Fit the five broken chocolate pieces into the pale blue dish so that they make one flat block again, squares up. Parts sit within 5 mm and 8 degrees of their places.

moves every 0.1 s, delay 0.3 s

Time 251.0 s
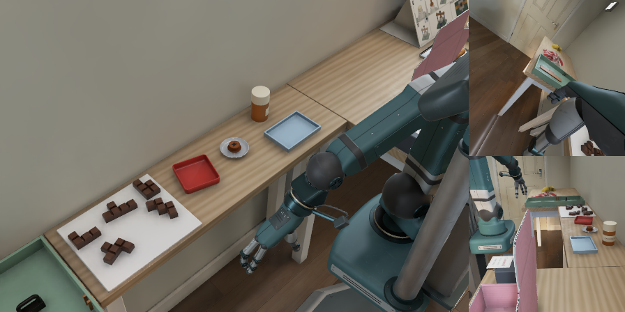C546 R525730398500600499410500456096t515488623i521606624m504606625e624650453

hold
Rm500498500
Ri498500500m500481499
Ri496500500m500456485
Ri495500500m501446462
Rm502460457
Ri498500500m502483470
Rm501496488
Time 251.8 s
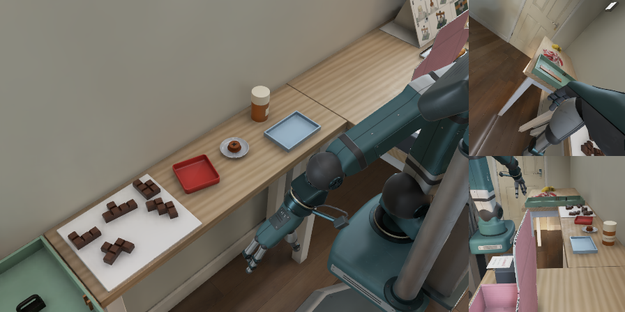C546 R525730398500600499410500456085t515488623i518605624m504571617e624650453

Rm500499494
Rt500501500i500499500m500500495
R496500501t500512501i500489501
R488500504501500501500t500509501i500491501
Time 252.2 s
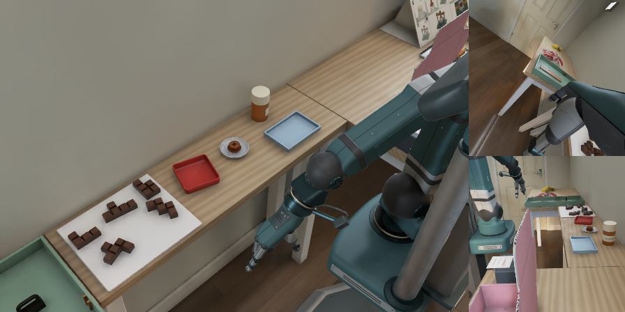C546 R525730398500600499410500456071t515488623i516605624m506544579e624650453

R474500508503500502500t500507501i500493501
R460500513505500502500t500505501i500494501
R448500516507499503500t500512501i500488501m500500498
R441501519508498504500t500504500i500496500m500500499
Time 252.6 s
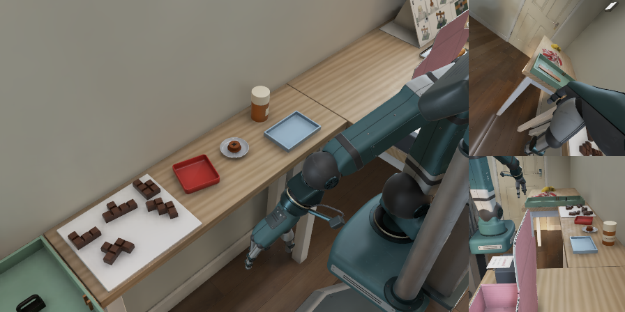C546 R521730399499600501410500456057t515497624i516596625m506544574e622649452

R438500521508497505500t500510500i500491500m500500498
R438500522508497505500t500495499i500507499m500500501
R438500522508496505500
R437500522508496506500m500500502
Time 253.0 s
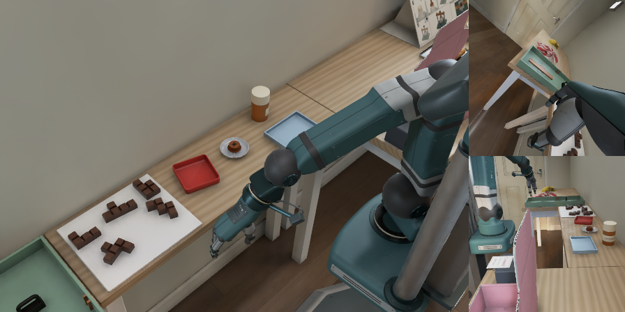C546 R496730407494599512411501453044t515506625i516586626m506544573e602648443

R437500522508495506500
R438500522508494506500
R439501521509494507500
R439501521509494507500
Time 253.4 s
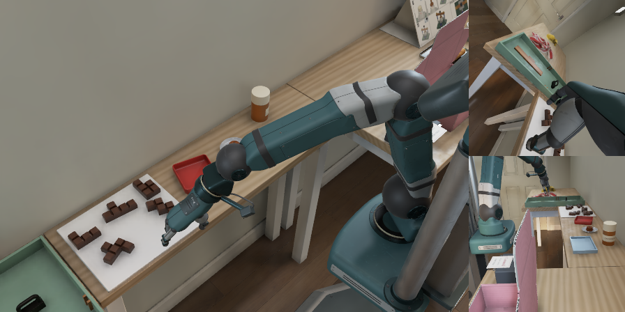C546 R472730414488597521414501449052t515501624i516593625m506543574e586651440

R439501521509494507500
R438502521509494508500
R439506521509494509500
R441512520509493509500
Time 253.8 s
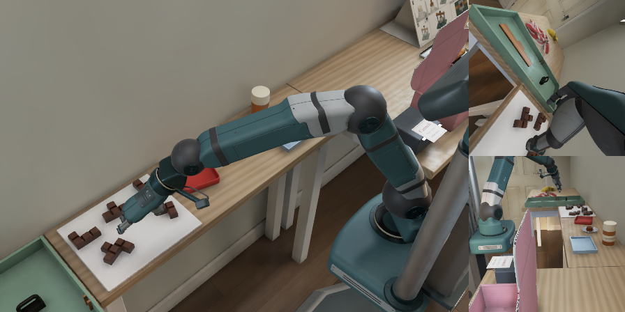C546 R446731423478592532419501442053t515501624i516593625m506544574e567660439

R445522518509494509500
R452533516508495508500
R465539512506496507500
R479539507504497505500
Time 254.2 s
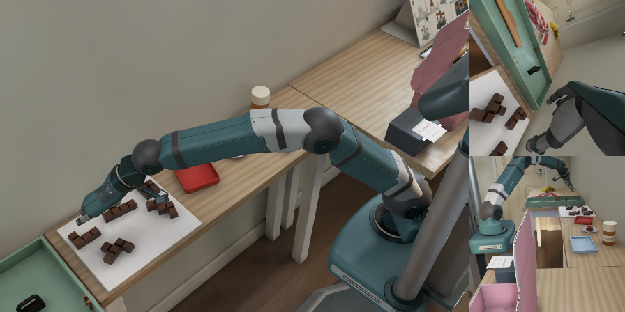C546 R420734432466585541424501435053t515501624i516593625m506544574e547675439

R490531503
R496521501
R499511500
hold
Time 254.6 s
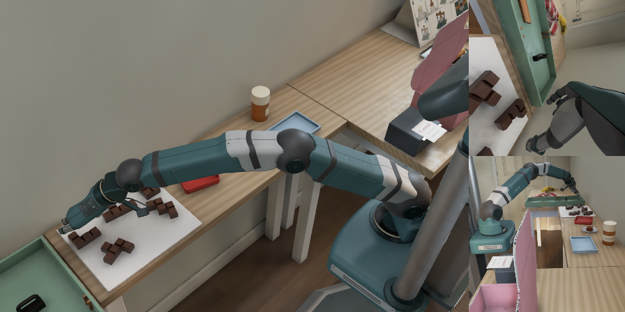C546 R407750436458579545427501431053t515501624i516593625m506544574e535691440

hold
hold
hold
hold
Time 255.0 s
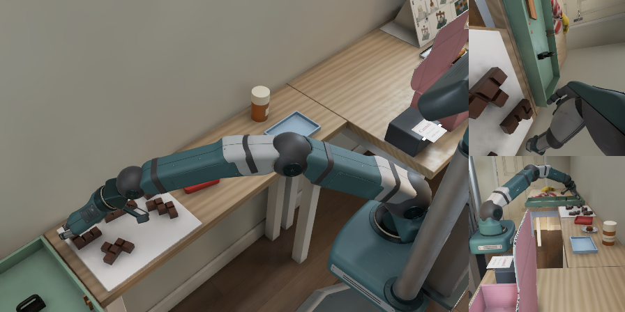C546 R406754436457578545427500431053t515501624i516593625m506544574e534693440

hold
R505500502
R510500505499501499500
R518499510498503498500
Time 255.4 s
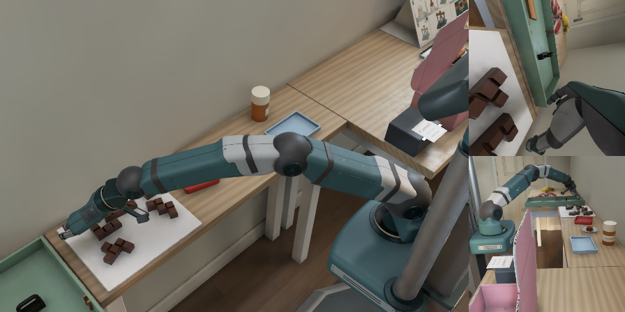C546 R406754436457578545427500431053t515501624i516593625m506544574e534693440

R525501513497505498500
R526507514497505498500
R523513513497504497500
R515518509
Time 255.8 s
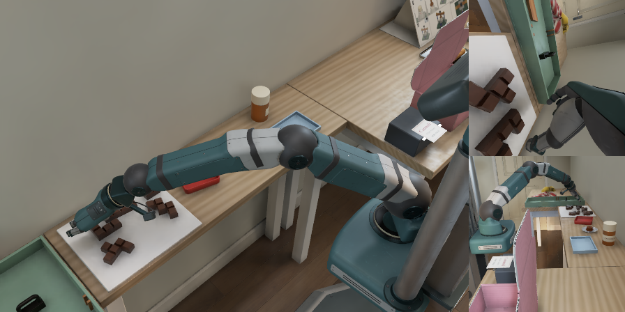C546 R411754439460580545425500433053t515501624i516593625m506544574e536688441

R508519504499501499500
R503518502
R500516501
R499511501
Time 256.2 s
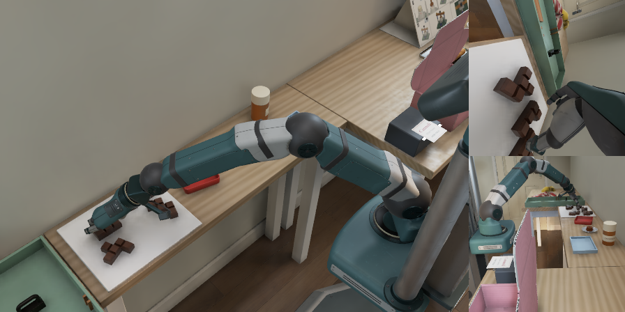C546 R420760443464582544422500437053t515501624i516593625m506544574e541682443

R500507500
R501503500500500500500
hold
hold
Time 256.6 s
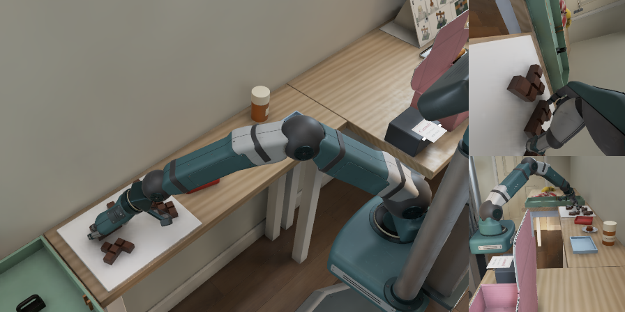C546 R420766443464582544422500437053t515501624i516593625m506544574e540684443

hold
Rt500513500i500487500
hold
Rt500512500i500488500
Rt500501500i500499500m500500499
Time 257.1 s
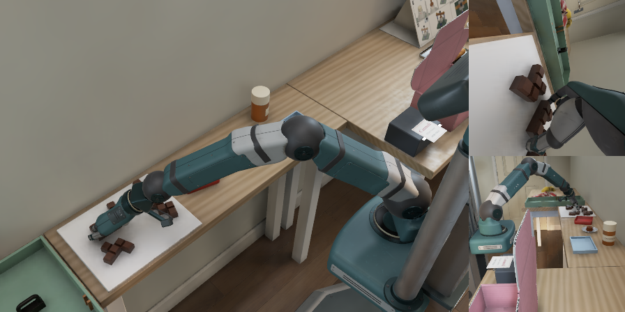C546 R420767443464582544422500437052t515501624i516593625m506544574e540684443

R500499499499501499500m500500498
R499499497497503497500
R499499495493506495500t500501500m500500498
R498498493488511493500
R498498494485515491500
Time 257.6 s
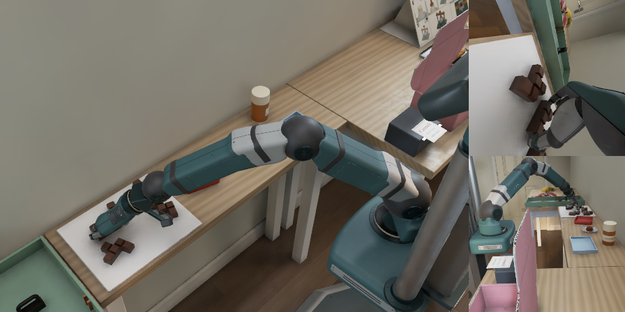C546 R420767443465583544422500438045t515505624i515588625m506544573e539684443

R497498498484518491500
R497498501483521492500
R498499501483522494500
R499499501484521496500
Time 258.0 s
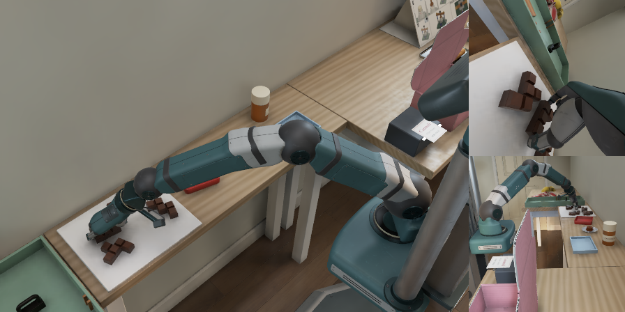C546 R420766440480592535413500450046t515505624i515588625m506544572e537687443

R499499502485520497500
R499499502488517498500
R500500502492511499500
R500500501496506500500
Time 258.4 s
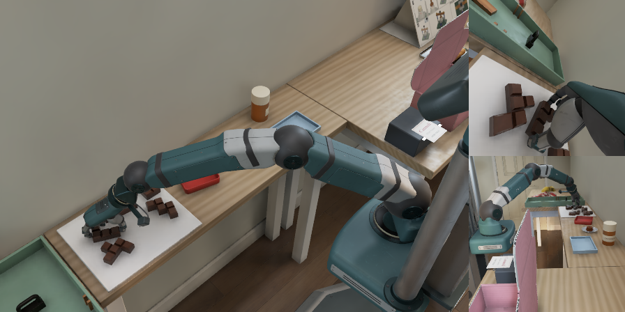C546 R420766440497599514402500479046t515505624i515588625m506544572e535691444

hold
hold
R500500500500500500500t499503500i500497500
R500499500t499508500i500492500m500500499
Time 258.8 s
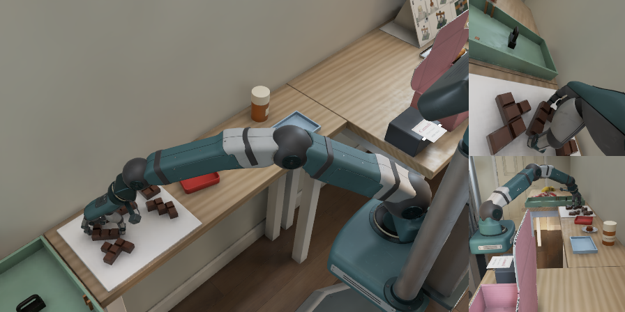C546 R420766440500600501400500497046t515505624i515588625m506544572e534692445

R500496500t500513500i501488500m500500497
R500491500t501514500i501487500m500500497
R501485500t501515500i501485500m500500497
R502479501m500500497
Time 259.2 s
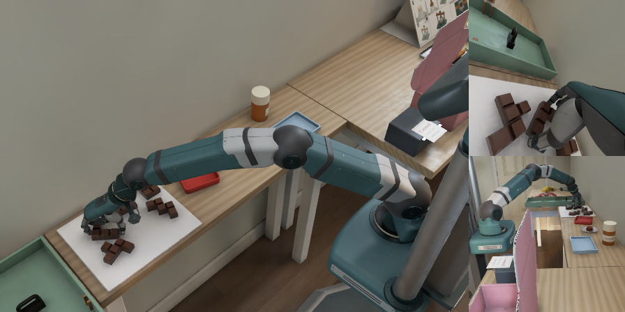C546 R420766440500600501400500498045t515505624i515588625m506544571e534692445

R510478508500501500500m500500497
R520481516500502500500m500500497
R532487525500504501500
R541493533500505501500m500501498
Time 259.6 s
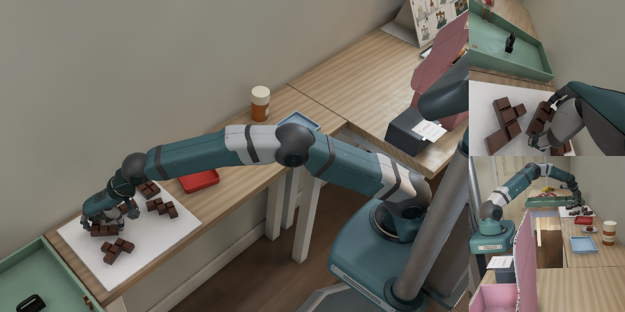C546 R420760440500600501400500498043t515507624i516587625m506544567e535690445

R548497538500506500500
R551499540500507500500
R551500541500507500500
R551500542501508500500
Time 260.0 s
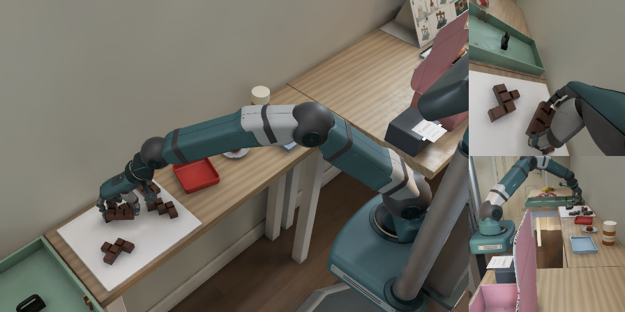C546 R432755450498600501400498503044t515506625i516587625m506544564e546676448

R551500542501508500500
R552500542501509499500
R552500543500510499500
R551500543500510500500
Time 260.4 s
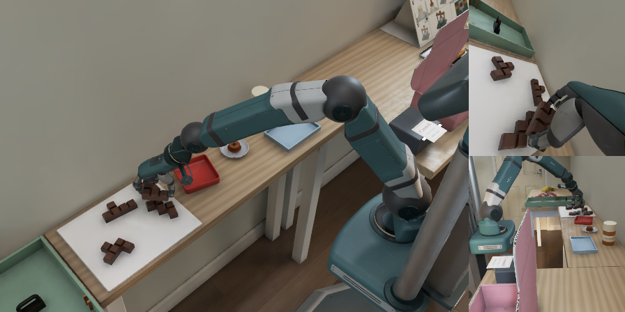C546 R453755467497600502401497514044t515506625i516587625m506545563e562663453

R551500543501511500500
R552499544501511500500
R552499544501512500500
R552500544501513500500
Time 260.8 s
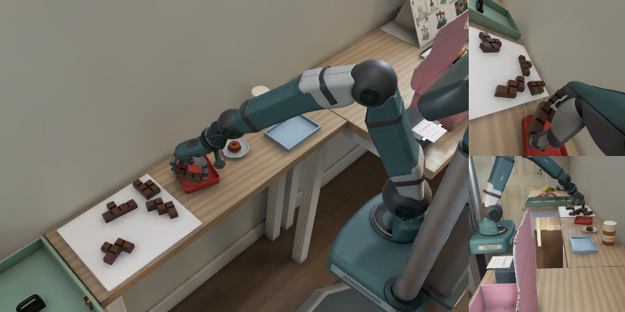C546 R475755483497600503404496528044t515506625i516587625m506545563e576655455

R552500544501514499500
R553500544501514499500t502515499m500500499
R553500545501515499500
R553500545501515500500
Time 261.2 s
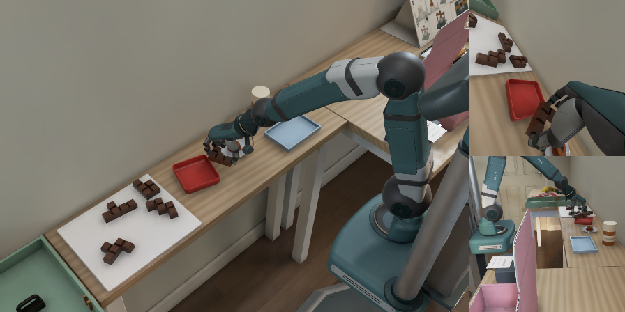C546 R499755503496600505412494546044t515506625i516587625m506545563e591651456

R552500544501515500500
R550502542501515499500
R543506536501513499500
R534511528501510499500
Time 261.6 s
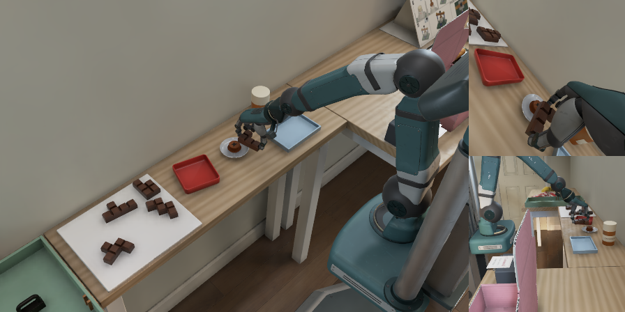C546 R518755518497600506422494562044t516507624i516587625m506545563e597649455

R522513519501506499500
R511512511
R505507505
hold
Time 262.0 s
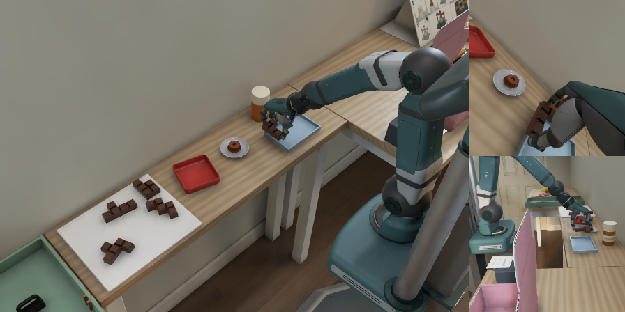C546 R535757531498600507434494575044t516507624i516587625m506545563e600649456

hold
hold
hold
hold
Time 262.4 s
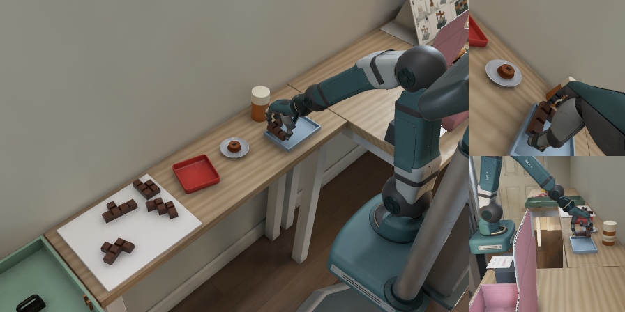C546 R538760534499600507436494577044t516507624i516587625m506545563e599650459

R500501502501500500500
R500503503501499499500
R500507502
R500509501
R501510500
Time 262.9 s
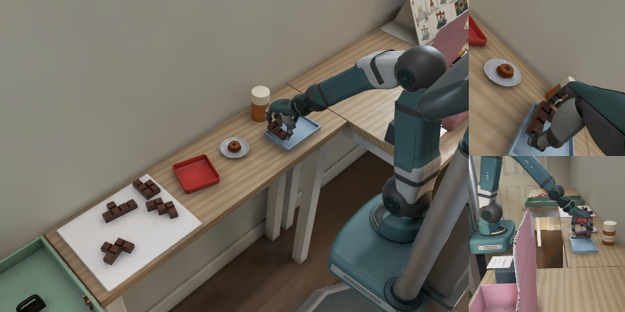C546 R538761535499600508436493576044t516507624i516587625m506545563e598650459

R500508500
R499505500t500514499
R499502500
R499501500
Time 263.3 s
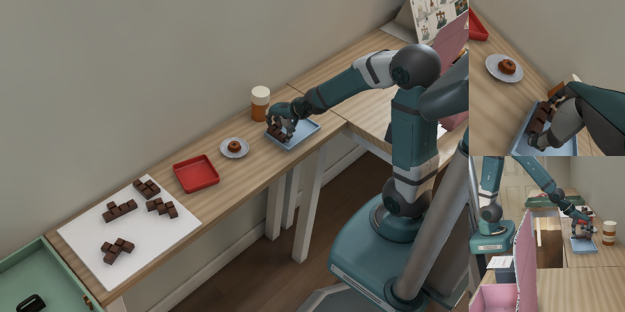C546 R538765535500600508435494576044t516507624i516587625m506545563e597651462

R499501500
hold
R499500500
hold
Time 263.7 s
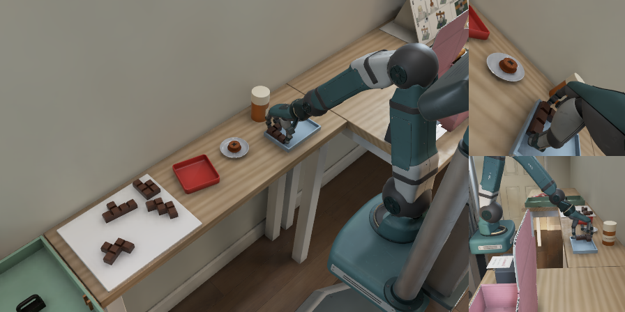C546 R537766535500600508435494576044t516507624i516587625m506545563e596651463

hold
R500499500t500511500i501489500
Rt500504500i500496500
R500498500t500499500i500501500
R500498500t500497500i500503500
R500496500t500496500i500504500
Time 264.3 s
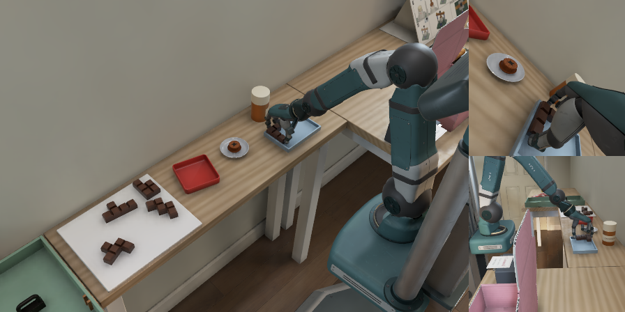C546 R537766535500600508435494576044t515506624i516587626m506545563e595651463

R500493500
R498487498500499500500i500501500m500499504
R495481496501497499500m500498507
R484479490502491498500m500498507
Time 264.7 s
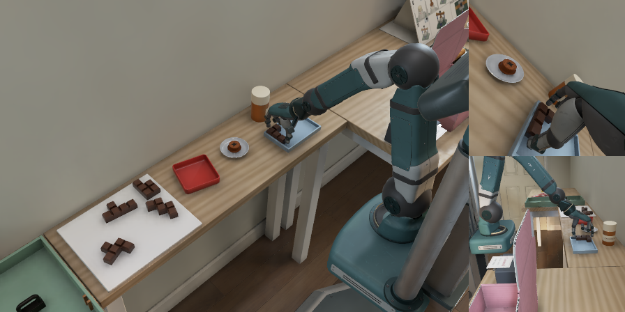C546 R537764535500600508435493576050t515503624i516591625m506545563e596651462

R473482482503485496500m500500506
R461489475505480494500m500501505
R453496469506476494500
R447499465508474494500
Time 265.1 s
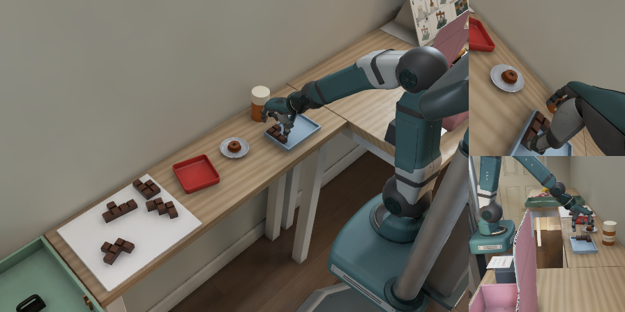C546 R533757532501599511428493570050t515502624i516591625m506542570e599650458

R445500462509473495500
R445501461509473496500
R445501461510474497500
R445501461510475498500
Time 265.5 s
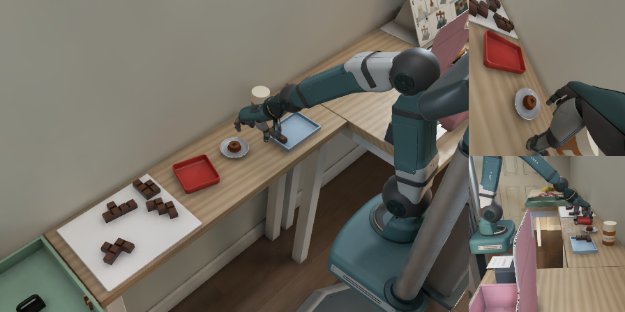C546 R514755520504597522408495539051t515502624i516591625m506544574e595650457

R446501460511475499500
R446502460512476500500
R447502461512477501500
R447501461512478502500
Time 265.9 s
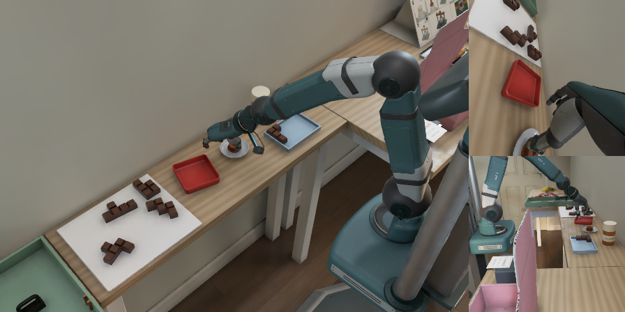C546 R491755506498593537400497502051t515502624i516591625m506544574e586652457

R448502461513479504500
R449503462513480505500
R452504464513482506500
R459507469511485506500
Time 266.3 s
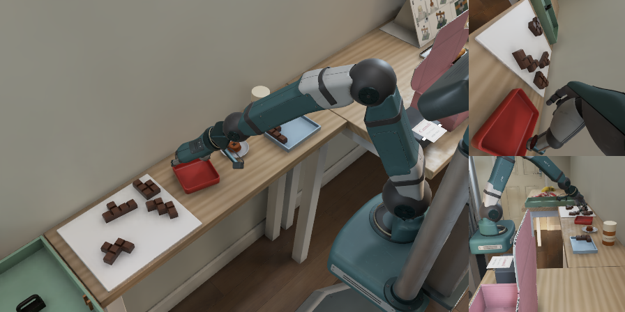C546 R469755491483585550405499469051t515502624i516591625m506544574e574656456

R468511475509488505500
R480512484506493504500
R491511492
R497507496501499501500
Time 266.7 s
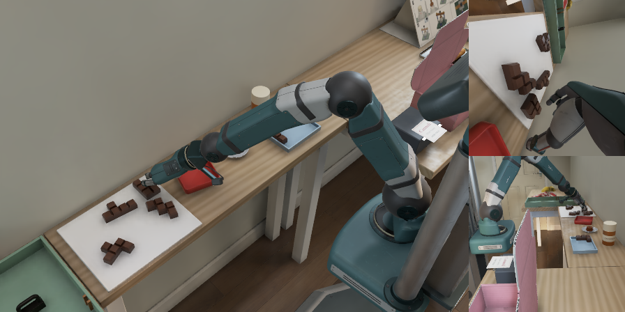C546 R449756478464573558415500447051t515502624i516591625m506544574e563662454

hold
R500500499
hold
Rt500506500i500495500
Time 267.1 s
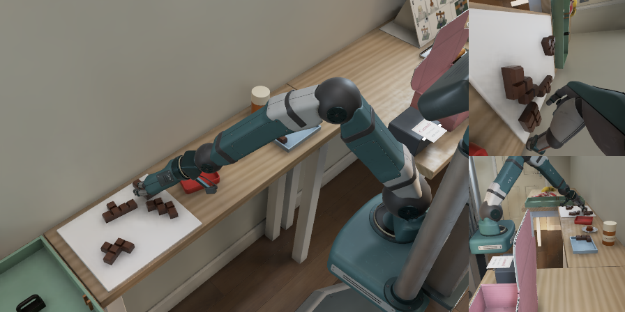C546 R445760475459570559418500443051t515502624i516591625m506544574e557666453

R500502500
R500504500499501500500t500506500i500495500
R500506500t500505500i500495500
R500508500t500502500i500499500
R500508500t500506500i500494500m500500499
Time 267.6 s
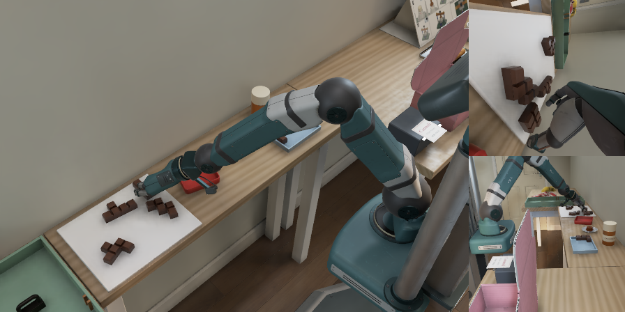C546 R445761475459570559418500443043t515506624i516587625m506544574e557666453

R500508500t500502500i500498500m500500501
R500507500t500507500i500493500m500500499
R500507500t499500500i500501500m500500501
R500505500t500499500
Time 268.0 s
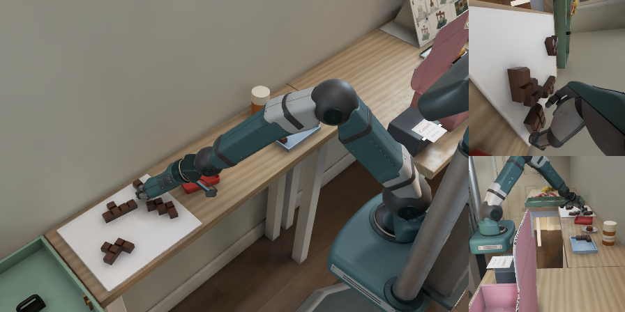C546 R445763475460571558418500443038t516510624i516583626m506544574e556667453

R500503500
R500501500
hold
hold
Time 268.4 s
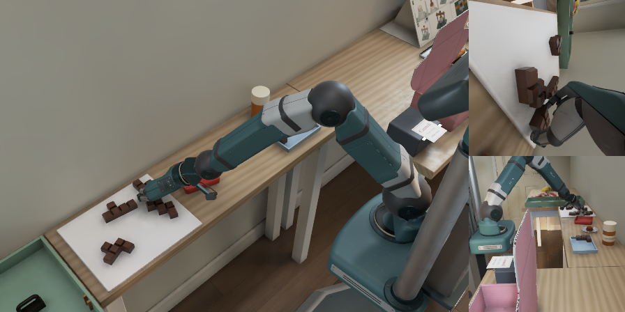C546 R445766475460571558418500443034t515513624i516581626m506544574e554668453

Rt500512500i500488500
hold
Rt500511500i500488500
Rt500501499i500497499m500500499
R499500501499501499500t500500499m500500498
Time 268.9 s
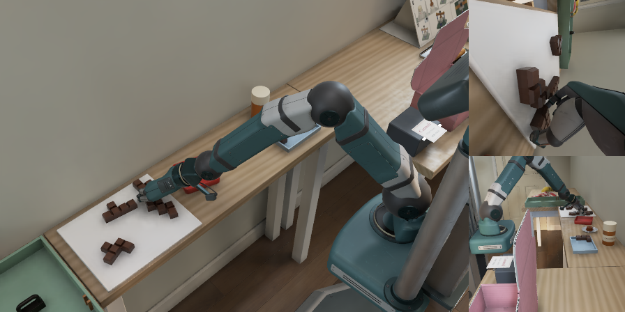C546 R445767475460571558418500443032t515515624i516579626m506544574e554669453

R496500503496503497500m500500497
R493499505491507495500t500502500i500498500
R491498506485512492500
R491497505481516490500
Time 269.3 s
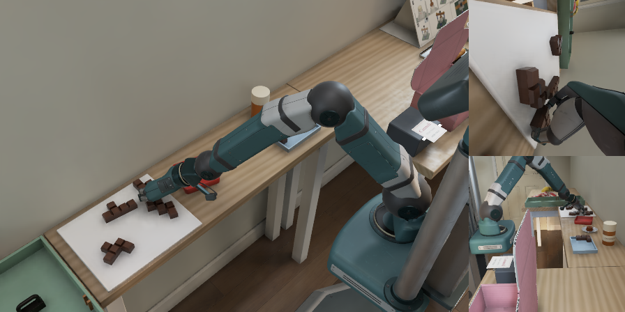C546 R445767475460571558417500444028t515516624i515576626m506544574e554669454

R493497503479519490500t500504500m500500499
R494498502478522492500
R494498501478524495500
R494499502479524497500i500496500
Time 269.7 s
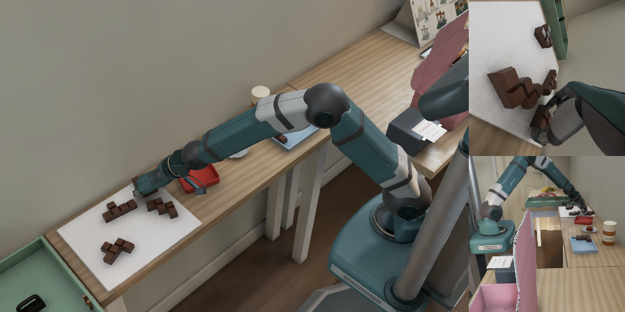C546 R442767477477585547409499458028t515516624i515576626m506544571e552671455

R495499502480525499500
R496499503481526501500
R497500503481526502500
R497500504481526504500
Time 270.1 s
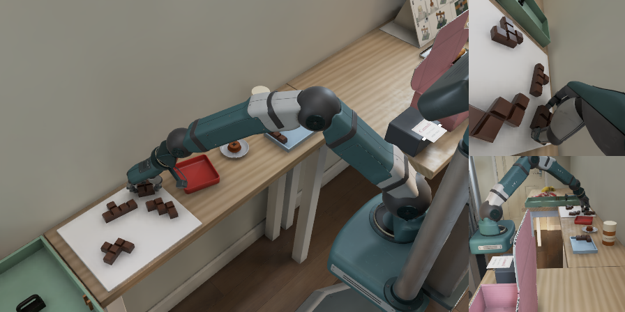C546 R441766477498598522400500491028t515517624i515576626m506544571e548675457

R498500504482526506500
R499500504482526508500
R499501504482525511500
R500501504483524513500
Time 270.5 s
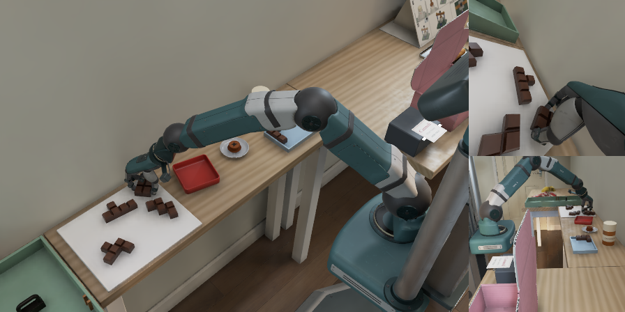C546 R439766477498600494404500529028t515517625i515576626m506544571e547676458

R501502503483523514500
R501502503483521516500
R501502503485518517500
R502502503488514515500
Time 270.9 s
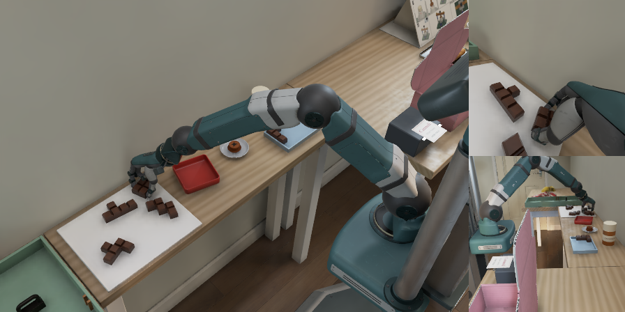C546 R438766477477593472422499562028t515517625i515576626m506544571e549674459

R502502502491509511500
R501501501495505506500
hold
R500500500500500501500
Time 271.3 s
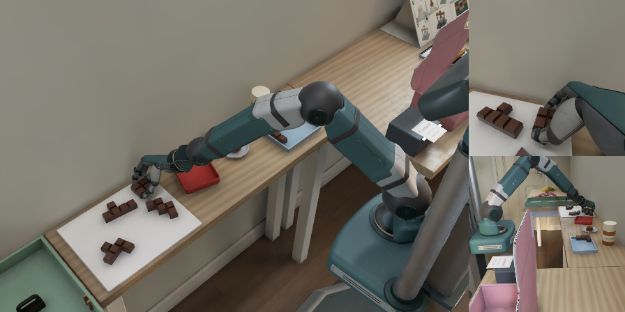C546 R437767478448577463441500581028t515517625i515576626m506544571e550673460

hold
hold
hold
Rt500501500i500498500
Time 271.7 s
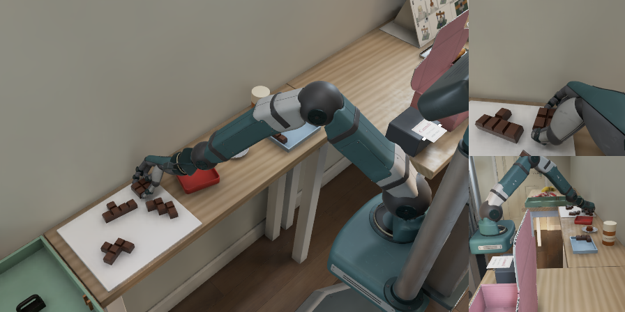C546 R437767478442572462445500583028t515517625i515576626m506544571e550673460

R500498500t499500500i500499500
R500496500t500498500i500502500
R500492500501499499500t500496500i500504500
R499487500505495493500t501493500i501509500m500500501
R498484500510489486500t501496500i501506500m500500502
R497487499516482481500t500499500i500502499m500500503
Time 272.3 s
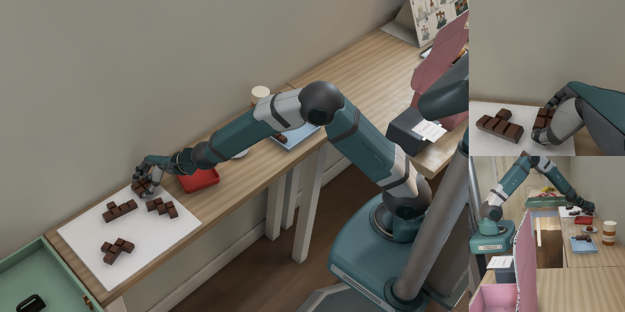C546 R437766478442572462445500583029t514515625i515576626m506544571e550673460

R496492499520476479500t500501500
R496496499523471480500
R498497498523469484500m500500501
R499499497523467488500
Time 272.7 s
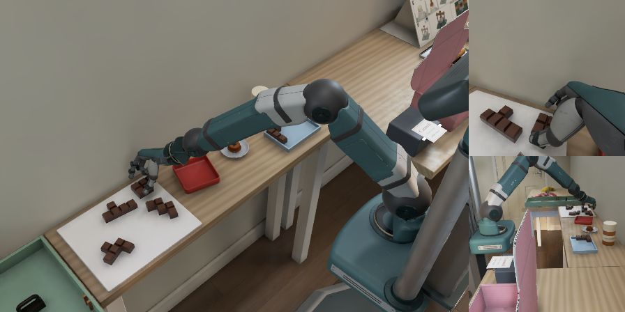C546 R437761478462586466432499574038t515511625i515583626m506543572e552672459

R499499497524466491500
R500500496524466494500
R502500496525466497500
R503501496526467501500
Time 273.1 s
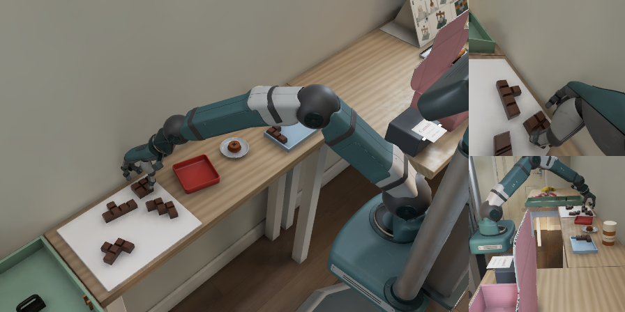C546 R437760478495599489407499537036t515511625i515582625m506543574e548675459

R504502497527468504500
R505506497528470507500
R505509497527474510500
R503513498518484507500
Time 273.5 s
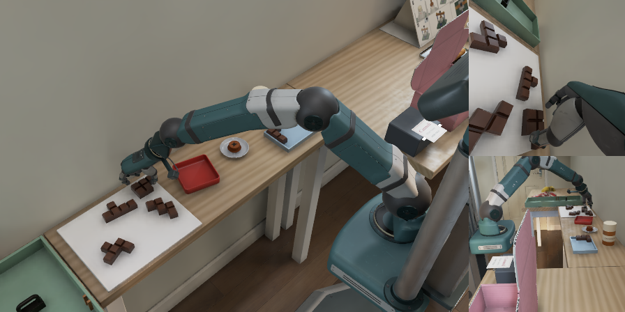C546 R438760478496597525401499487036t515511625i515582625m506543574e548675457

R501513499507494503500
R500512500
R501507500
R501503500500500500500
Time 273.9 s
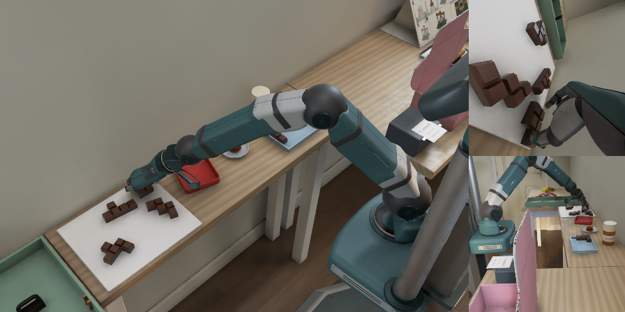C546 R438763478472581552412500452036t515511625i515582625m506543574e551672455

hold
hold
Rt500511500i500488500
hold
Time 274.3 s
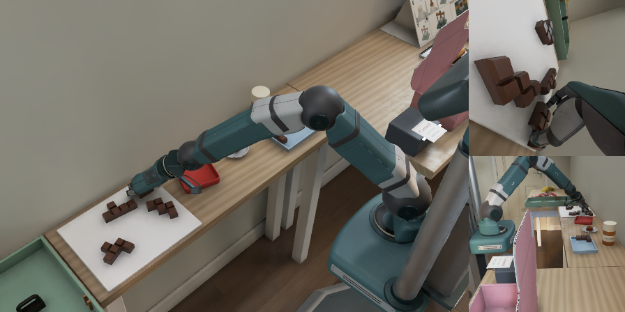C546 R439767478471580553413500451036t515511625i515582625m506543574e550673455

Rt500511500i500488500
Rt501500500i501498500
R500500501499501499500t500500499m500500498
R499500501496503498500
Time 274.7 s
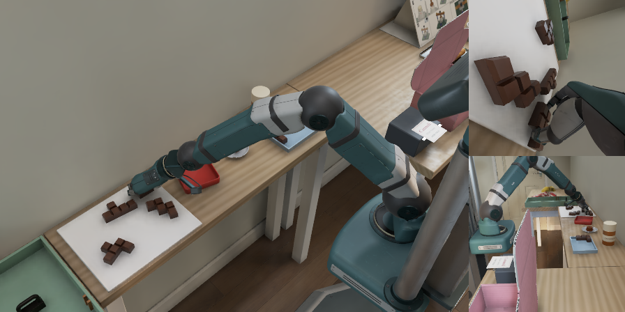C546 R439767478471580553413500451028t515517625i514576626m506543574e550673455

R498500502492507497500i500499499m500500498
R497499503488511495500
R497498504484515494500
R497498504482518494500
R497499504482520495500t501502500i500498500m500500499
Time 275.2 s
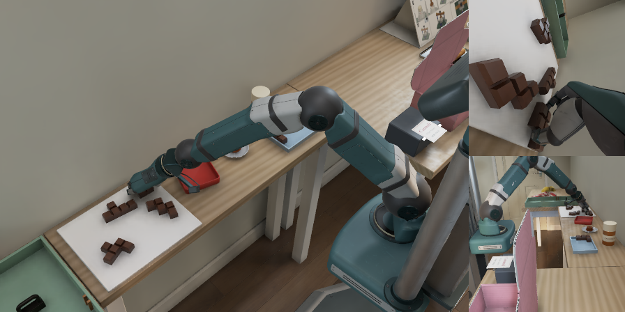C546 R438767478475583549410500456030t515515624i515576625m506543572e549674456

R497499504482521496500
R498499504483521498500
R498499504485520500500
R499499503488516501500t500502500
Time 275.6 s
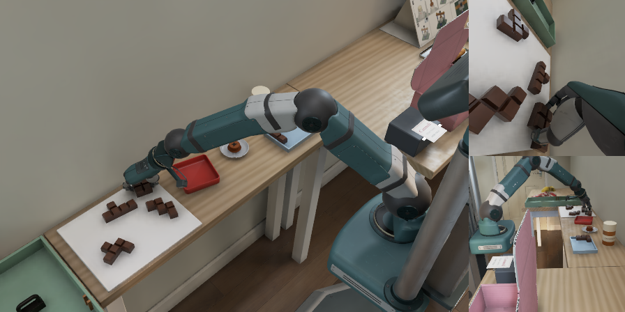C546 R438767479493595531402500480030t515515624i515577625m506543572e546677457

R500500502492511501500
R500500502496506500500
R500500501498502500500
hold
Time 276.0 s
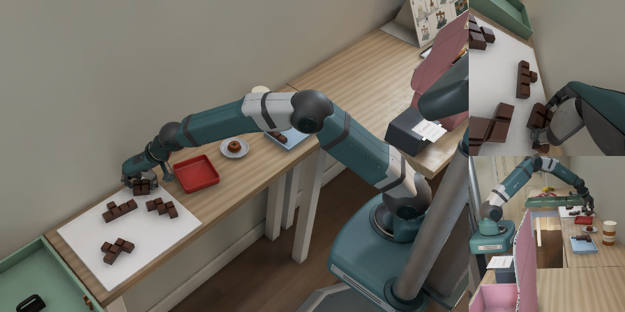C546 R437767480501600508401500511029t515516624i515576625m506543571e545679459

R501500500500500500500
hold
hold
Rt500503500i501497500
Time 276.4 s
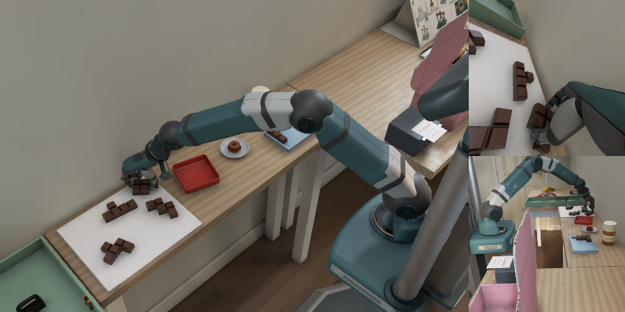C546 R437767480501600506401500514029t515516624i515576625m506543571e545679459

R500499500t500508499i501492499m500500499
R500496500t500512498i501488498m500500497
R500491500t500513498i501487498
R500484500t500514498i501487498m500500497
R502479501t501513498m500500497
R512478506500501500500m500500497
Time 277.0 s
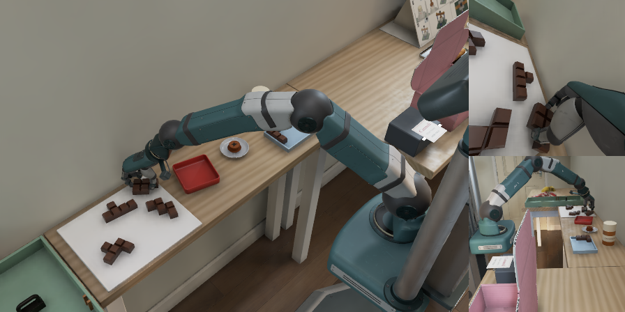C546 R437765480501600506401500514027t515517624i515575625m506544569e545678459

R525481512500503500500m500500497
R539487518500505501500
R550493523500506501500
R556497527501507500500i502487498m500501499
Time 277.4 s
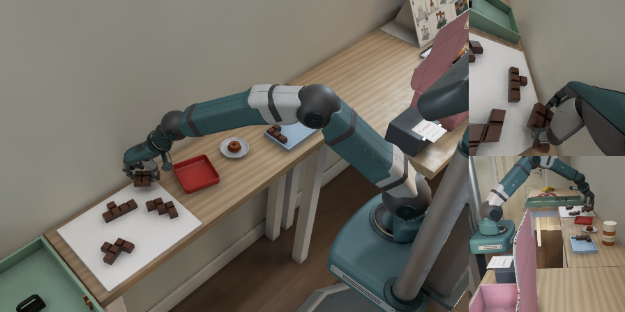C546 R440758482501600506401500515027t515517624i515575625m506544565e548675459

R559499529501507500500
R561500530501508500500
R561500530501509500500
R560500531500510500500
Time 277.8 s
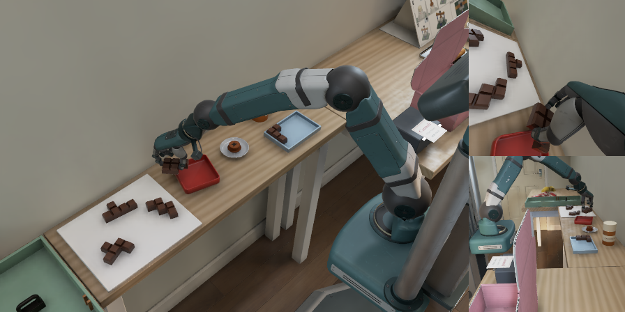C546 R462755492500600506403498524027t515517624i515575625m506544563e563663460

R561500533500511499500
R561500534501512499500
R561500534501512500500
R560500535501513500500
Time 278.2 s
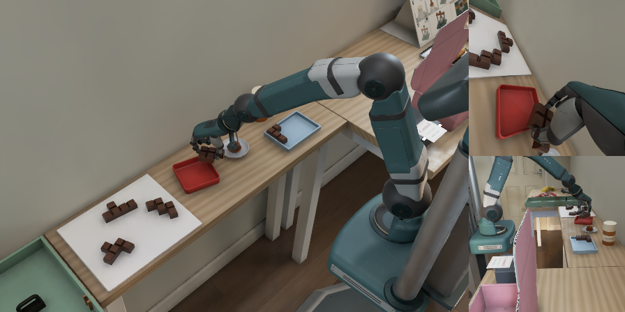C546 R487755503499600507407497538027t515517624i516575625m506545563e579655459

R560500535501514500500
R560500536501515499500
R560500537501515499500
R560500539501516499500
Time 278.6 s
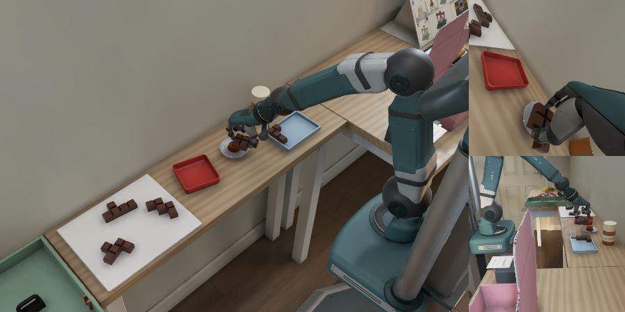C546 R511755517500600508416495554027t515517624i516575625m506545563e592651457

R559499540501516500500
R553500544501516499500
R546501549501515499500
R534504548501512499500
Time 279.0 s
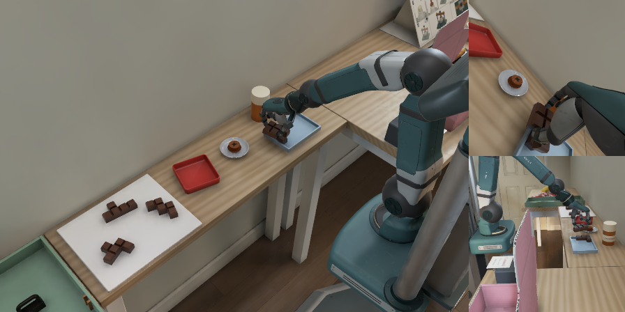C546 R535755531502600509430495571027t515517624i516575625m506545563e600649455

R524507541502508499500
R515509528502505499500
R509509516
R505506507
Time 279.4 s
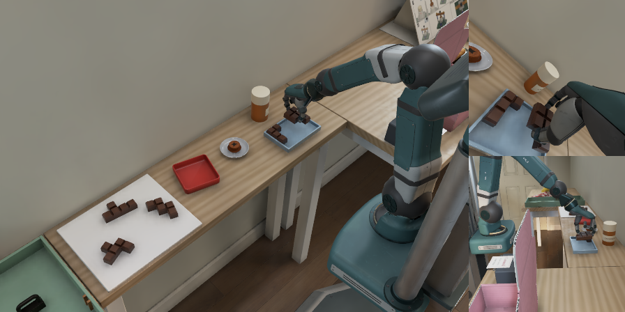C546 R551756549503600509445494583027t515517624i516575625m506545563e601650460

hold
hold
hold
R500500500501500501500
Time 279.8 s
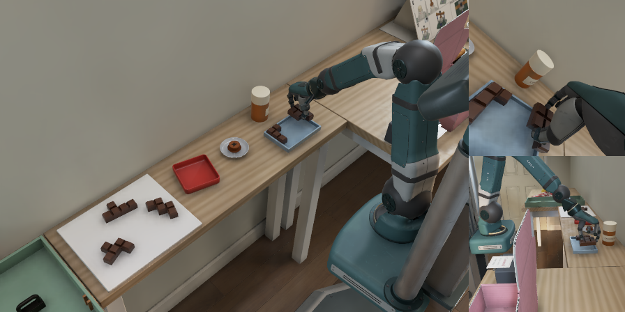C546 R554759555504599510447493585027t515517624i516575625m506545563e599651466

R500501500502500501500
R500505500502500501500
R500508500
R500510500
R500509500
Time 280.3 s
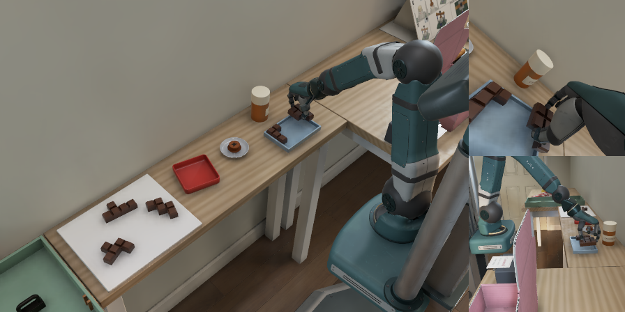C546 R554759555504599512448492585027t515517624i516575625m506545563e599651466

R500508499
R500507500
R500505501
R500502502
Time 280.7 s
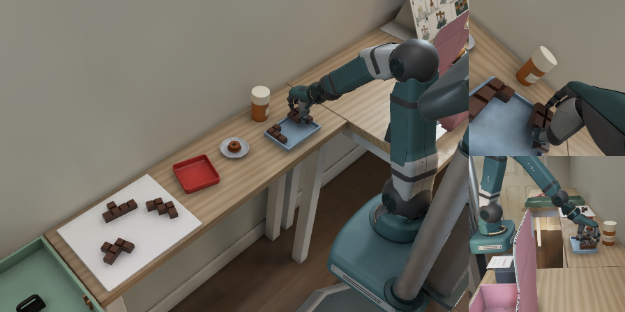C546 R554764555503599513448491585027t515517624i516575625m506545563e598652469

R500500502
R500500501
R500501501
hold
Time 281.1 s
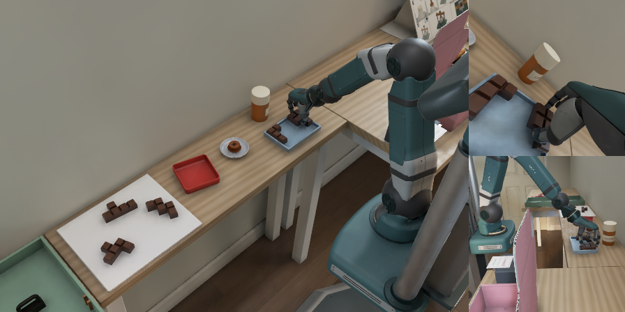C546 R554766555503599513448491585027t515517624i516575625m506545563e597653470

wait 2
R500499501t501507499i500494499
R500498500t500501500i500500501
R500498500t500498500i500502500
R500498500t500496500i500504500
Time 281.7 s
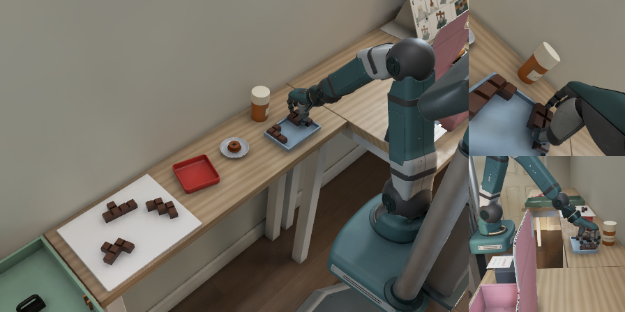C546 R554766556503599513448491585028t516517624i516575625m506545563e597653471

R500496501t500496500i500504500
R500493500i500503500
R499487497500499500500t500499500i500502500m500499504
R496481492500497499500i500502500m500500506
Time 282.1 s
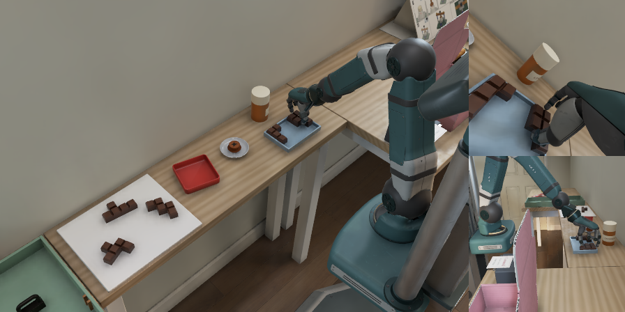C546 R554765556503599513448491585032t515514624i516578626m506545563e597653470

R490480482501494498500m500500506
R482483471501490497500m500500506
R471489462501485497500m500499505
R462496456502481496500
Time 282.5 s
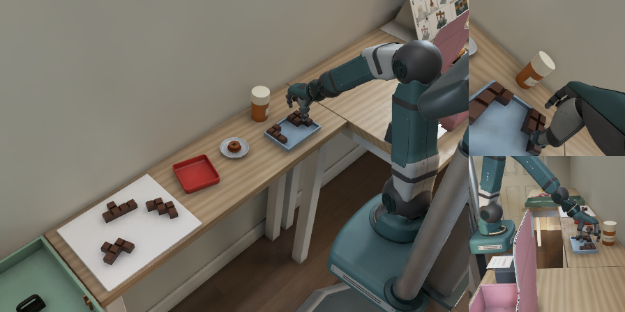C546 R553759553504599513445491583035t515512624i516581626m506544568e599651466

R455500455502479496500
R451500456502478496500
R448501456503477496500
R447501456503477497500
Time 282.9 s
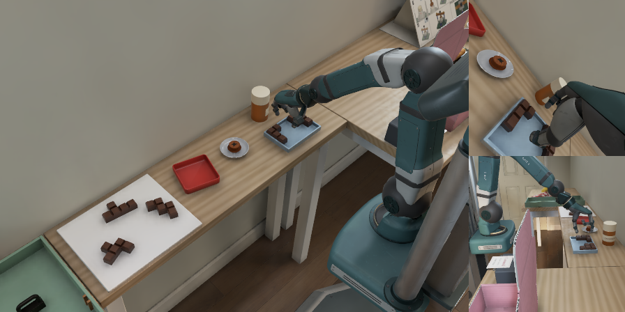C546 R541755538506598518427492568035t515512624i516581626m506543574e601649457

R446501455503478497500
R446501455503478498500
R446500455504478498500
R447501455504479498500
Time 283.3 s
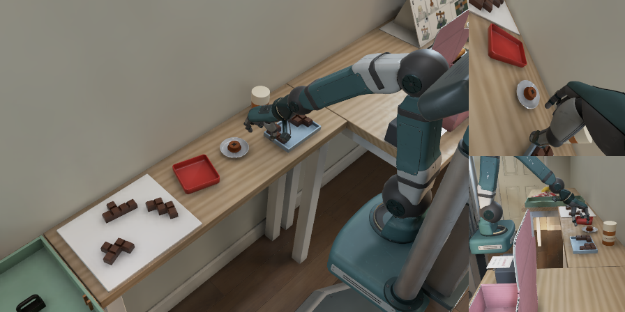C546 R520755521505597524409494540035t515512624i516581626m506543574e598649455

R447501455504480499500
R447501455505480499500
R447501455505481500500
R448501456505482500500
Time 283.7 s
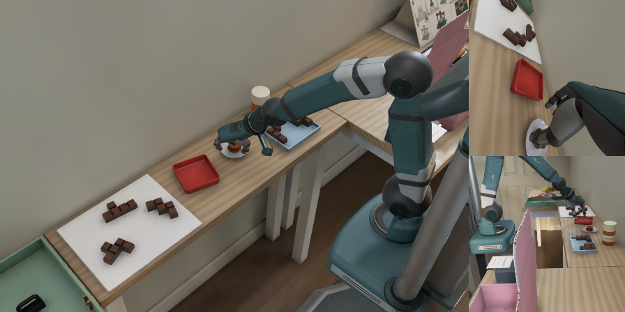C546 R499755504500595531401497510035t515512624i516581626m506543574e591651455

R448501457505482500500
R448501457505483501500
R449501457505484502500
R452503459505485502500
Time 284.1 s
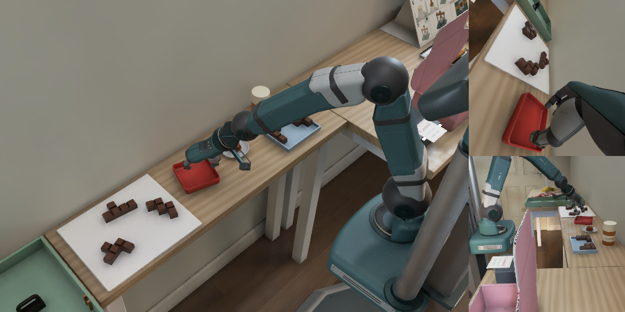C546 R477755487492592538402499483035t515512624i516581626m506543574e580654455

R459507465504488502500
R468510473503491502500
R480511483502494501500
R490511491501497501500
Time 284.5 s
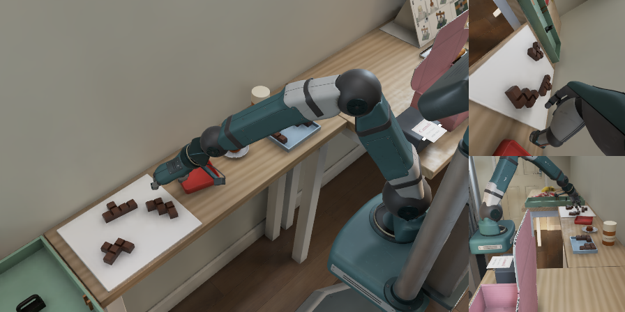C546 R456756471482589542408500461035t515512624i516581626m506543574e567660452

R497507496
hold
R500500499
hold
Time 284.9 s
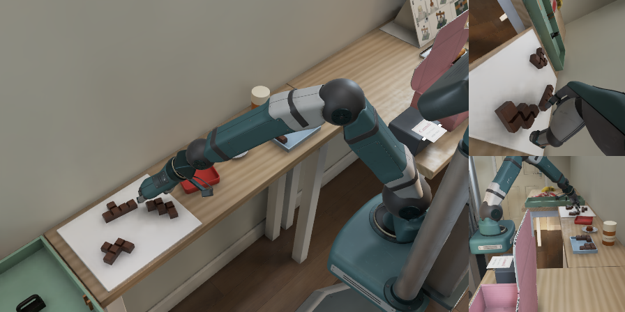C546 R449760465478588543411500455035t515512624i516581626m506543574e559665450

hold
R500502500
R500505500
R500508500
R500510500
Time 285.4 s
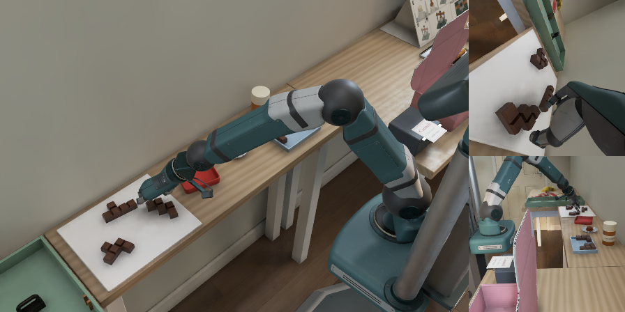C546 R449760464478587543411500455035t515512624i516581626m506543574e559665450

R500510500
R500510500
R500508500
R500505500
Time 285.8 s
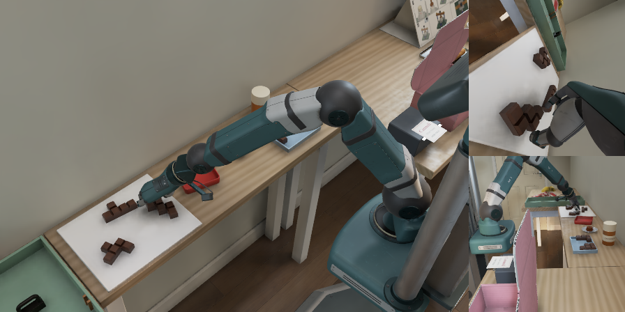C546 R449763464478587543411500455035t515512624i516581626m506543574e557666450

hold
hold
hold
Rt500512500i500488500
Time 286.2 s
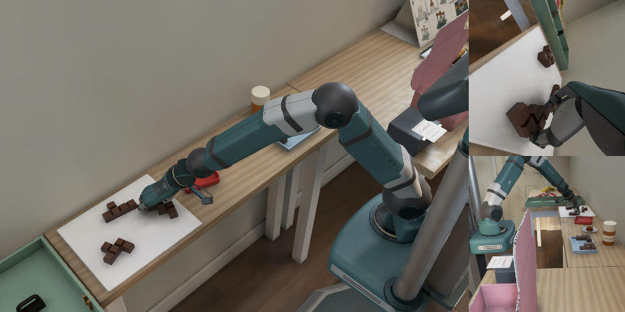C546 R449767464478588543411500455035t515512624i516581626m506543574e556667451

hold
Rt500511500i500488500
Rt500501500i500496499
R500500501499501499500m500500499
R501500502497503498500m500500498
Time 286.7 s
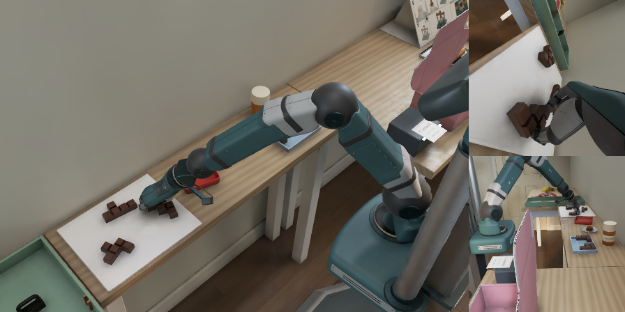C546 R449767464478588543411500455027t515517625i515575626m506543574e555667451

R501499503492508497500i500497499
R501498505487514495500
R500498507484519495500m500500498
R501499507482523496500
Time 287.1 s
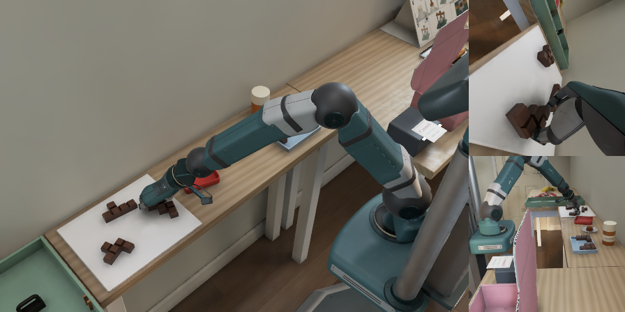C546 R449767465480589542410500457028t515516625i515574626m506543573e555667451

R503499507481525497500
R504499507482525499500
R504499507482525501500
R505499506482526502500
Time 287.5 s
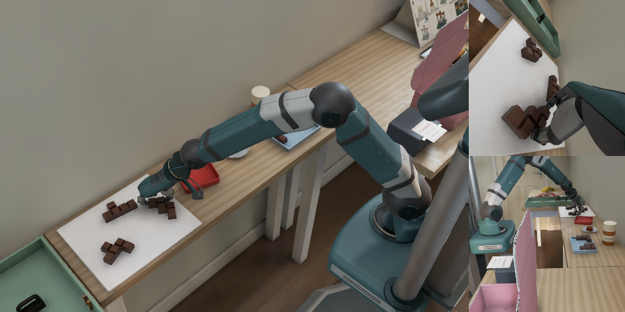C546 R450767466495597524402500482028t515516625i515574625m506543570e554668452

R506500506482526504500
R507500506483525506500
R508500505483524507500
R509500504483524509500
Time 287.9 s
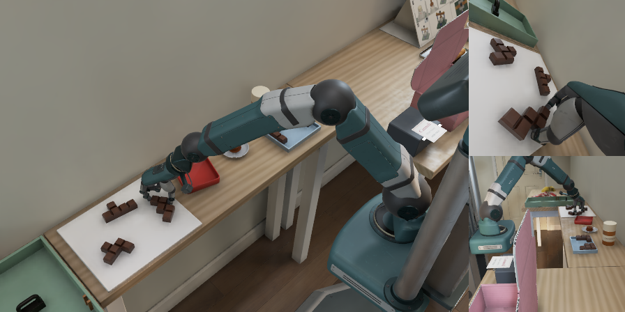C546 R452766468499600495403500525028t515516625i515574625m506543570e556667455

R509501503483524512500
R509502503483522514500
R509502502484520515500
R508502501485517516500
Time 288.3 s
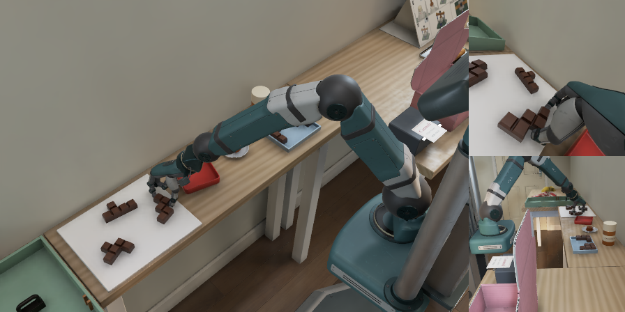C546 R454766469484596475416500554028t515516625i515574625m506543570e559665455

R506502500488513514500
R504502500492508510500
R502501500495504506500
hold
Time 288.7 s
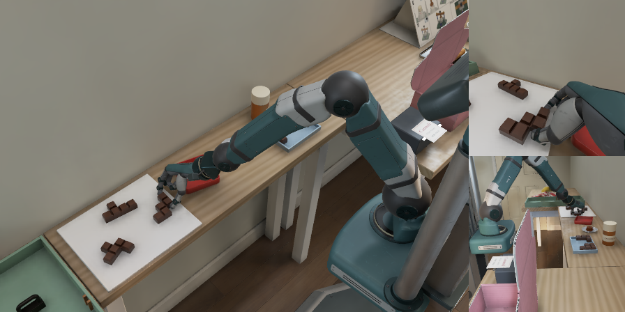C546 R457767469455581463436499577028t515516625i515574625m506543570e562663455

hold
R500500500500500500500i500498500
R500498500t500501500i500499500
R500496500t500499500i500501500
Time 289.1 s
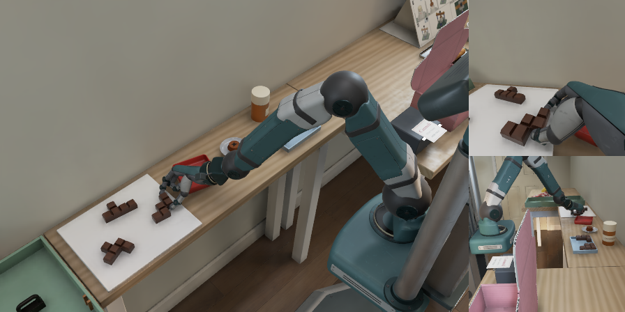C546 R457767469444573460442500582028t515516625i515574625m506543570e561664456

R500493500501499499500t500496500i500503500
R499488499504496494500t500495500i500505500
R497484496509491489500t500497500i500505500m500500501
R495486493515483484500m500500502
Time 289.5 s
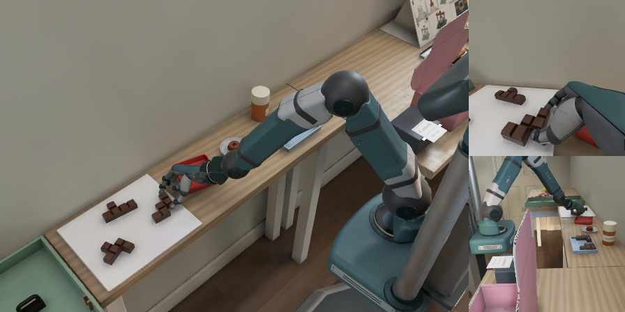C546 R457766469444573460442500582029t515515625i515576625m506543570e562663456

R494492491519477481500m500500503
R494496490521473482500
R494497489522470485500m500500502
R495498488522469488500
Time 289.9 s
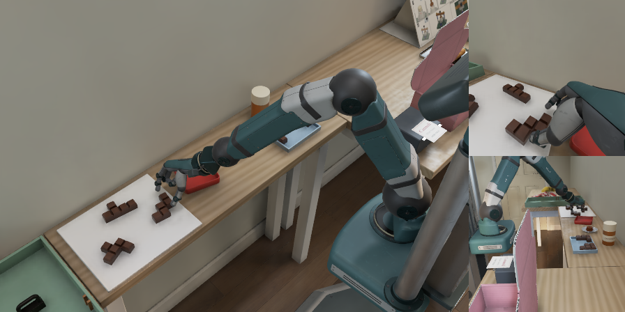C546 R457761467465587466428499570035t515511625i515581625m506543572e565661454

R496499488521468491500
R497500487522468495500
R498499486522467498500
R499500487522468500500
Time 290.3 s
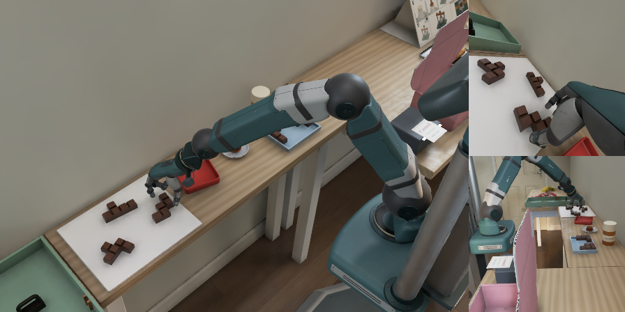C546 R456760464496599488405500532036t515511625i515581625m506543574e562663453

R500501487523468502500t500501499
R501502487524469506500
R502502487524470509500
R503506489524473512500
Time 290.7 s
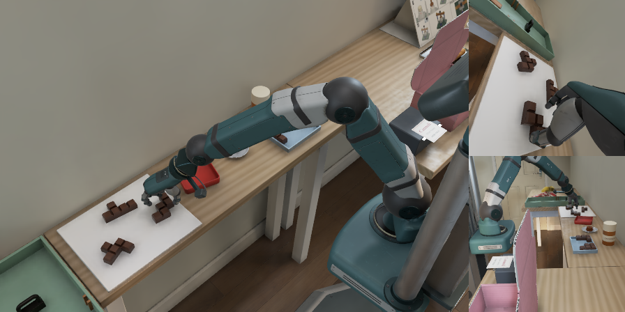C546 R455760460496598520401500484035t515511625i515581625m506543574e560663450

R503510490523477513500
R502513494514486509500
R501514498505495504500
R500511499501499501500
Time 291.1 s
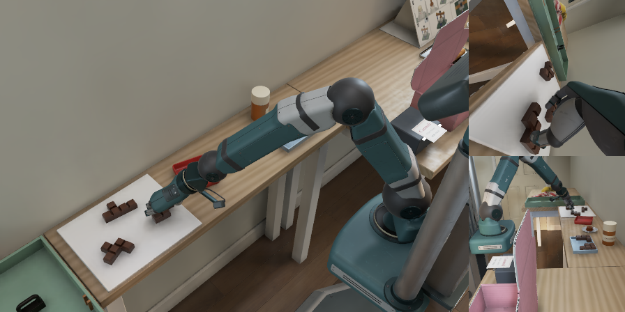C546 R455762456469583546417499444035t515512624i515581625m506543574e563662448

R500506499
R500503500
hold
hold
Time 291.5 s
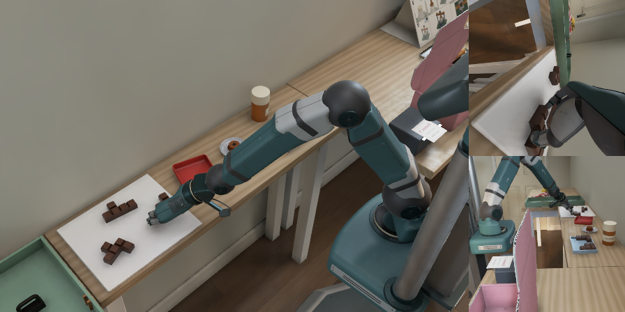C546 R455766455460577550422500438035t515512624i515581625m506543574e561663447

hold
Rt500512500i500488500
hold
Rt500511500i500489500
Rt501500500i501498499
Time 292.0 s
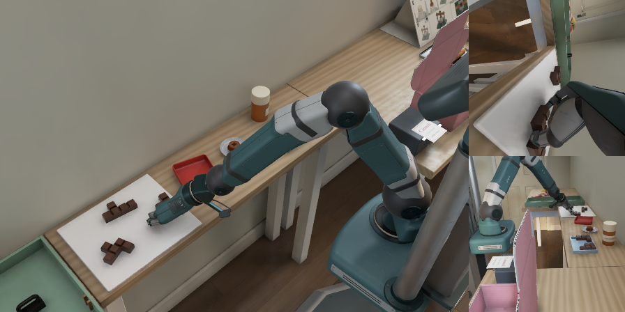C546 R455767455460577550422500438034t515513624i515580625m506543574e560663447

R499500500499501499500m500500499
R499499500497503497500m500500498
R498498501493507495500t500501500
R496498502488511492500
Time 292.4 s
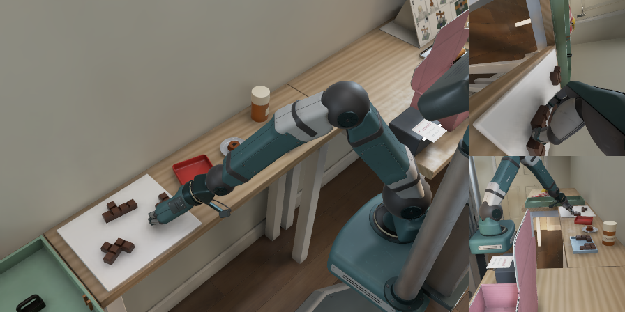C546 R455767455460577550422500438027t515517625i515575626m506543574e560663447

R494498503484515491500
R493498504482519491500
R494498504483520492500
R494498504484519494500
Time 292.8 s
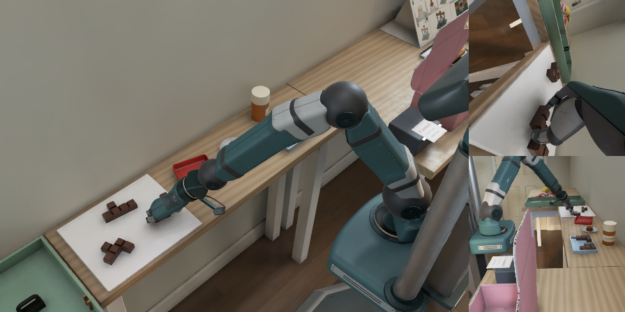C546 R454767455473586543415500448028t515516625i515575625m506543572e560664447

R495499504487516496500
R497499503492511498500
R499499502496506499500
hold
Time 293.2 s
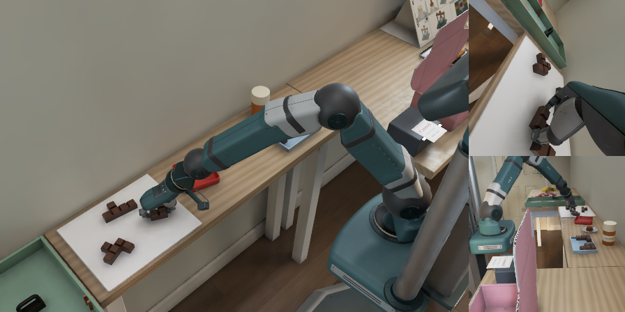C546 R452766456493596525404500474028t515516625i515575625m506543572e556666449

hold
R500500500500500500500t501504499i500497500
R500499500t501508499i500493500m500501498
R500496500t501513498i501489498m500500497
R500491500t501513498i501487498m500500497
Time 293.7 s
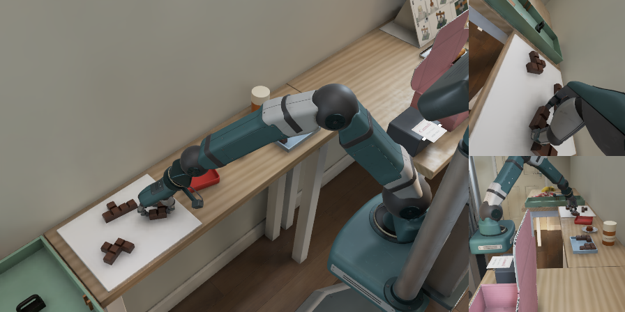C546 R451766456496598520402500481028t515516625i515575625m506543572e555667449

R500485500t501514498i502486498m500500497
R502480502m500500497
R509479508500502500500t501514498m500500497
R518481515500504500500m500500497
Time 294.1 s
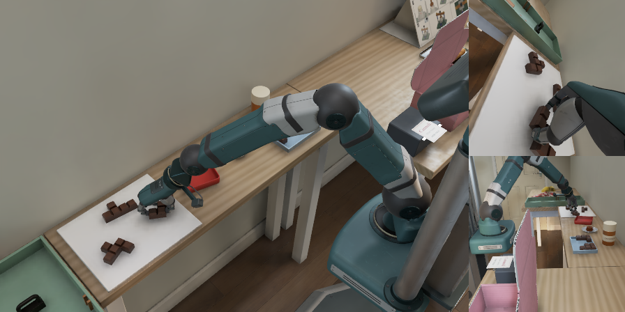C546 R451765456496598520402500481026t515517624i515574625m506543569e556667449

R529487525500506500500
R537493533500507500500i501487497m500501498
R543497539500509499500
R546499542500510499500
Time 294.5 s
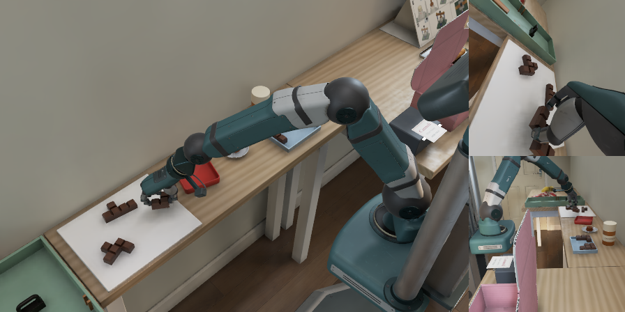C546 R455757460497598520401500484026t515517624i515574626m506544565e562662450

R548500544500511499500
R548500545500512500500
R548500545500513500500
R548500545500513499500
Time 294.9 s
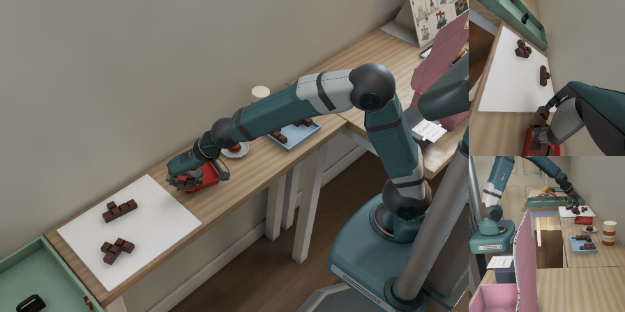C546 R472755474499598520400500496026t515517624i515573625m506544564e575656453

R549500546500513499500
R549500546500514499500
R549500546500515499500
R550500547500515499500
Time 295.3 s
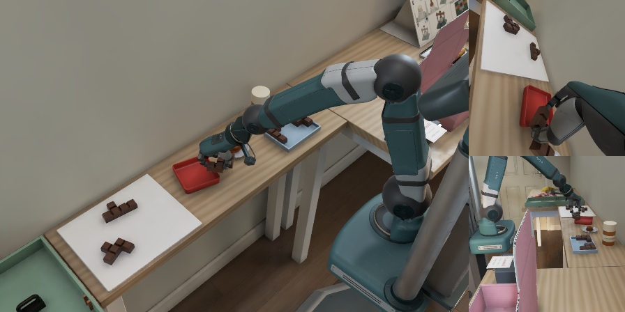C546 R492755492502598519401499514026t515517624i515573625m506544564e587652454

R550500547500516499500
R550500546500516500500
R551500547501516500500
R551500547501516499500
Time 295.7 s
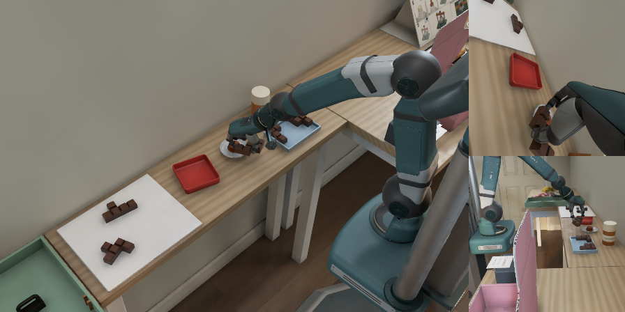C546 R512755510506598517406500535026t515517624i515573625m506544564e596650454

R550500546500516499500
R548501544500516499500
R542505538501513500500
R534508530501510500500
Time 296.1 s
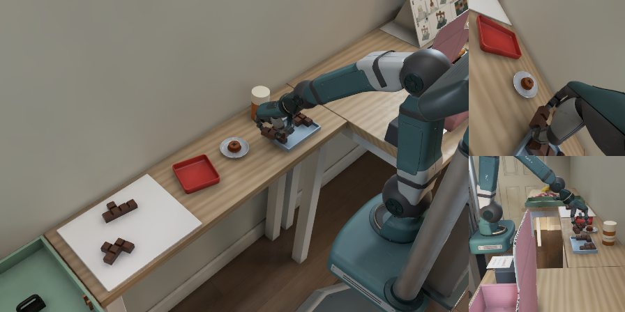C546 R532755528510598515417499556026t515517624i515573625m506544564e600649455

R523510520500506499500
R513510511500503499500
R506507505
hold
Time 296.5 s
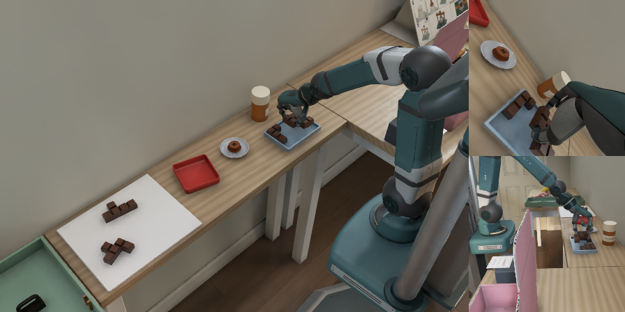C546 R548757542512598513429499571026t515517624i515573625m506544564e601650459

hold
hold
hold
hold
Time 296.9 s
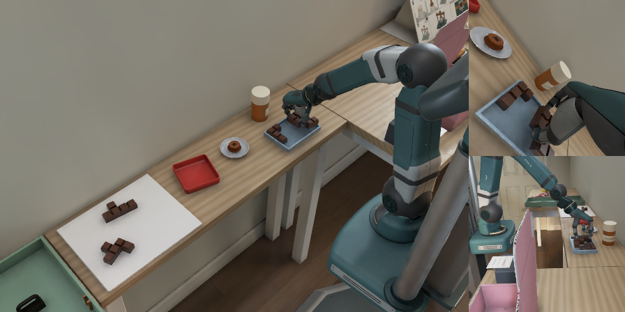C546 R551760545513598513431500573026t515517624i515573625m506544564e600650461

R501500500502499500500
R501501500503498500500
R501505500
R500509500
R500510500
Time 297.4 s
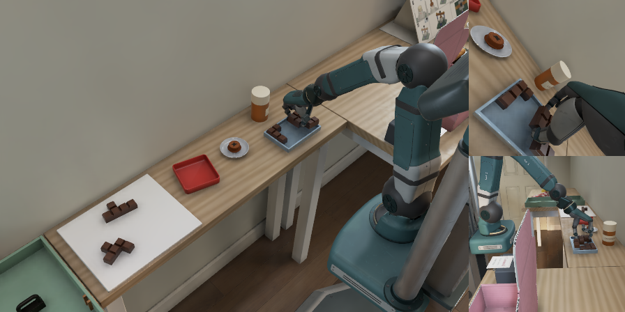C546 R552760545513598515430498572026t515517624i515573625m506545564e600650461

R500509500501500500500
R501506500
hold
R501501501
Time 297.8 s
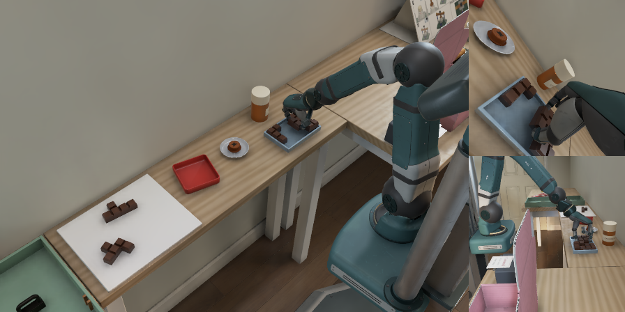C546 R552763545513598516430498572026t515517624i515573625m506544564e599651463

hold
R501500501
hold
hold
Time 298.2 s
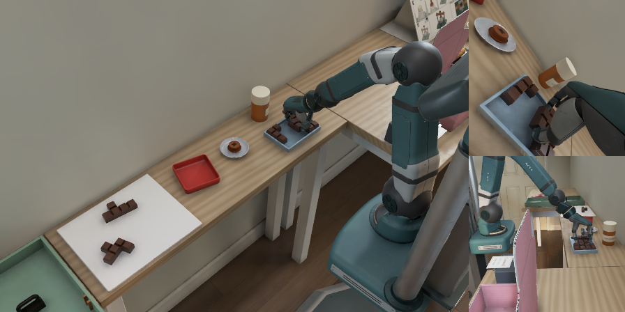C546 R552765545513598516430497571026t516517624i515573625m506544564e598651464

hold
Rt500507499i501493499
R501499500t499500500i500499500
R501498500t500498500i500502500
R500498500t500496500i500504500
R500497500t500494500i500507500m500499503
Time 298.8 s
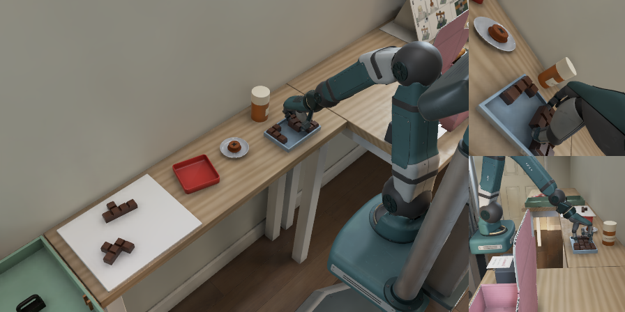C546 R552765545513598517430497572027t516517624i515574625m506544564e598651464

R499494499t499496500m500499506
R496486497499500500500t499499500i500503500m500500506
R491480494498500501500m500500506
R481480488497499503500m500500505
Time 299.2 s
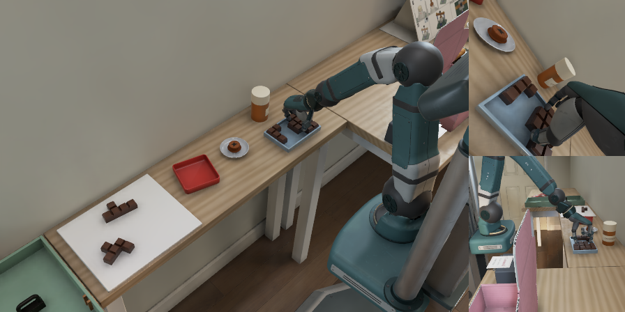C546 R552764545513598517430497572033t516513624i515579626m506544564e599651464

R469485480496499504500
R458492473494499506500
R451497468493499507500
R447500466492499507500
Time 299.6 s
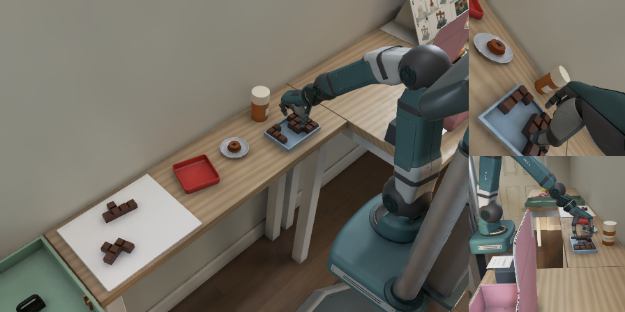C546 R548757543511598514430498571035t515512624i515582626m506543572e601650459

R445500465492499507500
R445500464492499508500
R445500463492500508500
R445501463492500508500
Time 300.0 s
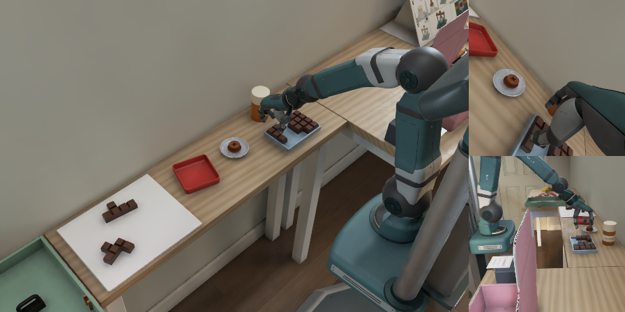C546 R529755530502600505429498570035t515512624i515582626m506544574e598650457

R444501464492500508500
R444501463492501508500
R445501463492502508500
R446501463492502509500
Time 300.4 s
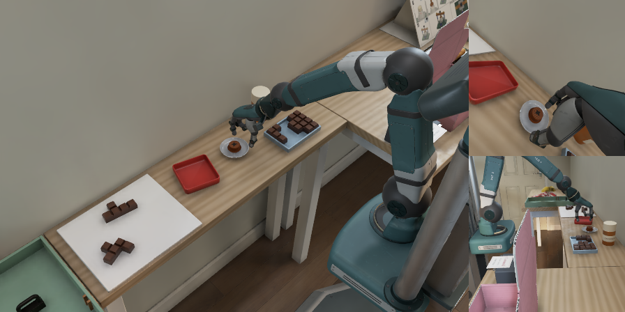C546 R507755516492599494429499570035t515512624i515582626m506544574e591651459

R446501463492502509500
R446501463491502509500
R446501464491503510500
R447501464491503510500
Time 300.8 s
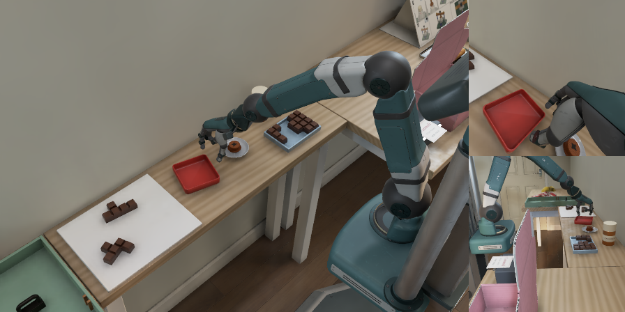C546 R484755501481597482430499571035t515512624i515582626m506544574e581654459

R448502464491503511500
R447502464490504512500
R448502465490504512500
R449502466490503512500
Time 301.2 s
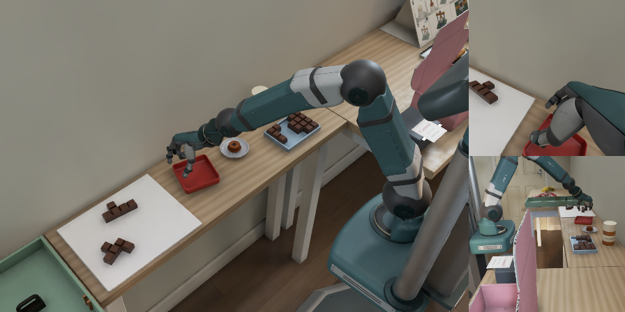C546 R461755486469591472433500574035t515512624i515582626m506544574e569659459

R452504467490503513500
R459508472491503512500
R468511479493502510500
R480512487495501507500
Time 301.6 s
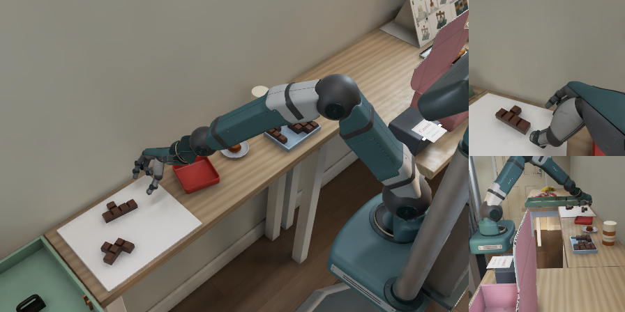C546 R438755471453580461436500577035t515512624i515582626m506544574e556667456

R491511494
R497507499499501502500
R500503500
hold
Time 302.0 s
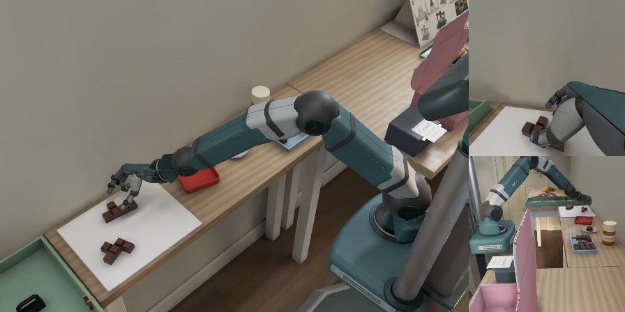C546 R424759461443568455438500579035t515512624i515582626m506544574e547676454

R500500500500500500500
hold
R500502500
R499505500
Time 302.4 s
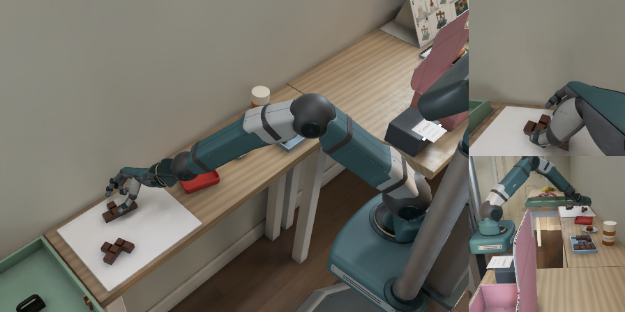C546 R423760461441567454439500579035t515512624i515582626m506544574e545677454

R499508500
R500510500
R501511500
R500510500
R500508500
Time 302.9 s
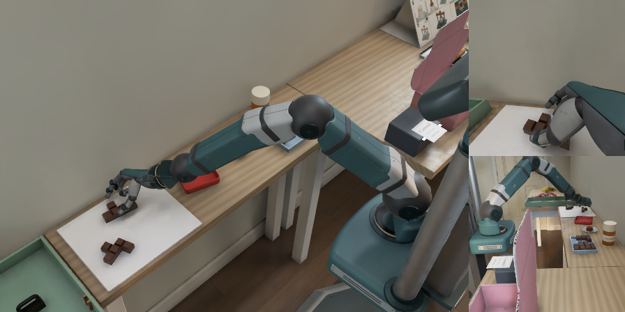C546 R423762461441567454439500579035t515512624i515582626m506544574e544678454

R500505500
hold
hold
hold
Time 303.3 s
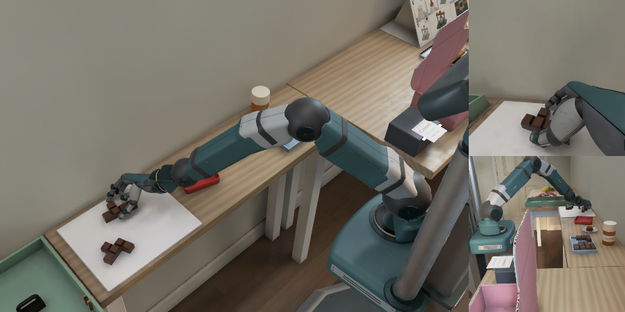C546 R423767461441567454439500579035t515512624i515582626m506544574e543680454

Rt500512500i500488500
hold
Rt500511500i500488500
Rt500500499i500497499
R500500500501499499500i501497499m500500499
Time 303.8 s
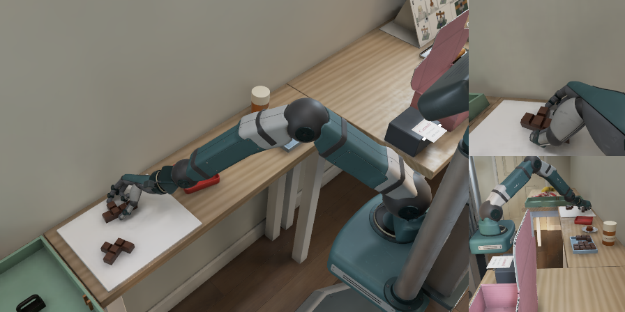C546 R423767461441567454439500579031t515515625i515579626m506544574e543680454

R499499500503498497500m500500498
R498498500507494492500
R497497499512490487500
R497497498516485484500
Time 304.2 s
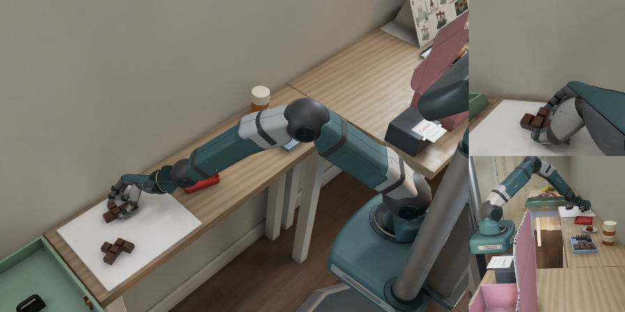C546 R423767461442568455438500579028t515516624i515575626m507544573e543680454

R496497497518482483500
R496497496518479485500
R497497496519478487500
R497498496519476489500
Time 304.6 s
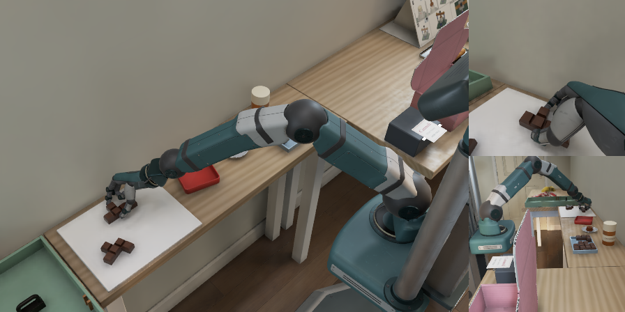C546 R423767460464585462426499567028t515516624i515575625m507544572e542681454

R498498495519475491500
R499499494519474494500
R500499494518474496500
R500500495518475497500
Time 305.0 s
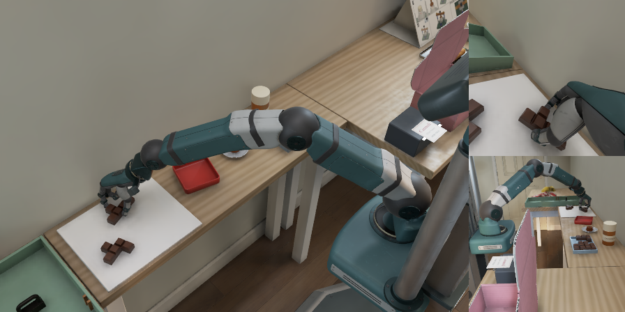C546 R422767459492598480407500538028t515516624i515575625m507544572e538686453

R500500495517476499500
R501500496514481500500
R502500497509487501500
R501500498505493501500
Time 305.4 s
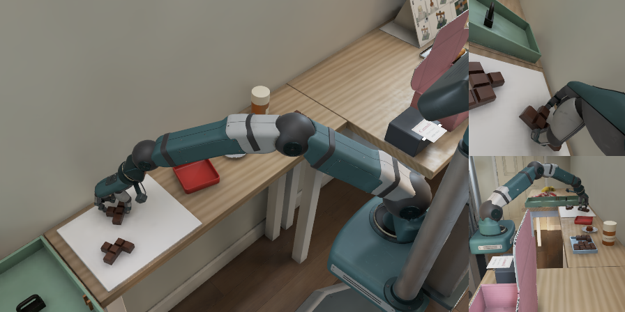C546 R422767458500600506400500501028t515516624i515575625m507544572e536689452

hold
hold
R500499500500500500500
hold
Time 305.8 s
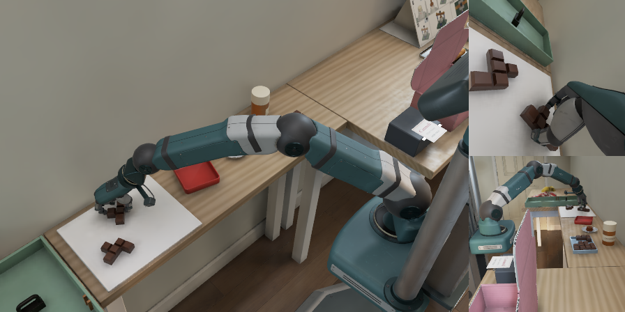C546 R423767458497598518401500484028t515516624i515575625m507544572e537688451

Rt501507500i500495500m500500499
R500500501t502512499i501491499m500500497
R500498501t502514498i501487497m500500497
R501495500m500500497
R501488500t500515498i501486497m500500497
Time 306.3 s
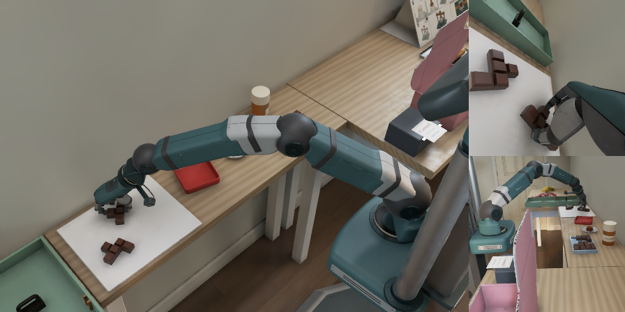C546 R423766458497598518401500484027t515517624i515575626m507544571e537688450

R501482500m500500497
R505479503m500500497
R513479509500502500500
R526483516500503499500t501514498m500501498
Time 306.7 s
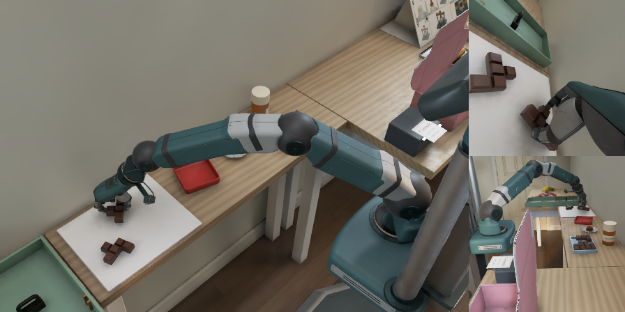C546 R423763458497598518401500484026t516518624i515574625m507544567e537687450

R537490522500504499500
R545495527500506499500
R551498531499507499500
R553499533500507498500
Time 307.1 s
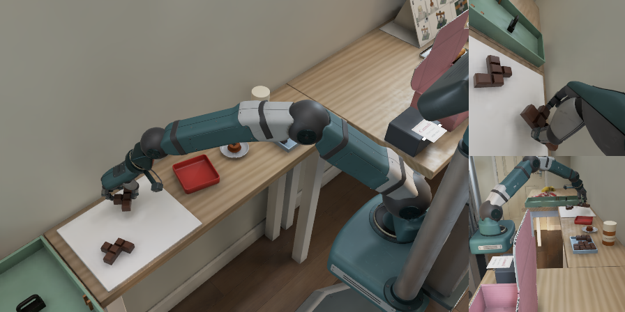C546 R431756462498598518401500487026t516518625i515574625m507544564e543680451

R554499534500508498500
R554500534499509498500
R554500534500509498500
R554500535500509498500
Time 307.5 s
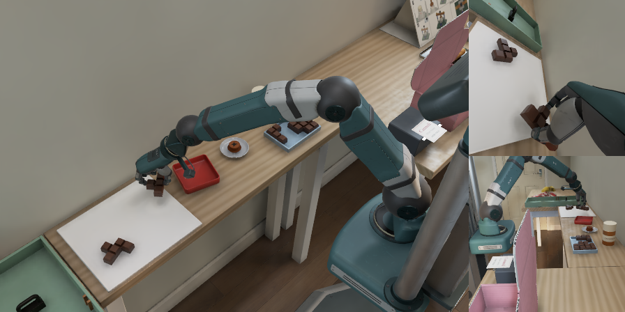C546 R452755475500598518400501496026t516518625i515574625m507545564e557666455

R554499535500510498500
R554499536500511499500
R554500536500511499500t500515498m500500499
R554500536499512498500
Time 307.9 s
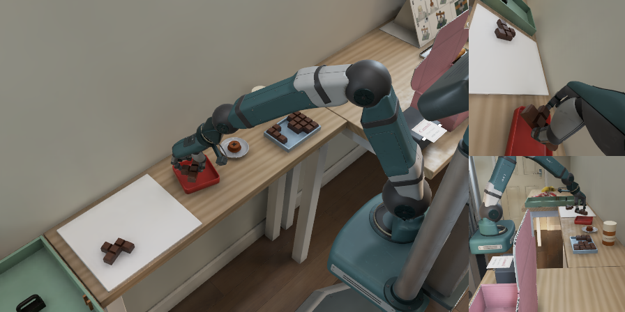C546 R475755489504599516401502510026t516518625i515574625m507545564e572657457

R555499536499512498500
R555499536500513498500
R555500537500514499500
R555500537499515499500
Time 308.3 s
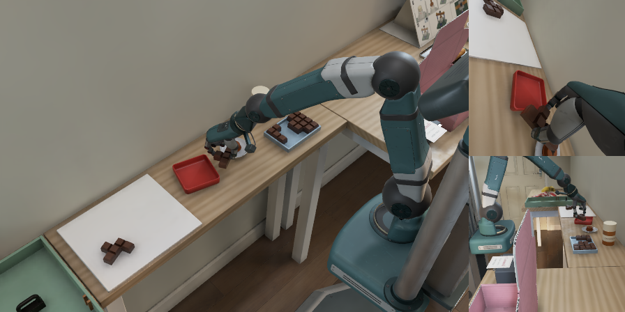C546 R497755502507599514404503526026t515518625i515574625m507545563e585652457

R556500537499515498500
R556499537500515498500
R555500536500516499500
R550502533500515499500
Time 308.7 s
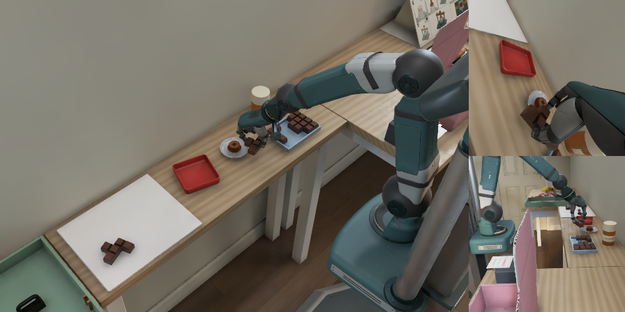C546 R520755516511599512411504546026t515518625i515574625m507545563e596650455

R542505528500512499500
R531509521500509499500
R519510513500505499500
R510507507500502499500
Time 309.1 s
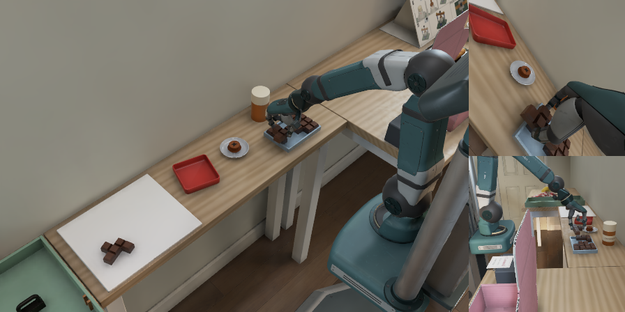C546 R540756529513599508423505563026t515518625i515574625m507545563e602649454

R505503504
R502501502
hold
hold
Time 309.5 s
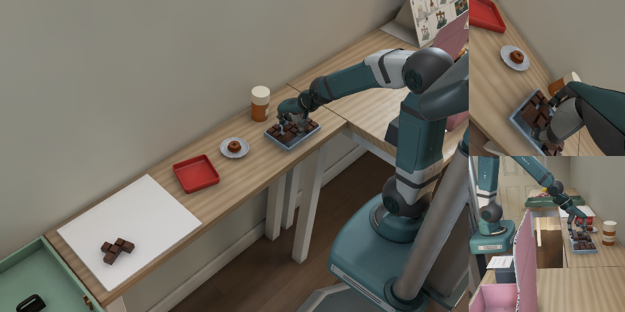C546 R547759533515599507427506568026t515518625i515574625m507545563e602649456

R500502500t500514497i502486498
R500504499499500499500
R500508499
R500510500
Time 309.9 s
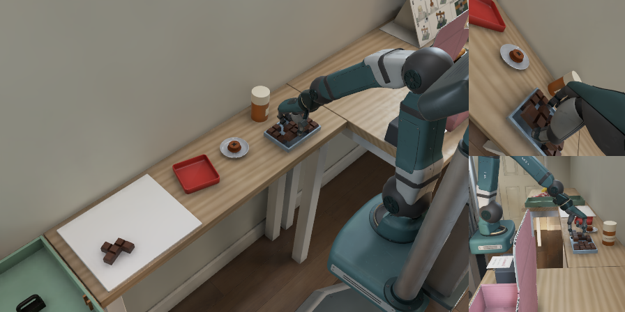C546 R547759533515599507427506568026t515518625i515574625m507545563e601649456

R500510500
R500509500
R500506500
R500503499
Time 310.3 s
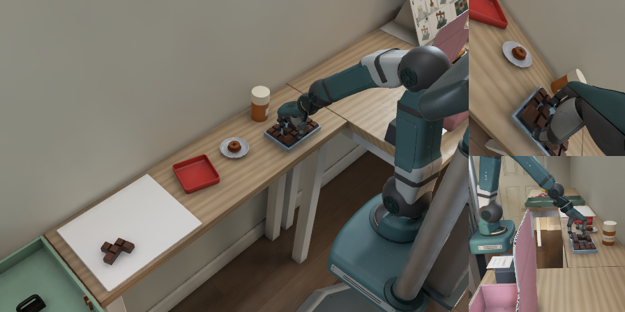C546 R547763533516599506427507568026t515518624i515574626m507545563e600650458

hold
R499501499500500500500
hold
R500500500
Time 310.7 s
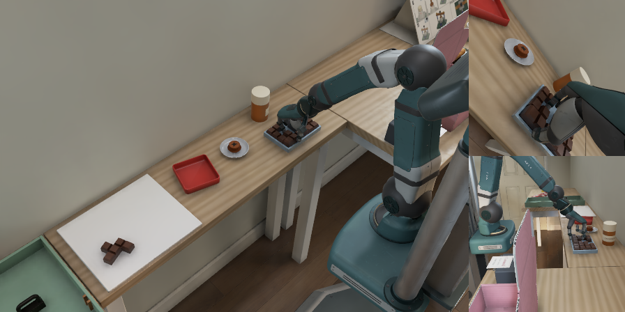C546 R547765533516599506427508568026t515518624i515574626m507545563e599650460

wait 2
Rt501511498i501489498
R500499500t500504500i500496500
R500498500t500499500i500501500
R500497500t500497500i500503500
R500496500t500495500i500505500
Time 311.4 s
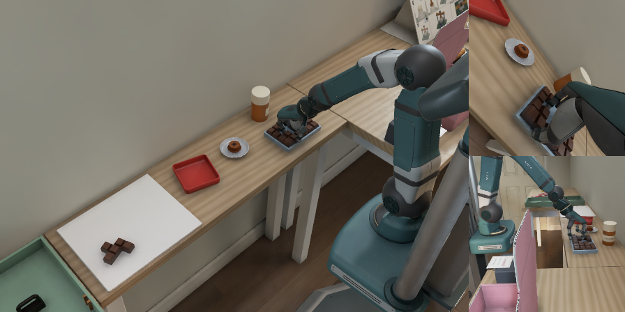C546 R547765533516599506427507568027t515518624i515574626m507545563e599650460

R500493500t500494500i500507500m500499505
R497486498t500497500i500505500m500498507
R493480494499499501500i500502500m500499507
R483480484499497502500t501501500m500500506
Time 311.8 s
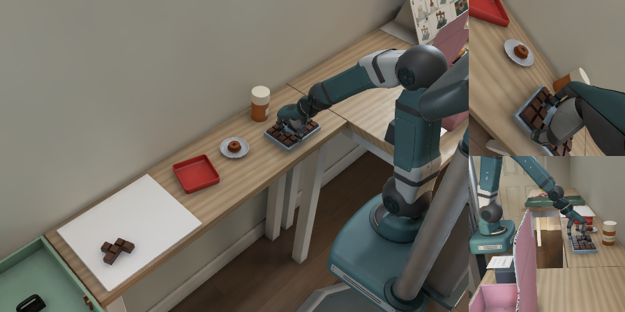C546 R547764533516599506427507568031t514515624i515578626m507545563e599650459

R472483475498496503500
R461490467496494503500m500501503
R453496461496493504500
R449500457495493505500
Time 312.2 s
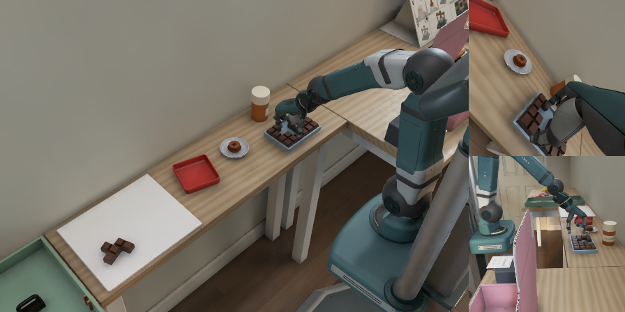C546 R544757529514599505426507567036t515512624i515582626m507543571e602649454

R447501455495493505500
R447501455495493505500
R447501454495494505500
R447500453494494505500
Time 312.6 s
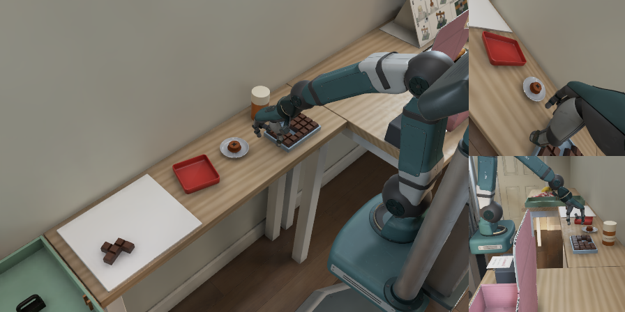C546 R526755515508600501420506559036t515512624i515582626m507544574e601649452

R447500453494495504500
R447501453494496504500
R448501453494496505500
R448501453494497505500
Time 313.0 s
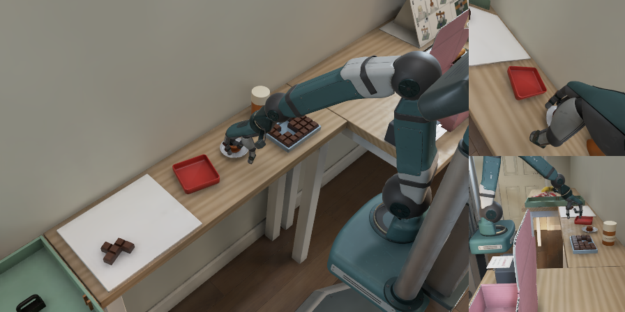C546 R504755497503600495414505551036t515512624i515582626m507544574e593650454

R448500454494498505500
R448501455494498505500
R448501455494499505500
R449501454493499505500
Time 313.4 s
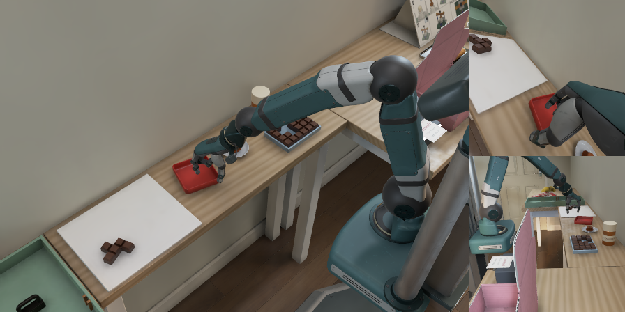C546 R483755478498599487411504546036t515512624i515582626m507544574e582653454

R449501454493500505500
R449501455493500506500
R450501456493501506500
R451501457493501505500
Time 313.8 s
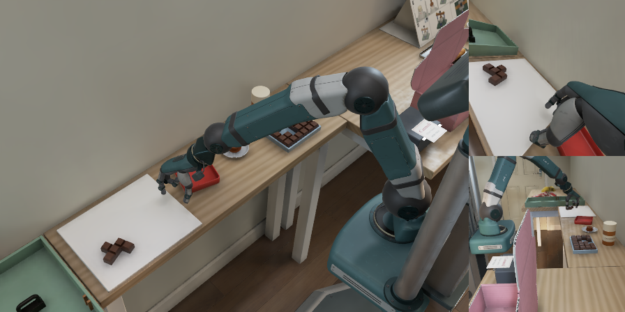C546 R459755457492597477410503543036t515512624i515582626m507544574e565661450

R453503459493501505500
R459507465494501505500
R469510473495501504500
R481512483496501503500
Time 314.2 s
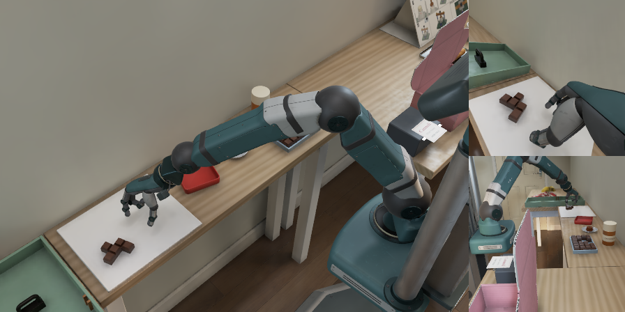C546 R440755441487594469410502544036t515512624i515582626m507544574e554668446

R491511492
R497507497
hold
hold
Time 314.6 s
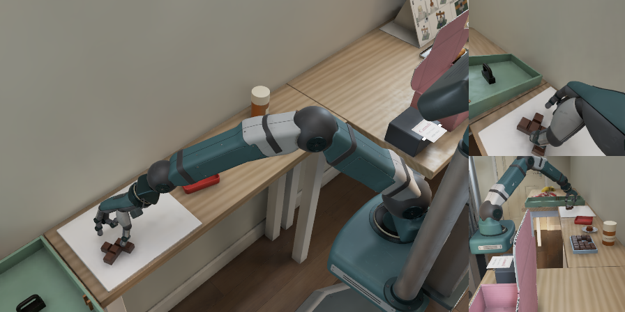C546 R426758429482591463411501545036t515512624i515582626m507544574e545677442

hold
R500502501
R500505501
R500509501
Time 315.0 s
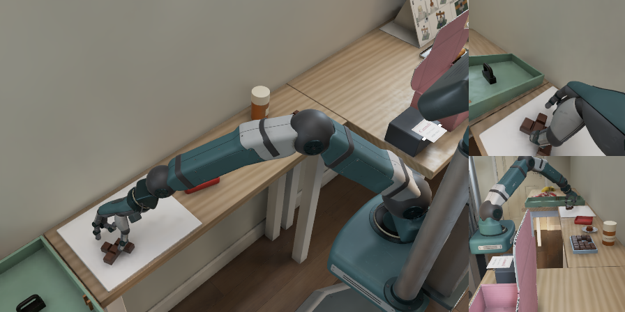C546 R426760428481591462411500545036t515512624i515582626m507544574e544678442

R500511501
R500511500
R500509500
R500507500
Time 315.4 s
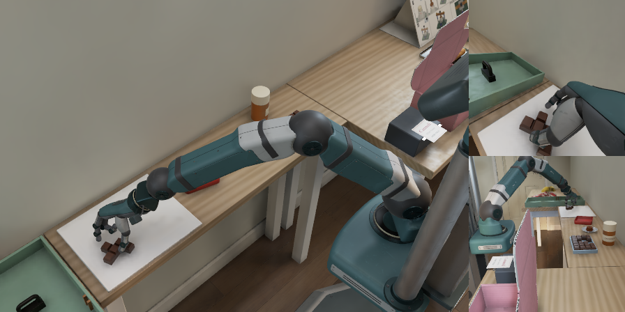C546 R426763429481591462411500545036t515512624i515582626m507544574e543679442

R500505501
hold
hold
hold
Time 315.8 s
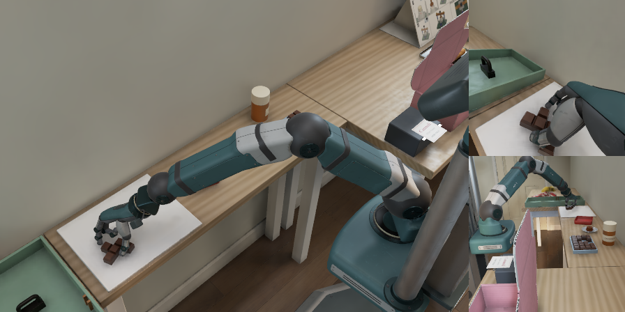C546 R426766429481591462411500545036t515512624i515582626m507544574e542681442

Rt500512500i500489500
hold
Rt500511500i501487500
Rt500500499i501496499
R500500499501499500500m500500498
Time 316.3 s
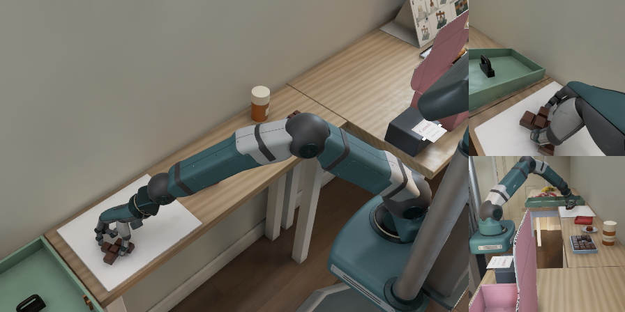C546 R425767429481591462411500545028t515517625i515577626m507544574e542681442

R500499498504496499500m500500497
R500498497508491497500
R499498496513485495500
R498499495517480495500
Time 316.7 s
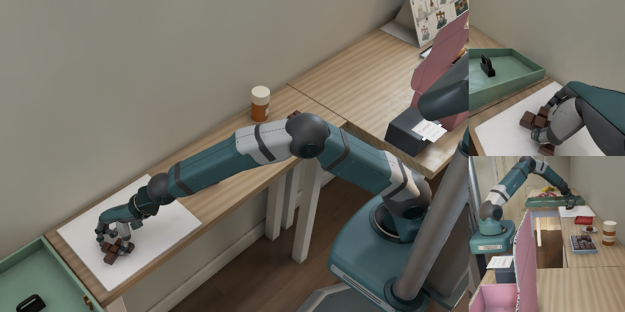C546 R426767429482591463410500544028t515516624i515575626m507544573e542681442

R498499494519476496500
R500499494520474497500
R501499493519473499500
R502499493519473501500
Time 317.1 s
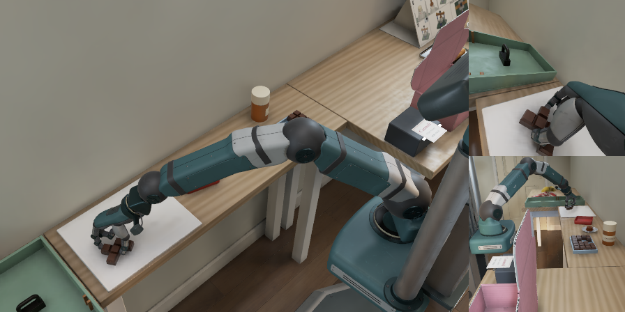C546 R425766428495598480402499521028t515516624i515575625m507544571e540683441

R502500494519473503500
R503500495519474505500
R504500494519474507500
R505500494519475509500
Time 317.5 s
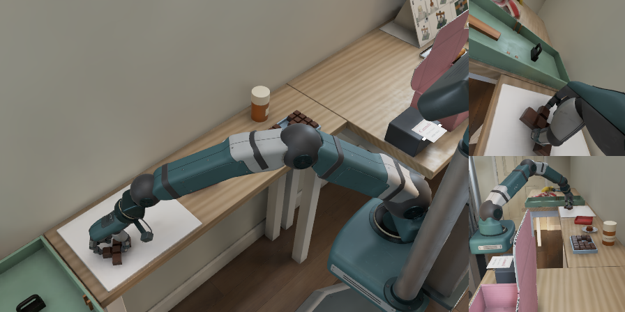C546 R426766426498600508402499481028t515516624i515575625m507544571e538686439

R505501496519476511500
R506502497518478513500
R506502497517481514500t501503500i500498500m500500499
R505502498514485513500
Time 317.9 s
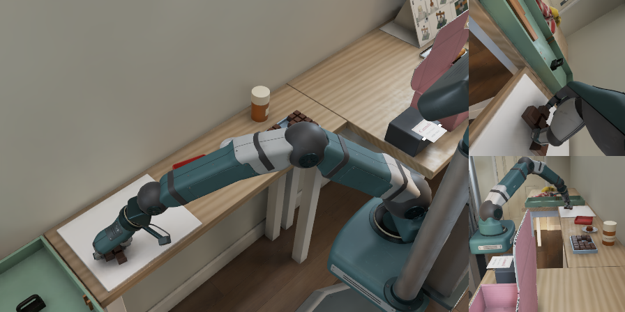C546 R427766425479593531416499445028t515516624i515575625m507544571e541683437

R503501499510490509500
R502501500505495505500
R501500500
hold
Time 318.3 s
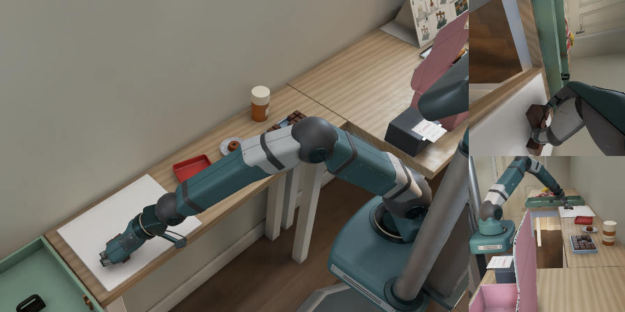C546 R428767424453577542433500426028t516516624i515575626m507544570e544678436

R500500500500500500500
hold
R500499500t500501500i500499500
Rt501500500i500501500
R500497500t500498500i500502500
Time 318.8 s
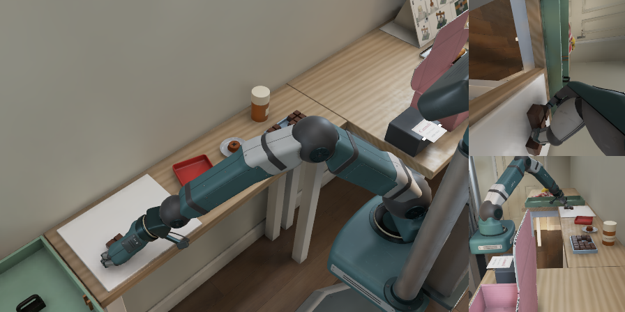C546 R428767424449575543435500424028t516516624i515575626m507544570e545678436

R500494500t500496500i500504500
R500489501497503497500t499490500i500511500m500500501
R499485501492508492500t499486500i500516500m500500502
R498485502485515487500m500500503
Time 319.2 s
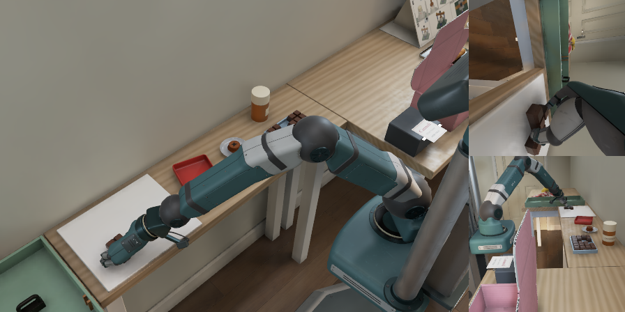C546 R428765424449575543435500424031t516514624i515578626m507544570e545677436

R497489504480522483500
R497494505476528483500m500500502
R498497505475532486500t500499500
R499499505475533490500
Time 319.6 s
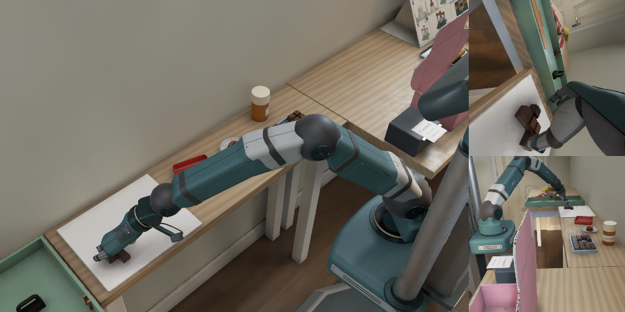C546 R428761424467587537424499435051t515502624i515593626m507544573e546677437

R500499506475534493500
R501500506475534497500
R502500506475534500500
R503500507474534503500
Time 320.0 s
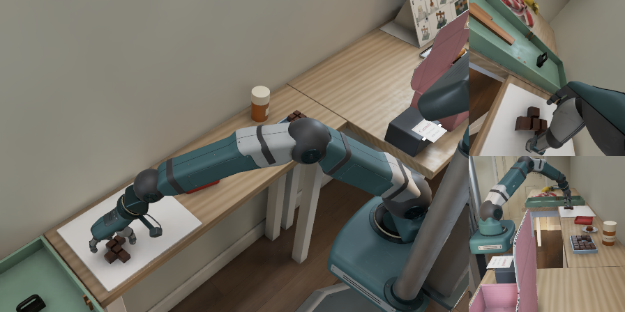C546 R428760425497599510403499477053t515500624i515593626m507544574e542681438

R504501507473533506500
R506504506473531511500
R507507505472528515500
R506511504477521513500
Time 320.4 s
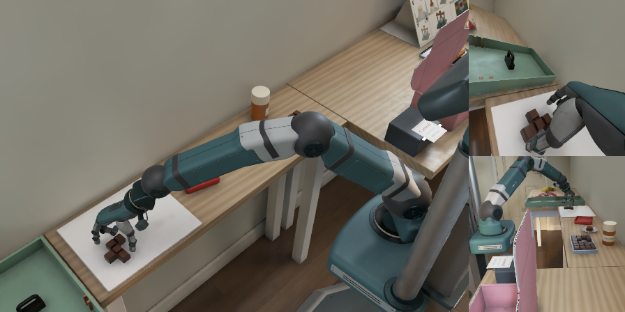C546 R429760427492596474404499528053t515500624i515593626m507544574e544679441

R503514503488511507500
R500514502496503503500
R500510501
R500505500500500500500
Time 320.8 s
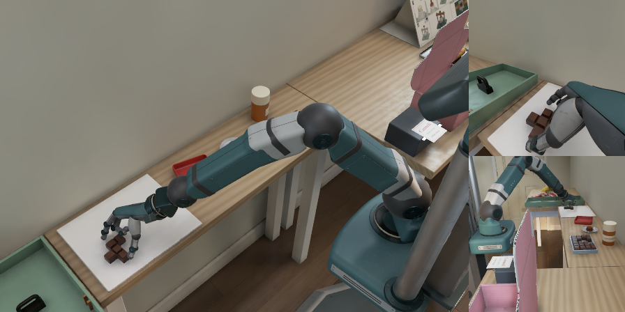C546 R430763427463578450420500560053t515500624i515593626m507544574e548674442

R500502500
hold
hold
hold
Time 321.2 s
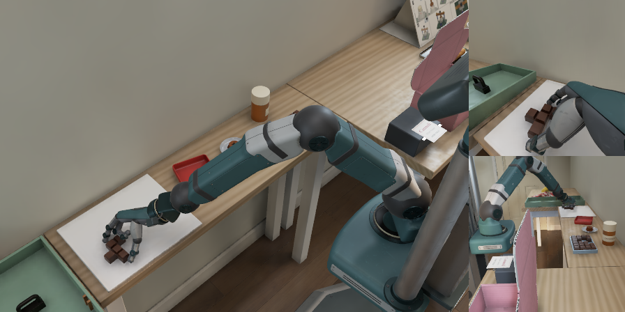C546 R430767428461577449421500561053t515500624i515593626m507544574e546676442

Rt500512500i500490500
hold
Rt500512500i500490500
Rt500501500i500501500
R500499500501499499500t500499500m500500499
R500499500504497497500m500500498
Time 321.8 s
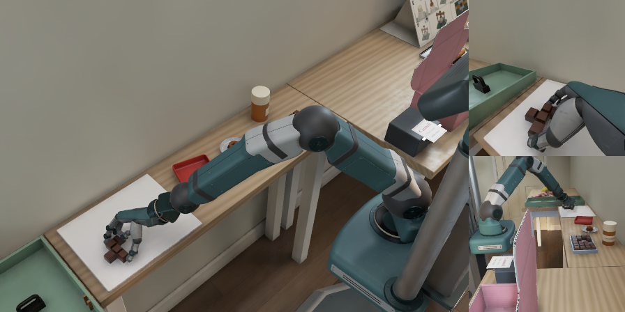C546 R430767428461577449421500561044t515507624i515588626m507544574e546676442

R499498499508494495500t500501500i500498500
R499498498512489492500m500500498
R498498498516485490500
R498498498519481490500
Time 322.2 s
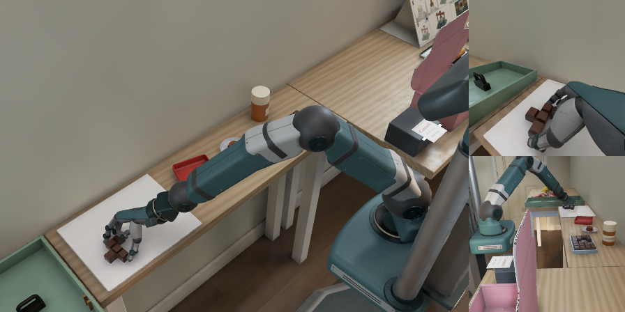C546 R430767428465580451419500558046t515505624i515590626m507544573e546676442

R498498498519479492500
R498498498519478493500
R498499498519477495500
R499499497518476497500
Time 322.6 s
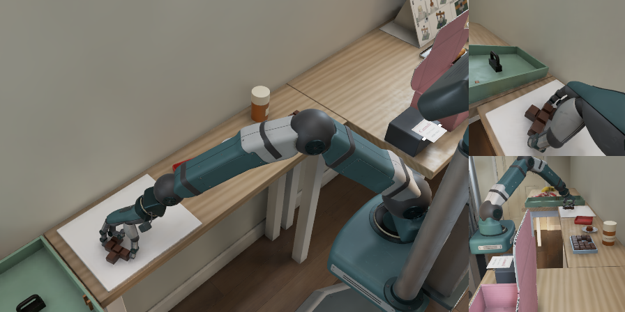C546 R430766427489595470406499534046t515505624i515589626m507544571e544679441

R500499497518476499500
R500499497517476500500
R500500498517477502500
R501500498516478503500
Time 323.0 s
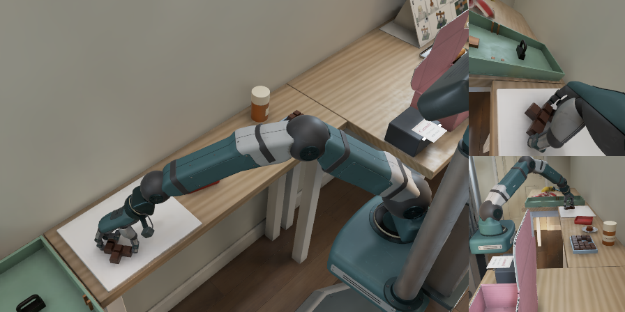C546 R430766427499600492400500504046t515505624i515589626m507544571e542681441

R502500498513482503500
R501500499508488503500
R500500499504494502500
hold
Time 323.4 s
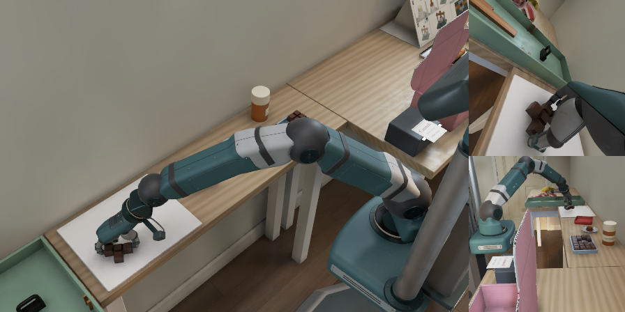C546 R430766428495599515405500470046t515505624i515589626m507544571e541682439

hold
R501500500500500500500
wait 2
Rt500505500i501495500
R500499500t500510500i501490500m500500498
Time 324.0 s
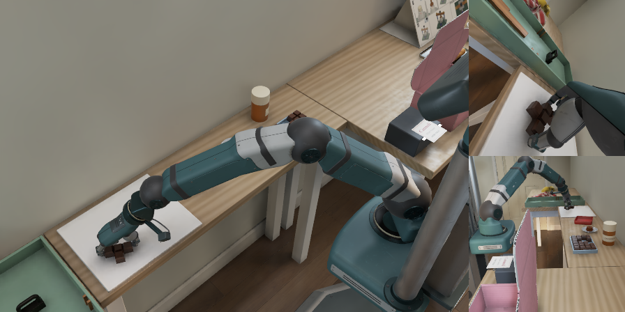C546 R430766427491597521407500463046t515505624i515589626m507544571e542681439

R500496500t501514500i501487500m500500497
R500491500m500500497
R500485500t501514500i501486500m500500497
R502480502m500500497
R508478509500501500500t500514499m500500497
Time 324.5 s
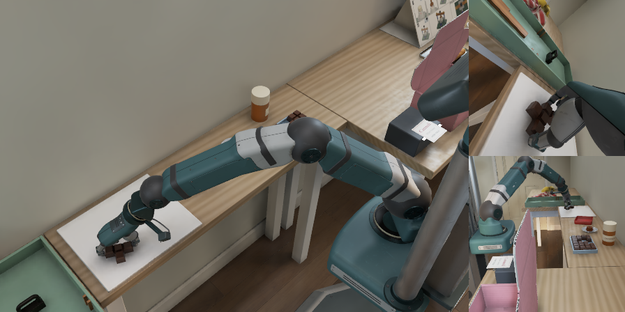C546 R430766427491597521407500463044t515507624i515588625m507544569e542681439

R517480517500503499500m500500497
R527486528500504499500
R536493536500506499500
R541497541500507499500t501513499m500501499
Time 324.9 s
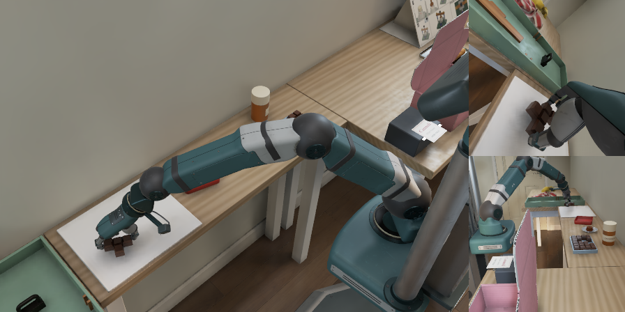C546 R432759429491597521407500463043t515507625i516587626m507544566e545677439

R544499545500508498500
R545500547500509498500
R545500547500509498500
R545499547500510498500
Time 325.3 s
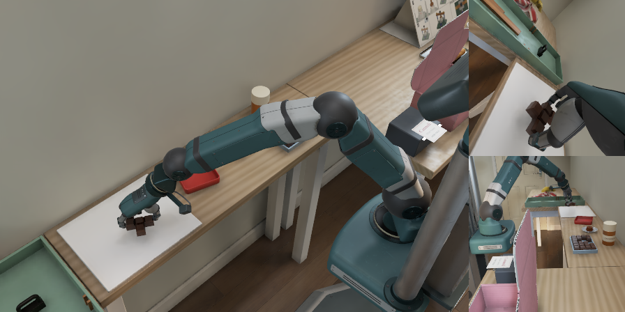C546 R446755443494598521404500471043t515508624i516588626m507544564e556666445

R545499548500511498500
R545500549500511498500
R545500549500512498500
R545500549500512498500
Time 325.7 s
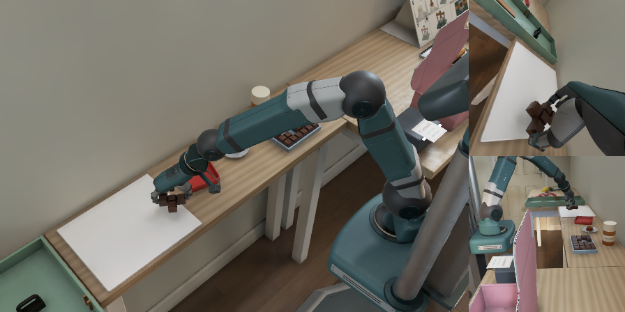C546 R465755461498598521401502484044t515507624i516588626m507545563e570658450

R546499549500513498500
R546499549500514498500
R546499549500514498500
R546500550500515498500
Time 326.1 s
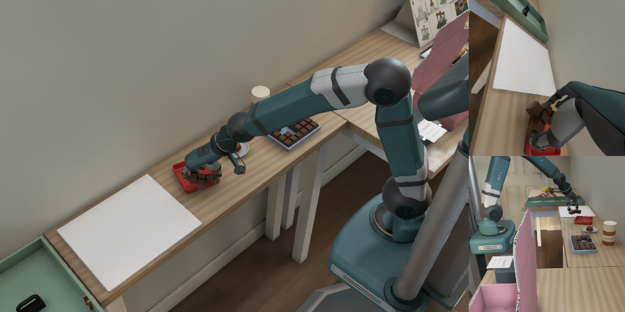C546 R484755481504598520400503501044t515507624i516588626m507545563e582653453

R546500550500515498500
R546499551500516498500
R547499551500516498500
R547500550500516499500
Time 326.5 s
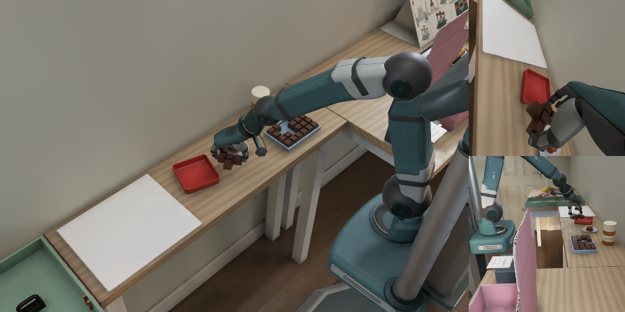C546 R503755500509598518402505521044t515507624i516588626m507545563e591650454

R548500550500517499500
R548500550499516499500t502514500i500486500
R546500548499515498500
R540503541500513499500
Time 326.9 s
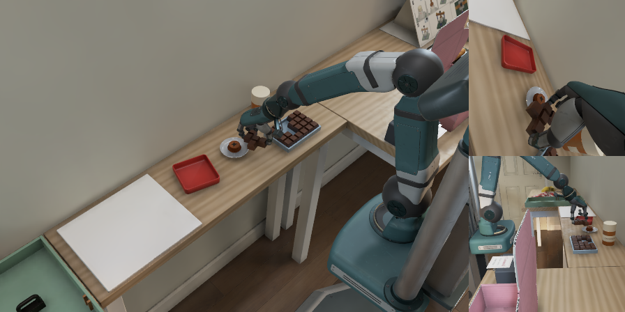C546 R521755519514598514410507543044t515507624i516588626m507545563e597650456

R532506533500510499500
R522508522500507499500
R513508514
R506505506
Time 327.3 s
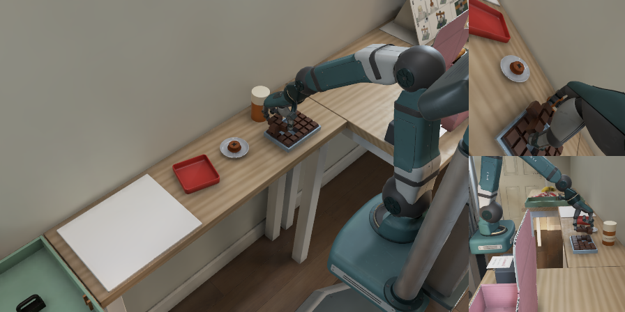C546 R539755537518598509421509561044t516508625i515588626m507545563e598650460

R503502503
hold
hold
R501501500t499513499
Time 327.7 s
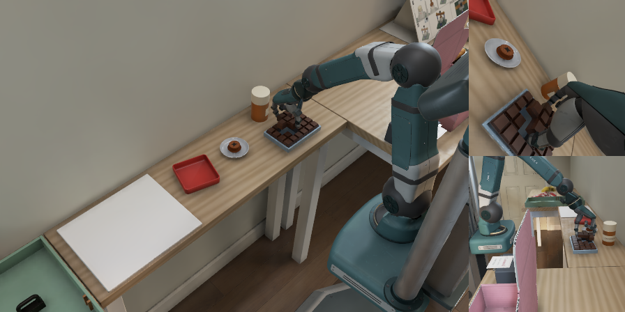C546 R545758543519598507425510566044t516508625i515588626m507545563e597651463

R501503500
R500507500
R500509500
R500509500
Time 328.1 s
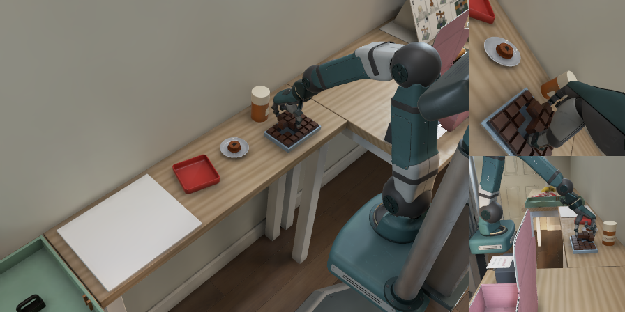C546 R545759543519598508425510566044t516507625i515588626m507545563e597651464

R500508500
R500505501
R500503501
R500501500
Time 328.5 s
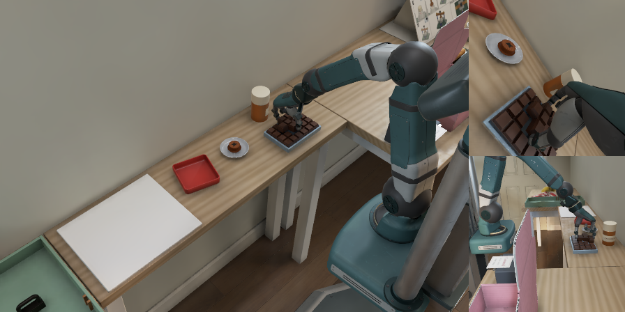C546 R545762543519598508425510566044t515507624i515587626m507545563e596651465

hold
hold
Rt501507500i501493500
R500499500t501500500i500499500
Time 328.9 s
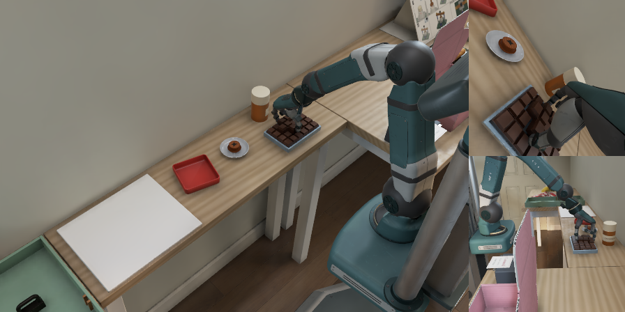C546 R545764543519598508425510566044t515507624i515587626m507545563e595652466

R500498500t500498500i500502500
Rt500496500i500504500
R500497500t500490500i500509500m500499503
R500494500m500499506
R500488500i500504500m500498507
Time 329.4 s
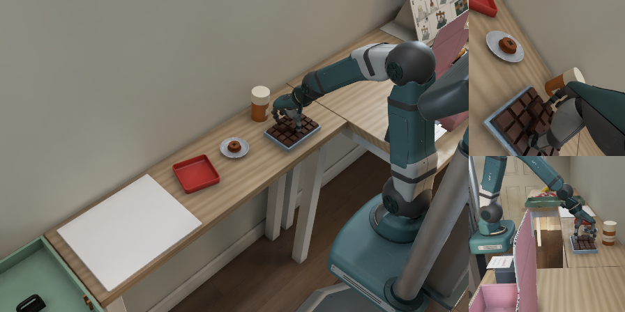C546 R545763543519598508425510566047t515505624i515590626m507545563e596652466

R500482499t500499500m500500506
R501477499m500500505
R502475498500501501500
R503473496499503501500
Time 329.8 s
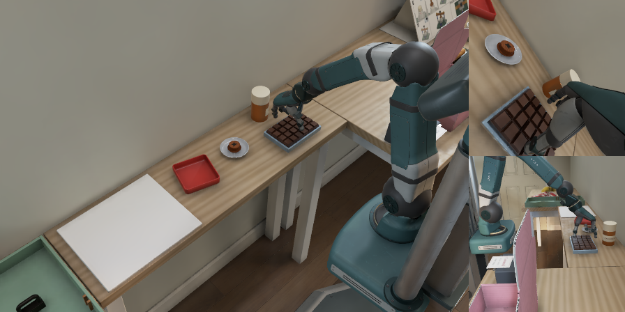C546 R545760543519598508425510566060t515496624i515598626m507543570e597651464

R505471493499504502500
R509470488498508505500
R514473481498513508500
R518482477498515510500m500500501
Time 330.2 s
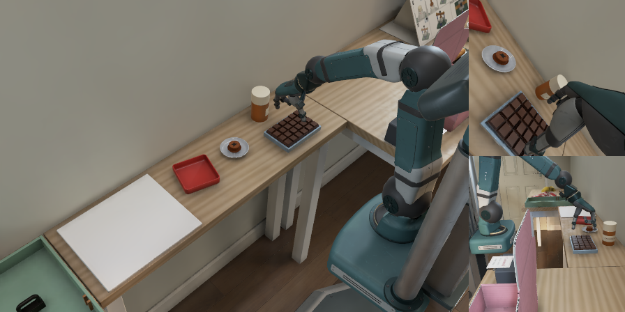C546 R546749542518598507427509568059t515496624i515598626m507543574e601650458

R519492476498515510500
R515497481498512508500
R509499488498508505500
R504500495499504502500
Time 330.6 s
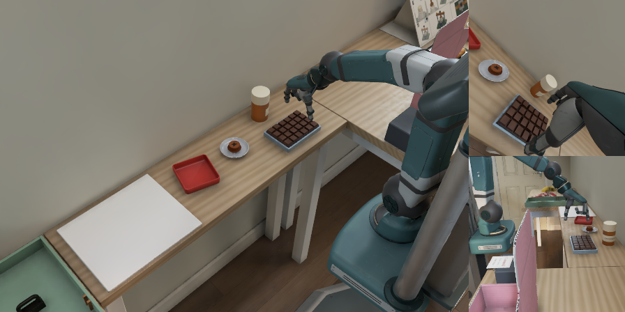C546 R552739533507600502440502580059t515496624i515598626m507543574e609648445

hold
R500500500500500500500
R500500500
hold
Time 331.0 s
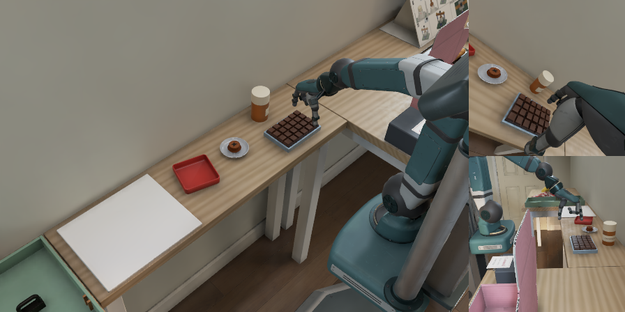C546 R555739528500600500449500586059t515496624i515598626m507543574e614649437

hold
hold
hold
hold
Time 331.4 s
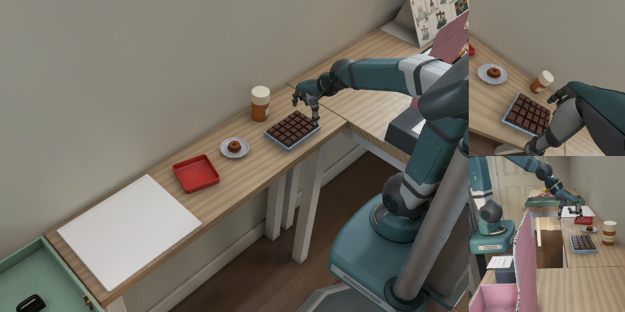C546 R555739528500600500449500586059t515496624i515598626m507543574e614649437

hold
hold
hold
hold
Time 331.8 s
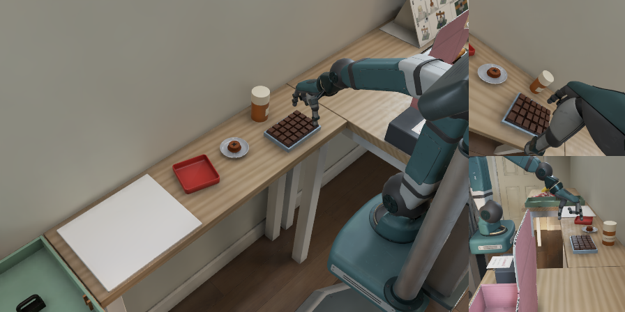C546 R555739528500600500449500586059t515496624i515598626m507543574e614649437

done
